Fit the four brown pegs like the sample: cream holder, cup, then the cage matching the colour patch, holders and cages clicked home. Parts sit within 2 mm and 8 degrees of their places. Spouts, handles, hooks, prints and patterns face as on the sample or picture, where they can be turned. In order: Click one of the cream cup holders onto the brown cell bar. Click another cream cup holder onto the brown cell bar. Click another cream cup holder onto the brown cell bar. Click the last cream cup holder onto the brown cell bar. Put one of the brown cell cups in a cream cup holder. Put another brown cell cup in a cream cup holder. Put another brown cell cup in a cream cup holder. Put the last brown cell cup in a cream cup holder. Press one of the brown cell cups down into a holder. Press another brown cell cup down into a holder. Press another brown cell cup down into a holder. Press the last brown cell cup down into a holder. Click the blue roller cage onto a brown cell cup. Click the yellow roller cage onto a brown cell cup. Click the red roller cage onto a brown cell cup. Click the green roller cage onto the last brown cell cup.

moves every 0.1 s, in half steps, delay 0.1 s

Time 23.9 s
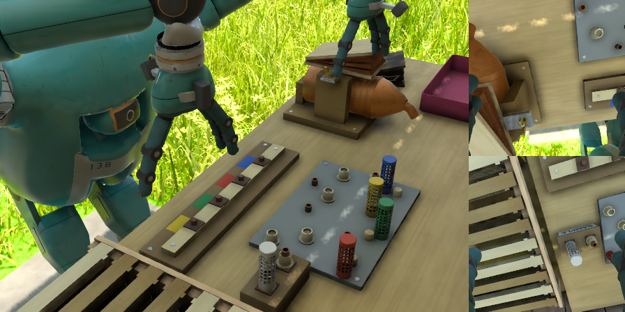C533 R483611412500600499571501570126t500425646i512574647m488574647e410569420 L562618518501600499429500430126t500575645i512426647m488426647e536582585

hold
B501498499
B503493497
B505485493
B508478490
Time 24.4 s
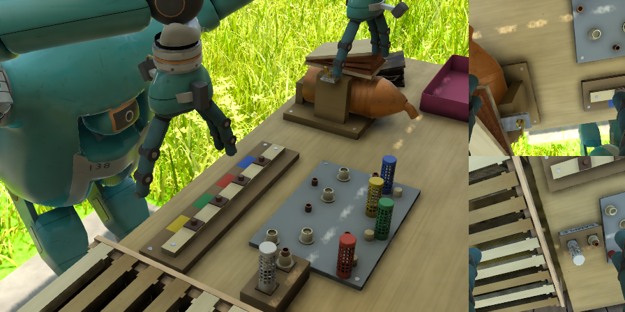C533 R482611411500600499571501570126t500425646i512574647m488574647e409569419 L561618515500600499429500430126t500575645i512426647m488426647e536582583

B510472488
B512469486
B512467485
B512467485
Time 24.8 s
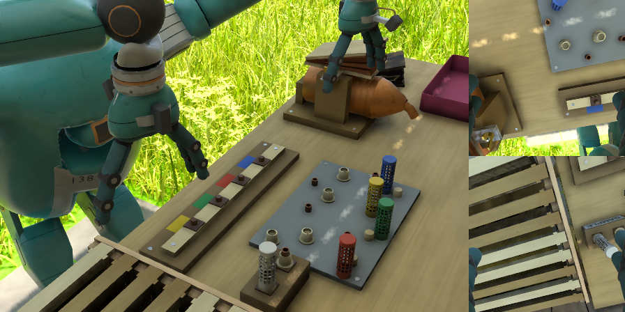C533 R471611396500600499574501567126t500425646i512574647m488574647e400569409 L554618497501600499426500433126t500575645i512426647m488426647e532582568

B511468486
B510472487
B508477489
B506484492
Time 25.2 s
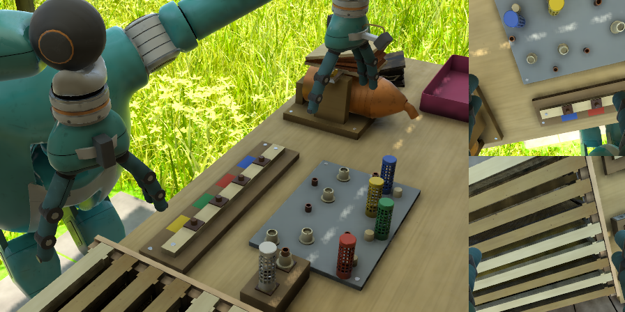C533 R459611380500600499577500564126t500425646i512574647m488574647e388569396 L546618478501600500423500436126t500575645i512426647m488426647e527582549

B504491496
hold
hold
hold
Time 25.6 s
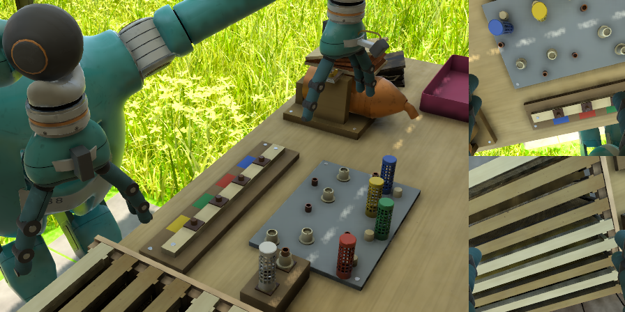C533 R456611376500600499577500563126t500425646i512574647m488574647e384569392 L544618474501600500422500437126t500575645i512426647m488426647e525582543

hold
hold
hold
hold
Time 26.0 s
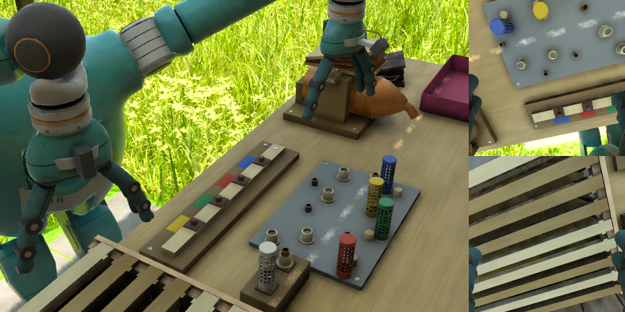C533 R456611377500600499577501563126t500425646i512574647m488574647e384569392 L544618474501600499422500437126t500575645i512426647m488426647e525582543

L499506498t500497500i500504500m500504500
L497512495t500488500i500512500m500512500
L498524493t500488500i500512500m500512500
L498534493t500490500i500511500m500511500
L499542496t500493500i500509500m500509500
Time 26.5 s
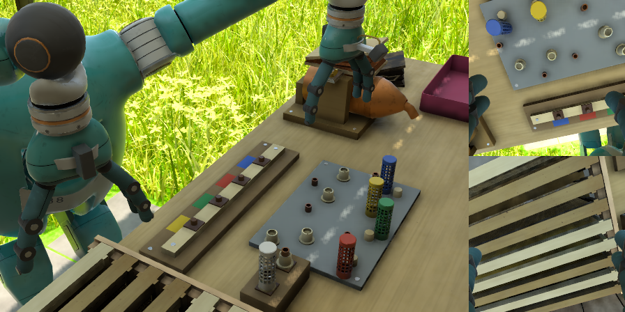C533 R456611377500600499577501563126t500425646i512574647m488574647e384569392 L544620473501600499422500437112t500565646i512436647m488436647e525582543

L499546498t500494500i500504500m500504500
L499544498t500494500i500504500m500504500
L499540498t500502500i500503500m500503500
L499530498t500492501i500511500m500511500
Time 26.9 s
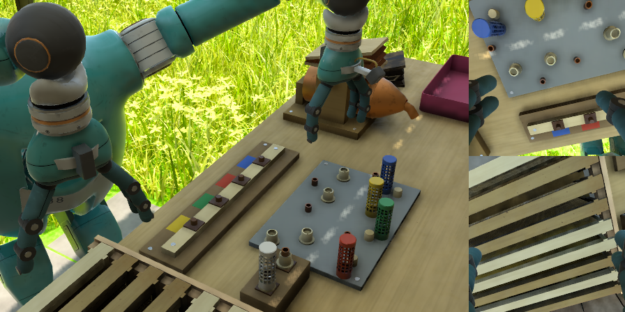C533 R456611377500600499577501563126t500425646i512574647m488574647e384569392 L544630472501600499423500437097t500557646i512443647m488443647e526585544

L499518498t500499500i500501500m500501500
L498508499t500491500i500506500m500506500
Lt500502499i500496500m500496500
Lt500502499
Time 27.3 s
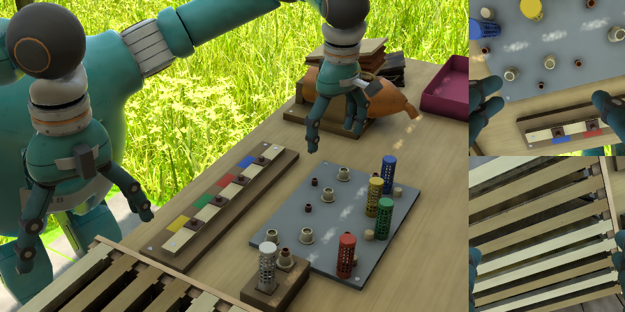C533 R456611377500600499577501563126t500425646i512574647m488574647e384569392 L543634472501600499422500437087t500553646i512449647m488449647e527586544

hold
L500502500t500496500i500504500m500504500
L500510500t500487500i500511500m500511500
L501524498501500502500t500487500
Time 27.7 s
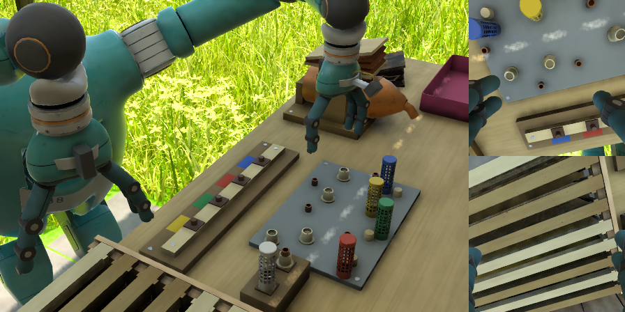C533 R456611377500600499577501563126t500425646i512574647m488574647e384569392 L543634472501600499422500437090t500554646i512447647m488447647e527586544

L499544496i500511500m500511500
L495562494t500496500i500511500m500511500
L495570494t500497500i500512500m500512500e503506497
L497568495t500496500i500505500m500505500
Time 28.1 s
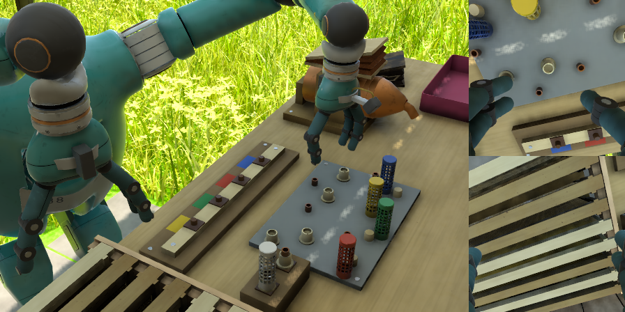C533 R456611377500600499577501563126t500425646i512574647m488574647e384569392 L543643471500600500422500437064t500542646i512460647m488460647e528588544

L497550495t500498500i500501500m500501500
L499534498t500492499i500506499m500506499
L500516500t500497500i500503500m500503500
Lt500495500
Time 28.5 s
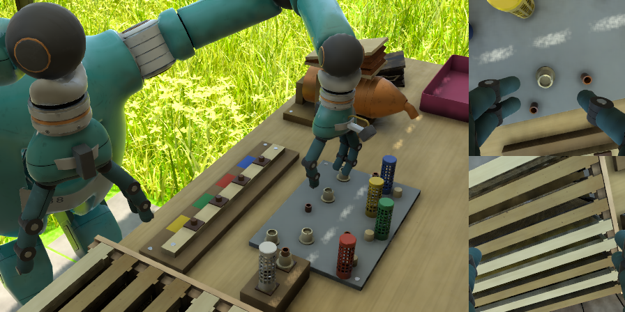C533 R456611377500600499577501563126t500425646i512574647m488574647e384569392 L543655470500600500422500437054t500538646i512467647m488467647e528589543

Lt500494499i500504499m500504499
Lt500486497i500510498m500510498
L500502500t500497500i500504500m500504500
L501512498t500497501i500504501m500504501
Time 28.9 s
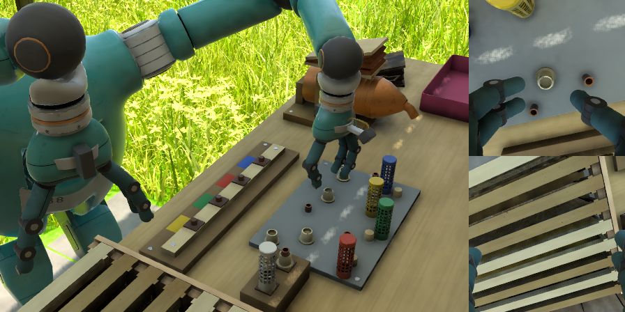C533 R456611377500600499577501563126t500425646i512574647m488574647e384569392 L543655470500600500422500437040t500529644i512473646m488473646e528590543

L501526498t500502502i500499501m500499501
L500534500t500494499i500504499m500504499
L500534500t500497500i500501500m500501500
L500526500t500495499i500504499m500504499
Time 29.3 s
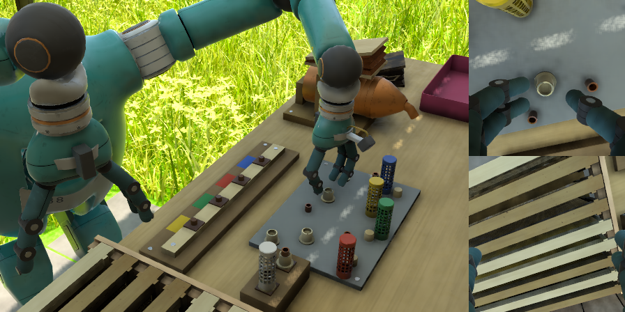C533 R456611377500600499577501563126t500425646i512574647m488574647e384569392 L543660470500600500422500437034t500527645i512476647m488476647e529591542

L500516500t500491497i500508498m500508498
L500508500t500501500i500499500m500499500
Lt500503501i500497501m500497501
hold
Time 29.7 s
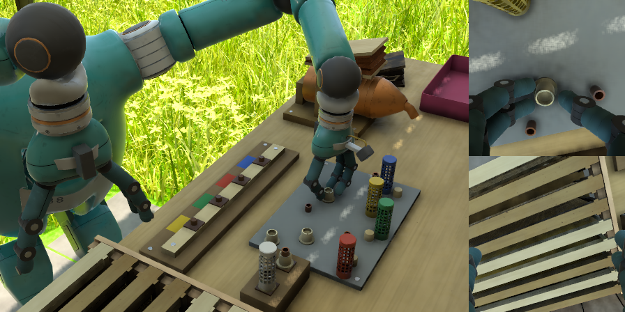C533 R456611377500600499577501563126t500425646i512574647m488574647e384569392 L543664470500600500422500437021t500519643i512481645m488481645e529592542

Li500498501m500498501
Lt500497500i500504500m500504500
Lt500496500i500505500m500505500
Li500505500m500505500
Lt500496500i500505500m500505500
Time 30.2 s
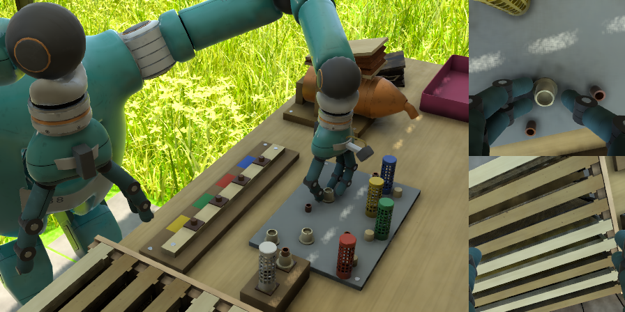C533 R456611377500600499577501563126t500425646i512574647m488574647e384569392 L543664470500600500422500437025t500522645i512480647m488480647e529592542

Lt500496500i500505500m500505500
Li500505500m500505500
Lt500496501i500505500m500505500
Lt500496501i500505500m500505500
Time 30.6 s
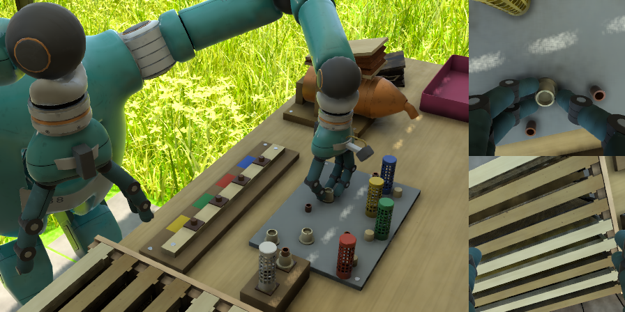C533 R456611377500600499577501563126t500425646i512574647m488574647e384569392 L543664470500600500422500437015t500517645i512485647m488485647e529592542

Lt500501500i500501500m500505500
Lt500497499i500502499m500502499
Lt500493497i500505498m500504498
Lt500489496i500507497m500505497
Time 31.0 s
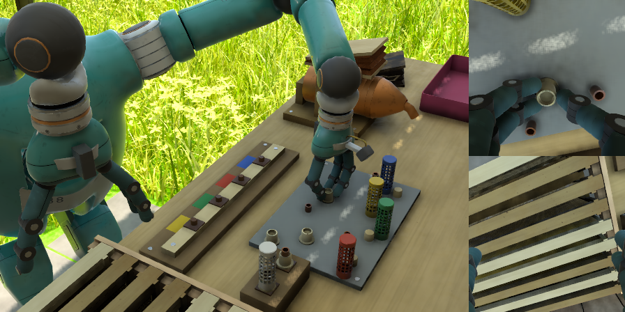C533 R456611377500600499577501563126t500425646i512574647m488574647e384569392 L543664470500600500422500437013t500517646i512487647m488488647e529592542

L498500499t500492497i500506498m500505498
L496490501t500492497i500507498
L486480498m500506498
L462472495i500507497
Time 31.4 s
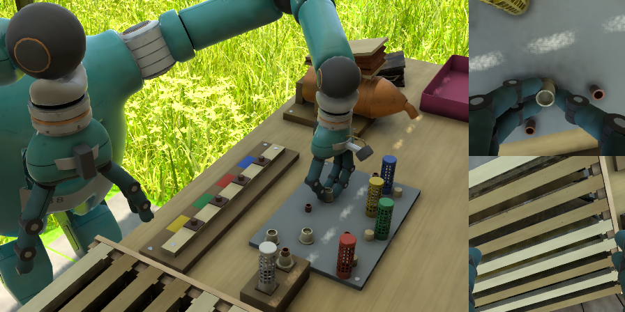C533 R456611377500600499577501563126t500425646i512574647m488574647e384569392 L542663470500600500422500437010t500515645i512487647m488488646e529592542

L436470491502500499500
L417474490
L408480487502500499500e495478482
L405484488504500499500e495474475
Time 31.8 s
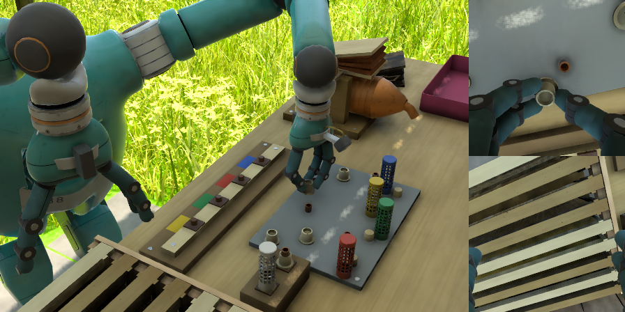C533 R456611377500600499577501563126t500425646i512574647m488574647e384569392 L530658468501600501422501437010t500515645i512487647m488489646e529589542

L405486488e495478467
L403490488504500501500e495478461
L405492488e493476454
L411494490502500499500
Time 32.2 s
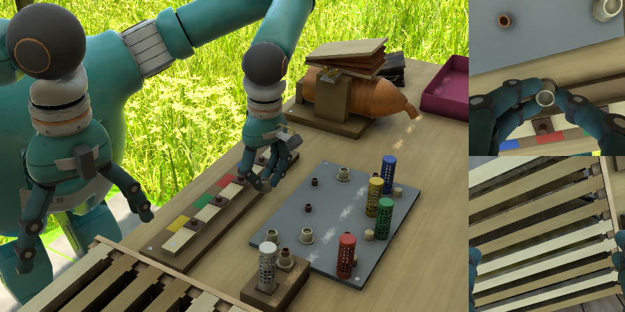C533 R456611377500600499577501563126t500425646i512574647m488574647e384569392 L509655465502600503422503437010t500515645i512487646m488489646e527584535

L419496491
L440500492502500501500
L464502495
L484502497
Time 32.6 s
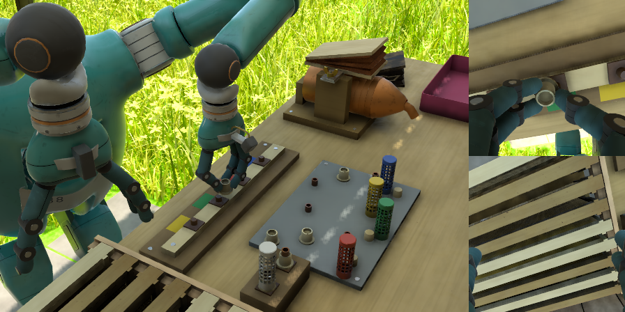C533 R456611377500600499577501563126t500425646i512574647m488574647e384569392 L493654463503600505422505437010t500515645i512487646m488489646e526580525

hold
L500500500
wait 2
L500504500498500501500
L500508500496500501500
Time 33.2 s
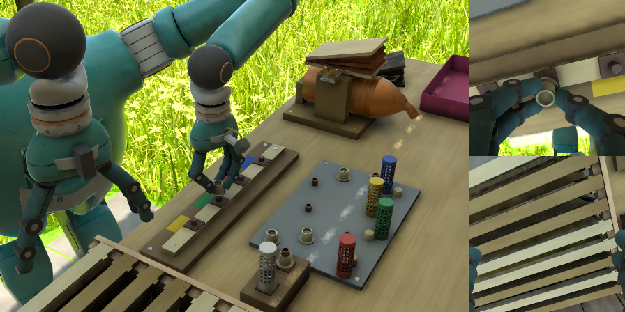C533 R456611377500600499577501563126t500425646i512574647m488574647e384569392 L490654463502600505422505437010t500515645i512487646m488489646e525579523

L500510500
L500510500
L500514500503500497500
L500520500504500493500
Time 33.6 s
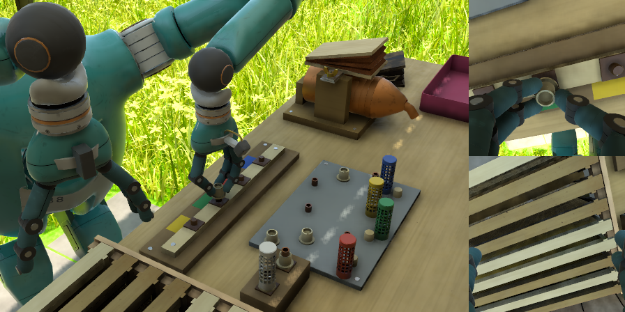C533 R456611377500600499577501563126t500425646i512574647m488574647e384569392 L490656463502600503422503437010t500515645i512487646m488489646e526580524

L501522498505500491500e494496471
L498524499507500492500t500491497i500507498e493494469
L500528500t500490496i500508497e498500479
L501530502t500490496i500509497m500506498
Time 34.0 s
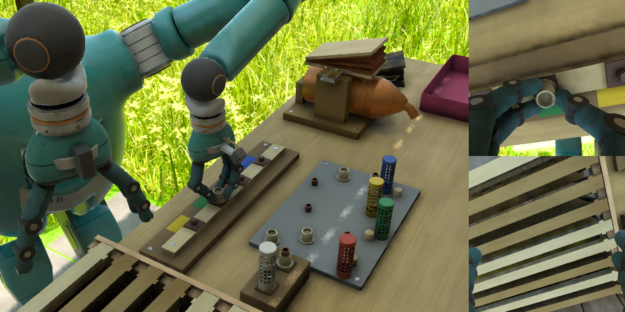C533 R456611377500600499577501563126t500425646i512574647m488574647e384569392 L490659462508600506423510437009t500515645i512488646m488489646e525579518

L501524502m500508497
hold
hold
hold
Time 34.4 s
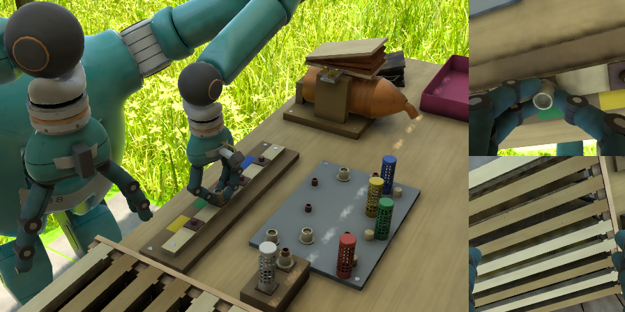C533 R455611377500600499577501563126t500425646i512574647m488574647e384569392 L490661462509599506423511437009t500513644i512487646m488488646e525579518

L502514501
L502504501
L504500501
L502498501
L502498501
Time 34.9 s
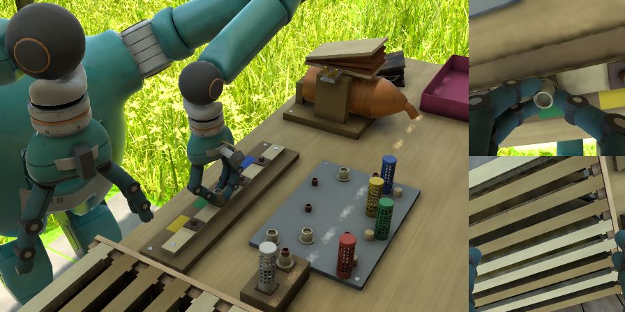C533 R456611377500600499577501563126t500425646i512574647m488574647e384569392 L490660462508599507423511437009t500514644i512487646m488488646e525579518

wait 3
L502498501
hold
hold
L501500498t500492497i500506498m500505498
Lt500497499i500502499m500502499
Lt500501500i500499500m500499500
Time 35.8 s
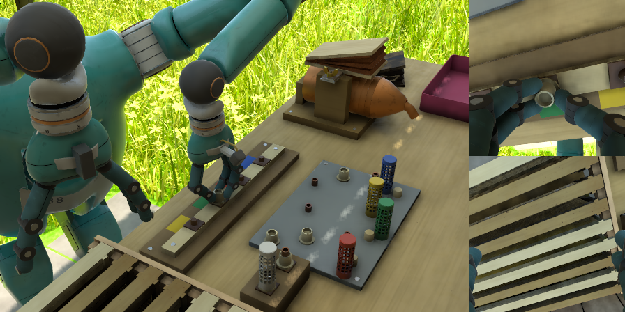C533 R456611377500600499577501563126t500425646i512574647m488574647e384569392 L490660463508599507423511437011t500515645i512487647m488488646e525579518

L502498499t500502500i500498500m500498500
L505490497t500503500i500497500m500497500
L511482491t500504500i500496500m500496500
L530480469497500503500t500508500i500492500m500490500
L550484450494500505500t500506500i500493500m500491500
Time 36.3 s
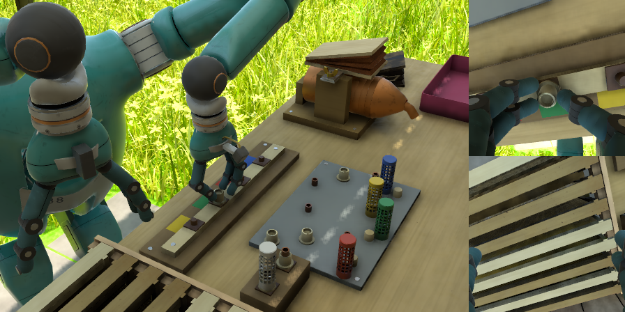C533 R456611377500600499577501563126t500425646i512574647m488574647e384569392 L492657461508599507423510437018t500519645i512483647m488484646e525579519

L564492438494500507500m500494500e505512491
L568496433493500508500e503512482
L568498435494500507500e502512478
L561500441494500505500e502514473
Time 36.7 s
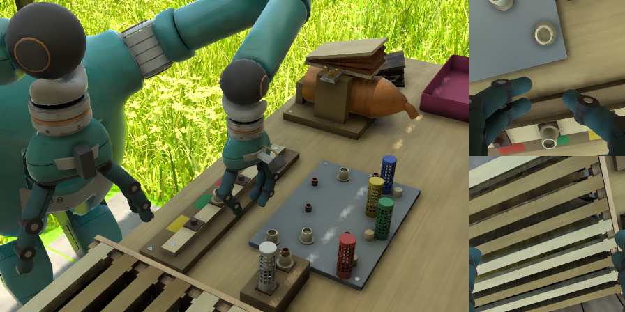C533 R456611377500600499577501563126t500425646i512574647m488574647e384569392 L506655447502600502423503437030t500524645i512477647m488477646e526581517

L544502457495500503500e501510477
L527504473498500501500
L512502487
hold
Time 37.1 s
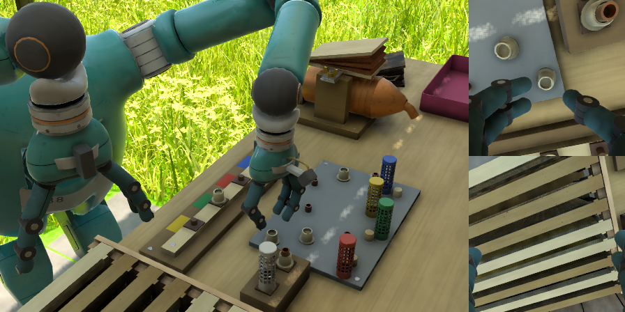C533 R456611377500600499577501563126t500425646i512574647m488574647e384569392 L514655439500600500422500437030t500524645i512477647m488477646e526584512

hold
hold
L498514501
L498528501
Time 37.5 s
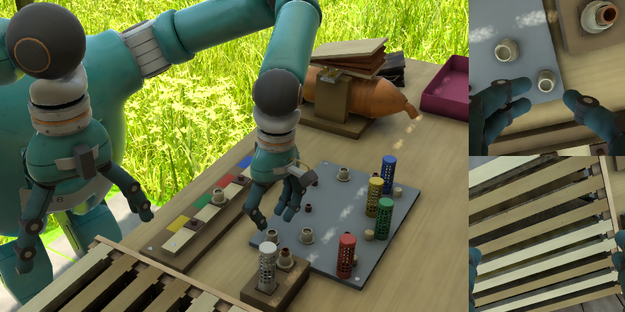C533 R456611377500600499577501563126t500425646i512574647m488574647e384569392 L514655439500600500422500437030t500524645i512477647m488477646e526584512

L498534501
L498532501
L497528503
L499518502
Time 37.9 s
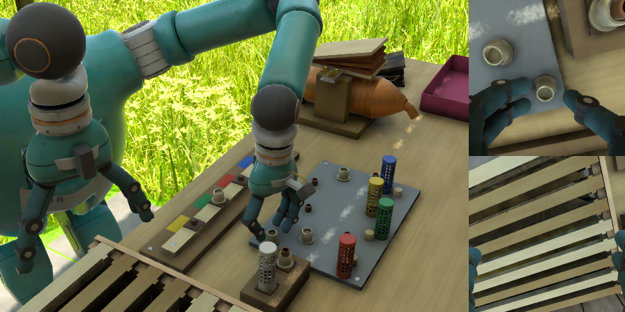C533 R456611377500600499577501563126t500425646i512574647m488574647e384569392 L514662439500600500423500437030t500524645i512477647m488477646e527586511

L500508500
hold
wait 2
Lt500496500i500505500m500505500
L502500501
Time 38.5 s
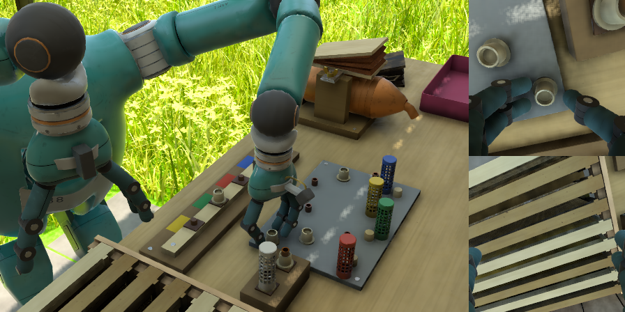C533 R456611377500600499577501563126t500425646i512574647m488574647e384569392 L514664439500600500422500437030t500524645i512477647m488477646e527587511

Lt500496500i500505500
Lt500496500i500505500m500505500
Lt500496500i500505500m500505500
Lt500496500i500505500m500505500
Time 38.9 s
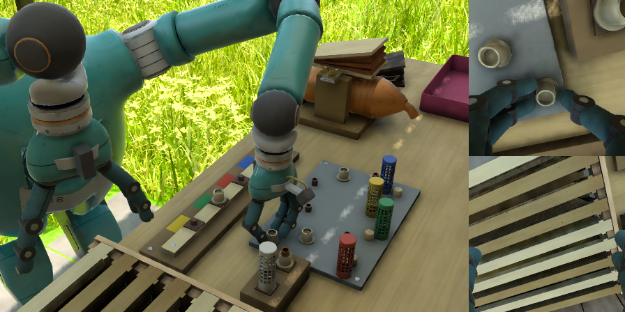C533 R456611377500600499577501563126t500425646i512574647m488574647e384569392 L514664439500600500422500437020t500520645i512483647m488482646e527587511

Lt500496500i500505500m500505500
Lt500496500i500506500m500505500
Lt500501500i500500499m500505500
Lt500497499i500503499m500502499
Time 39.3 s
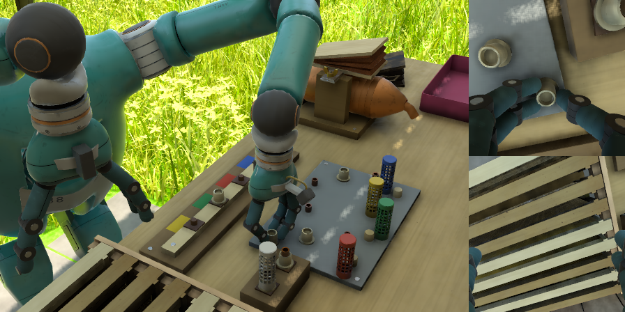C533 R456611377500600499577501563126t500425646i512574647m488574647e384569392 L514664439500600500423500437013t500517646i512487647m488487647e527587511

L501502498t500493497i500505497m500504498
Lt500489496i500508497m500505497
L498494499t500492497i500506498m500504498
L493482502
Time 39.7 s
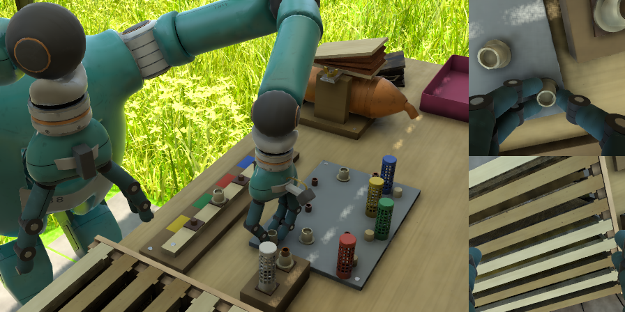C533 R456611377500600499577501563126t500425646i512574647m488574647e384569392 L514664439500600500423500437011t500516645i512488646m488488646e527587510

L473470507m500505498
L445464511502500499500
L418466515505500497500e481466488
L403472519505500497500e477464480
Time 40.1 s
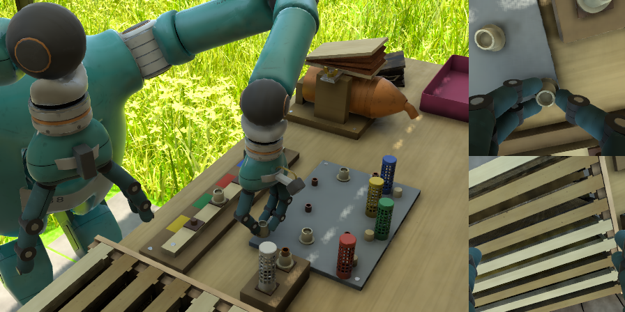C533 R456611377500600499577501563126t500425646i512574647m488574647e384569392 L508659441500600500423500437011t500516645i512487647m488488646e526584511

L402480521504500499500e478470477
L407486518504500499500
L425494515
L447500511
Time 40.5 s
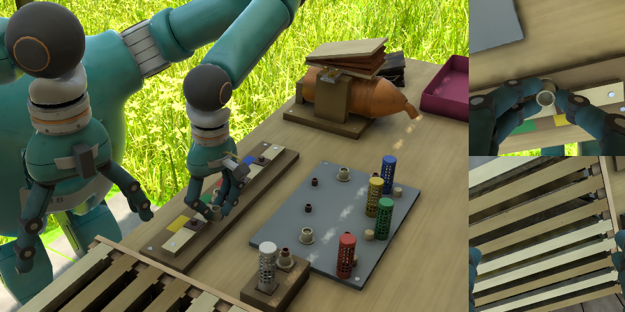C533 R456611377500600499577501563126t500425646i512574647m488574647e384569392 L487654445502600504423504437011t500516645i512487647m488488646e521577506

L471500506
L489500503
hold
hold
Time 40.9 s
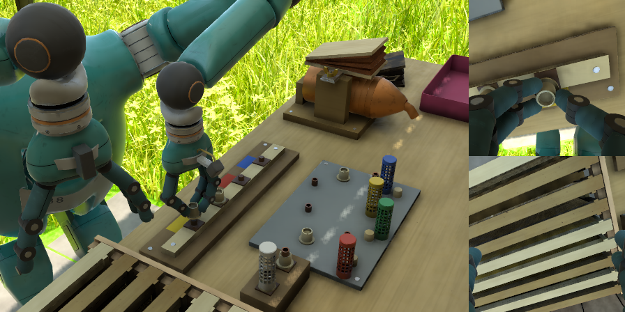C533 R456611377500600499577501563126t500425646i512574647m488574647e384569392 L480654446502600504423504437011t500516645i512487647m488488646e519576503

hold
L500506500498500499500
L500510500
L500510500499500498500
L500510500
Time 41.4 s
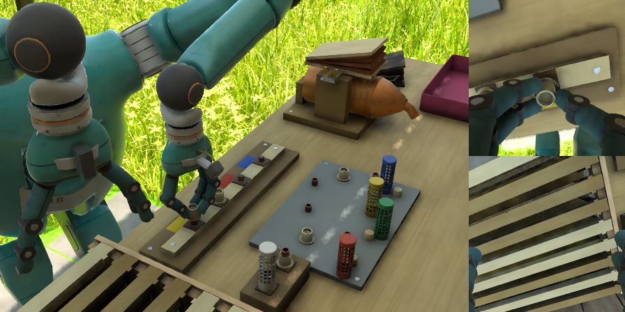C533 R456611377500600499577501563126t500425646i512574647m488574647e384569392 L480655446502600503423504437011t500516645i512487647m488488646e520576503

L500514500501500496500
L500520500504500495500
L499522498506500493500
L500524500506500493500t500492497i500507497
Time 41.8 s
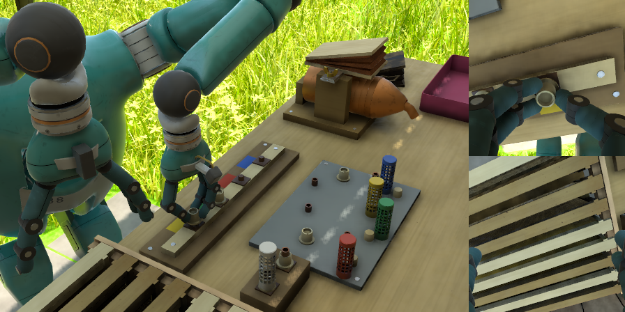C533 R456611377500600499577501563126t500425646i512574647m488574647e384569392 L479658446505600504423506437010t500515645i512488647m488488646e519577501

L500528500t500491497i500508497m500506498e491502481
L501532502502500499500t500491497i500509497m500507498e496504486
L501526502e499508489
Le504512493
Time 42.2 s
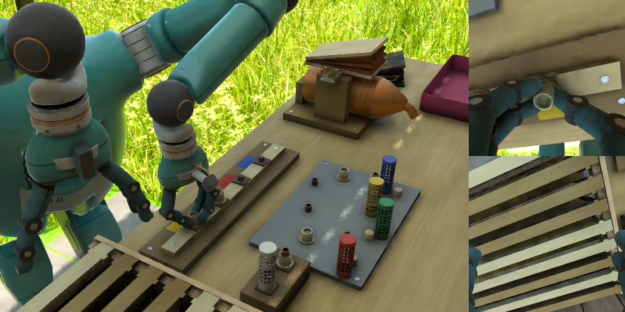C533 R455611377500600499577501563126t500425646i512574647m488574647e384569392 L479660446509599506423511437009t500514644i512487646m488488646e517576497

hold
hold
L501514502
L502506501
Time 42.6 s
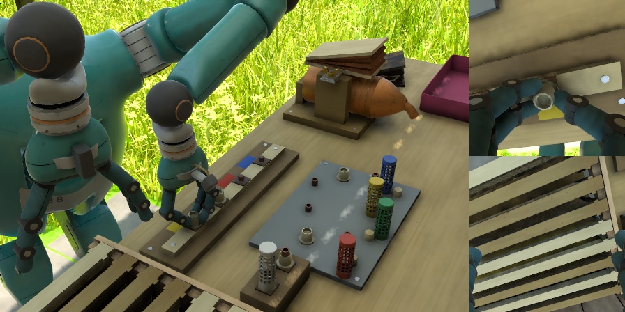C533 R455611377500600499577501563126t500425646i512574647m488574647e384569392 L479660446509599506423511437009t500513644i512487646m488488646e517577497

L502500501
L502498501
L502498501
hold
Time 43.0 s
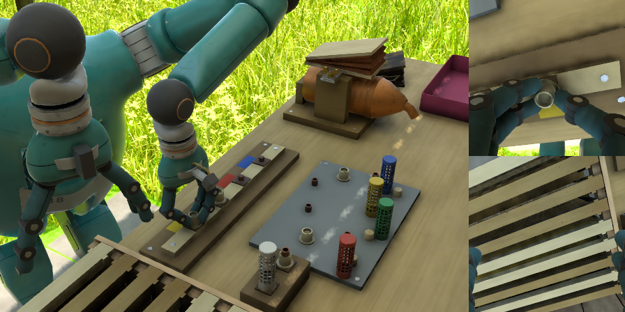C533 R456611377500600499577501563126t500425646i512574647m488574647e384569392 L479660446508599507423511437010t500515645i512488647m488488646e517577498

hold
hold
L502498501
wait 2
L500500500t500492497i500506498m500505498
Lt500497499i500502499m500502499
Lt500501500i500499500m500499500
L500498500t500502500i500498500m500498500
L502488501t500503500i500497500m500497500
L506476500t500504500i500496500m500496500
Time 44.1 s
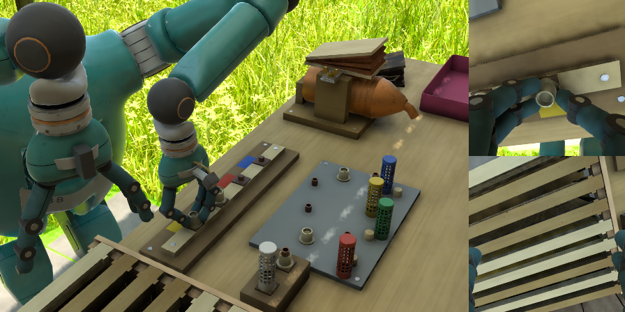C533 R456611377500600499577501563126t500425646i512574647m488574647e384569392 L479659446508599507423511437014t500517645i512486647m488486647e517576498

L528466496498500501500t500509500i500491500m500491500
L552464493497500503500
L576474489496500505500t500503500
L591488488496500505500e523516542
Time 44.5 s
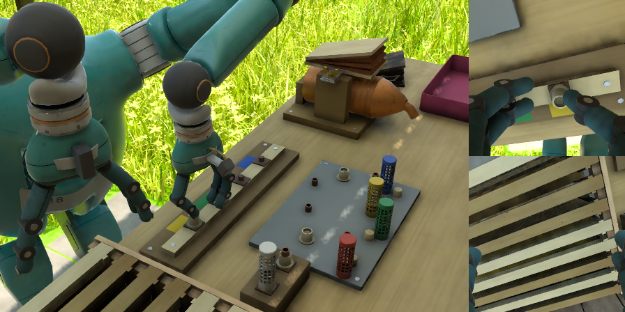C533 R456611377500600499577501563126t500425646i512574647m488574647e384569392 L487652445507600505423508437030t500525645i512478647m488479647e519576504

L595500489497500503500e520518537
L595506489497500503500e520522531
L595510489496500505500e518524524
L595512489494500505500
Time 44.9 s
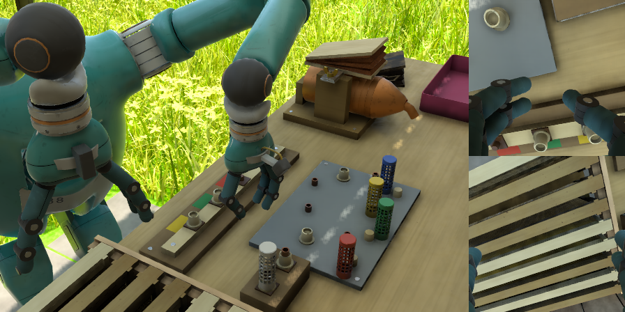C533 R456611377500600499577500563126t500425646i512574647m488574647e384569392 L508652443503600503423504437030t500524645i512477647m488477647e524580512

L589516489495500503500
L580514491
L557510492498500501500
L535506496
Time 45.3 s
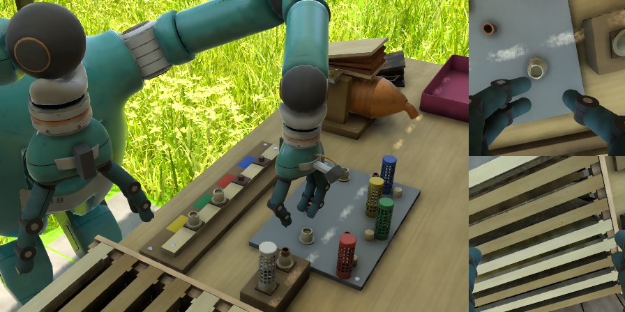C533 R456611377500600499577501563126t500425646i512574647m488574647e384569392 L526655441500600500423500437030t500524645i512477647m488477647e527585514

L517502499
L504500499
L500500500501500498500
hold
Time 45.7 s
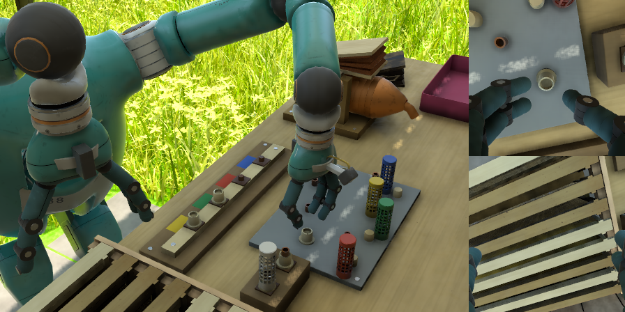C533 R456611377500600499577501563126t500425646i512574647m488574647e384569392 L529655440500600500423500437030t500524645i512477647m488477647e528587514

L498502499
L499512498
L500526500
L500534500
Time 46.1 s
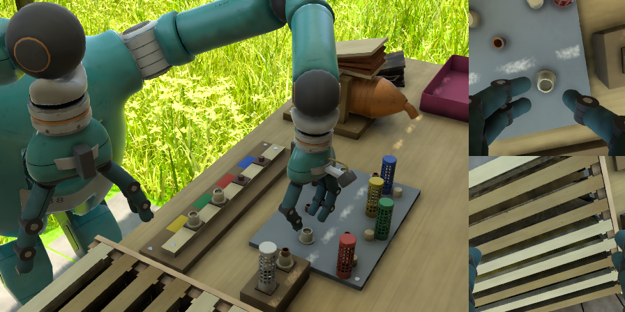C533 R456611377500600499577501563126t500425646i512574647m488574647e384569392 L529657440500600500423500437030t500524645i512477647m488477647e528587514

L500534500
L498526499
L498518499e499500496
L500510500
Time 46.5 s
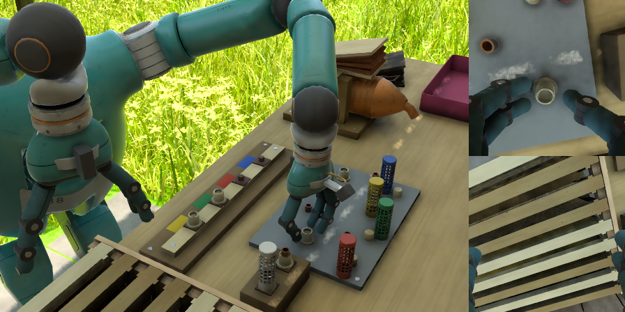C533 R456611377500600499577501563126t500425646i512574647m488574647e384569392 L529663440500600500423500437030t500524645i512477647m488477647e529590513

hold
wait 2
Lt500496500i500506500m500505500
L499500502
Lt500496500i500506499m500505500
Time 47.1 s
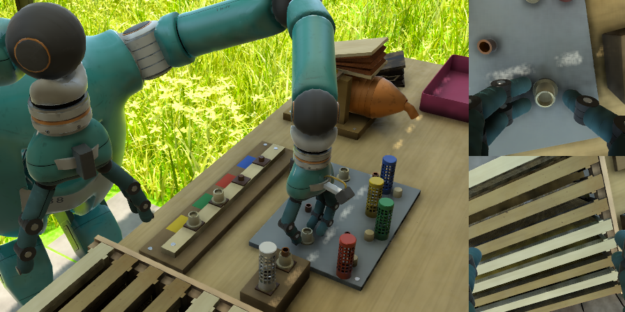C533 R456611377500600499577501563126t500425646i512574647m488574647e384569392 L529664440500600500423500437029t500523645i512478647m488478647e528589513

Lt500496500i500506499m500505500
L500498500t500496500i500506500m500505500
Lt500496500m500505500
Lt500496500i500505500m500505500
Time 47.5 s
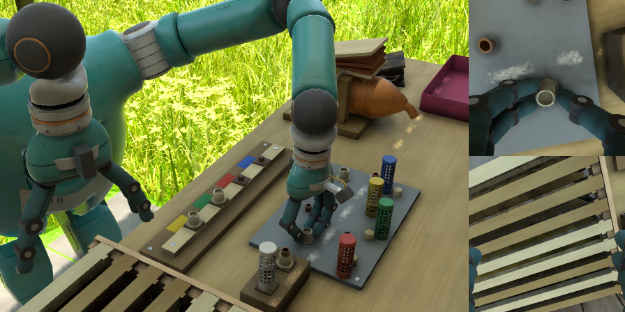C533 R456611377500600499577501563126t500425646i512574647m488574647e384569392 L529664440500600500423500437017t500518645i512485646m488484647e528589513

Lt500501500i500501500m500505500
Lt500501500m500506500
Lt500497499i500503499m500502499
Lt500491497i500506498m500503498
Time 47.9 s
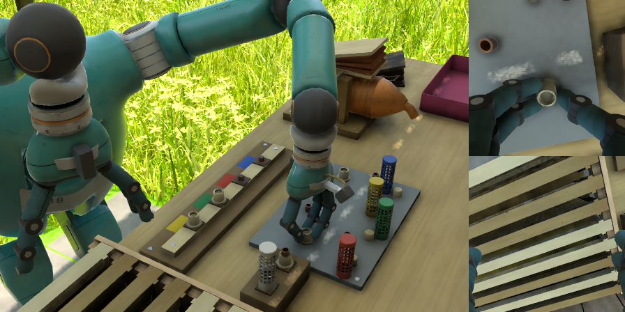C533 R456611377500600499577501563126t500425646i512574647m488574647e384569392 L529664440500600500423500437014t500518646i512487647m488489647e528589513

Lm500501498
L499494502t500493498i500505498m500502499
L496484507i500506498m500504498
L482474524t500493498i500507498m500506498
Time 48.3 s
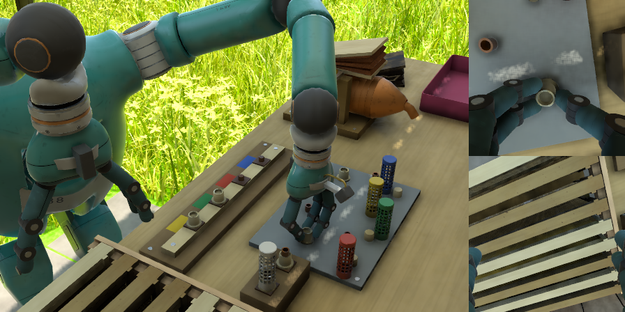C533 R456611377500600499577501563126t500425646i512574647m488574647e384569392 L529663441500600500423500437011t500516645i512487647m488488647e528588514

L464468550502500501500
L450470571i500507497m500505498
L440476582504500499500t500492497e498484570
L436482587e496488570
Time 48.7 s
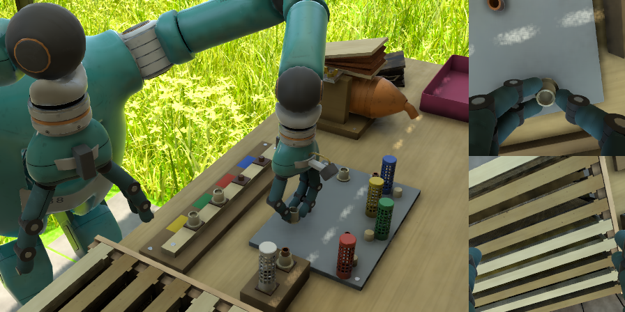C533 R456611377500600499577500563126t500425646i512574647m488574647e384569392 L522658450501600500423501437011t500516645i512488647m488489646e529586523

L436486589504500499500t500491496i500507497m500506498e496496570
L439490586504500499500t500490496i500508497e495502565
L441494580i500509497m500507498e493506558
L451496565504500501500t500490496
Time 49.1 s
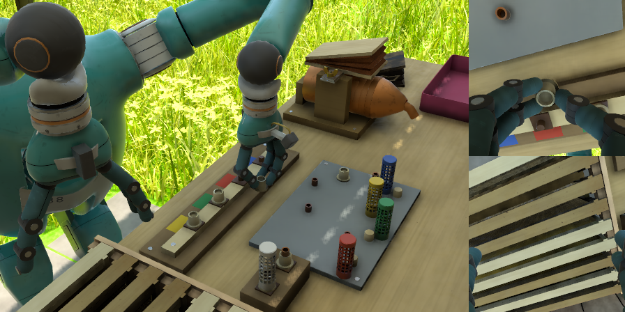C533 R456611377500600499577501563126t500425646i512574647m488574647e384569392 L509655469502600503423504437010t500515645i512488647m488489646e527585538

L468498545m500507497
L482500524t500492497i500508497m500506498
L493502510t500493497i500507497m500504498
hold
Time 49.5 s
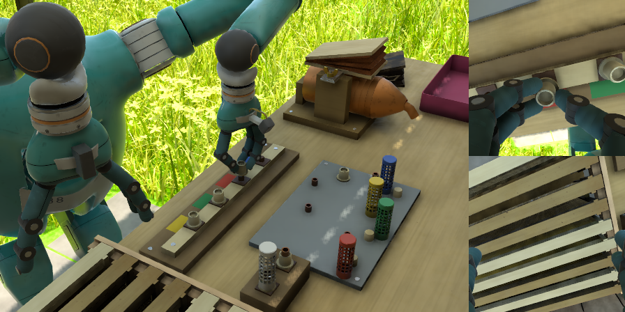C533 R456611377500600499577501563126t500425646i512574647m488574647e384569392 L501654479502600504423504437010t500515645i512488647m488489646e526586546

hold
hold
L502504499498500499500
L504508499497500497500
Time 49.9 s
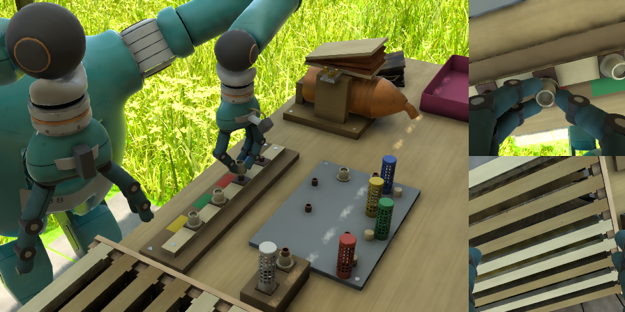C533 R456611377500600499577501563126t500425646i512574647m488574647e384569392 L501654479502600504423504437010t500515645i512488647m488488646e527587546

L502510501
L500510500
L500514500501500498500
L500520500504500495500
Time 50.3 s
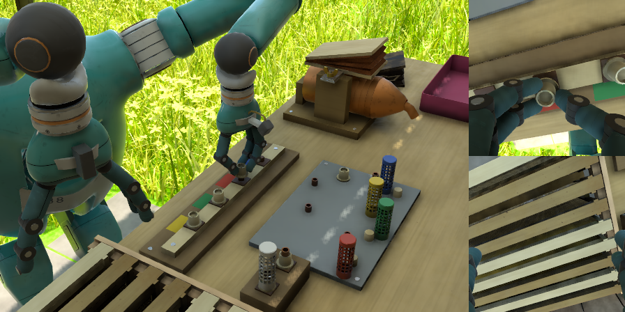C533 R456611377500600499577501563126t500425646i512574647m488574647e384569392 L501656479503600503423505437010t500515645i512488647m488488646e527587546

L498522499506500493500
L498524499506500493500
L499528502t500492497i500508497m500505498
L501530502t500491497i500509497m500507498
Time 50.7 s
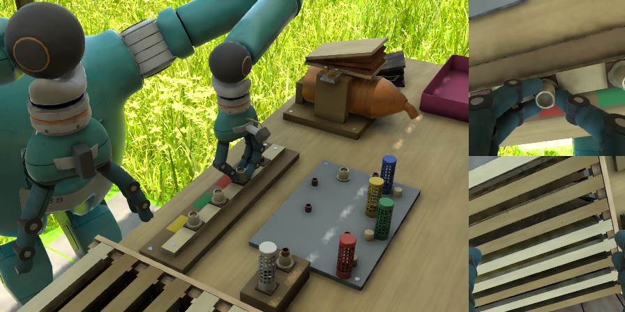C533 R456611377500600499577501563126t500425646i512574647m488574647e384569392 L501660479508600506423510437010t500515644i512488646m488488646e527586542

L501524502
Lm500508498
hold
hold
L502514501
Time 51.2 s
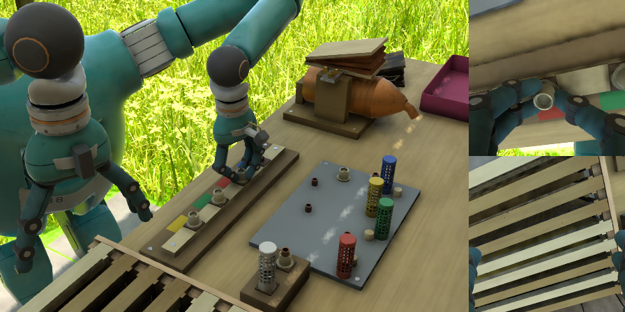C533 R455611377500600499577501563126t500425646i512574647m488574647e384569392 L501661479509599506423511437009t500514644i512487646m488488645e528587542

L502504501
L502500501
L502498501
L502498501
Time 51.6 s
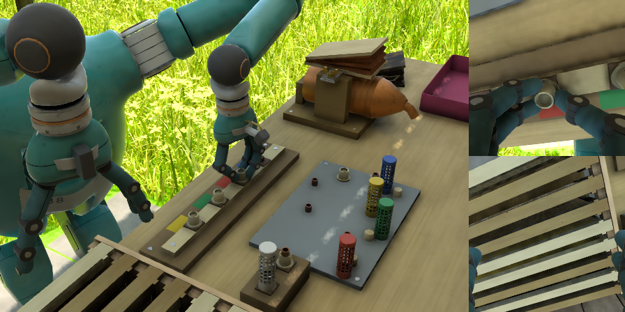C533 R456611377500600499577501563126t500425646i512574647m488574647e384569392 L501660479508599507423511437010t500515644i512488646m488488646e528587542

hold
Lt500493497i500506498m500505498
hold
hold
L500498500
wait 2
Lt500494498i500505498m500504498
L500500500t500498500i500502500m500501500
Lt500501500i500499500m500499500
L500498500t500502500i500498500m500498500
L502488501t500503500i500497500m500497500
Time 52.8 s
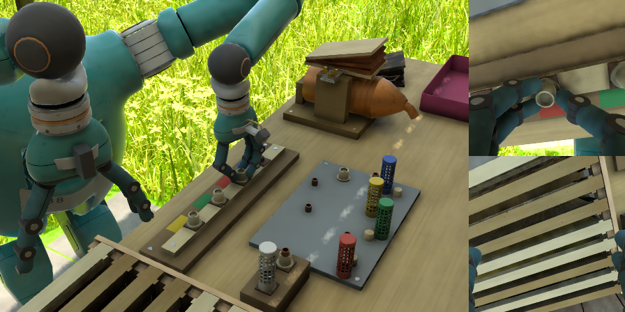C533 R456611377500600499577501563126t500425646i512574647m488574647e384569392 L501660479508599507423510437013t500517645i512487647m488487647e528587542

L508476500t500504500i500496500m500496500
L530466503t500508500i500491500m500491500
L557462506499500502500t500506500
L580474511496500505500t500503500
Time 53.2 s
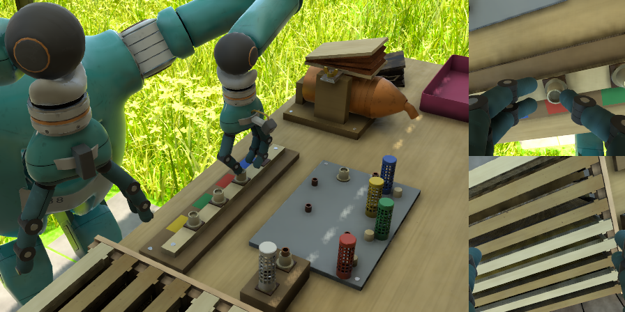C533 R456611377500600499577501563126t500425646i512574647m488574647e384569392 L506654480508599507423510437025t500523645i512481647m488481647e527587545

L594488513494500505500m500497500
L598500515497500503500
L600506513497502503500
L598512513494500505500
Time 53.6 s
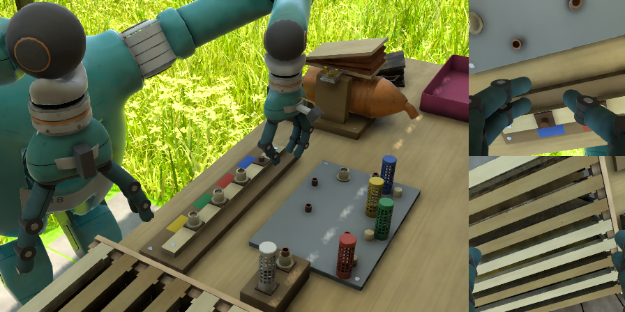C533 R456611377500600499577501563126t500425646i512574647m488574647e384569392 L526651483504600504423505437030t500524645i512477647m488477647e526592555

L598514513494500505500
L592514513e499500502
L582512512498500501500
L560508508
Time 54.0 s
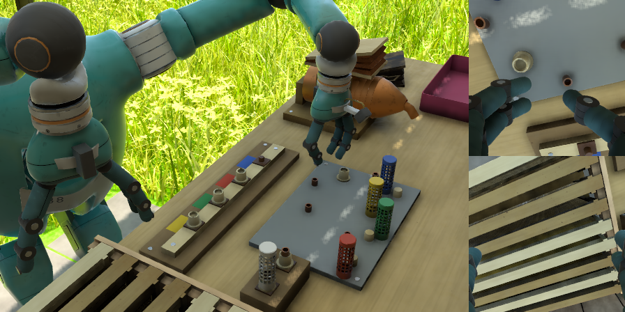C533 R456611377500600499577501563126t500425646i512574647m488574647e384569392 L546654486500600501422501437030t500524645i512477647m488477647e525594557

L538508507
L518502501
L504500499
hold
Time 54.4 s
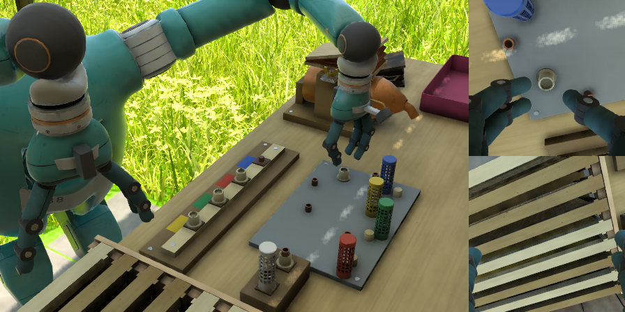C533 R456611377500600499577501563126t500425646i512574647m488574647e384569392 L553655487500600500423500437030t500524645i512477647m488477647e526594556

hold
L500514500
L500528500
L498534499
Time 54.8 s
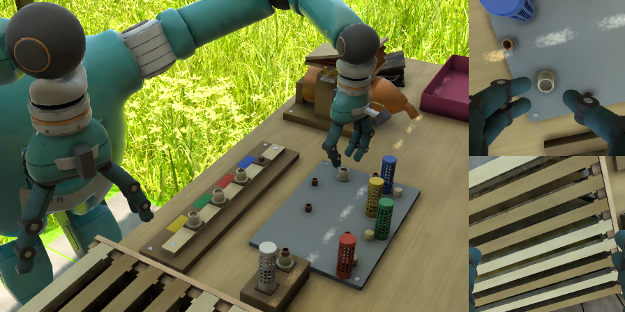C533 R456611377500600499577501563126t500425646i512574647m488574647e384569392 L553657487500600500423500437030t500524645i512477647m488477647e526594556

L498532499
L499526502
L500518500
L500510500
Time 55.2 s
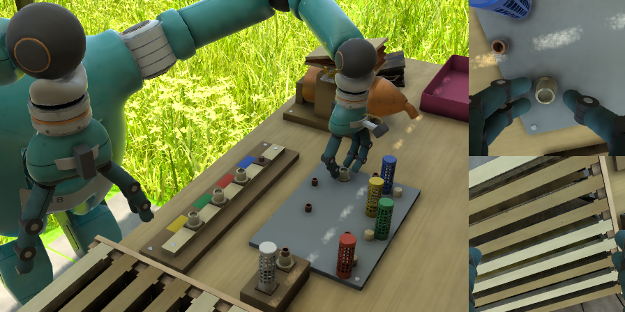C533 R456611377500600499577501563126t500425646i512574647m488574647e384569392 L553663487500600500423500437030t500524645i512477647m488477647e526595556

hold
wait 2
Lt500496501i500506500m500505500
hold
Lt500495500i500506500m500505500
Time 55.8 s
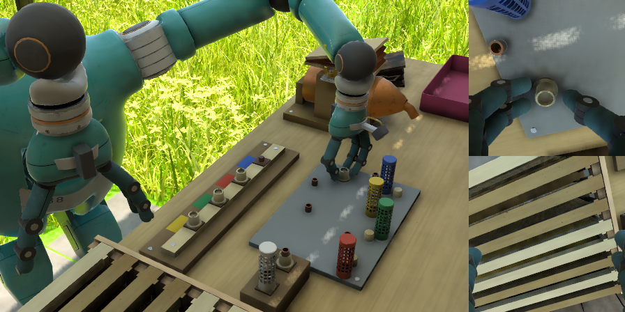C533 R456611377500600499577501563126t500425646i512574647m488574647e384569392 L553664487500600500423500437029t500524645i512478647m488478647e526595556

Lt500494500i500506500m500505500
Lt500494500i500506500m500505500
Lt500495500i500506500m500505500
Lt500494500i500506500m500505500
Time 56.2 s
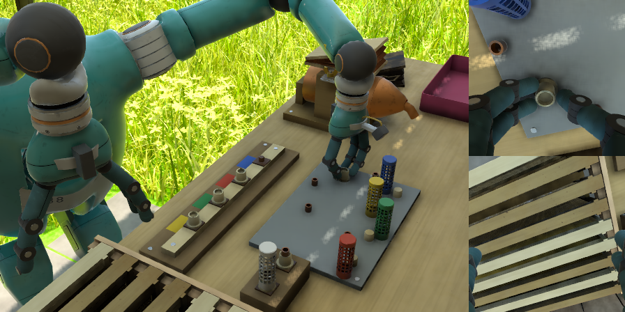C533 R456611377500600499577501563126t500425646i512574647m488574647e384569392 L553664487500600500423500437015t500517646i512485647m488484647e526595556

Lt500499499i500501499m500505500
Lt500497498i500504498m500502499
Lt500493497i500507497m500504498
Lt500488496i500509497m500506497
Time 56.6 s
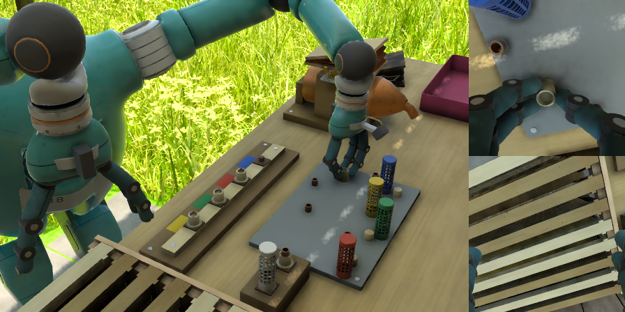C533 R456611377500600499577501563126t500425646i512574647m488574647e384569392 L553664487500600500423500437012t500516646i512487647m488487647e526595556

Lt500490497i500508498m500505498
L496494501t500492497i500508497
L493484502
L477474506
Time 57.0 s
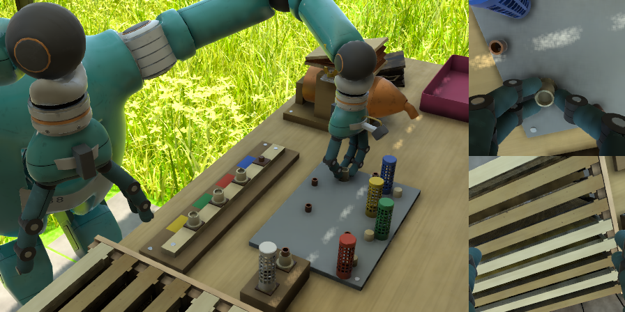C533 R456611377500600499577501563126t500425646i512574647m488574647e384569392 L553664487500600500423500437010t500514646i512487647m488487646e526595556

L451468510502500501500
L426470516502500499500
L413474518502500499500
L406482520504500499500
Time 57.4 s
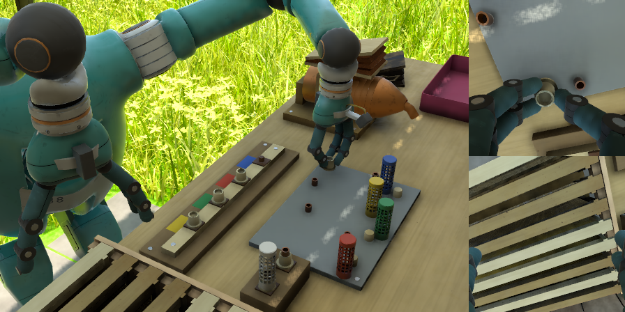C533 R456611377500600499577501563126t500425646i512574647m488574647e384569392 L543658489501600501423501437010t500515646i512487647m488487646e524595561

L406486522t500490496i500509497m500506498
L408490521504500501500t500489495i500510496m500507497
L415492520504500501500
L430496517
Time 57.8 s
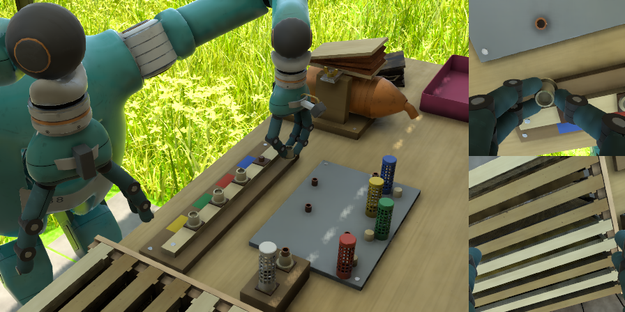C533 R456611377500600499577501563126t500425646i512574647m488574647e384569392 L523655493502600503423504437010t500514645i512487647m488487646e522596566

L453500511i500511496
L474502505t500491497i500509497m500506498
Lt500493498i500508497m500504499
hold
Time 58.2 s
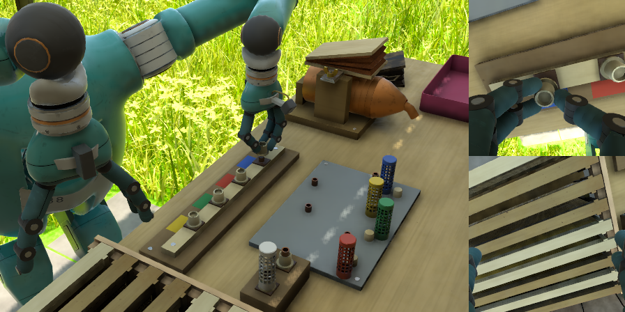C533 R456611377500600499577501563126t500425646i512574647m488574647e384569392 L512654496502600504423504437010t500514645i512487647m488488646e521597568

Lt500492497
Lm500505498
L500502500
L501508502498500499500
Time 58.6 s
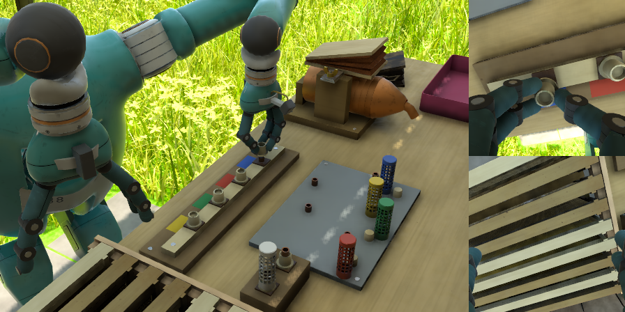C533 R456611377500600499577501563126t500425646i512574647m488574647e384569392 L512654496502600504423504437010t500515646i512487647m488487646e521597568

L501510502
L502510501498500499500
L500512500501500498500
L498516499504500495500
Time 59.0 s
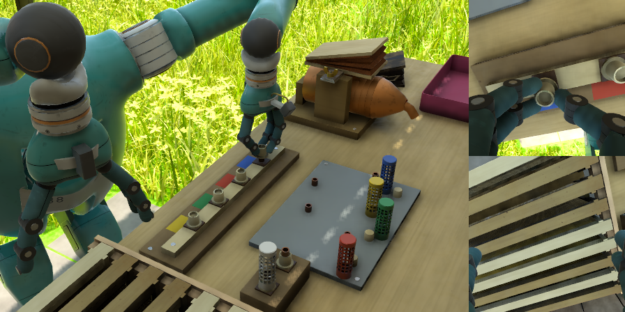C533 R456611377500600499577501563126t500425646i512574647m488574647e384569392 L512656496502600503423504437010t500515646i512487647m488488646e521597568

L498520499504500493500
L498524499505500491500
L498526501t500491497i500509497
L499530502502500499500t500490496m500505498
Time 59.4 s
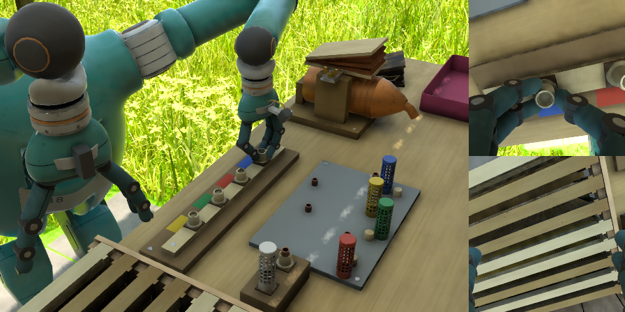C533 R456611377500600499577501563126t500425646i512574647m488574647e384569392 L512659496507600505423509437009t500514645i512488647m488488646e522596566

L501528502502500501500t500490496i500511496m500507498
Li500510497
Lm500508498
hold
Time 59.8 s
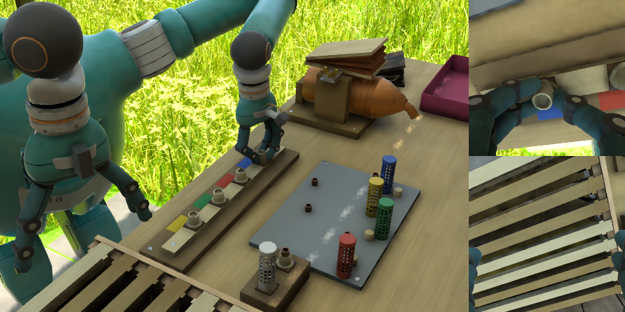C533 R455611377500600499577500563126t500425646i512574647m488574647e384569392 L512661496509599506423511437009t500513644i512486646m488487646e523596565

hold
L502514501
L502504501
L502500501
L502496501
hold
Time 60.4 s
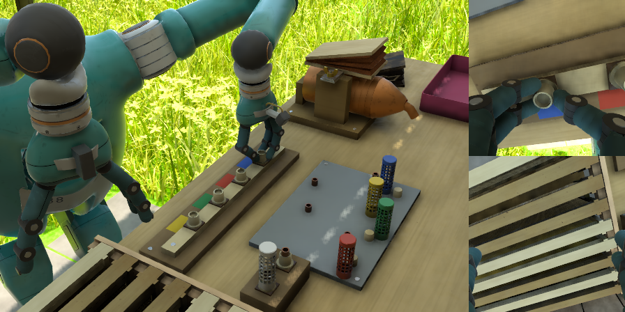C533 R456611377500600499577501563126t500425646i512574647m488574647e384569392 L512660496509599507423511437009t500513645i512487647m488487646e523596565

Lt500491497i500509497m500506498
Lt500492497i500507497m500504498
Li500507498
hold
L500498500m500505498
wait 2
Lt500493498i500506498m500504499
L502500501t500498499i500502499m500501499
Lt500501500i500499500m500499500
L500498500t500502500i500498500m500498500
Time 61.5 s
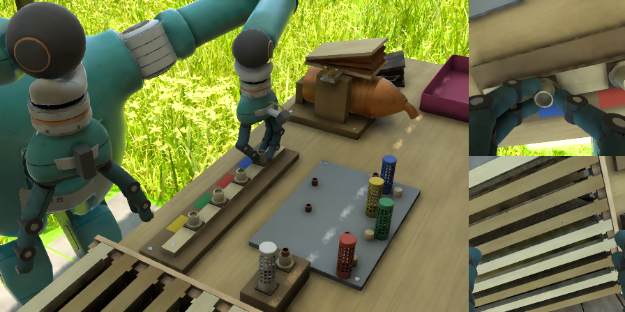C533 R456611377500600499577501563126t500425646i512574647m488574647e384569392 L512660496508599507423511437011t500515645i512486647m488486646e522596565

L502486499t500503500i500496500m500496500
L509474498t500504500i500495500m500495500
L535468494t500507500i500493500m500493500
L566468488497500503500t500505500m500495500
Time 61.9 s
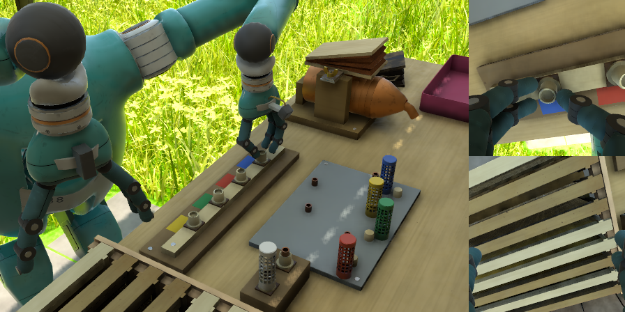C533 R456611377500600499577501563126t500425646i512574647m488574647e384569392 L514656496508599507423511437019t500519646i512482647m488482646e522596565

L590480485496500505500i500497499
L603494483496500505500
L606504481497500503500
L606508481495500503500
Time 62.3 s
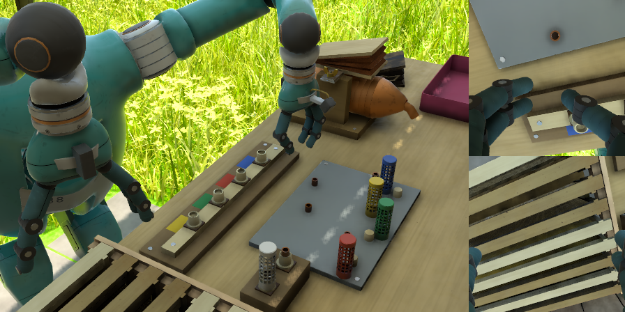C533 R456611377500600499577501563126t500425646i512574647m488574647e384569392 L533652492504600504423506437027t500523646i512478646m488478647e523596565

L607512484495500503500
L607514484495500503500
L599516484497500503500e515492456
L588514485498500501500
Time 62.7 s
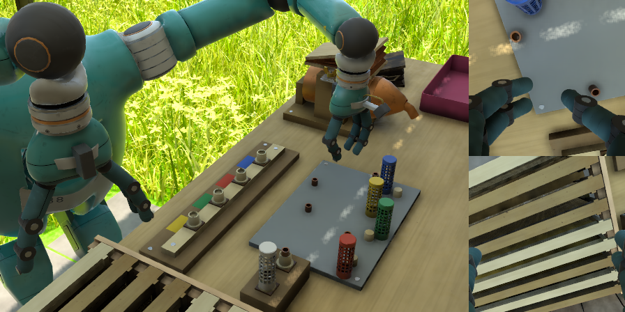C533 R456611377500600499577501563126t500425646i512574647m488574647e384569392 L556655489500600501423501437027t500523646i512478646m488478647e526595558

L564508488
L540506493
L520504497
hold
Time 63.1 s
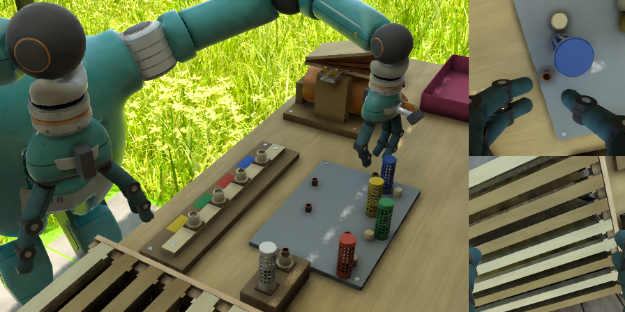C533 R456611377500600499577501563126t500425646i512574647m488574647e384569392 L568656487500600500423500437027t500523646i512478646m488478647e528594550

hold
hold
L499512498t500498500i500501500m500501500
L499526498t500494498i500503499m500504499
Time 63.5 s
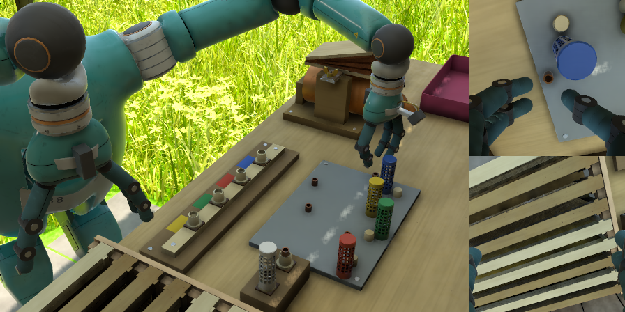C533 R456611377500600499577501563126t500425646i512574647m488574647e384569392 L568657487500600500423500437027t500523646i512478646m488478647e528595550

L498534499t500498500i500501500m500501500
L499534502t500495498i500504499m500504499
L499526502t500500501i500500501m500500501
L500518500t500496499i500503499m500503499
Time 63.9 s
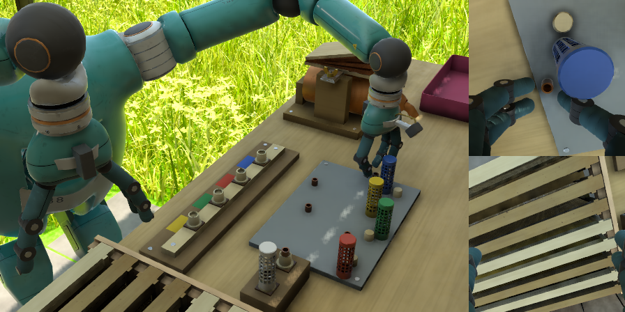C533 R456611377500600499577501563126t500425646i512574647m488574647e384569392 L568664487500600500423500437020t500518644i512481646m488481646e529596550

Lt500501500i500500501m500500501
Lt500502500
Lt500503501
hold
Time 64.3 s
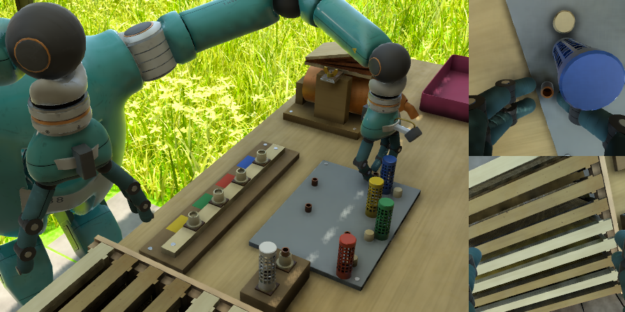C533 R456611377500600499577501563126t500425646i512574647m488574647e384569392 L568665487500600500423500437021t500519645i512481647m488481647e529596549

Lt500498501i500504500m500505500
Lt500496501i500505500m500506500
Lt500495500i500506500m500506500
Lt500495500i500506500m500506500
Lt500494500i500506500m500506500
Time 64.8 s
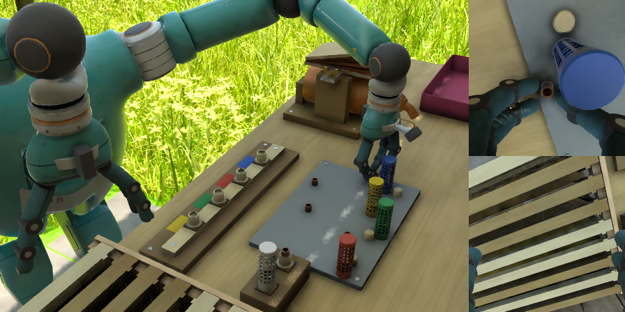C533 R456611377500600499577501563126t500425646i512574647m488574647e384569392 L568665487500600500423500437014t500516646i512485647m488486647e529596549

L500502500t500495500i500506500m500506500
Lt500499500i500501500m500506500
Lt500497499i500503499m500502499
Lt500494497i500506497m500503498
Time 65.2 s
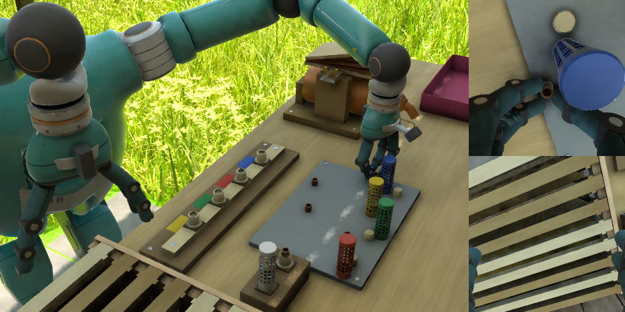C533 R456611377500600499577501563126t500425646i512574647m488574647e384569392 L568665487500600500423500437005t500513646i512489648m488492647e529596549

hold
L499498502t500493498i500507498m500503499
L496488501
L485476502t500495498
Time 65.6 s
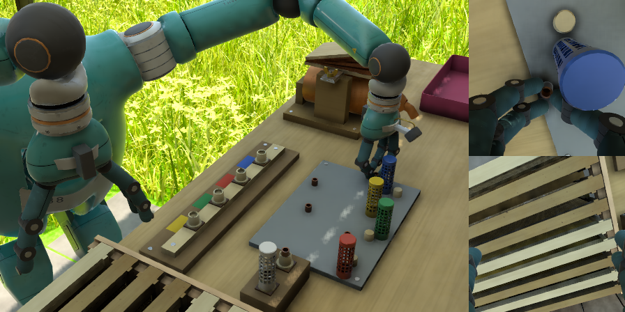C533 R456611377500600499577501563126t500425646i512574647m488574647e384569392 L568665487500600500423500437002t500511645i512489647m488495645e529596550

L458468506t500496498i500508497
L431464513501500498500
L411468517501500496500
L399472518499500496500
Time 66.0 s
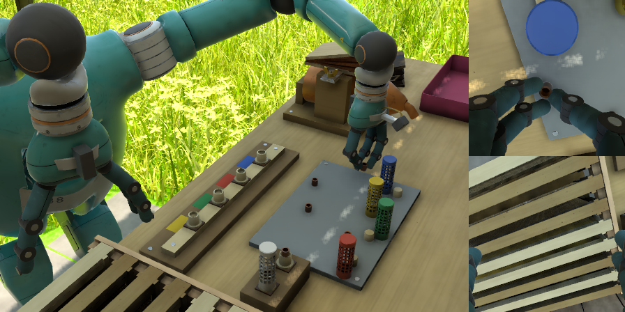C533 R456611377500600499577501563126t500425646i512574647m488574647e384569392 L560659488501600500423501437001t500510645i512488648m488497645e527596555

L396480519501500496500
L394482520501500496500
L392486520501500496500
L394488519501500496500
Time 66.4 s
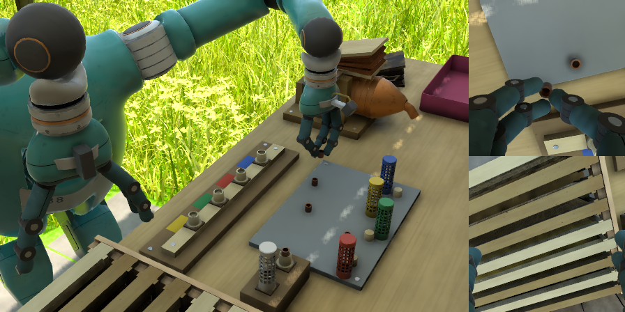C533 R456611377500600499577501563126t500425646i512574647m488574647e384569392 L538654492506600500423505437001t500511645i512488648m488497645e522597566

L401492518502500499500
L411496517502500499500
L434498512
L458500508
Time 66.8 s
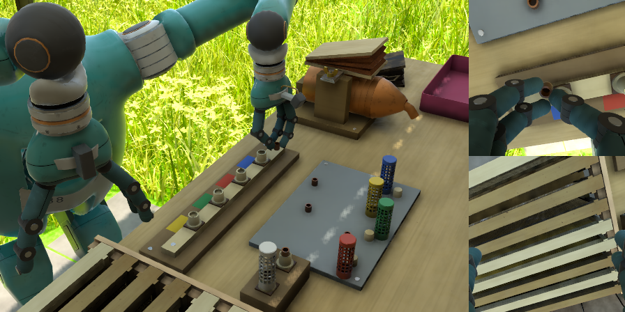C533 R456611377500600499577501563126t500425646i512574647m488574647e384569392 L517652496510600501423508437001t500511645i512488648m488497645e520597570

L482502505
Li500509497
hold
L501500498
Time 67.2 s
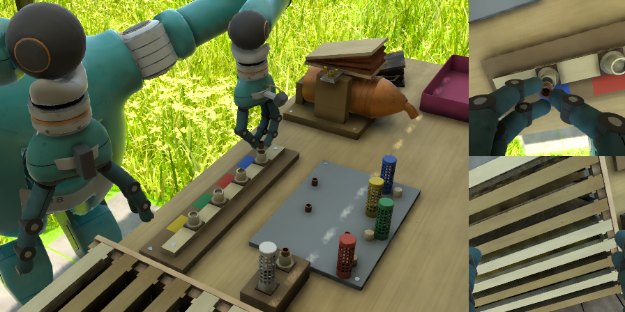C533 R456611377500600499577501563126t500425646i512574647m488574647e384569392 L511653497509600501423508437001t500511645i512488648m488497645e520597570

hold
L500504500501500498500
L500510500499500496500
L500512500
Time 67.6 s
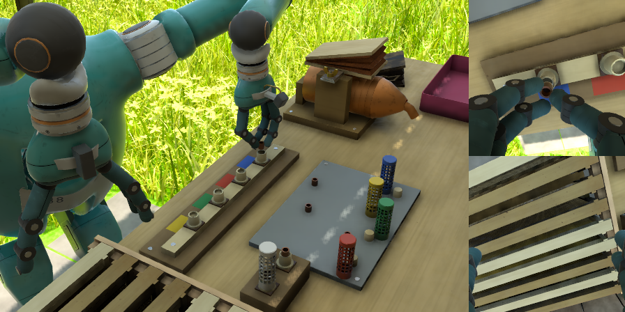C533 R456611377500600499577501563126t500425646i512574647m488574647e384569392 L511653497510600502423509437001t500511645i512489648m488497645e520597570

L500510500
L500508500
L502508501
L502508501
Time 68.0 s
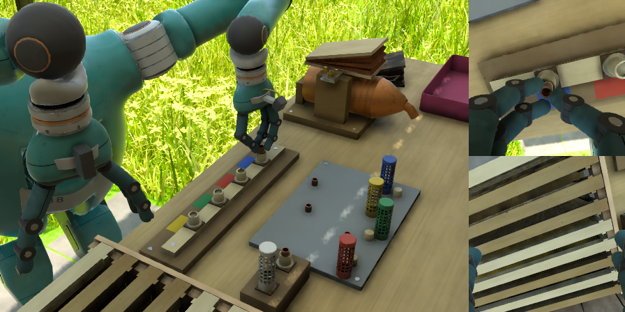C533 R456611377500600499577501563126t500425646i512574647m488574647e384569392 L511655497511599501423509437001t500511645i512489648m488497645e520597570

L500508500
L500508500
L500510500e504508501
Le504510501
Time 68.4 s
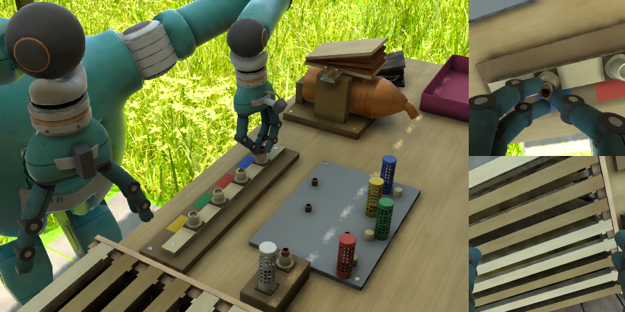C533 R456611377500600499577501563126t500425646i512574647m488574647e384569392 L511656497511599501423509437000t500510645i512489648m488497645e520597570

Lt500497499i500509496
hold
hold
L499504502t500499500i500505499
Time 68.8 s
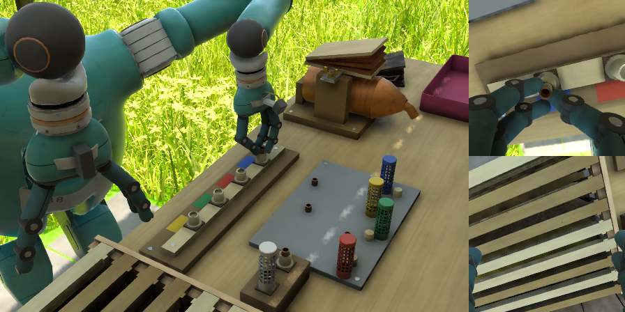C533 R456611377500600499577501563126t500425646i512574647m488574647e384569392 L511657497511599501423509437000t500510645i512488647m488497645e520598570

L499502502t500499500i500500501
Lt500501500i500499500m500498500
L500498500t500503500i500497500m500497500
L500486500t500504500i500496499m500495500
L502472501t500509500i500493499m500488500
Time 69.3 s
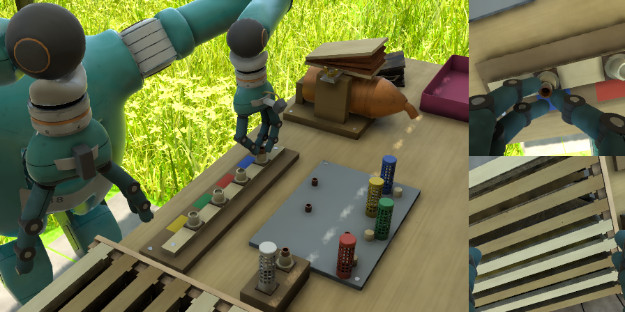C533 R456611377500600499577501563126t500425646i512574647m488574647e384569392 L511655497511599501423509437006t500513645i512485648m488494645e520598570

L505470497m500488501
L513480491t500505500i500497499m500490501
L535492479499500504500i500499500m500494501
L557504469500500508500
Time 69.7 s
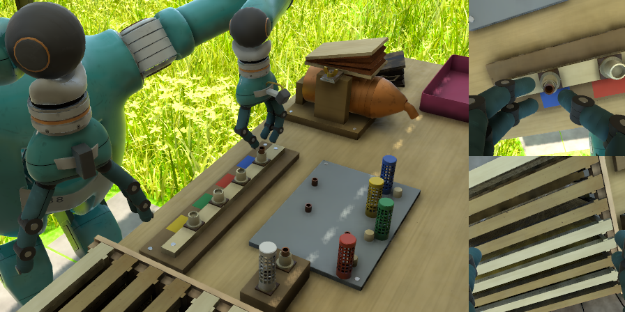C533 R456611377500600499577501563126t500425646i512574647m488574647e384569392 L515651495510600501423508437021t500520645i512481646m488483646e521597569

L570514460499500510500
L575520458499500510500
L572520461498500508500i500501500
L563520464498500506500
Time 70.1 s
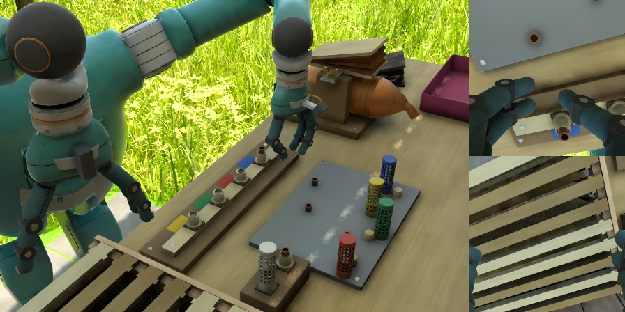C533 R456611377500600499577501563126t500425646i512574647m488574647e384569392 L530654487502600500423502437022t500520645i512481647m488482646e524595561

L545516474499500504500
L530510484
L515502492
hold
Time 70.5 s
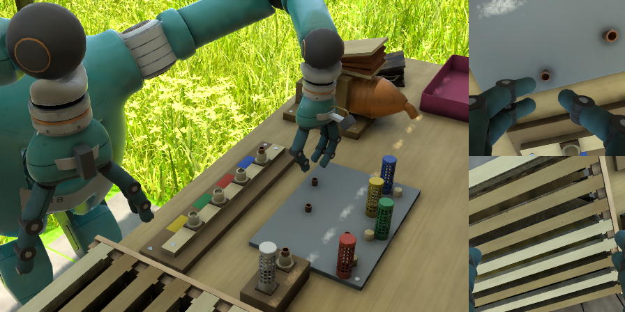C533 R456611377500600499577501563126t500425646i512574647m488574647e384569392 L537657483500600500422500437021t500520645i512481647m488482646e526594557

hold
hold
L500514500
L499528502
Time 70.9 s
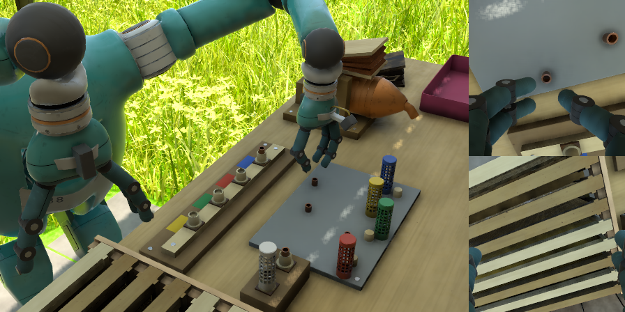C533 R456611377500600499577501563126t500425646i512574647m488574647e384569392 L537657483500600500422500437021t500520645i512481647m488482646e526594557

L499536502
L499534502500498500500
L498526499
L498518499
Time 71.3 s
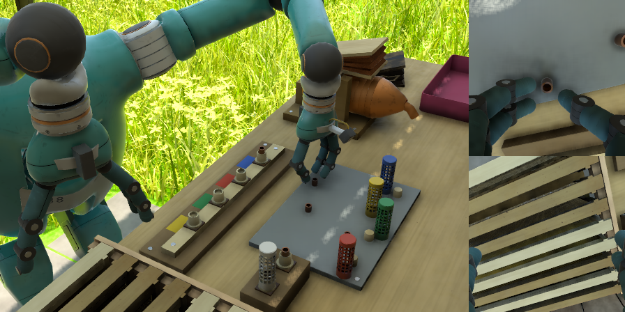C533 R456611377500600499577501563126t500425646i512574647m488574647e384569392 L537664483500600500423500436021t500520645i512481647m488482646e526595556

L500510500
hold
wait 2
Lt500496501i500505500m500504501
hold
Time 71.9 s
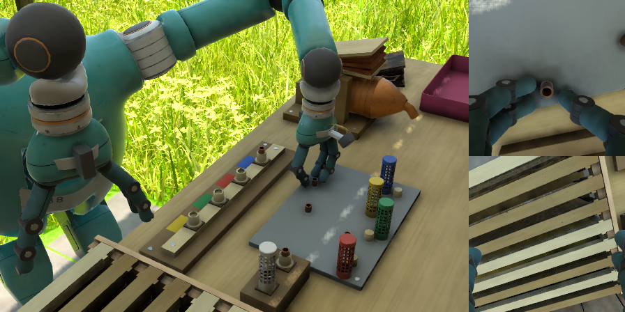C533 R456611377500600499577501563126t500425646i512574647m488574647e384569392 L537666483500600500423500436021t500520645i512481647m488482646e526595556

Lt500496500i500505500m500505500
Lt500495500i500505500m500506500
Lt500494500i500505500m500506500
Li500505500m500506500
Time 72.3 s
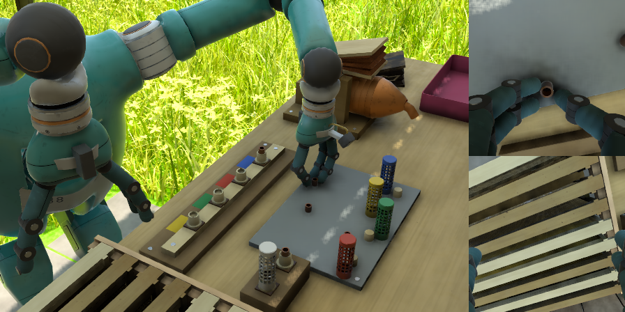C533 R456611377500600499577501563126t500425646i512574647m488574647e384569392 L537666483500600500423500436012t500515646i512487647m488486647e526595556

Lt500499500i500501500m500506500
Lm500506499
L500500500t500495498i500504498m500502499
Lt500492497i500506497m500502498
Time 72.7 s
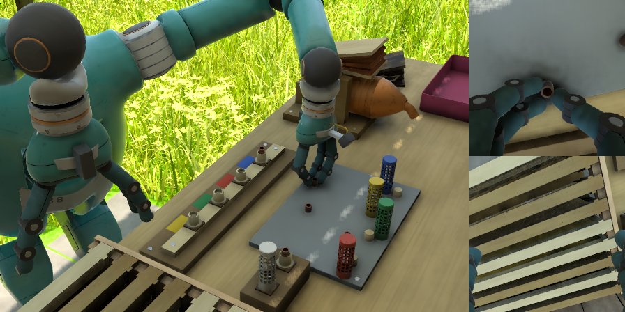C533 R456611377500600499577501563126t500425646i512574647m488574647e384569392 L537665483500600500423500436005t500513646i512488647m488493647e526595556

L498494499i500506498
L496484499t500494498i500507498m500501499
L484472499
L461462499501500496500t500496498i500508497
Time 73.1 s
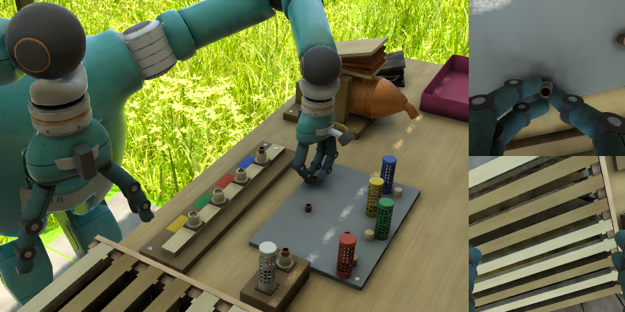C533 R456611377500600499577501563126t500425646i512574647m488574647e384569392 L537664483500600500423500436001t500510645i512488647m488495645e526595556

L439460496502500494500i500509497
L422466495502500494500
L414474495502500494500e499482489
L411480496502500494500e499476481
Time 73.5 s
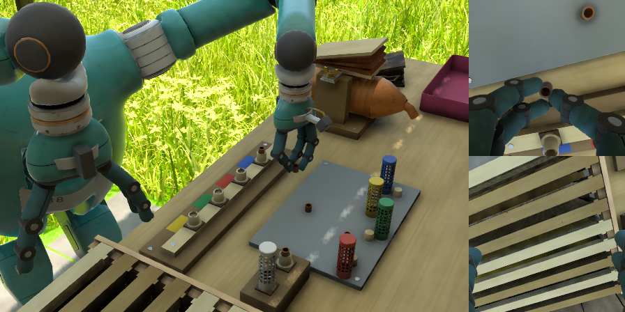C533 R456611377500600499577501563126t500425646i512574647m488574647e384569392 L525656482504600501423503436001t500510645i512488647m488495645e526593556

L414484495502500494500
L420490497501500496500
L436496498501500498500
L457500498
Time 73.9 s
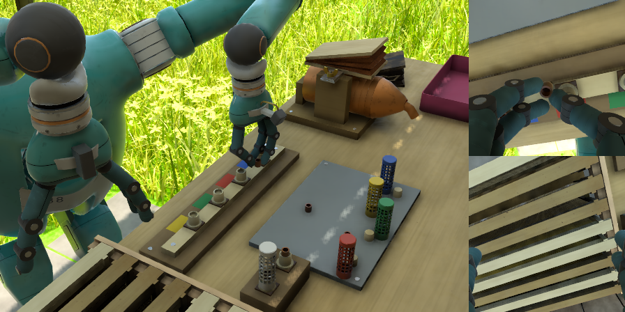C533 R456611377500600499577501563126t500425646i512574647m488574647e384569392 L507653481509600501423508436002t500511645i512488647m488495645e526588551

L475500499
hold
hold
hold
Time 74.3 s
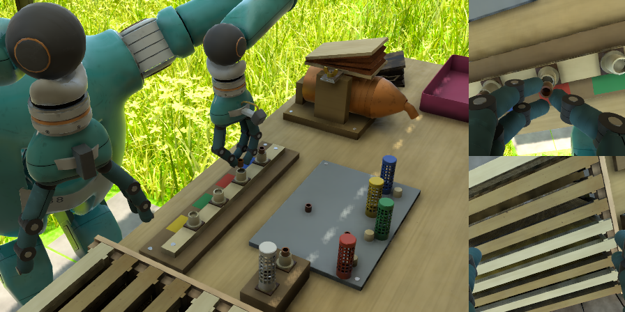C533 R456611377500600499577501563126t500425646i512574647m488574647e384569392 L500653481509600501423508436002t500511645i512488647m488495645e526587547

L501506498501500498500
L501510498
L502510501
L502510501
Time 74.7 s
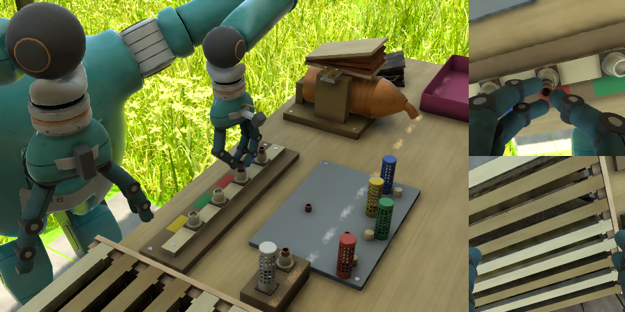C533 R456611377500600499577501563126t500425646i512574647m488574647e384569392 L500654481510600502423509436002t500511645i512488647m488495645e527587547

L500508500
L500508500
L500508500
L500508500501500498500
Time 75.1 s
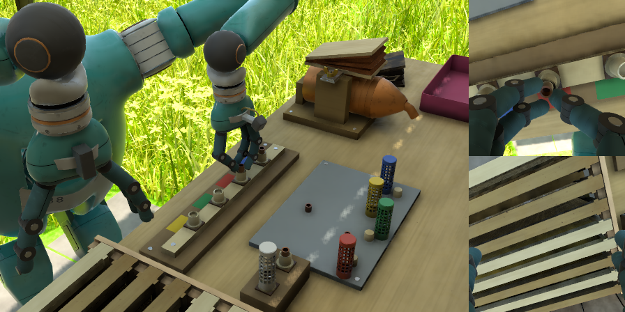C533 R456611377500600499577501563126t500425646i512574647m488574647e384569392 L501656481510600502423509436002t500511645i512488647m488495645e527587547

L500508500
L500510500
hold
Lt500497500
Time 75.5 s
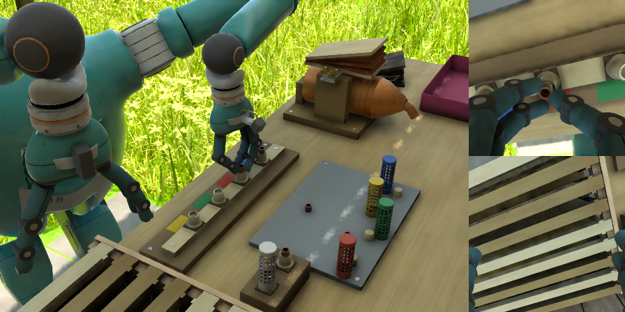C533 R456611377500600499577501563126t500425646i512574647m488574647e384569392 L500657480511599502423509436001t500510644i512488647m488495645e527587546

hold
hold
Lt500498499i500504498
L502504501t500500499i500501500
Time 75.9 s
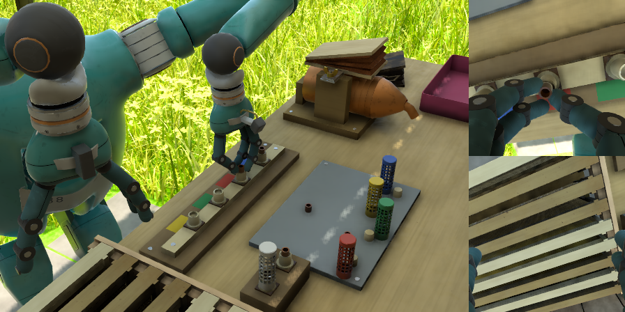C533 R456611377500600499577501563126t500425646i512574647m488574647e384569392 L500657480511599502423509436002t500510645i512488647m488495645e527587546

L502502501t500502500i500499500m500498500
L502498501t500503500i500497500m500497500
L500486500t500504500i500496500m500495500
L502472499t500508500i500493500m500489501
L507470496t500507500m500490501
L518478489499500502500i500497499m500491501
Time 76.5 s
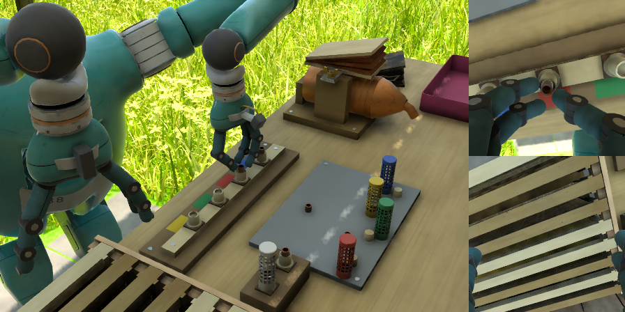C533 R456611377500600499577501563126t500425646i512574647m488574647e384569392 L501654480511599502423509436011t500515645i512484647m488490645e527587546

L543492473499500504500m500495501e499496498
L566504459500500506500
L582514449500500508500
L589520447497500510500
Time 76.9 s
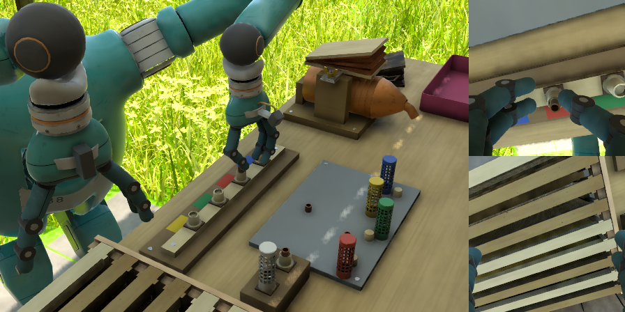C533 R456611377500600499577501563126t500425646i512574647m488574647e384569392 L509651475508600502423507436021t500520645i512481646m488482646e527586546

L586522449497500510500
L576520454498500508500
L556514467e505500470
L535508479e501496482
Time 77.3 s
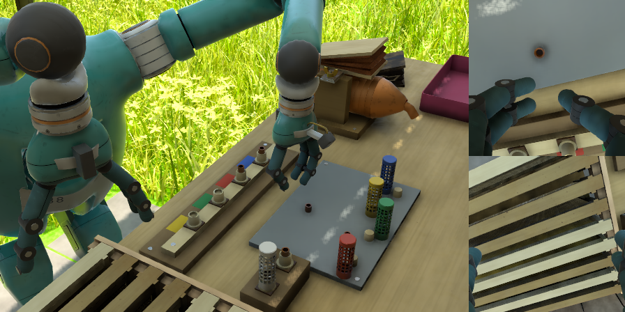C533 R456611377500600499577501563126t500425646i512574647m488574647e384569392 L527655465500600501423500436022t500520645i512481646m488482646e529589538

L516504490
hold
hold
hold
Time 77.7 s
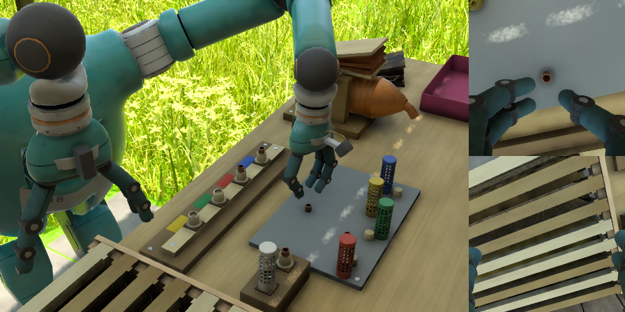C533 R456611377500600499577501563126t500425646i512574647m488574647e384569392 L532657462500600500423500436022t500520645i512481646m488482646e529588536

L500512500
L500526500
L500536500
L500534500
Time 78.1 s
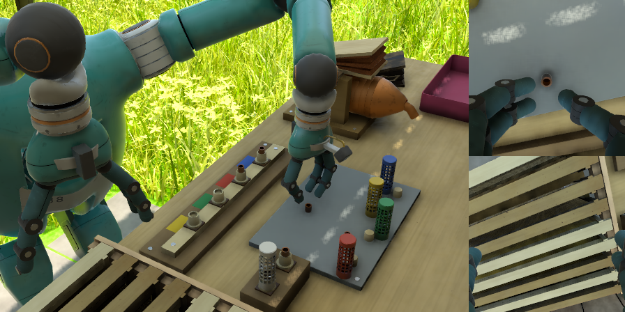C533 R456611377500600499577501563126t500425646i512574647m488574647e384569392 L532660462500600500423500436022t500520645i512481646m488482646e529589535

L500526500
L499518502
hold
hold
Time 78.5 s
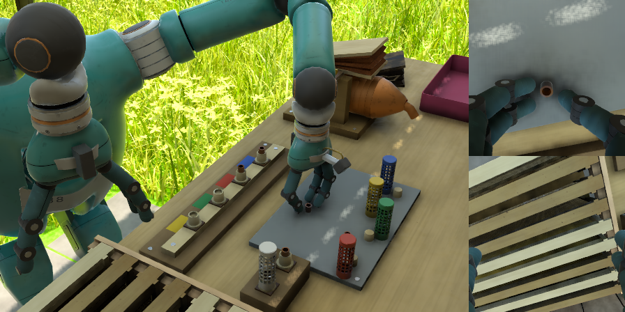C533 R456611377500600499577501563126t500425646i512574647m488574647e384569392 L532665462500600500423500436022t500520645i512481646m488482646e530591535

L500500500
hold
Lt500497500i500504500m500504500
Lt500496500m500505500
L500502500i500505500
Lt500496501i500505500m500505500
Lt500496501i500505500m500505500
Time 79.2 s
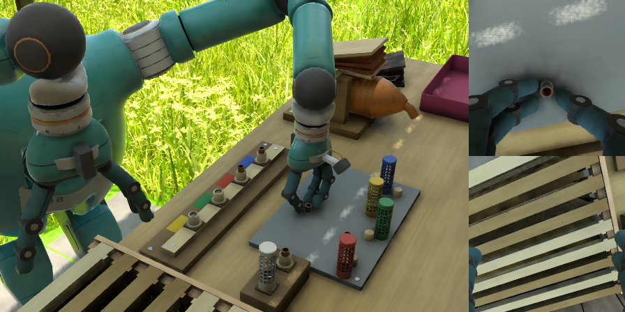C533 R456611377500600499577501563126t500425646i512574647m488574647e384569392 L532665462500600500423500436015t500517645i512484646m488486647e530591535

Lt500496500i500505500m500505500
Lt500495500i500505500m500505500
Lt500499500i500501500m500505500
Lm500505500
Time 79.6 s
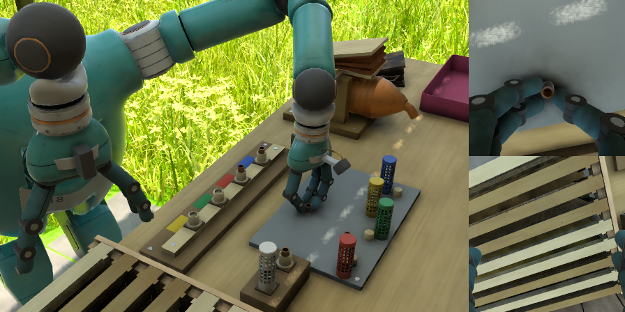C533 R456611377500600499577501563126t500425646i512574647m488574647e384569392 L532666462500600500423500436006t500513646i512489647m488491647e530591535

Lt500496498i500504498m500501499
L500498500t500493497i500506498m500502498
L498488499
L490476499i500506498
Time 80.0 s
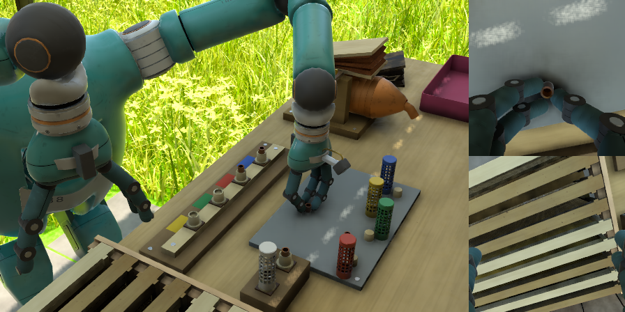C533 R456611377500600499577501563126t500425646i512574647m488574647e384569392 L532665462500600500423500436003t500512645i512489647m488495646e530591535

L464466502499500498500i500507498
L439460503499500496500i500508497
L419464505502500494500t500496499e490474497
L407470504502500494500
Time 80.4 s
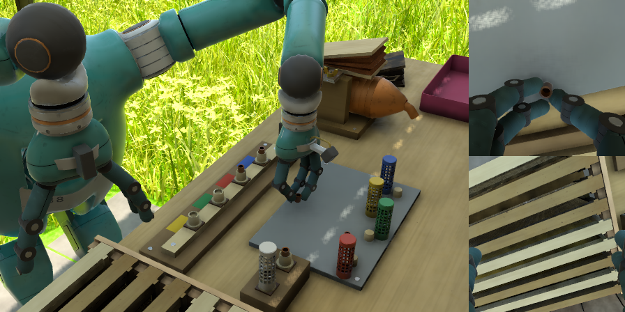C533 R456611377500600499577501563126t500425646i512574647m488574647e384569392 L525659462502600500423501436002t500511645i512488647m488496645e529589536

L402476506502500494500
L402482506502500494500
L407488505504500495500
L415492504503500497500
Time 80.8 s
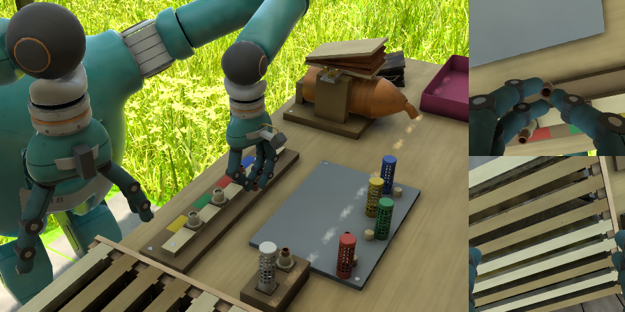C533 R456611377500600499577501563126t500425646i512574647m488574647e384569392 L504653463507600500423506436002t500511645i512489647m488496645e527583531

L439496503501500498500e487476467
L462500501
L483500501
L496500501
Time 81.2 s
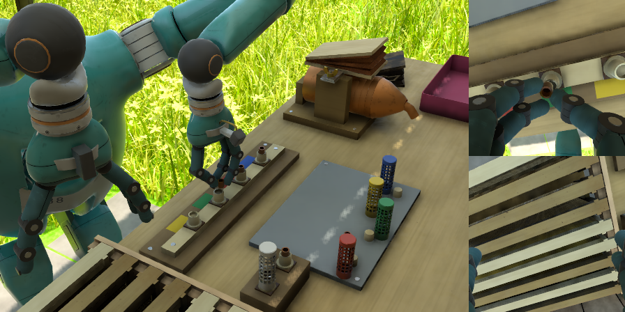C533 R456611377500600499577501563126t500425646i512574647m488574647e384569392 L490653464510600501423508436002t500511646i512489647m488496645e525578524

hold
hold
L500506500
L502510501501500502500
L502512501
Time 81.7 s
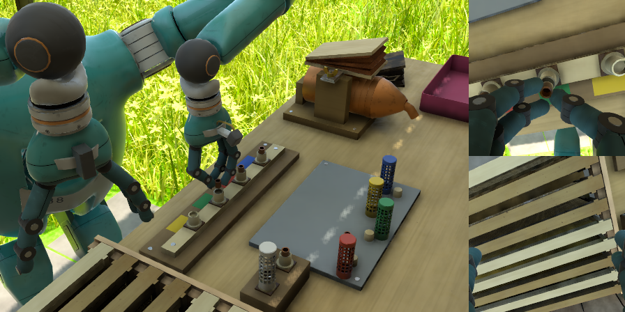C533 R456611377500600499577501563126t500425646i512574647m488574647e384569392 L489653464509600501423508436002t500511646i512489647m488496645e525578524

L501510498
L500508500
L500508500
L500508500
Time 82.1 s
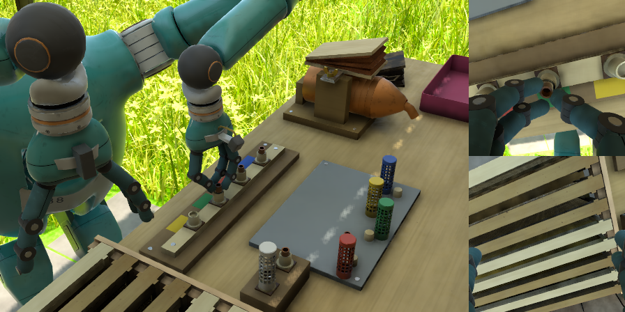C533 R456611377500600499577501563126t500425646i512574647m488574647e384569392 L490655464508600502423507436002t500511646i512489647m488496645e525580523

L500508500
L500508500
L500510500
hold
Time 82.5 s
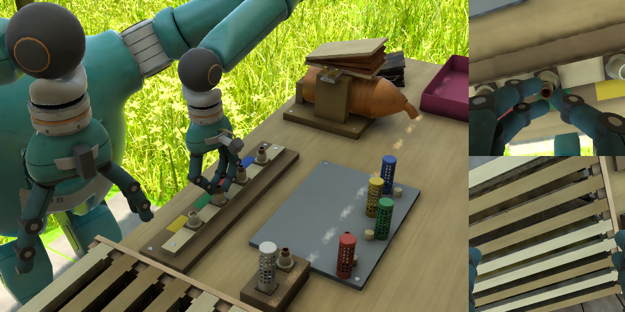C533 R456611377500600499577501563126t500425646i512574647m488574647e384569392 L490656464508600502423507436001t500511645i512489647m488496645e526580523

hold
L500506500t500497499i500505498
L500504500t500499500i500502500
L502502501t500501500i500499500m500499500
L502498501t500503500i500498500m500497500
L500486500t500504500i500497500m500496500
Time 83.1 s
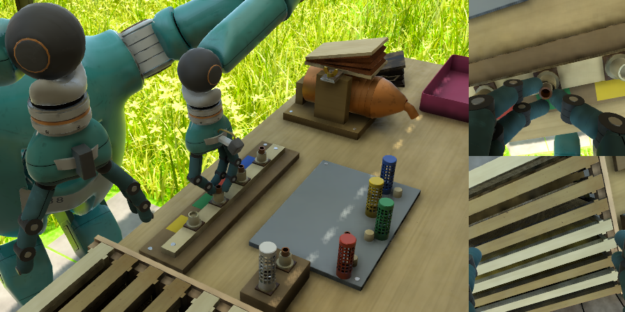C533 R456611377500600499577501563126t500425646i512574647m488574647e384569392 L490656464508600502423507436003t500511645i512487647m488495645e526580523

L502472499t500505500i500496500m500495500
L509472497t500507500i500494500m500490501
L519480491i500496499m500490501
L547490481500496500500m500492501e502502509
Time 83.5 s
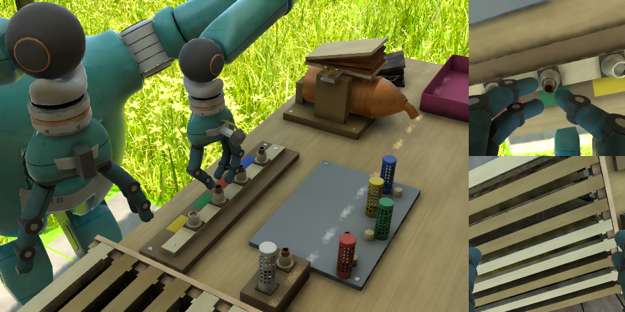C533 R456611377500600499577501563126t500425646i512574647m488574647e384569392 L491652463508600502423507436015t500518645i512482647m488488645e525579524

L574498470499490502500i500499500m500495501e505510510
L591504462499486504500e508516507
L599510461499486504500e510520501
L602512459497486503500e509518492
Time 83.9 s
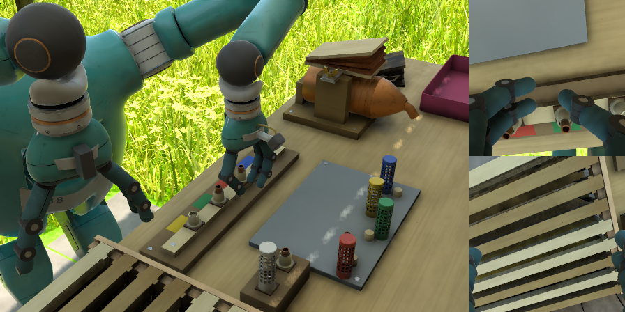C533 R456611377500600499577501563126t500425646i512574647m488574647e384569392 L507651457505600502428505431021t500520645i512481647m488482646e526581526

L600514459497486503500
L600514459497486503500
L600514459497484503500
L593512461497486503500
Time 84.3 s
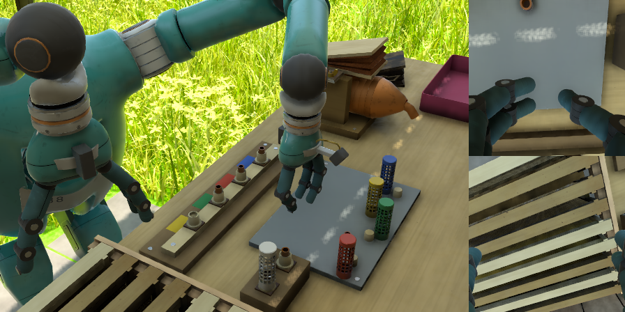C533 R456611377500600499577501563126t500425646i512574647m488574647e384569392 L529654448501600501436502423022t500520645i512481647m488482646e528585522

L584512464498490501500
L562510475498494499500e497506468
L538506484e496500478
L517500493e499502489
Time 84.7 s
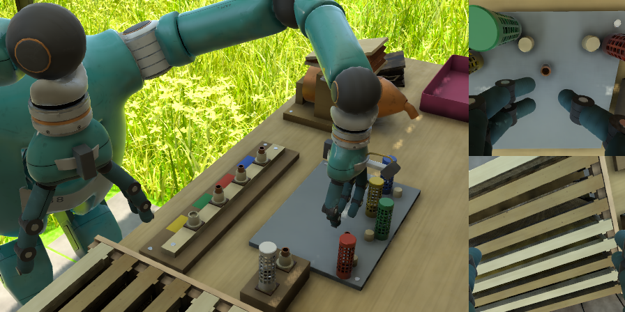C533 R456611377500600499577501563126t500425646i512574647m488574647e384569392 L545656442499600500441500419022t500520645i512481647m488482646e529589515

hold
L500500500
hold
L500502500
L500514500
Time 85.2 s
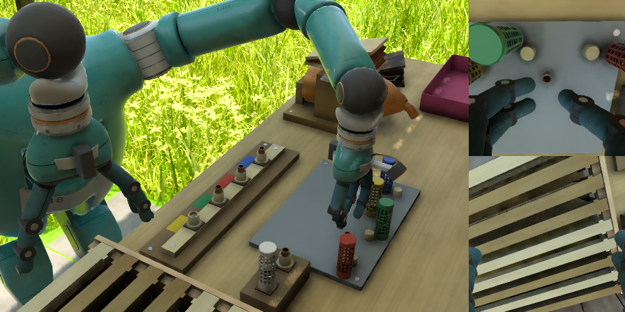C533 R456611377500600499577501563126t500425646i512574647m488574647e384569392 L546656441500600500441500419022t500520645i512481647m488482646e529589514

L498526499
L498534499
L500534500
L500526500
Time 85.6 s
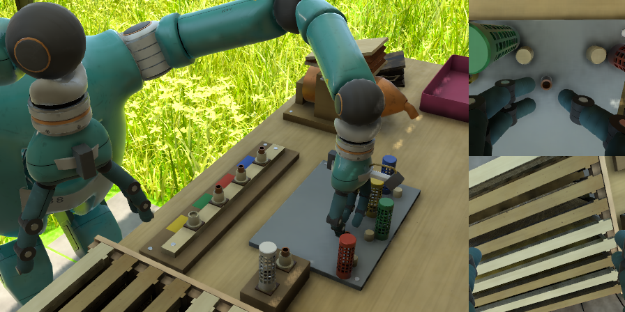C533 R456611377500600499577501563126t500425646i512574647m488574647e384569392 L546662441500600500441500419022t500520645i512481647m488482646e529591513

L500516500
L500510500
L500504500
hold
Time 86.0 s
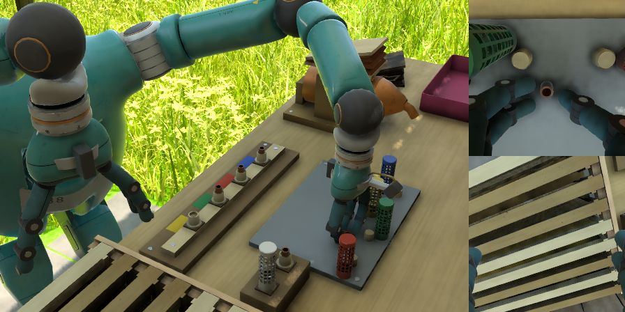C533 R456611377500600499577501563126t500425646i512574647m488574647e384569392 L546665441500600500441500419022t500520645i512481647m488482646e530593513

hold
Lt500496500i500505500m500504500
L499498502
Lt500496500i500505500m500504500
Lt500496500i500505500m500505500
Lt500496500i500505500
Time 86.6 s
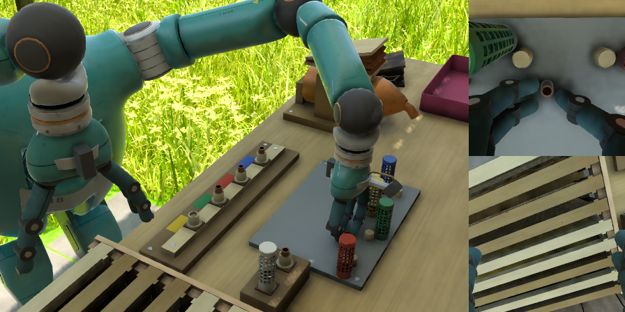C533 R456611377500600499577501563126t500425646i512574647m488574647e384569392 L546665441500600500441500419014t500516645i512485647m488485646e530593513

Lt500496500i500505500m500505500
Lt500496500i500506500m500505500
Lt500501500i500501499m500505500
Lt500501500i500500499m500505500
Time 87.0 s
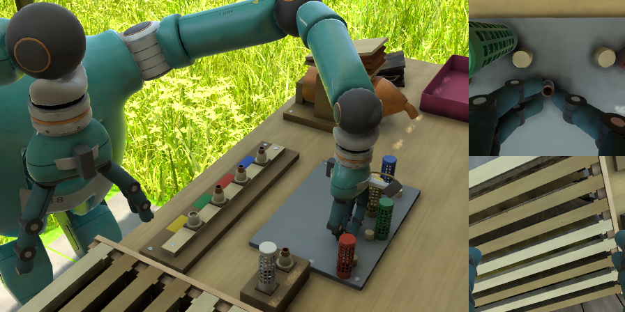C533 R456611377500600499577501563126t500425646i512574647m488574647e384569392 L546665441500600500441500419006t500513646i512489647m488490647e530593513

Lt500498500i500503499m500500499
Lt500494498i500505499m500501499
Lt500492497i500507498m500502498
L498494499m500502499
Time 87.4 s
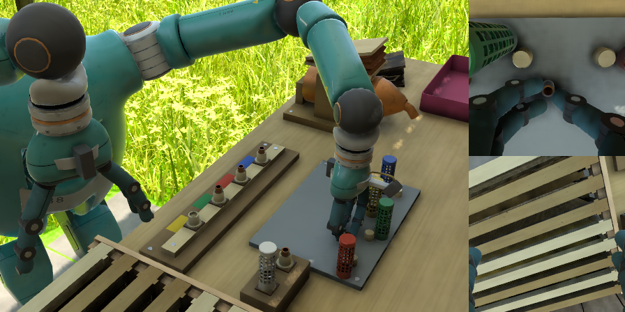C533 R456611377500600499577501563126t500425646i512574647m488574647e384569392 L546665441500600500441500419005t500513646i512489647m488493646e530593513

L494484500t500495498
L474474503i500507497
L444468506502500499500
L419468507
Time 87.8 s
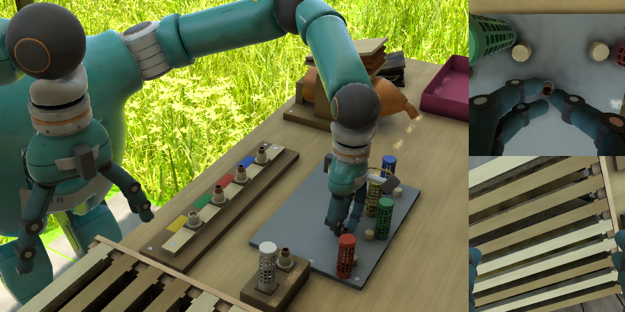C533 R456611377500600499577501563126t500425646i512574647m488574647e384569392 L543662441500600500441500419002t500511645i512489647m488495645e529591514

L406472507501500496500
L399478510503500497500e487466502
L397482509503500497500e485468494
L395486508503500497500
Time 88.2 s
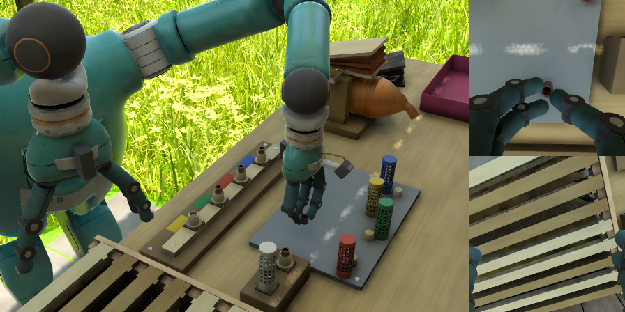C533 R456611377500600499577501563126t500425646i512574647m488574647e384569392 L524656443503600501441503419002t500511645i512489647m488495645e527585516

L397488509503500497500
L397488509503500497500
L395490508
L401494510502500499500e474470463
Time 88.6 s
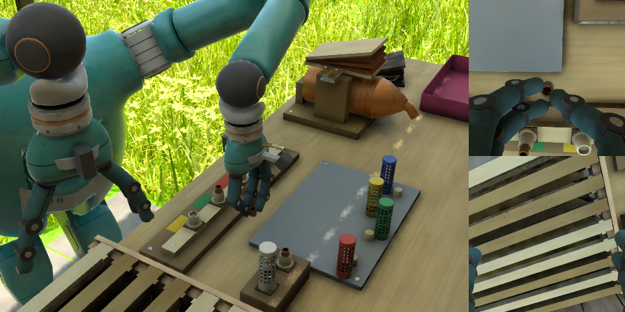C533 R456611377500600499577501563126t500425646i512574647m488574647e384569392 L502653445507600503441506419002t500511645i512489647m488495645e524580512

L408496508503500497500
L425498507
L448500505
L472500502
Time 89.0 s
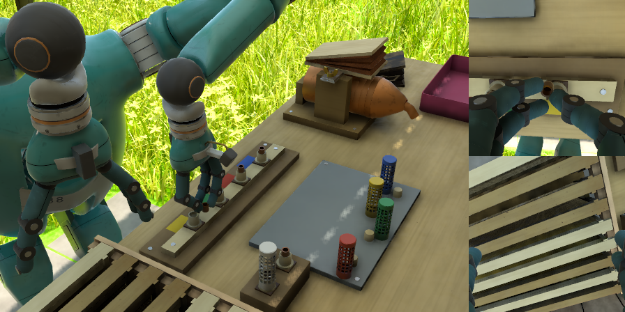C533 R456611377500600499577501563126t500425646i512574647m488574647e384569392 L481652447509600504441509419002t500511645i512489647m488495645e518574502

L489500501
hold
hold
hold
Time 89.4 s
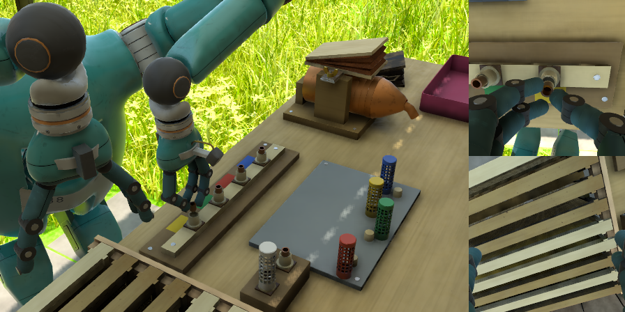C533 R456611377500600499577501563126t500425646i512574647m488574647e384569392 L478652447508600504441508419002t500511645i512489647m488495645e517574502

L500506500
L499512502498500499500
L499512502
L500510500
L500508500
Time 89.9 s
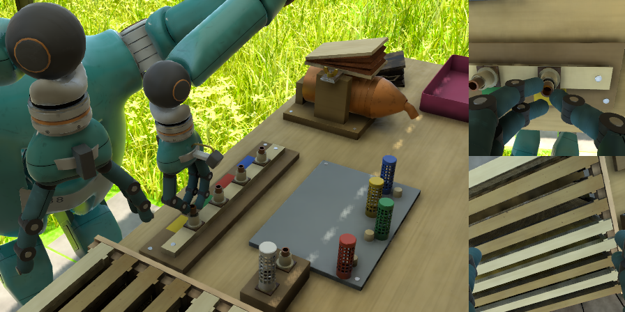C533 R456611377500600499577501563126t500425646i512574647m488574647e384569392 L478654447509600503441508419002t500511645i512489647m488495645e518574501

L500508500
L500508500
L500508500
L500510500
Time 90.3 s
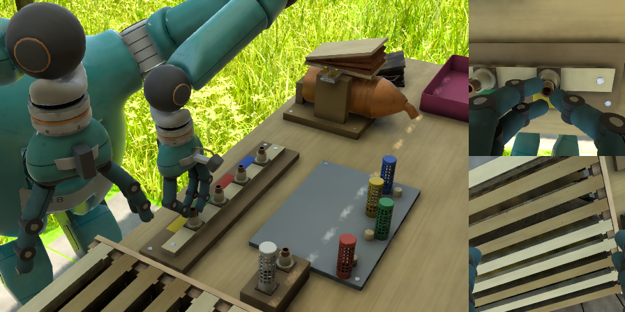C533 R456611377500600499577501563126t500425646i512574647m488574647e384569392 L478656447509600503441508419002t500511645i512489647m488495645e518575501

L500512500
hold
Lt500497499
hold
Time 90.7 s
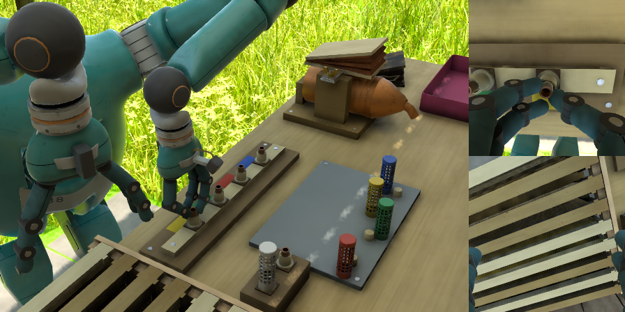C533 R456611377500600499577501563126t500425646i512574647m488574647e384569392 L478656447509600503441507419002t500510644i512488647m488495645e518575500

hold
L499506502t500499500i500504499
L499504502t500499500i500501500
L500502500t500502500i500498500m500498500
L500498500t500503500i500497500m500497500
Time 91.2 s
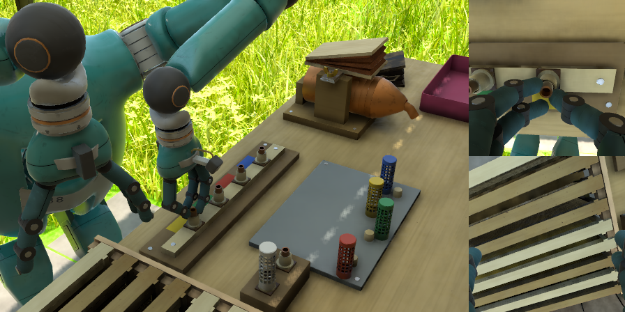C533 R456611377500600499577501563126t500425646i512574647m488574647e384569392 L478656447509600503441508419002t500511645i512488647m488495645e518575501

L502486501t500504500i500496500m500495500
L502472501t500508500i500494500m500490501
L500470500497498510500m500490502
L500474500493498517500t500504501i500497500
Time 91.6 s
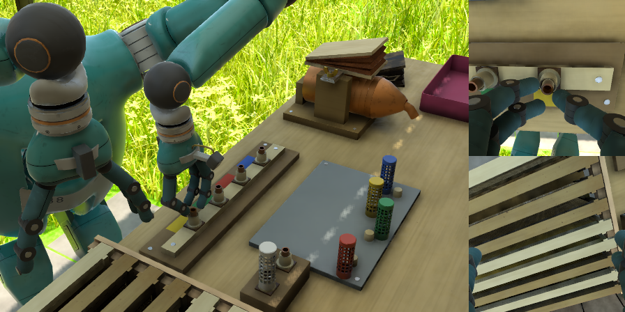C533 R456611377500600499577501563126t500425646i512574647m488574647e384569392 L478653447509600503441508419011t500515645i512484647m488490645e518574502

L502478501494500513500t500502501m500495501
L502482501498500506500
L501488498
hold
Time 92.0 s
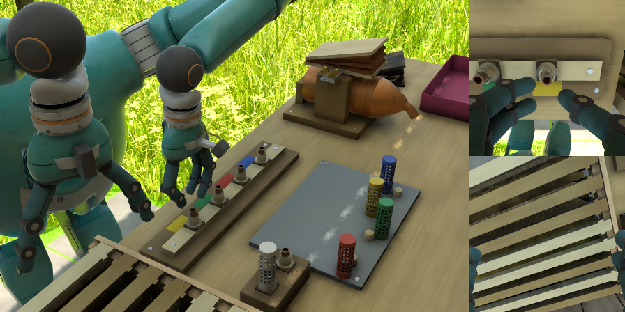C533 R456611377500600499577501563126t500425646i512574647m488574647e384569392 L478648447500600500442500419021t500520646i512481647m488482647e520575507

hold
hold
Lt500503501i500497501m500497501
Lt500516505i500484504m500484504
Lt500532505i500465504m500464504
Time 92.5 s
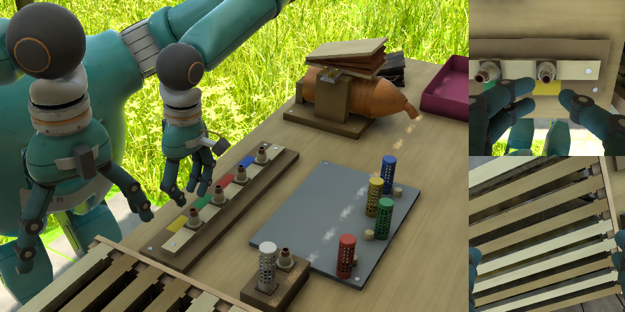C533 R456611377500600499577501563126t500425646i512574647m488574647e384569392 L478648447500600500442500419024t500521646i512479647m488480647e520575507

Lt500546500i500458500m500457500
Lt500540496i500460496m500460496
Lm500475495
Lt500512496m500487497
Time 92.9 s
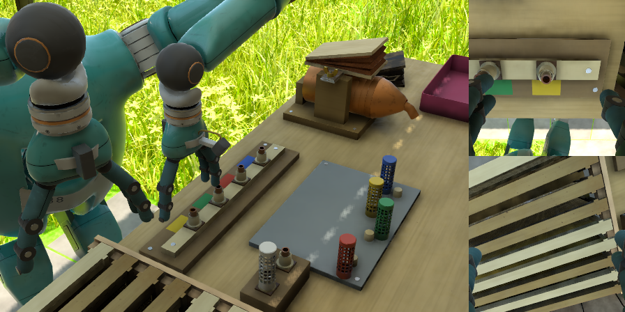C533 R456611377500600499577501563126t500425646i512574647m488574647e384569392 L478648447500600500442500419117t500568648i512434649m488434649e520575507

hold
hold
L502500501500504500500t500492500i500507500m500509500
L504500501500506500500t500488500i500511500m500512500e500496506
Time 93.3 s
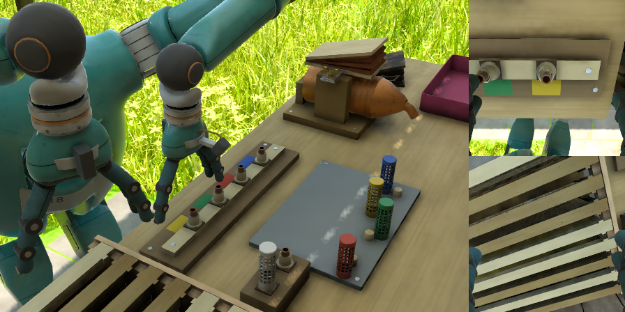C533 R456611377500600499577501563126t500425646i512574647m488574647e384569392 L478648447500600500441500419126t500575645i512427647m488426647e520575507

L506500502499512502500t500488499i500510499m500511499e502498509
L508500502498516501500t500491499i500509499m500510499
L510502503498520501500t500493500i500510500m500511500
L511502503499522504500t500494500i500511500m500512500
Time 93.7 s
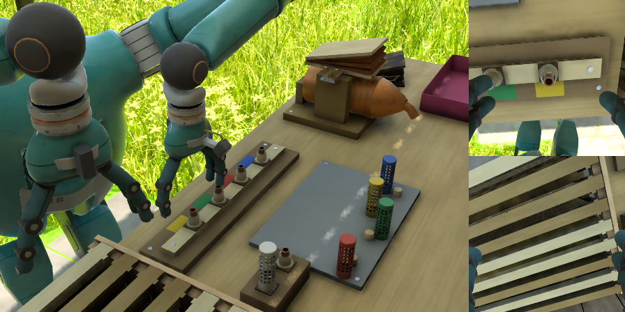C533 R456611377500600499577501563126t500425646i512574647m488574647e384569392 L480648447499600499434499425102t500560645i512440647m488442647e521575509

L511504503499522504500t500495500i500511500m500512500
L511506503498522501500t500494500i500511499m500512496
L512506502498522501500t500493500i500511494m500512491
L512506502499522502500t500492500i500512490m500513485
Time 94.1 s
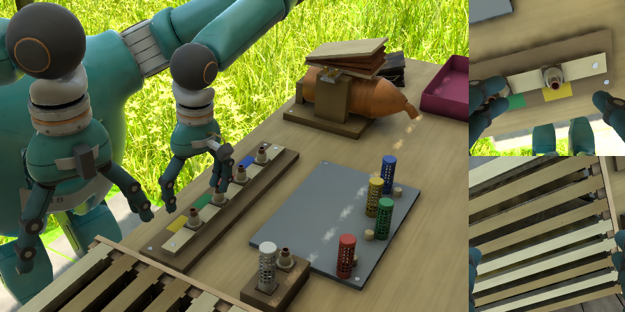C533 R456611377500600499577501563126t500425646i512574647m488574647e384569392 L482649448497600498422497437081t500553646i512454646m488457645e523578511

L511508503499522502500t500491498i500513485m500512488
L511510503498522501500t500491494i500511489m500504493
L511512503497522503500t500491491i500503493m500503497
L510514503499518504500t500490488i500502498
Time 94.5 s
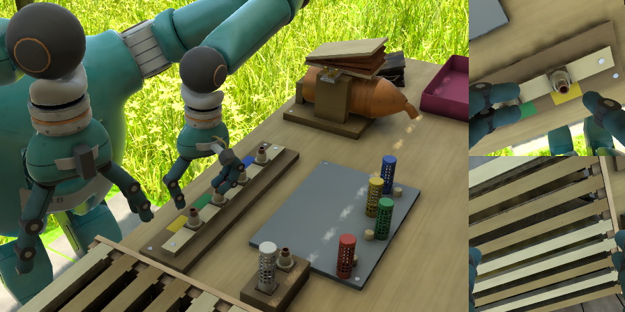C533 R456611377500600499577501563126t500425646i512574647m488574647e384569392 L485651449496600498413495451056t500542642i512470632m488469631e525580513

L508518502499514502500t500489492i500502499m500500499
L504518501500508500500t500496501i500504499m500501499
L502512501t500501500i500501500m500501500
L500504500t500500496e498492501
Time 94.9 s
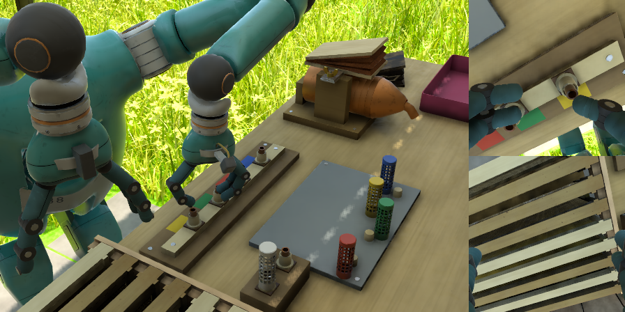C533 R456611377500600499577501563126t500425646i512574647m488574647e384569392 L486654449494600498409494459044t500533635i512472630m488470630e526583514

Lt500498494e498494501
Lt500498497
Li500501500m500502500
L500500500t500498500i500499500m500500501
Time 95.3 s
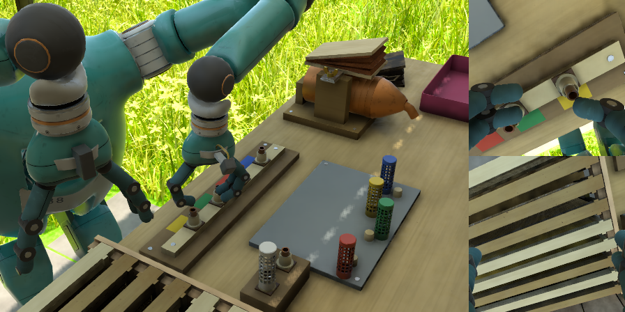C533 R456611377500600499577501563126t500425646i512574647m488574647e384569392 L486655449494600498409494459043t500532630i512471631m488471630e526582514

L500510500498502499500
L500518500i500499500m500499500
L500518500500500500500
L500516500
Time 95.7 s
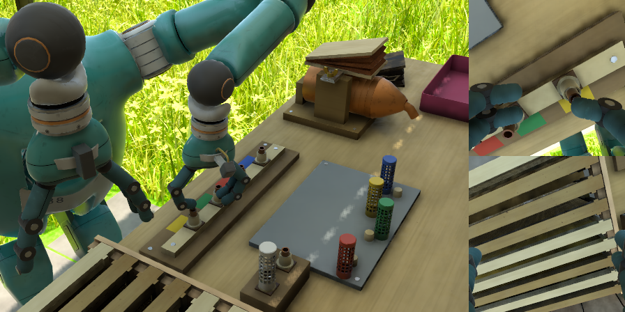C533 R456611377500600499577501563126t500425646i512574647m488574647e384569392 L486657449495600497409494460042t500530630i512471631m488471631e526583514

L500514500
L500514500t500501500
L499516502
L501518502t500502502
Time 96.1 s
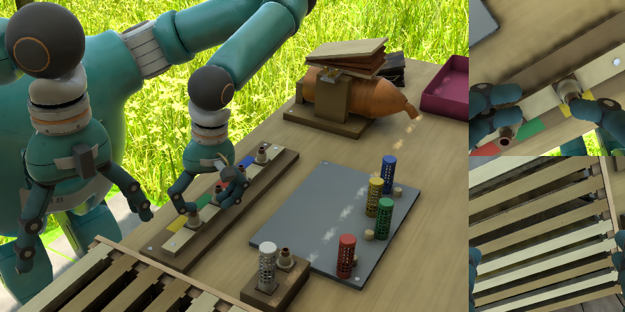C533 R456611377500600499577501563126t500425646i512574647m488574647e384569392 L486659449494600497409493460041t500529627i512471631m488471631e526584514

hold
hold
L503498503t500502504
L505484504t500503505
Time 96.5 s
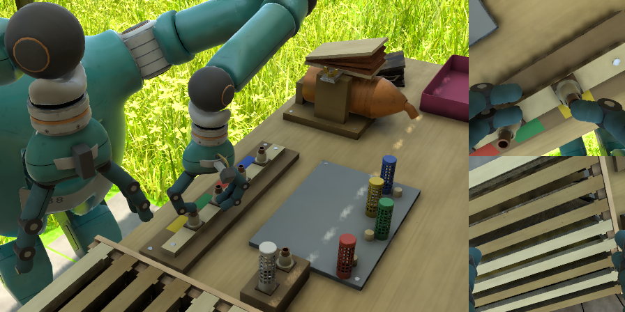C533 R456611377500600499577501563126t500425646i512574647m488574647e384569392 L486659449494600496409493460041t500529627i512471631m488471631e527585514

L512478516t500502505
L520476531t500500501
L536486555t500499499e508500571
L546496570e509508590
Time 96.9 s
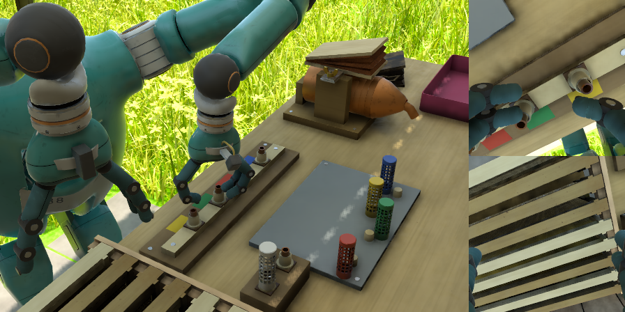C533 R456611377500600499577500563126t500425646i512574647m488574647e384569392 L489655454495600497409494460043t500531631i512471631m488471631e527584519

L540504562e506512579
L529510544
L513512520
L502514507
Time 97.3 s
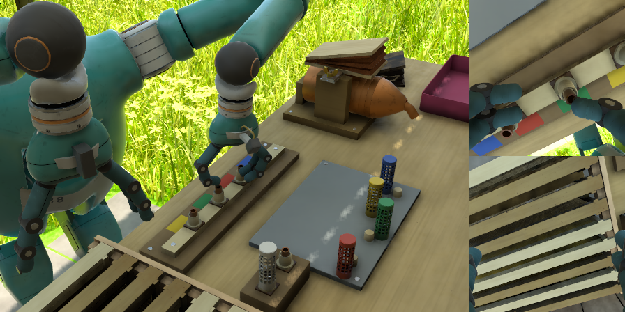C533 R456611377500600499577501563126t500425646i512574647m488574647e384569392 L497656466495600497409494459043t500530630i512471631m488471631e528586535

L500512500
L500512500
L500514500
L501516498t500500501
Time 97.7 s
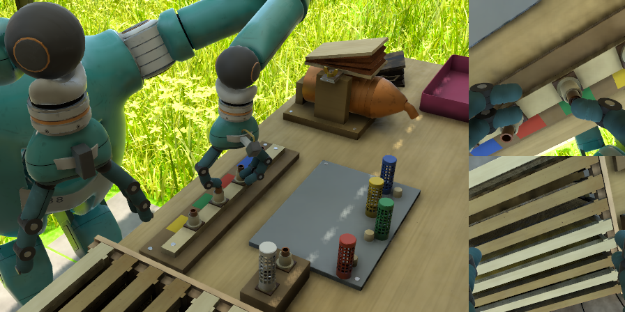C533 R456611377500600499577501563126t500425646i512574647m488574647e384569392 L497658466495600497409494460042t500530629i512471631m488471631e529587536

L501518498
L502518501t500501502
hold
hold
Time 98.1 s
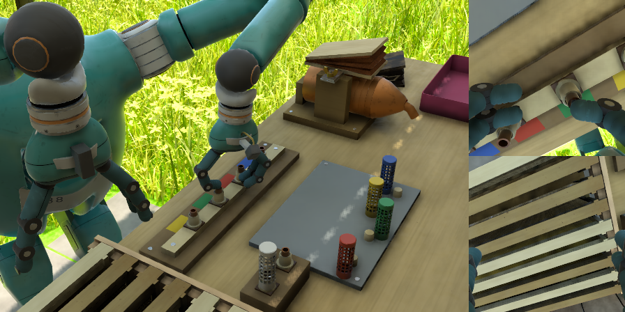C533 R455611377500600499577500563126t500425646i512574647m488574647e384569392 L497659466494600496409493460041t500529626i512471631m488471631e529588535

L502518501t500502504
L502522501t500502505
Lt500503506
Lt500503507
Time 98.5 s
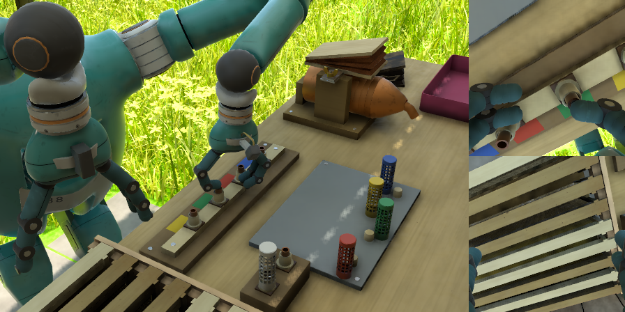C533 R455611377500600499577501563126t500425646i512574647m488574647e384569392 L497659465494600496409492460041t500529626i512471631m488471631e529588536

Lt500503508
Lt500504508
L504520501t500505508
L504512501507500492500t500505508
L504498501508500486500t500506509
L502476501508500488500
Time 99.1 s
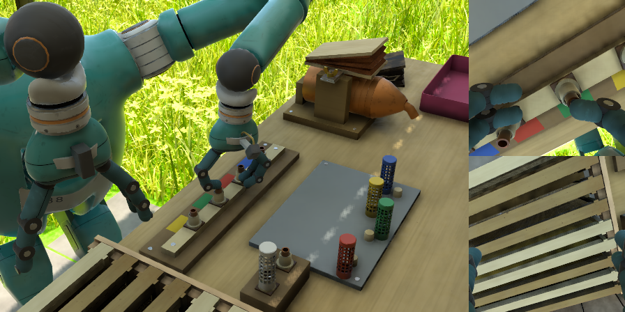C533 R455611377500600499577501563126t500425646i512574647m488574647e384569392 L497659466494600496409493460041t500529628i512471631m488471631e529588535

L500458500t500506506
L501456498t500501500
L500468500t500497495
L500484500
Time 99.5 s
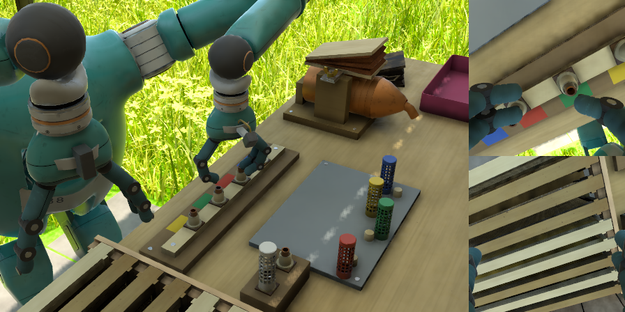C533 R456611377500600499577501563126t500425646i512574647m488574647e384569392 L497652466500600500408499460046t500534635i512471631m488471631e528585534

Lt500498496
Lt500499498
hold
L501500502
L508502515
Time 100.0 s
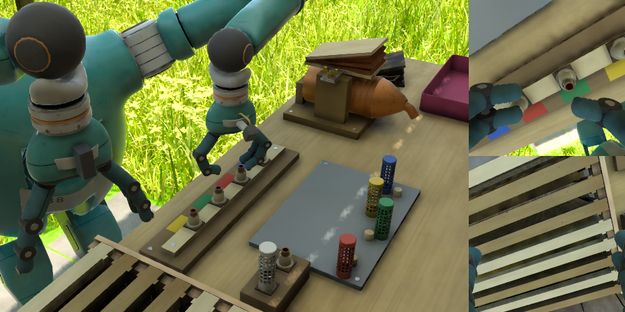C533 R456611377500600499577501563126t500425646i512574647m488574647e384569392 L497649466500600500408500460042t500530630i512471631m488471631e528584534

L520506531499500504500
L538516555498500506500
L550526571496500507500
L541528565496500505500
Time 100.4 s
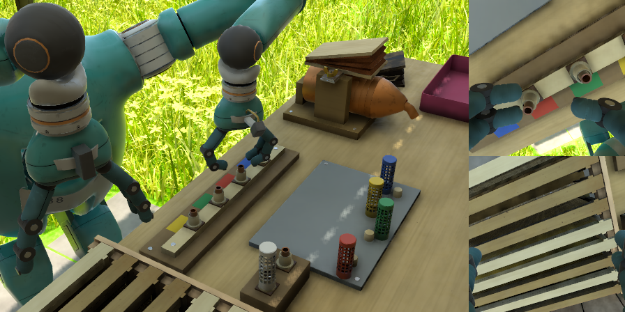C533 R456611377500600499577500563126t500425646i512574647m488574647e384569392 L501651472498600499408497460042t500530629i512471631m488471631e528588543

L527526543499500504500
L513520520
L505516506
L500512500
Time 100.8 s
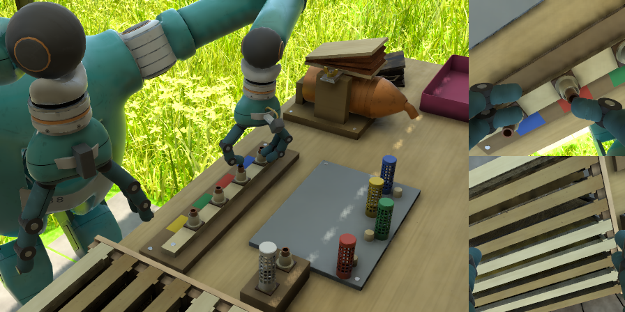C533 R456611377500600499577501563126t500425646i512574647m488574647e384569392 L508656483494600497409494460042t500530629i512471631m488471631e525594557

L500512500
L500512500
L500514500
L500516500t500501502
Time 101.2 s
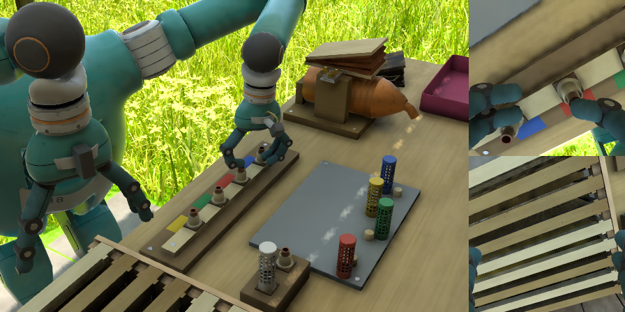C533 R456611377500600499577501563126t500425646i512574647m488574647e384569392 L508659483494600497409494460041t500529628i512471631m488471631e526594557

L500518500t500502503
hold
Lt500503505
hold
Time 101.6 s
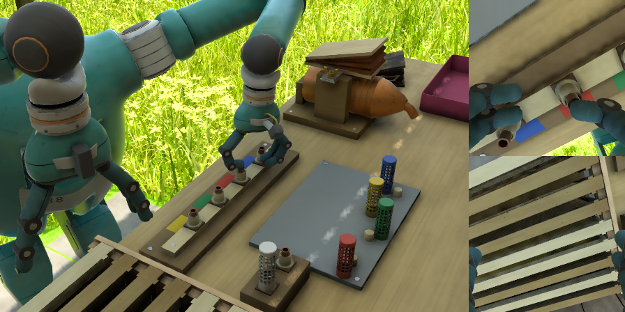C533 R455611377500600499577501563126t500425646i512574647m488574647e384569392 L508659482494600497409493460041t500528626i512471631m488471631e526594557

Lt500504506
L504512501
L504498501t500504507
L505484504t500504507
L511478514t500504505
L521480529t500502501
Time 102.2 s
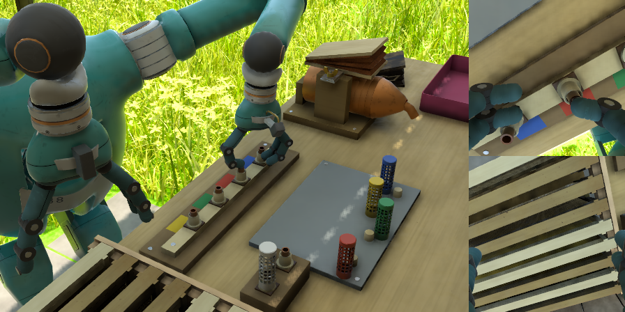C533 R456611377500600499577501563126t500425646i512574647m488574647e384569392 L508658483494600497409493460043t500531632i512471631m488471631e525594558

L536488555t500498497
L546496570
L542504563t500498497e468526564
L527510543500500500500e478522539
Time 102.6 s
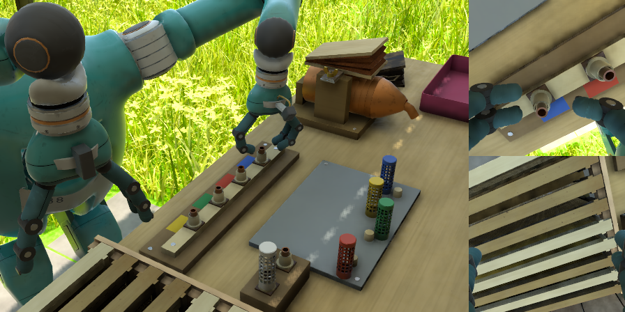C533 R456611377500600499577500563126t500425646i512574647m488574647e384569392 L515655493495600497409494460043t500531631i512471631m488471631e520597570

L513512520e489516522
L505512506e496502505
L500512500e501498498
L500512500
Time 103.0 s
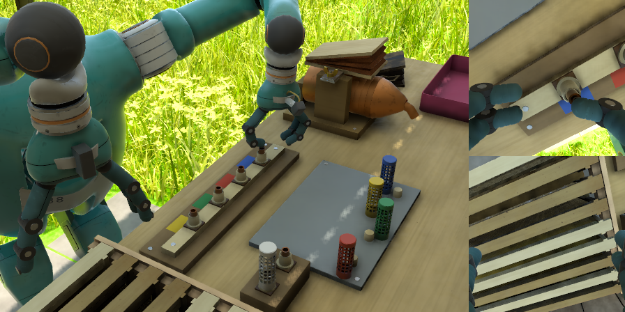C533 R456611377500600499577501563126t500425646i512574647m488574647e384569392 L519657499494600497409494460042t500530630i512471631m488471631e517600575

L501512498
L500516500
L500516500t500501502
L500516500
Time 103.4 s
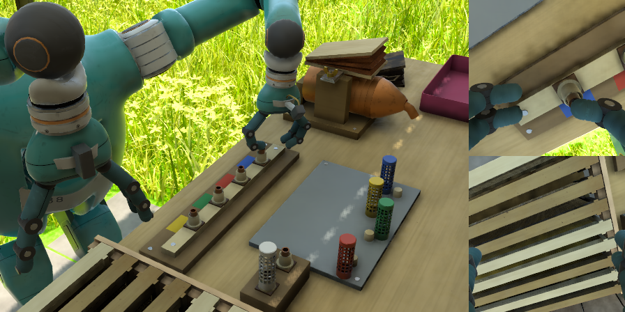C533 R456611377500600499577501563126t500425646i512574647m488574647e384569392 L519659499494600497409493460041t500529627i512471631m488471631e517600575

L500516500
Lt500502504
Lt500503505
Lt500503506
Lt500503507
L502504501505498491500t500504507
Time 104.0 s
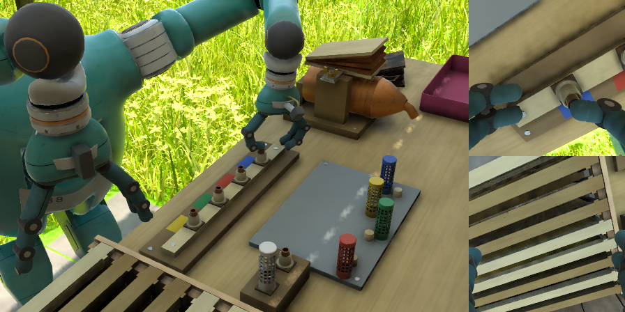C533 R455611377500600499577500563126t500425646i512574647m488574647e384569392 L518659499494600497409493460041t500529626i512471631m488471631e517600576

L502492501506498485500t500504507
L500472500505500489500t500504506
L501454498t500504504
L501454498t500500499
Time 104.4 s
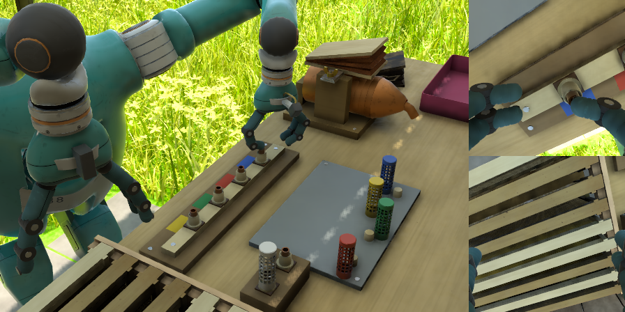C533 R456611377500600499577501563126t500425646i512574647m488574647e384569392 L519656499499600499409499459043t500531633i512471631m488471631e518600574

L500470500t500498496
L500486500
hold
hold
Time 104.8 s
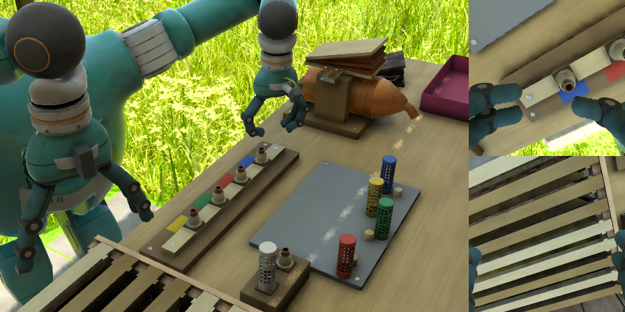C533 R456611377500600499577501563126t500425646i512574647m488574647e384569392 L519649499500600499409500459042t500530630i512471631m488471631e518599574

hold
Lt500502502i500498502m500498502
Lt500509509i500489510m500489510
Lt500524516i500473516m500473516
Lt500538514i500467514m500466514
Lt500535507i500471507m500471507
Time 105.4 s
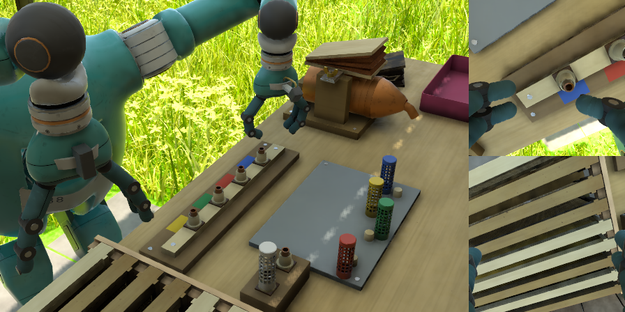C533 R456611377500600499577501563126t500425646i512574647m488574647e384569392 L519649499500600500409500459064t500540639i512459641m488459641e518599574

Lt500522500
Li500494500
Li500495499m500495499
Lt500502499i500496499
L502496499t500492500i500507499m500507499
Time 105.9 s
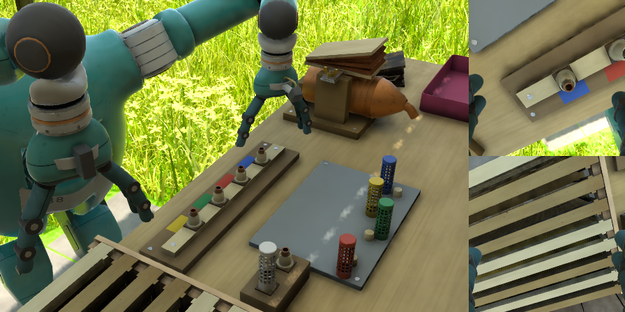C533 R456611377500600499577501563126t500425646i512574647m488574647e384569392 L519649499500600500409500459126t500574646i512430647m488429647e518599574

L510490495t500488500i500511500m500511500
L527484487t500488500i500511500m500511500
L548482479t500491499i500511499m500511499
L565484471t500493500i500511500m500511500
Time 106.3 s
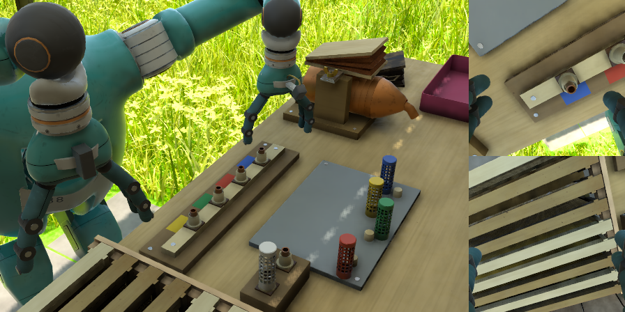C533 R456611377500600499577501563126t500425646i512574647m488574647e384569392 L522647498500600499409500459109t500564646i512438647m488438647e519598572

L574488468t500494500i500511500m500511500
L577490465t500494500i500512500m500512500
L579492465501500498500t500493500i500512500m500511500
L579494465t500492500i500512500m500511500
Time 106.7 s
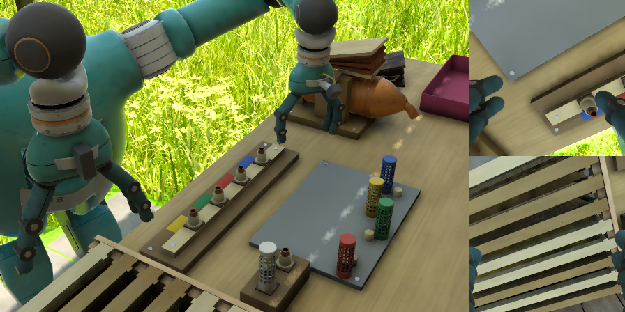C533 R456611377500600499577501563126t500425646i512574647m488574647e384569392 L537644491499600500409499459088t500556646i512451647m488451647e523595564

L579494465t500491500i500511500m500511500
L579494465t500491500i500505500m500505500e515482444
L579496465501500498500t500491500i500504500m500505500
L577496465t500491500
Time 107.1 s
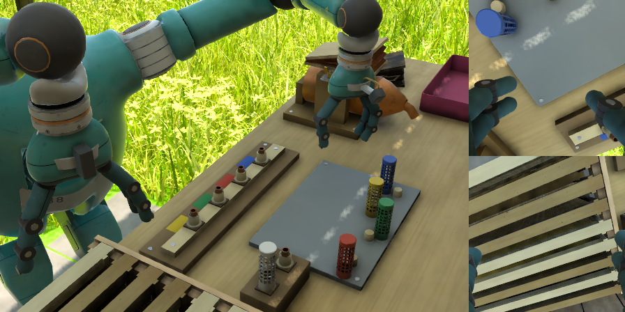C533 R456611377500600499577501563126t500425646i512574647m488574647e384569392 L554643484499600500409499460066t500546646i512464647m488463647e527592553

L572502469t500500499m500501500
L559502476t500497499i500505499m500505499
L541500483t500497500i500501500m500501500
L522500490i500501500m500502500
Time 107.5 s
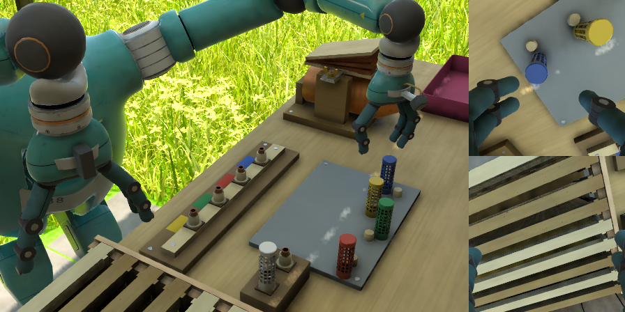C533 R456611377500600499577501563126t500425646i512574647m488574647e384569392 L569642477499600500409499460058t500541645i512466647m488465647e529591540

Lt500493500i500503500m500504500
Lt500499500i500499500m500501500
Lt500499500m500499500
L500500500m500497500
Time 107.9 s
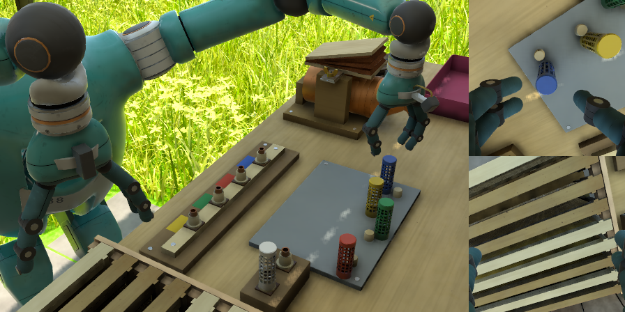C533 R456611377500600499577501563126t500425646i512574647m488574647e384569392 L572642476500600500409500460049t500535645i512468647m488469647e530591537

L500508500t500495500i500505500m500505500
L500520500i500505500m500505500
L500530500t500495500i500505500
L500534500t500495500i500504500m500504500
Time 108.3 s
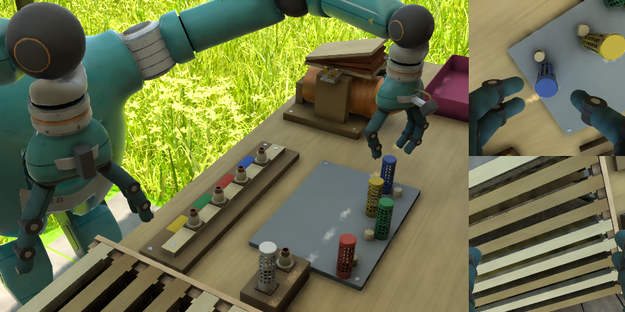C533 R456611377500600499577501563126t500425646i512574647m488574647e384569392 L572645476500600500409500460044t500531645i512470647m488471647e530591537

L500530500
L498522499m500502500
L498512499t500497500i500502500m500502500
L500506500t500499500i500501500m500500501
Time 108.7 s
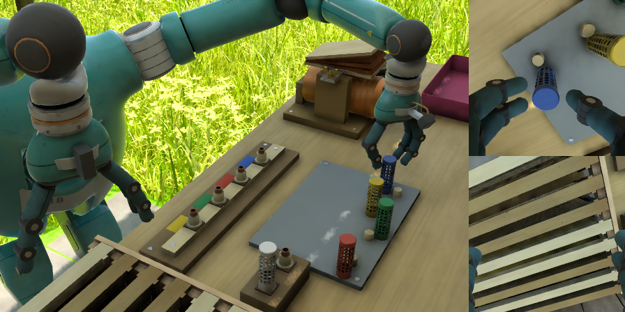C533 R456611377500600499577501563126t500425646i512574647m488574647e384569392 L571651476500600500409500460037t500527645i512473647m488474647e530593538

Lt500501500m500499500
Lt500501500m500499500
hold
Lt500491500i500508500m500510500
Lt500488500i500512500m500512500
Lt500491500i500508500m500508500
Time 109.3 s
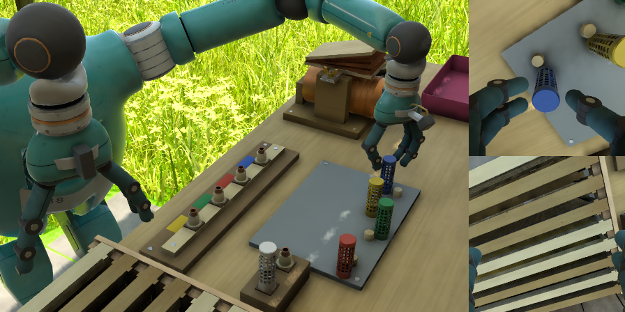C533 R456611377500600499577501563126t500425646i512574647m488574647e384569392 L572651476500600500409500460034t500526645i512475647m488475647e531593538

Lt500493498i500506498m500506498
Lt500485493i500511495m500512495
Lt500478489i500517493m500518492
L498492499i500515494m500517493
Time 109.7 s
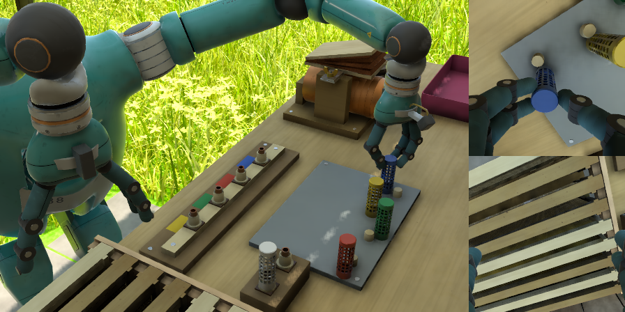C533 R456611377500600499577501563126t500425646i512574647m488574647e384569392 L572651476500600500409500460018t500518645i512483646m488483646e531593538

L498480499t500478490i500517494m500518493
L489466503t500478490m500519493
L470452510500504500500t500478489
L444452521501508498500
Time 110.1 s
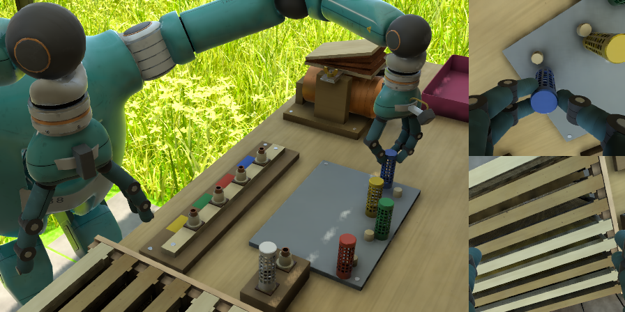C533 R456611377500600499577501563126t500425646i512574647m488574647e384569392 L570647476500600500409500460016t500516644i512484646m488483646e530592539

L421462528501508498500
L407472533500510500500
L404480534502510501500t500479490
L402484533502510501500
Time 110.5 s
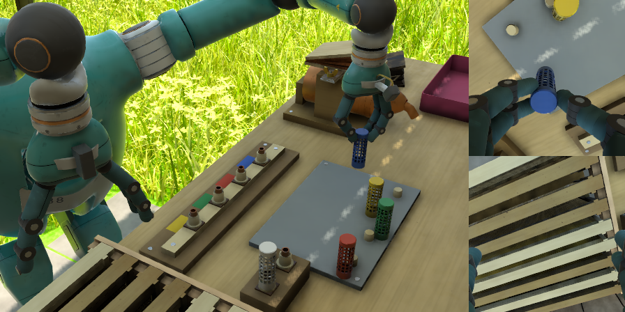C533 R456611377500600499577501563126t500425646i512574647m488574647e384569392 L555639481502600500406502465016t500516644i512484646m488483646e527591550

L400486535502510501500
L400490535500510500500
L402494535500510500500
L404496534501508502500
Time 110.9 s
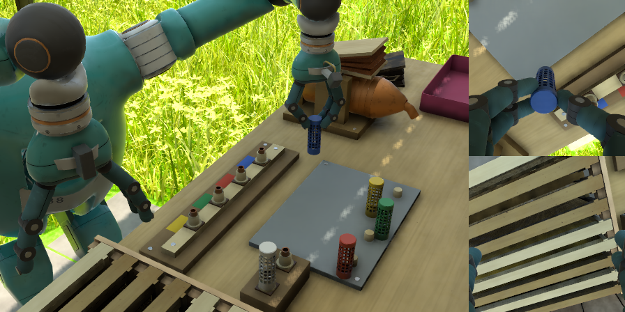C533 R456611377500600499577500563126t500425646i512574647m488574647e384569392 L534636489504600501404504472016t500516644i512484646m488483646e524593561

L412500530501506502500
L428504524502506501500t500480491i500516494m500518493
L451506517
L472506508
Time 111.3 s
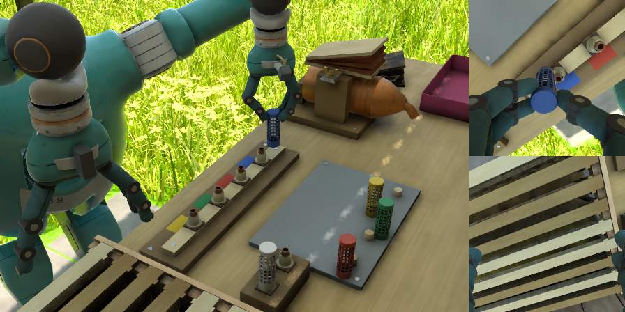C533 R456611377500600499577501563126t500425646i512574647m488574647e384569392 L516636495505600501403505478016t500516644i512484646m488483646e521595567

L491502503
L498500501
L500500500499500502500
hold
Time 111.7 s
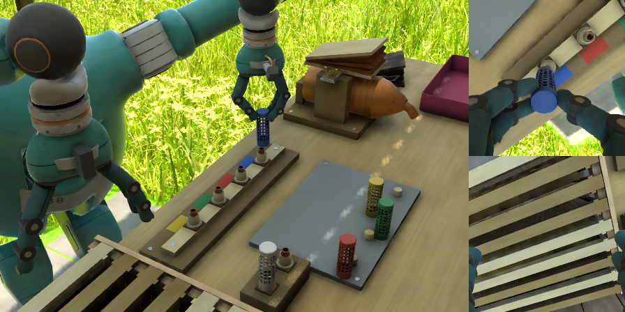C533 R456611377500600499577501563126t500425646i512574647m488574647e384569392 L512636496504600501403504478016t500516644i512484646m488483646e521595568

L500502500499500502500
L500508500501500504500
L501510498500500506500
L501510498
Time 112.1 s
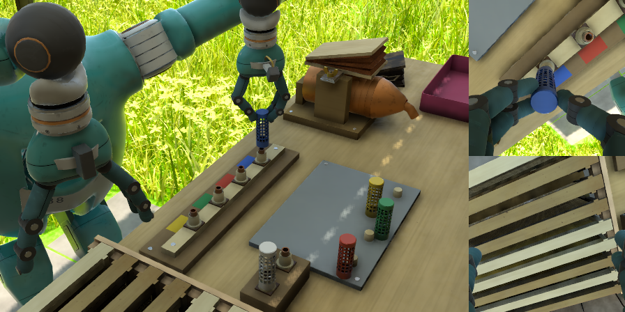C533 R456611377500600499577501563126t500425646i512574647m488574647e384569392 L512637496502600501402502478016t500516644i512484646m488483646e520595568

L500512500
L500516500
L500520500
L500522500
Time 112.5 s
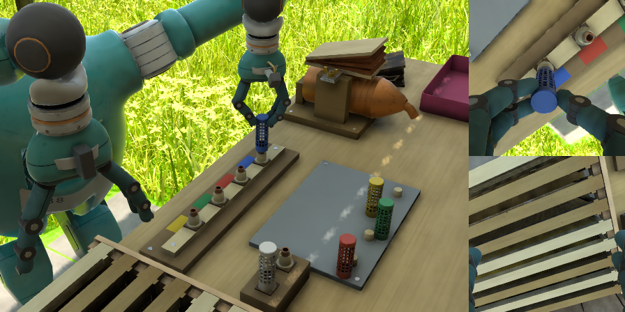C533 R456611377500600499577501563126t500425646i512574647m488574647e384569392 L512640496500600501402501478016t500516644i512484646m488483646e520596569

L500522500
L499520502
L500520500
L500522500
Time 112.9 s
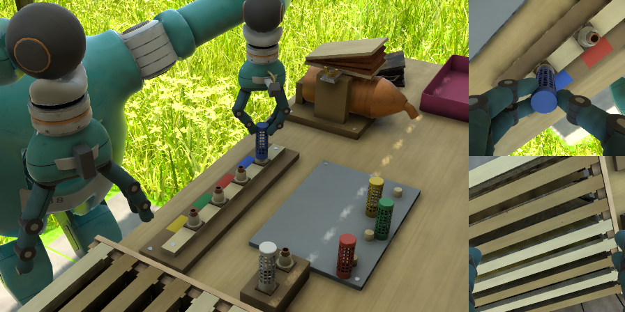C533 R456611377500600499577501563126t500425646i512574647m488574647e384569392 L512645496500600501402501478016t500516644i512484646m488483646e520596569

L500522500
L499528502
L500528500
Lt500479490i500516494
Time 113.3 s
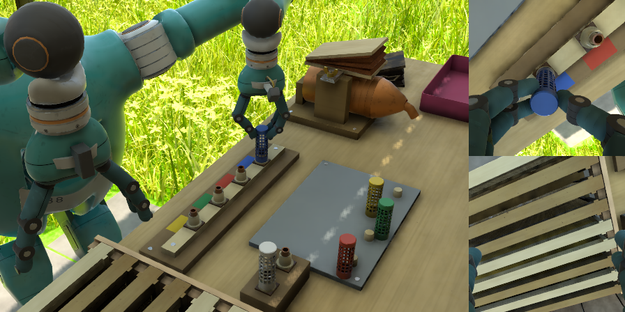C533 R455611377500600499577500563126t500425646i512574647m488574647e384569392 L512647496501600500402501478015t500516644i512485645m488484645e520596570

L500526500t500478490
Li500517494
Lm500518493
L502520501
L502510501
L500502500
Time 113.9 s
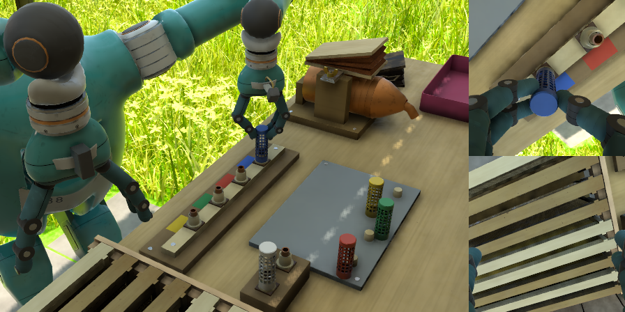C533 R455611377500600499577500563126t500425646i512574647m488574647e384569392 L512647496501600500402501478014t500516644i512485645m488484645e520597570

L500498500
L500496500
L500496500
hold
hold
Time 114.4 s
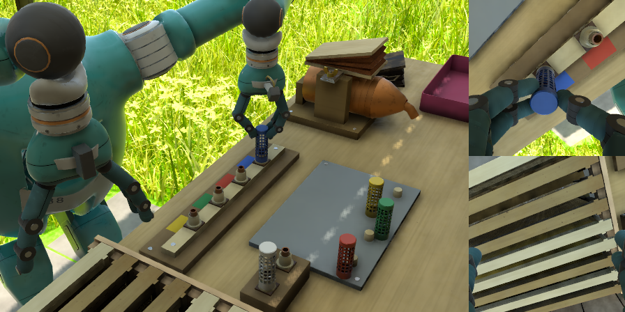C533 R456611377500600499577501563126t500425646i512574647m488574647e384569392 L512646496501600501402501478015t500516645i512485645m488483646e520596570

L500498500t500488495i500509497m500510497
L500500500t500499500i500501500m500501500
Lt500501500i500499500m500499500
L500498500t500502500i500497500m500497500
L502488499t500503500i500496500m500496500
L506476495t500507500i500492500m500493500
L525466480t500508500m500493500
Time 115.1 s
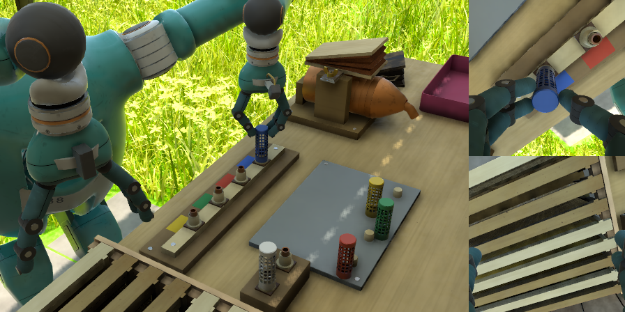C533 R456611377500600499577501563126t500425646i512574647m488574647e384569392 L512644496500600501402501478023t500521645i512481646m488480646e520596570

L546466464m500496500
L565476451t500503500
L573488443m500499500e520480447
L578498440i500499500e519480443
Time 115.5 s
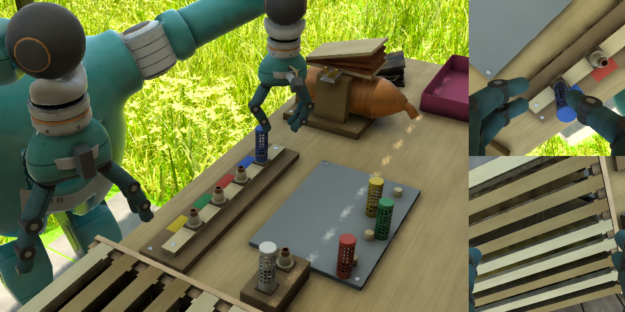C533 R456611377500600499577501563126t500425646i512574647m488574647e384569392 L523638488500600501402500478036t500527645i512475646m488474646e523594562

L579504438e517484443
L578510440e516490438
L578508440e514492438
L578510440e514496433
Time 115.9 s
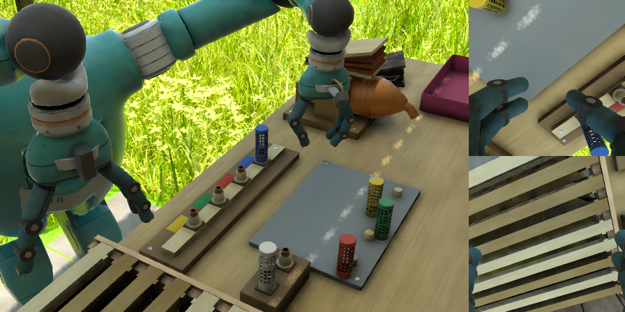C533 R456611377500600499577501563126t500425646i512574647m488574647e384569392 L540639475499600501402500478036t500528645i512474646m488474646e527590549

L576514441499498498500e510496430
L571514444
L565510449
L549508462
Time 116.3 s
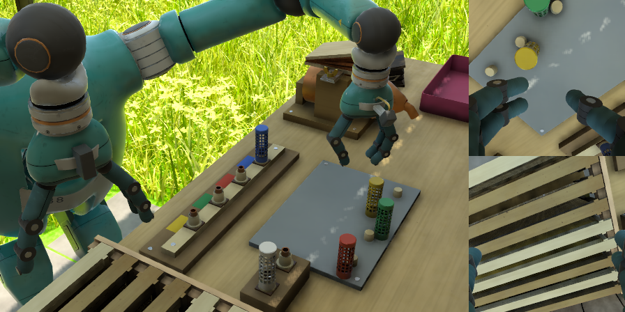C533 R456611377500600499577501563126t500425646i512574647m488574647e384569392 L556641462499600501403500477036t500528645i512474646m488474646e530589534

L530506478
L514502489
hold
hold
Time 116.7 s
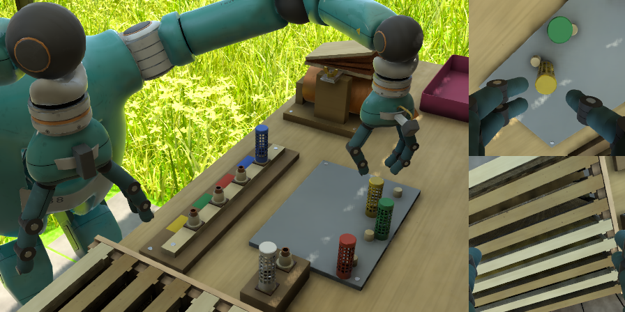C533 R456611377500600499577501563126t500425646i512574647m488574647e384569392 L562642458500600501403500477036t500528645i512474646m488474646e530591525

hold
L500514500
L500528500
L500536500
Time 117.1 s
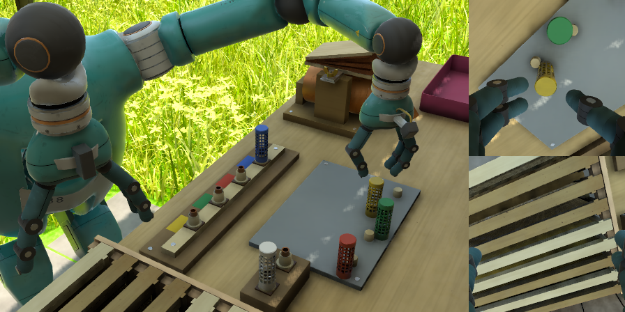C533 R456611377500600499577501563126t500425646i512574647m488574647e384569392 L561644458500600501403500478036t500528645i512474646m488474646e530591525

L499534502498500499500
L499526502
L500516500
L500508500
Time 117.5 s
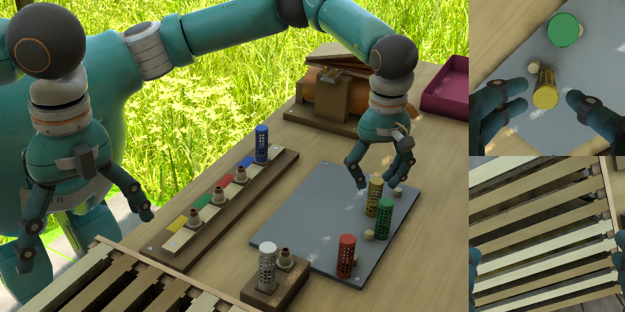C533 R456611377500600499577501563126t500425646i512574647m488574647e384569392 L562651458500600500403500478036t500528645i512474646m488474646e531593527

hold
L500500500
hold
Lt500496500i500503500m500503500
Lt500488500i500511500m500511500
L498500499
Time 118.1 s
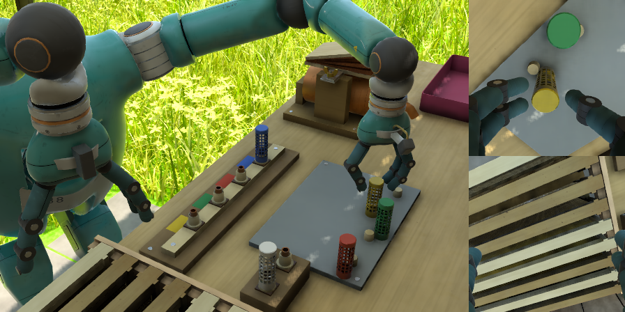C533 R456611377500600499577501563126t500425646i512574647m488574647e384569392 L562651458500600500403500478033t500526645i512475646m488475646e531594527

Lt500498500i500500501m500501500
L500500500t500494498i500504499m500504499
Lt500485493i500510496m500511496
Lt500476489i500519493m500519493
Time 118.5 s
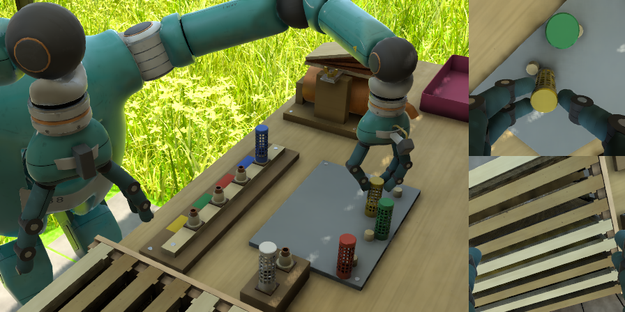C533 R456611377500600499577501563126t500425646i512574647m488574647e384569392 L561651458500600500403500478020t500518645i512481646m488481646e531594527

Lt500477489i500518493m500520492
L500498500i500518493
L500488500
L496474499500502500500
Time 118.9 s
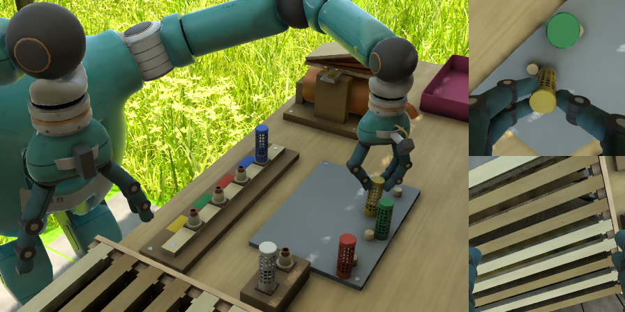C533 R456611377500600499577501563126t500425646i512574647m488574647e384569392 L561651458500600500403500477016t500516644i512483646m488482646e531594527

L478460496
L454454493500504500500
L429460491500508500500e491472510
L412472488502510501500e491476508
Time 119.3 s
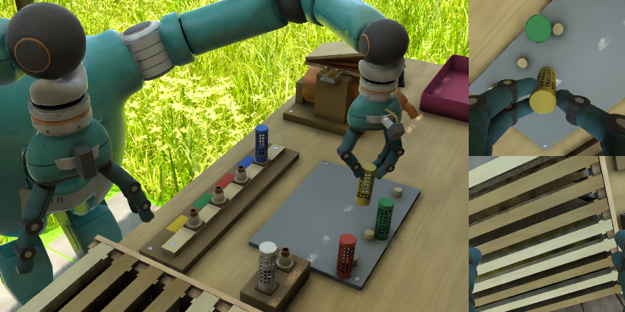C533 R456611377500600499577501563126t500425646i512574647m488574647e384569392 L555643457501600499402500480016t500516644i512483646m488482646e531591527

L404480486502508501500e494486505
L402484487500508500500e494484500
L400486487500510500500
L400488487500510500500
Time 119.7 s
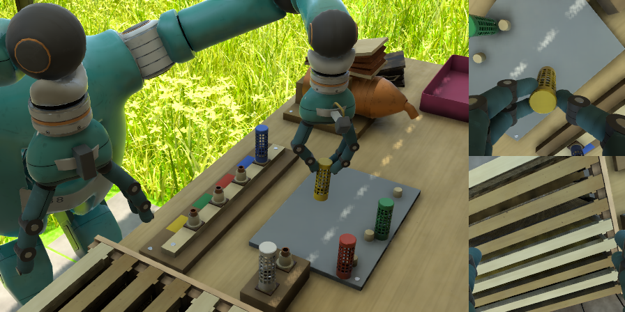C533 R456611377500600499577501563126t500425646i512574647m488574647e384569392 L531638454502600500401502488016t500516644i512483646m488482646e528586528

L400490487500510500500
L402490485500510500500
L402492485502510501500
L402494487502510501500e486476462
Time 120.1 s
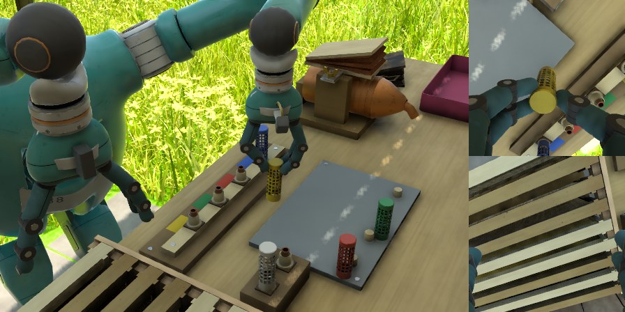C533 R456611377500600499577501563126t500425646i512574647m488574647e384569392 L512636451502600500400502494016t500516644i512483646m488482646e527583525

L402496487500510500500
L402498487500508500500
L408502487500506500500
L418504488500506500500
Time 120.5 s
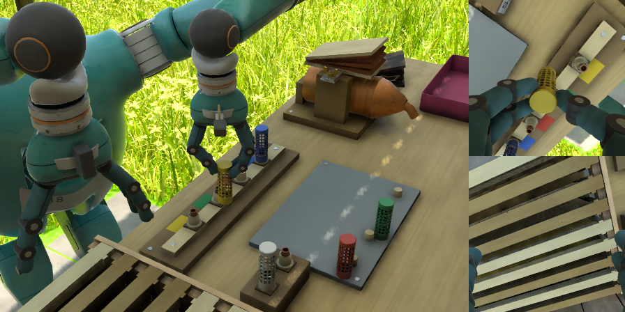C533 R456611377500600499577501563126t500425646i512574647m488574647e384569392 L491635448503600500400503501016t500516644i512483646m488482646e524579516

L440504492e481484465
L464504495e487488480
L484504497e494494492
L496502499e499500498
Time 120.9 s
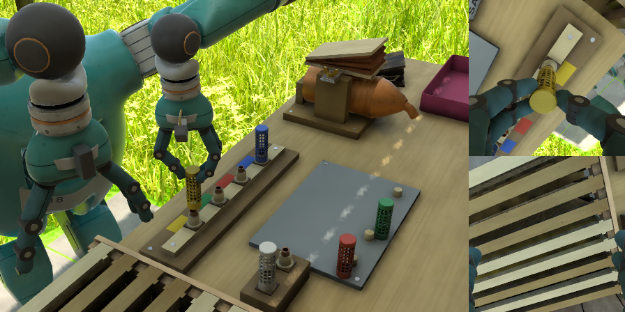C533 R456611377500600499577501563126t500425646i512574647m488574647e384569392 L480636446504600500400504503016t500516644i512483646m488482646e521575508

hold
hold
L500504500501500498500
L498510499501500496500
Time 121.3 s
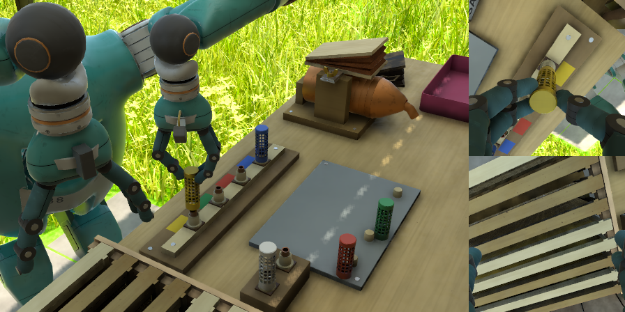C533 R456611377500600499577501563126t500425646i512574647m488574647e384569392 L479637446504600500400504503016t500516644i512483646m488482646e520575507

L498512499
L500512500
L500514500
L500518500
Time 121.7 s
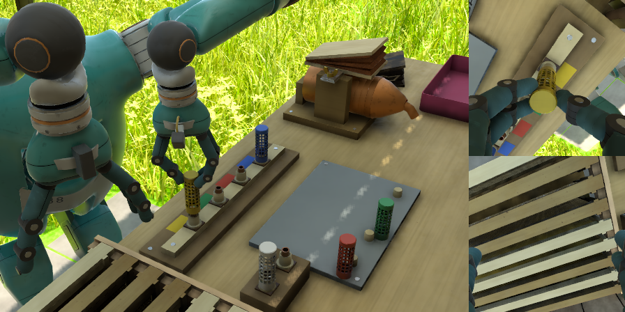C533 R456611377500600499577501563126t500425646i512574647m488574647e384569392 L479639446505600500400505503016t500516644i512483646m488482646e520576506

L500522500
L499522502
L500522500t500479490m500520491
L500520500
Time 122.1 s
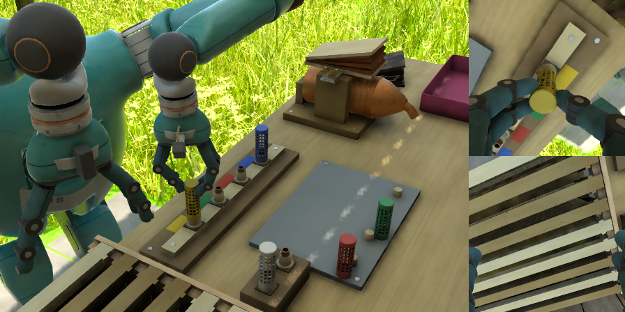C533 R456611377500600499577501563126t500425646i512574647m488574647e384569392 L479644446505600501400505503016t500516644i512483646m488482646e521578505

L500520500
L500522500
L499526502
L501530502
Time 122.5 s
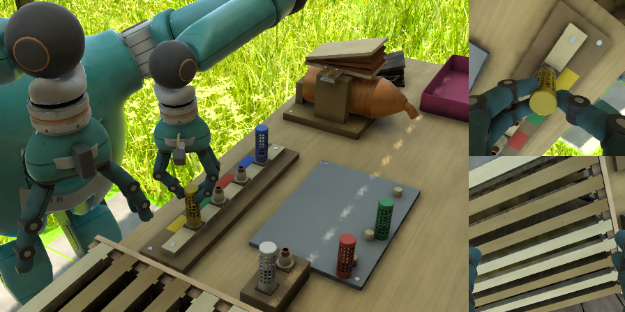C533 R456611377500600499577501563126t500425646i512574647m488574647e384569392 L479647446505600500400505503015t500515644i512484645m488483645e522579505

L502530501t500479490m500518494
hold
hold
L504518501e499500498
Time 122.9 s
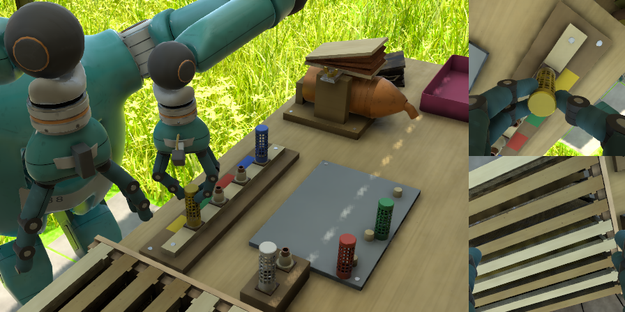C533 R455611377500600499577501563126t500425646i512574647m488574647e384569392 L479647446506600499400506503014t500514643i512484645m488482645e522579504

L504506501
L504500501
L502496501
hold
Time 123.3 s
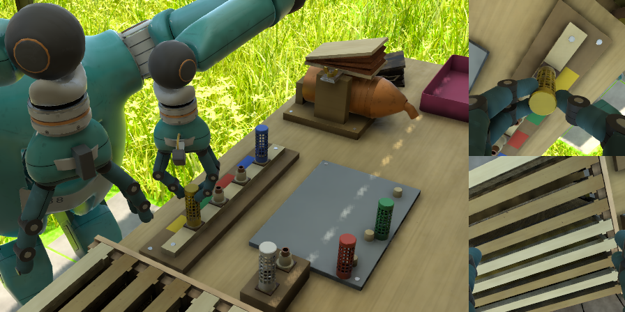C533 R456611377500600499577501563126t500425646i512574647m488574647e384569392 L479646446505600500400505503015t500515644i512484645m488482646e521579505

hold
Lt500483493i500513496m500514495
L502500501t500494498i500504499m500505499
Lt500501500i500499500m500499500
L502498501t500502500i500498500m500498500
L502486499t500503500i500497500m500497500
L507472496t500503500i500496500m500496500
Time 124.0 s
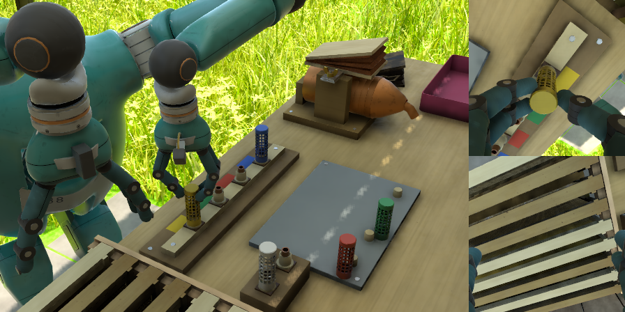C533 R456611377500600499577501563126t500425646i512574647m488574647e384569392 L479646446505600500400505503019t500518645i512482646m488481646e521578505

L527460487t500507500i500493500m500494500
L553454476t500508500
L579466465499500502500t500506500e507504512
L594484459e508512507
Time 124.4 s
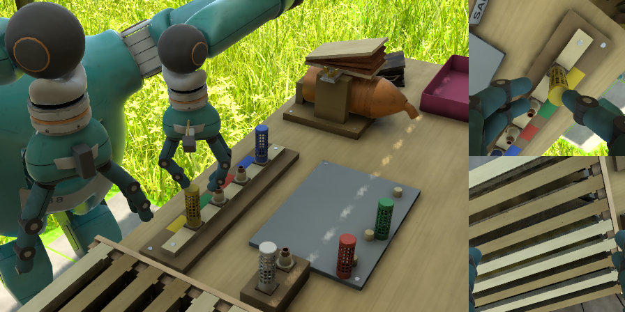C533 R456611377500600499577501563126t500425646i512574647m488574647e384569392 L485638444505600500400505503032t500525645i512476646m488475646e522578507

L601498457499500502500i500499500e509520497
L601506457499500502500e507520490
L601510457499500502500
L599516456
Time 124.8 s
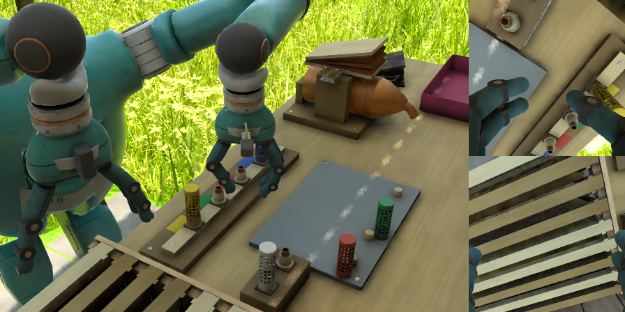C533 R456611377500600499577501563126t500425646i512574647m488574647e384569392 L506636435502600500400502503036t500528645i512475646m488474646e523581507

L599518454498500501500
L597518456
L592516459
L582516464500500500500
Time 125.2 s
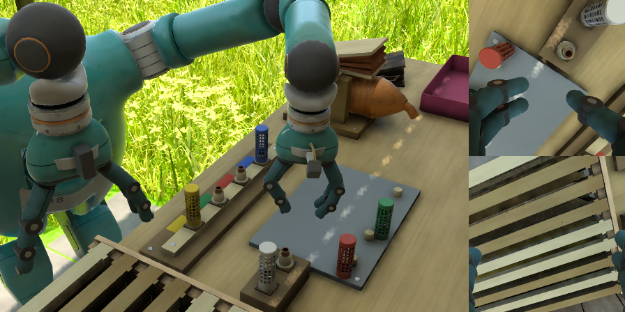C533 R456611377500600499577501563126t500425646i512574647m488574647e384569392 L528640425500600500400500503036t500528645i512474646m488474646e524587500

L561512472
L539506482
L517500493
L505500497
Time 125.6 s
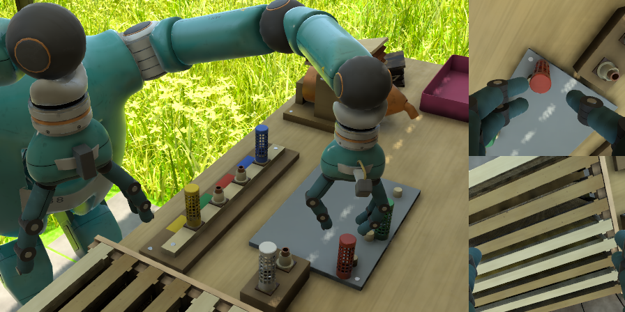C533 R456611377500600499577501563126t500425646i512574647m488574647e384569392 L541642420499600500400499503036t500528645i512474646m488474646e522592491

hold
hold
L500514500
L499528502
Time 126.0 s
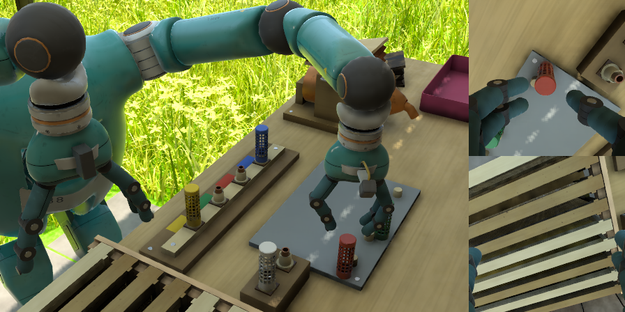C533 R456611377500600499577501563126t500425646i512574647m488574647e384569392 L542643419500600500400500503036t500528645i512474646m488474646e521592491

L499536502e507510506
L500534500e505508506
L500526500e503506505
L500518500
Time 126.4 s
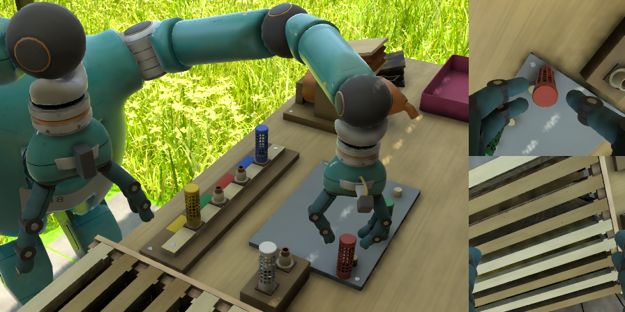C533 R456611377500600499577501563126t500425646i512574647m488574647e384569392 L542650419500600500400500503036t500528645i512474646m488474646e523594491

L500508500
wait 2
Lt500497500i500503500m500504500
Lt500489500i500511500m500512500
hold
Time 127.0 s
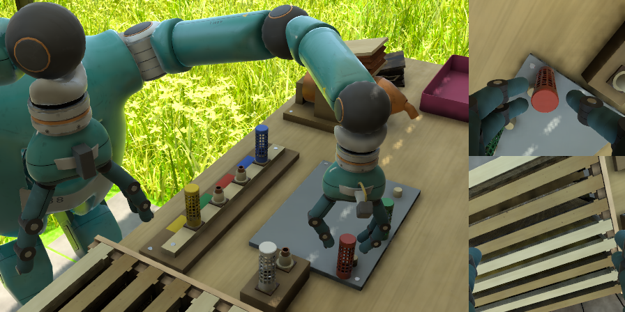C533 R456611377500600499577501563126t500425646i512574647m488574647e384569392 L542651419500600500400500503036t500527645i512475646m488475646e523595492

Li500506500m500503500
Lt500495498i500504498m500505498
Lt500486494i500510496m500512495
Lt500484493i500512495m500514494
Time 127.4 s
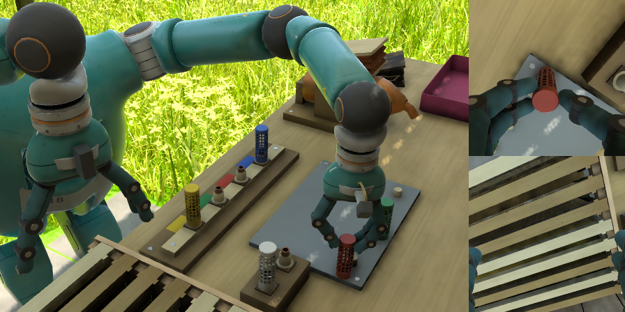C533 R456611377500600499577501563126t500425646i512574647m488574647e384569392 L542651419500600500400500503020t500519645i512483646m488482647e523595492

L500488500t500486494i500511496m500513495
L499474504t500485494i500511496m500514495
L488458519m500513496
L474452538500498500500
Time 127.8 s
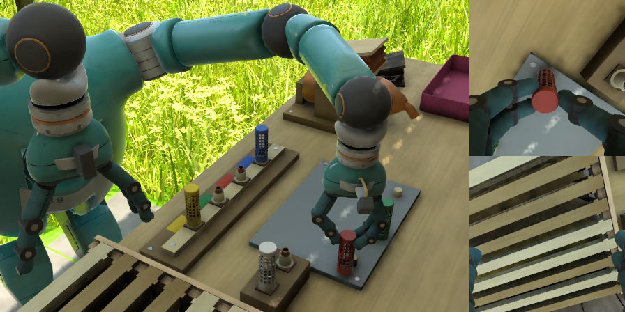C533 R456611377500600499577501563126t500425646i512574647m488574647e384569392 L542649420500600500400500503017t500518644i512484645m488483646e523594492

L459458559500496500500
L450470577501496498500
L446478584501494498500t500484493i500512496m500514495
L443482585500494500500t500482492i500514495m500516494e510476584
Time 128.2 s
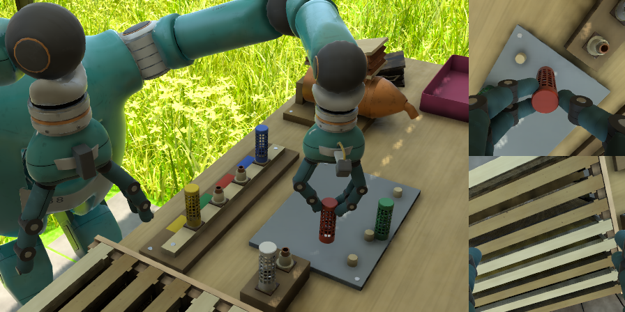C533 R456611377500600499577500563126t500425646i512574647m488574647e384569392 L534640431501600500400501501017t500518644i512484645m488483646e526588506

L442486583502494501500t500479490i500516494m500518493
L441488585502494501500t500478490
L443490585502494501500
L443490585502494501500
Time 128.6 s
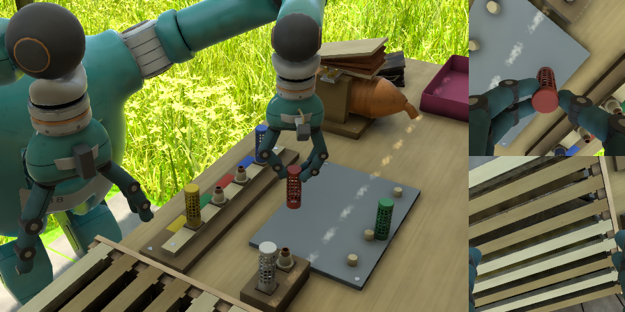C533 R456611377500600499577500563126t500425646i512574647m488574647e384569392 L520636452503600500400503496016t500517644i512485645m488484646e528584528

L442492583
L444496583500496500500
L447500578500494500500e491504564
L452504569502496501500e490502555
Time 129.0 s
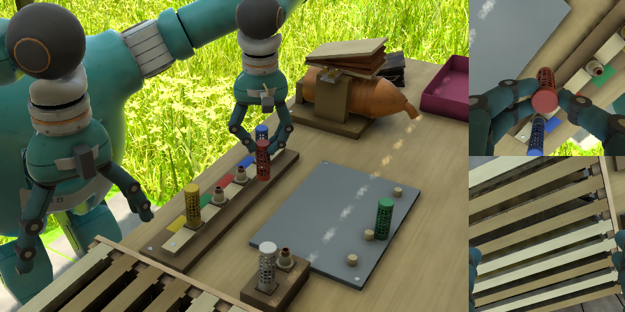C533 R456611377500600499577500563126t500425646i512574647m488574647e384569392 L509635468504600499400504493016t500517644i512485645m488484646e527585540

L466506550
L478506531t500481491i500514494m500517493
L489502516t500483493i500512496m500515494
Lt500486494i500510496m500513495
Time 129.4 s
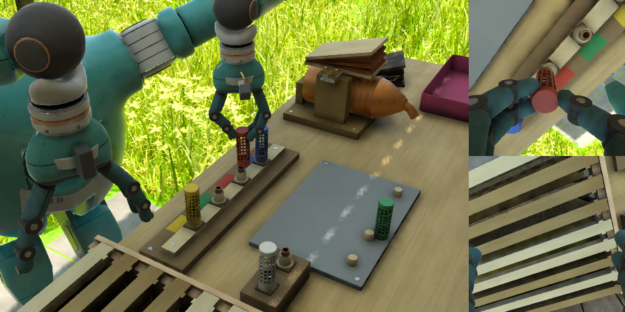C533 R456611377500600499577500563126t500425646i512574647m488574647e384569392 L502637479504600500400504491016t500517644i512485645m488484646e526586549

hold
hold
L502506499499500504500
L502510499496500507500
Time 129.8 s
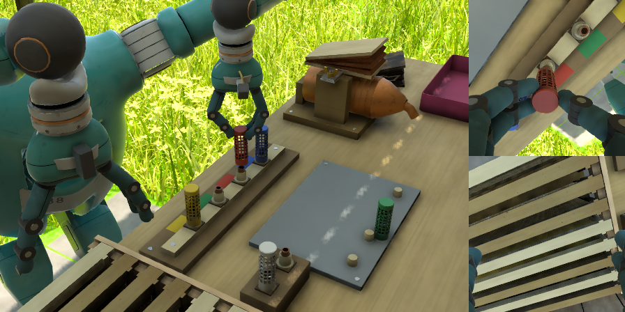C533 R456611377500600499577501563126t500425646i512574647m488574647e384569392 L501637480504600500400504491016t500518644i512484645m488484646e526586549

L502510499
L500510500
L500514500
L500518500
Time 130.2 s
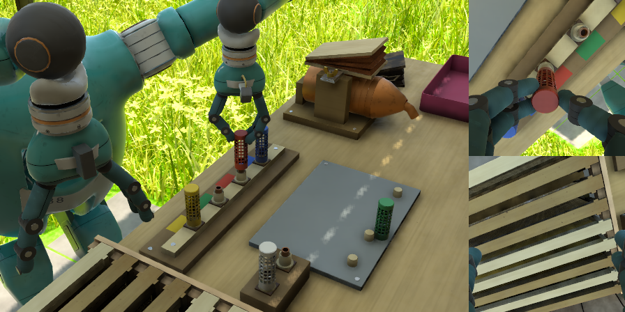C533 R456611377500600499577501563126t500425646i512574647m488574647e384569392 L501639480501600498400500491016t500518644i512484645m488484646e526588551

L500522500
L500522500
L500522500
L500520500
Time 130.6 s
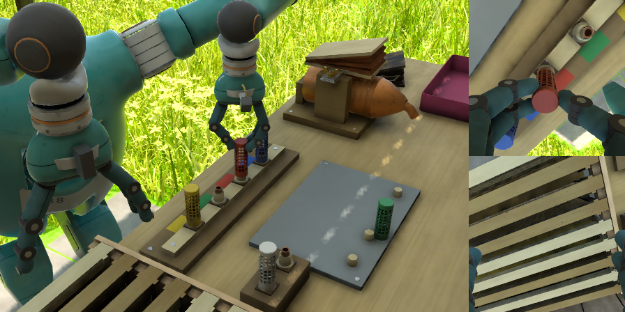C533 R456611377500600499577501563126t500425646i512574647m488574647e384569392 L501644480501600498400501491016t500518644i512484645m488484646e526589551

L500520500
L500522500
L499526502t500484493i500511496m500514495
L499530502t500482492i500512496m500515494
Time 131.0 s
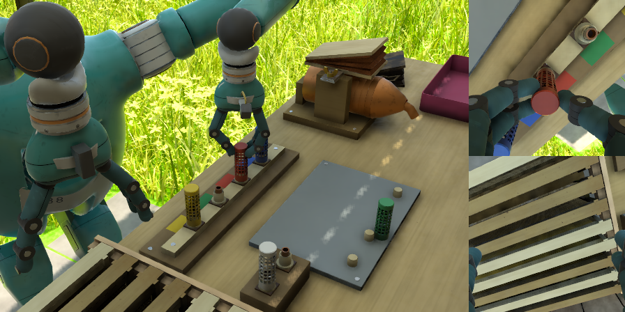C533 R455611377500600499577500563126t500425646i512574647m488574647e384569392 L501647479501600498400501491015t500517644i512485645m488484645e526589551

L501528502t500480491i500515495m500516494
L501526502501500502500t500479491i500515495m500517494
hold
hold
L502514501
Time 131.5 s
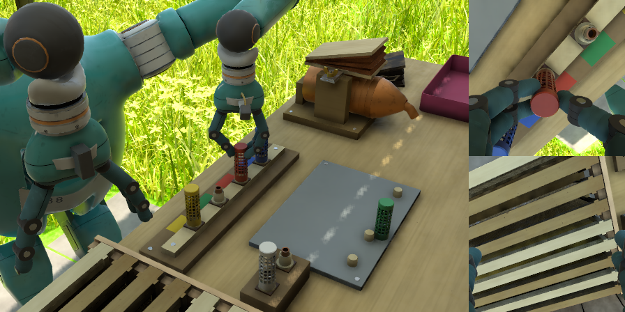C533 R455611377500600499577500563126t500425646i512574647m488574647e384569392 L501647479501600497400501491014t500516643i512486644m488484644e526590551

L502506501
L502500501
L502496501
hold
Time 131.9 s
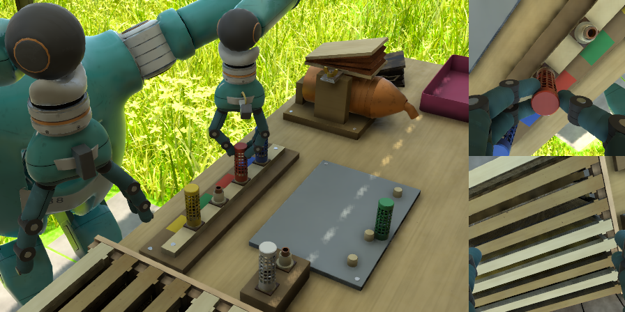C533 R456611377500600499577501563126t500425646i512574647m488574647e384569392 L501647480501600498400500491015t500517644i512486645m488485645e526590551

hold
Lt500483493i500512496m500513496
L500500500t500494498i500504499m500505499
Lt500501500i500499500m500499500
L500498500t500502500i500498500m500498500
L500488500t500503500i500497500m500497500
L505478497t500503500i500496500m500496500
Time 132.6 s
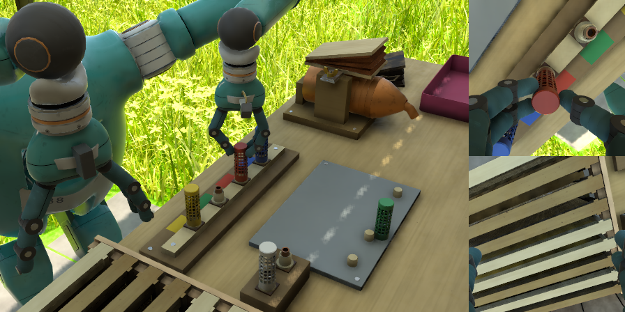C533 R456611377500600499577501563126t500425646i512574647m488574647e384569392 L501646480500600498400500491020t500520644i512484646m488482646e526590551

L521470485t500507500i500491500m500492500
L542470473t500508500m500493500
L564480461t500505501i500494501e504490474
L577492452t500501501e506492466
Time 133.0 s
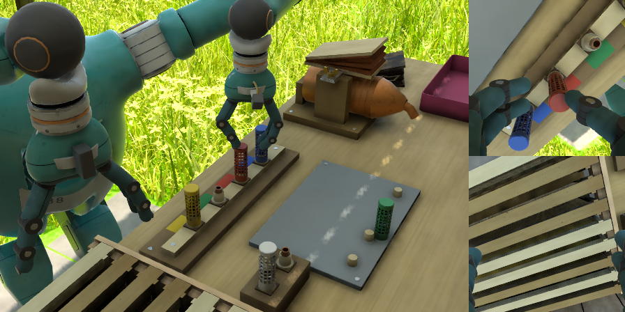C533 R456611377500600499577501563126t500425646i512574647m488574647e384569392 L508640476500600498400500491035t500528645i512476646m488475646e526589549

L583498447e506492458
L584502448501500498500
L584500448501500498500
L582502449m500500501
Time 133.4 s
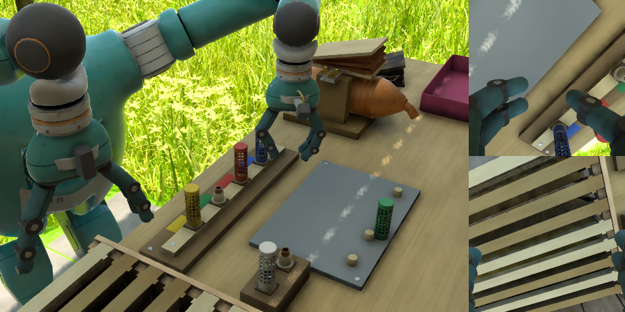C533 R456611377500600499577501563126t500425646i512574647m488574647e384569392 L526639465500600499400500491036t500527646i512474647m488474646e528587541

L582504449
L584504448501500498500
L584504448e501502434
L582506449e498502430
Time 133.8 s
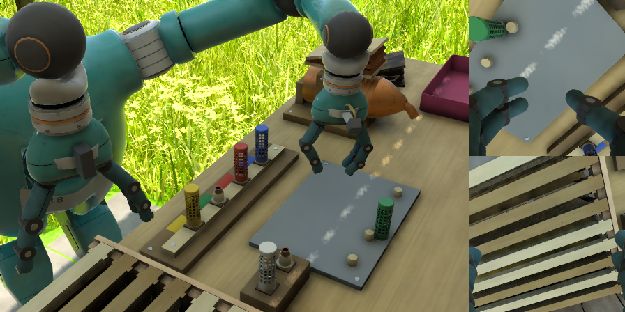C533 R456611377500600499577501563126t500425646i512574647m488574647e384569392 L543640454499600500400499491036t500527646i512474647m488474647e529588529

L577508452
L569512458
L549510469
L531508480
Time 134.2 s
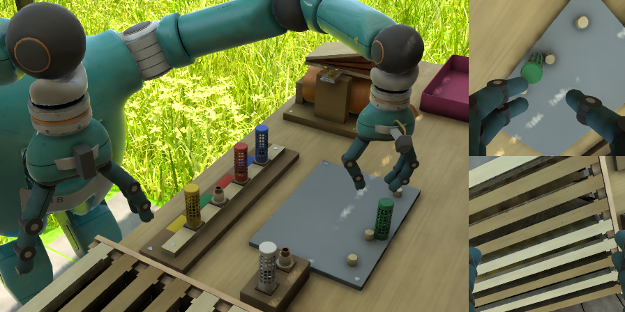C533 R456611377500600499577501563126t500425646i512574647m488574647e384569392 L559642444499600500400499491036t500527646i512474647m488474647e529590513

L516502490
hold
hold
hold
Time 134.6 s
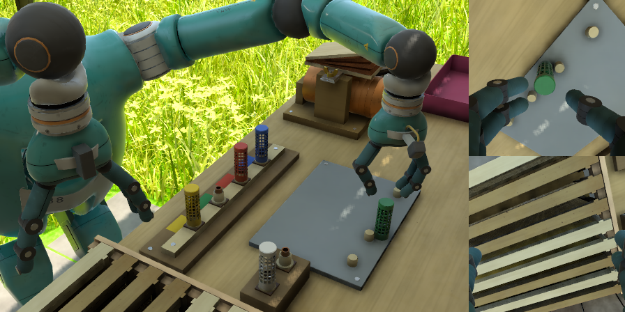C533 R456611377500600499577501563126t500425646i512574647m488574647e384569392 L562642442499600500400499491036t500527646i512474647m488474647e528592509

L500514500
L500528500
L502536501
L502532501
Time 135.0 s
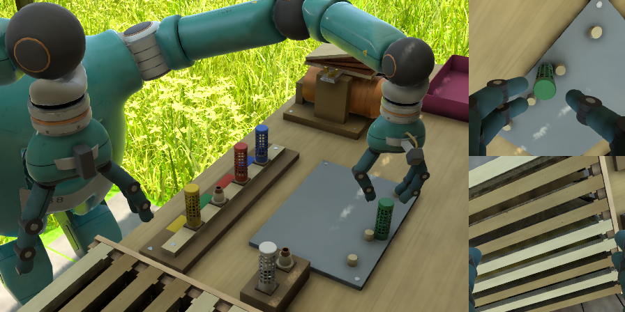C533 R456611377500600499577501563126t500425646i512574647m488574647e384569392 L562646442500600500400500491036t500527646i512474647m488474647e529593509

L500526500
L500518500
hold
hold
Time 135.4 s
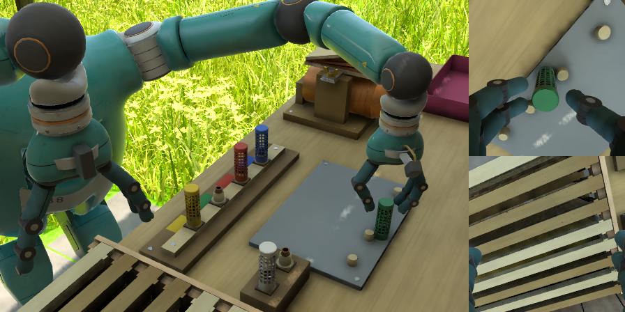C533 R456611377500600499577501563126t500425646i512574647m488574647e384569392 L562651442500600500400500491036t500527646i512474647m488474647e530595510

hold
Lt500491500i500509500m500509500
L498500499t500488500i500512500m500513500
Lt500496500i500502500m500502500
Lt500492497i500506498m500507497
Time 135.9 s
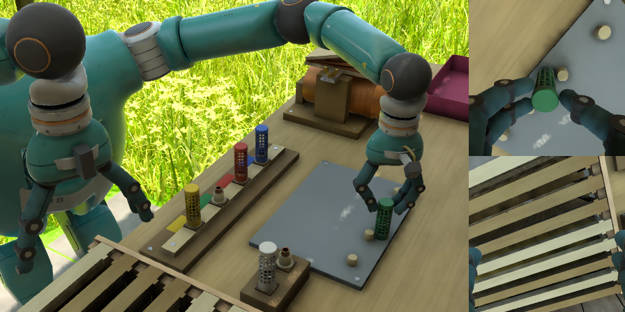C533 R456611377500600499577501563126t500425646i512574647m488574647e384569392 L562651442500600500400500491021t500519646i512482647m488482647e530595510

Lt500484493i500512495m500513494
Lt500475489i500520493m500521492
L500494500t500477489i500519493
L500480500t500477489m500520493
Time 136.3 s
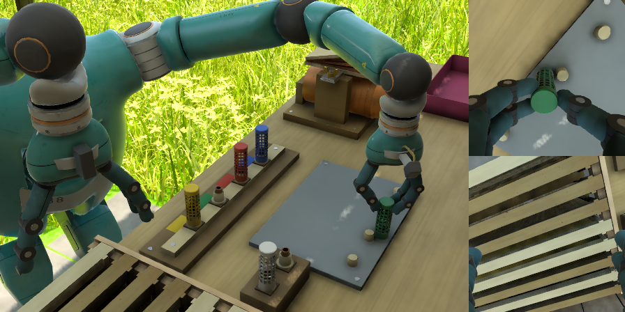C533 R456611377500600499577501563126t500425646i512574647m488574647e384569392 L562651442500600500400500491016t500516644i512484646m488483646e530595510

L489466503
L466454509501502498500t500478489i500517493
L440454518501506498500t500478490m500519493
L417464525500508500500e497468551
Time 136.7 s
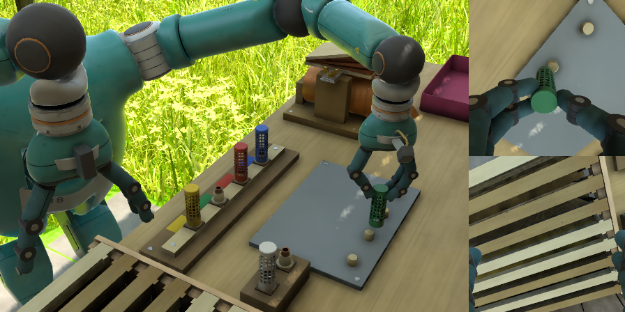C533 R456611377500600499577501563126t500425646i512574647m488574647e384569392 L557643444501600500400501492016t500516644i512484646m488483646e529592512

L406474528500508500500t500479490i500516494m500518493
L402480529500508500500
L399484530502510501500
L401488531502510501500
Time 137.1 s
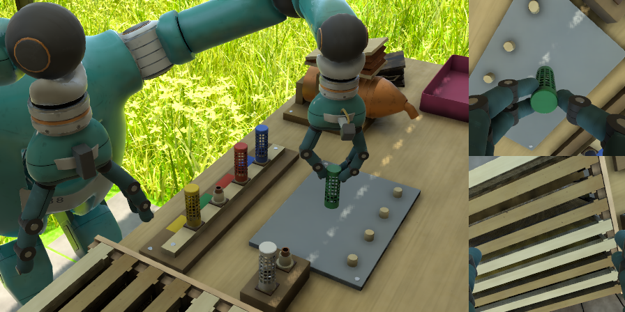C533 R456611377500600499577500563126t500425646i512574647m488574647e384569392 L537638450502600499400502498016t500516644i512484646m488483646e529587523

L402488529500508500500t500480491i500515494
L400490528500508500500e494484521
L400492528500510500500e492482512
L400496528502510501500e494484507
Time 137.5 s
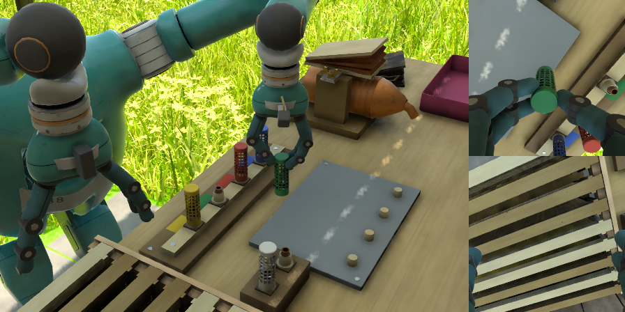C533 R456611377500600499577501563126t500425646i512574647m488574647e384569392 L516636456504600499400504505016t500516644i512484646m488483646e528584529

L403498530502508501500m500517493e492484500
L410502527502506501500
L427504522500504500500
L450506514
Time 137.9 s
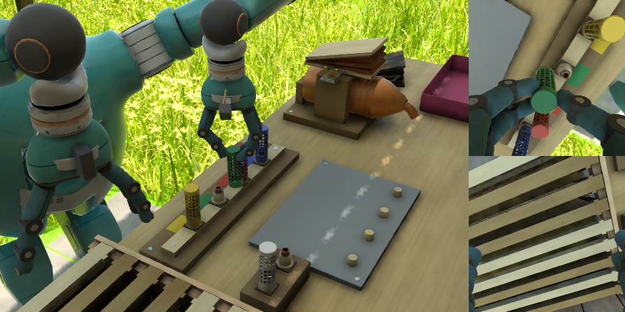C533 R456611377500600499577501563126t500425646i512574647m488574647e384569392 L495636462504600500401504511016t500516644i512484646m488483646e526580529

L475504507
L491502502501500502500
hold
hold
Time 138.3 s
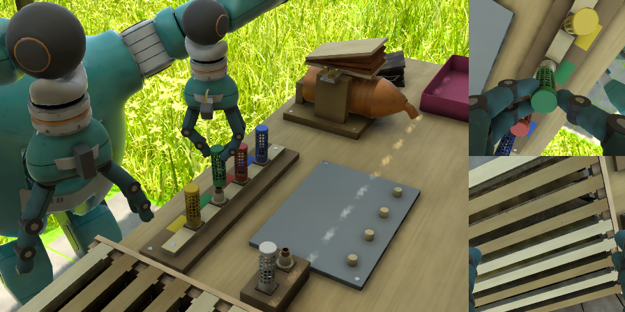C533 R456611377500600499577501563126t500425646i512574647m488574647e384569392 L490636463504600500401504511016t500516644i512484646m488483646e526579528

hold
L500506500501500502500
L501510498503500505500
L501510498503500505500
L500510500
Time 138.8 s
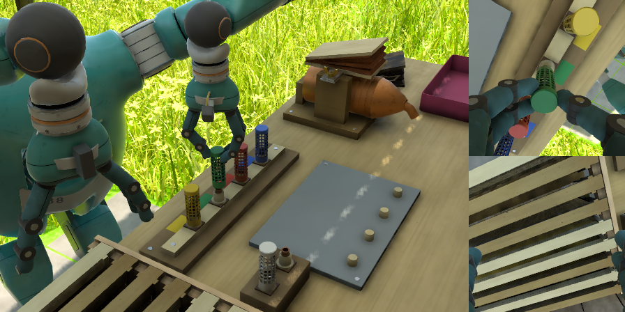C533 R456611377500600499577501563126t500425646i512574647m488574647e384569392 L490638463502600501401502511016t500516644i512484646m488483646e526580528

L500514500
L500518500
L500522500
L500522500
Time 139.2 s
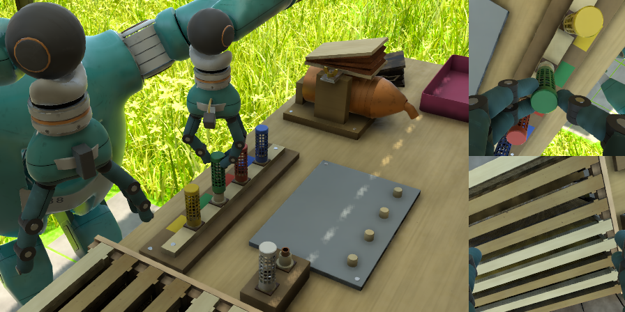C533 R456611377500600499577501563126t500425646i512574647m488574647e384569392 L490641463501600501401501512016t500516644i512484646m488483646e526581527

L499522502
L499520502
L500520500
L500522500
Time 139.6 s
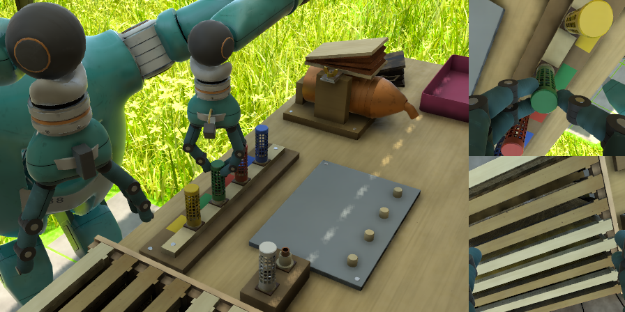C533 R456611377500600499577501563126t500425646i512574647m488574647e384569392 L490645463501600501401501512016t500516644i512484646m488483646e527583527

L500524500e502502499
L501530502e501502496
L502530501t500479490i500516494m500518493
L502528501t500478489
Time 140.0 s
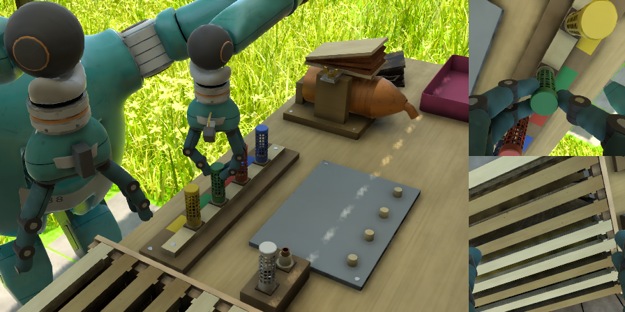C533 R455611377500600499577501563126t500425646i512574647m488574647e384569392 L490647463501600500401501511015t500516644i512485645m488484645e527583527

Li500517494
Lt500478490
L502526501
L502516501
L502506501
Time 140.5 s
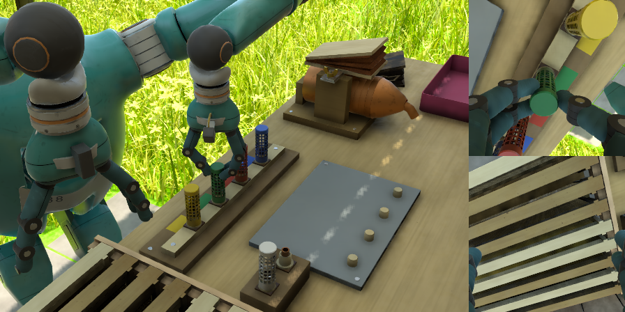C533 R455611377500600499577501563126t500425646i512574647m488574647e384569392 L490647463502600500401502511014t500516643i512485645m488484645e527583527

L502500501
L502496501
hold
hold
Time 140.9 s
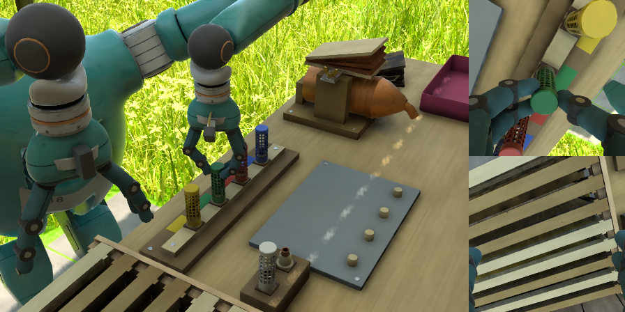C533 R456611377500600499577501563126t500425646i512574647m488574647e384569392 L490646463501600501401501512015t500517644i512485645m488484646e527583527

hold
Lt500482492i500513495m500514495
L501500498t500494498i500504499m500505499
Lt500501500i500499500m500499500
L500498500t500502500i500498500m500498500
L500486500t500503500i500497500m500497500
L501472498t500503500i500496500m500496500
L510446495t500513500i500486500m500486500
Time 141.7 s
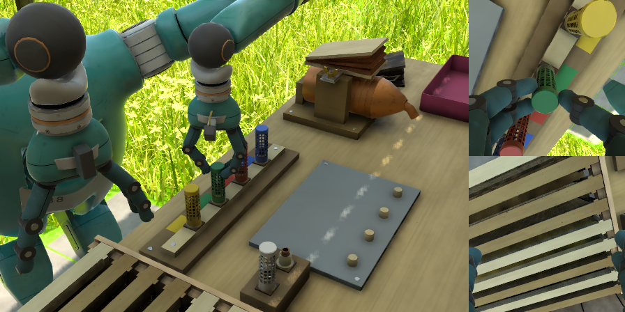C533 R456611377500600499577501563126t500425646i512574647m488574647e384569392 L490645463501600501401501512021t500520645i512482646m488481646e527582527

L520428489t500520500i500479500m500480500
L541422481t500520500i500479500m500480500e490480505
L559428472t500513500i500486500
L568442468m500493500
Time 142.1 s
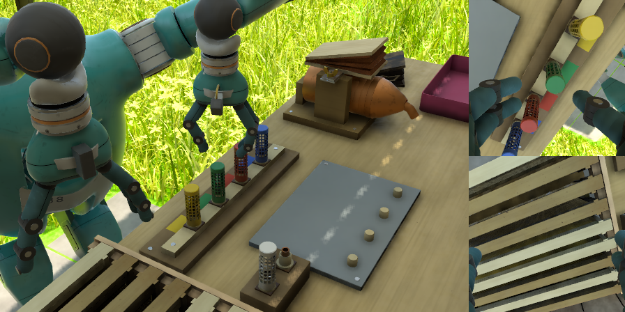C533 R456611377500600499577501563126t500425646i512574647m488574647e384569392 L495631461501600501401501512056t500537645i512464646m488464647e525579528

L568458468
L554478474
L534492483
L517498493
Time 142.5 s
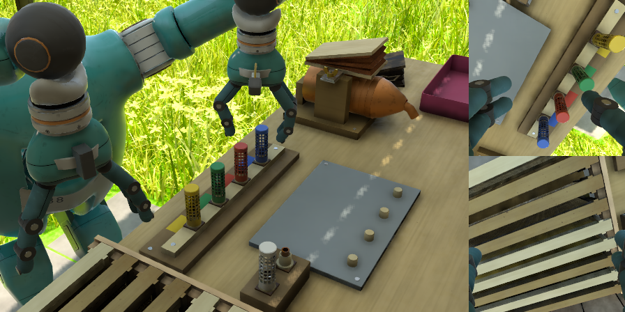C533 R456611377500600499577501563126t500425646i512574647m488574647e384569392 L509621455500600501401500511068t500543645i512458646m488457647e525578525

hold
hold
hold
hold
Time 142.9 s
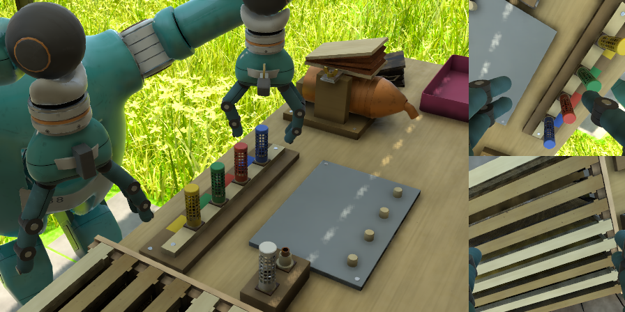C533 R456611377500600499577501563126t500425646i512574647m488574647e384569392 L511621454501600502401500512069t500543645i512458646m488457647e525579524

hold
hold
hold
hold
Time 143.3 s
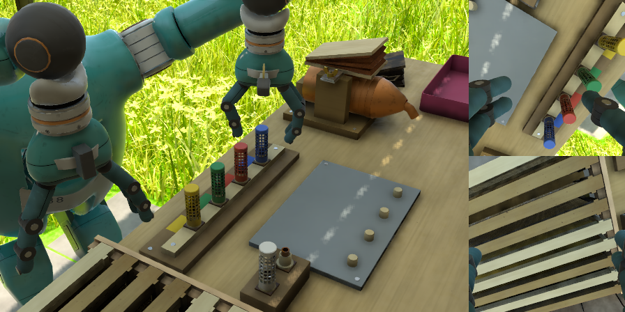C533 R456611377500600499577501563126t500425646i512574647m488574647e384569392 L511621454501600501401501511069t500543645i512458646m488457647e525579524

hold
hold
hold
hold
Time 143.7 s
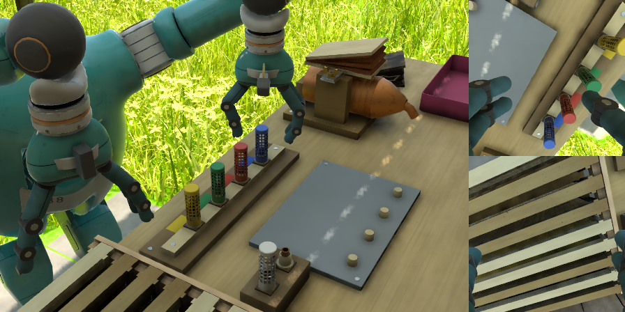C533 R456611377500600499577501563126t500425646i512574647m488574647e384569392 L511621454501600501401501511069t500543645i512458646m488457647e525579524

done
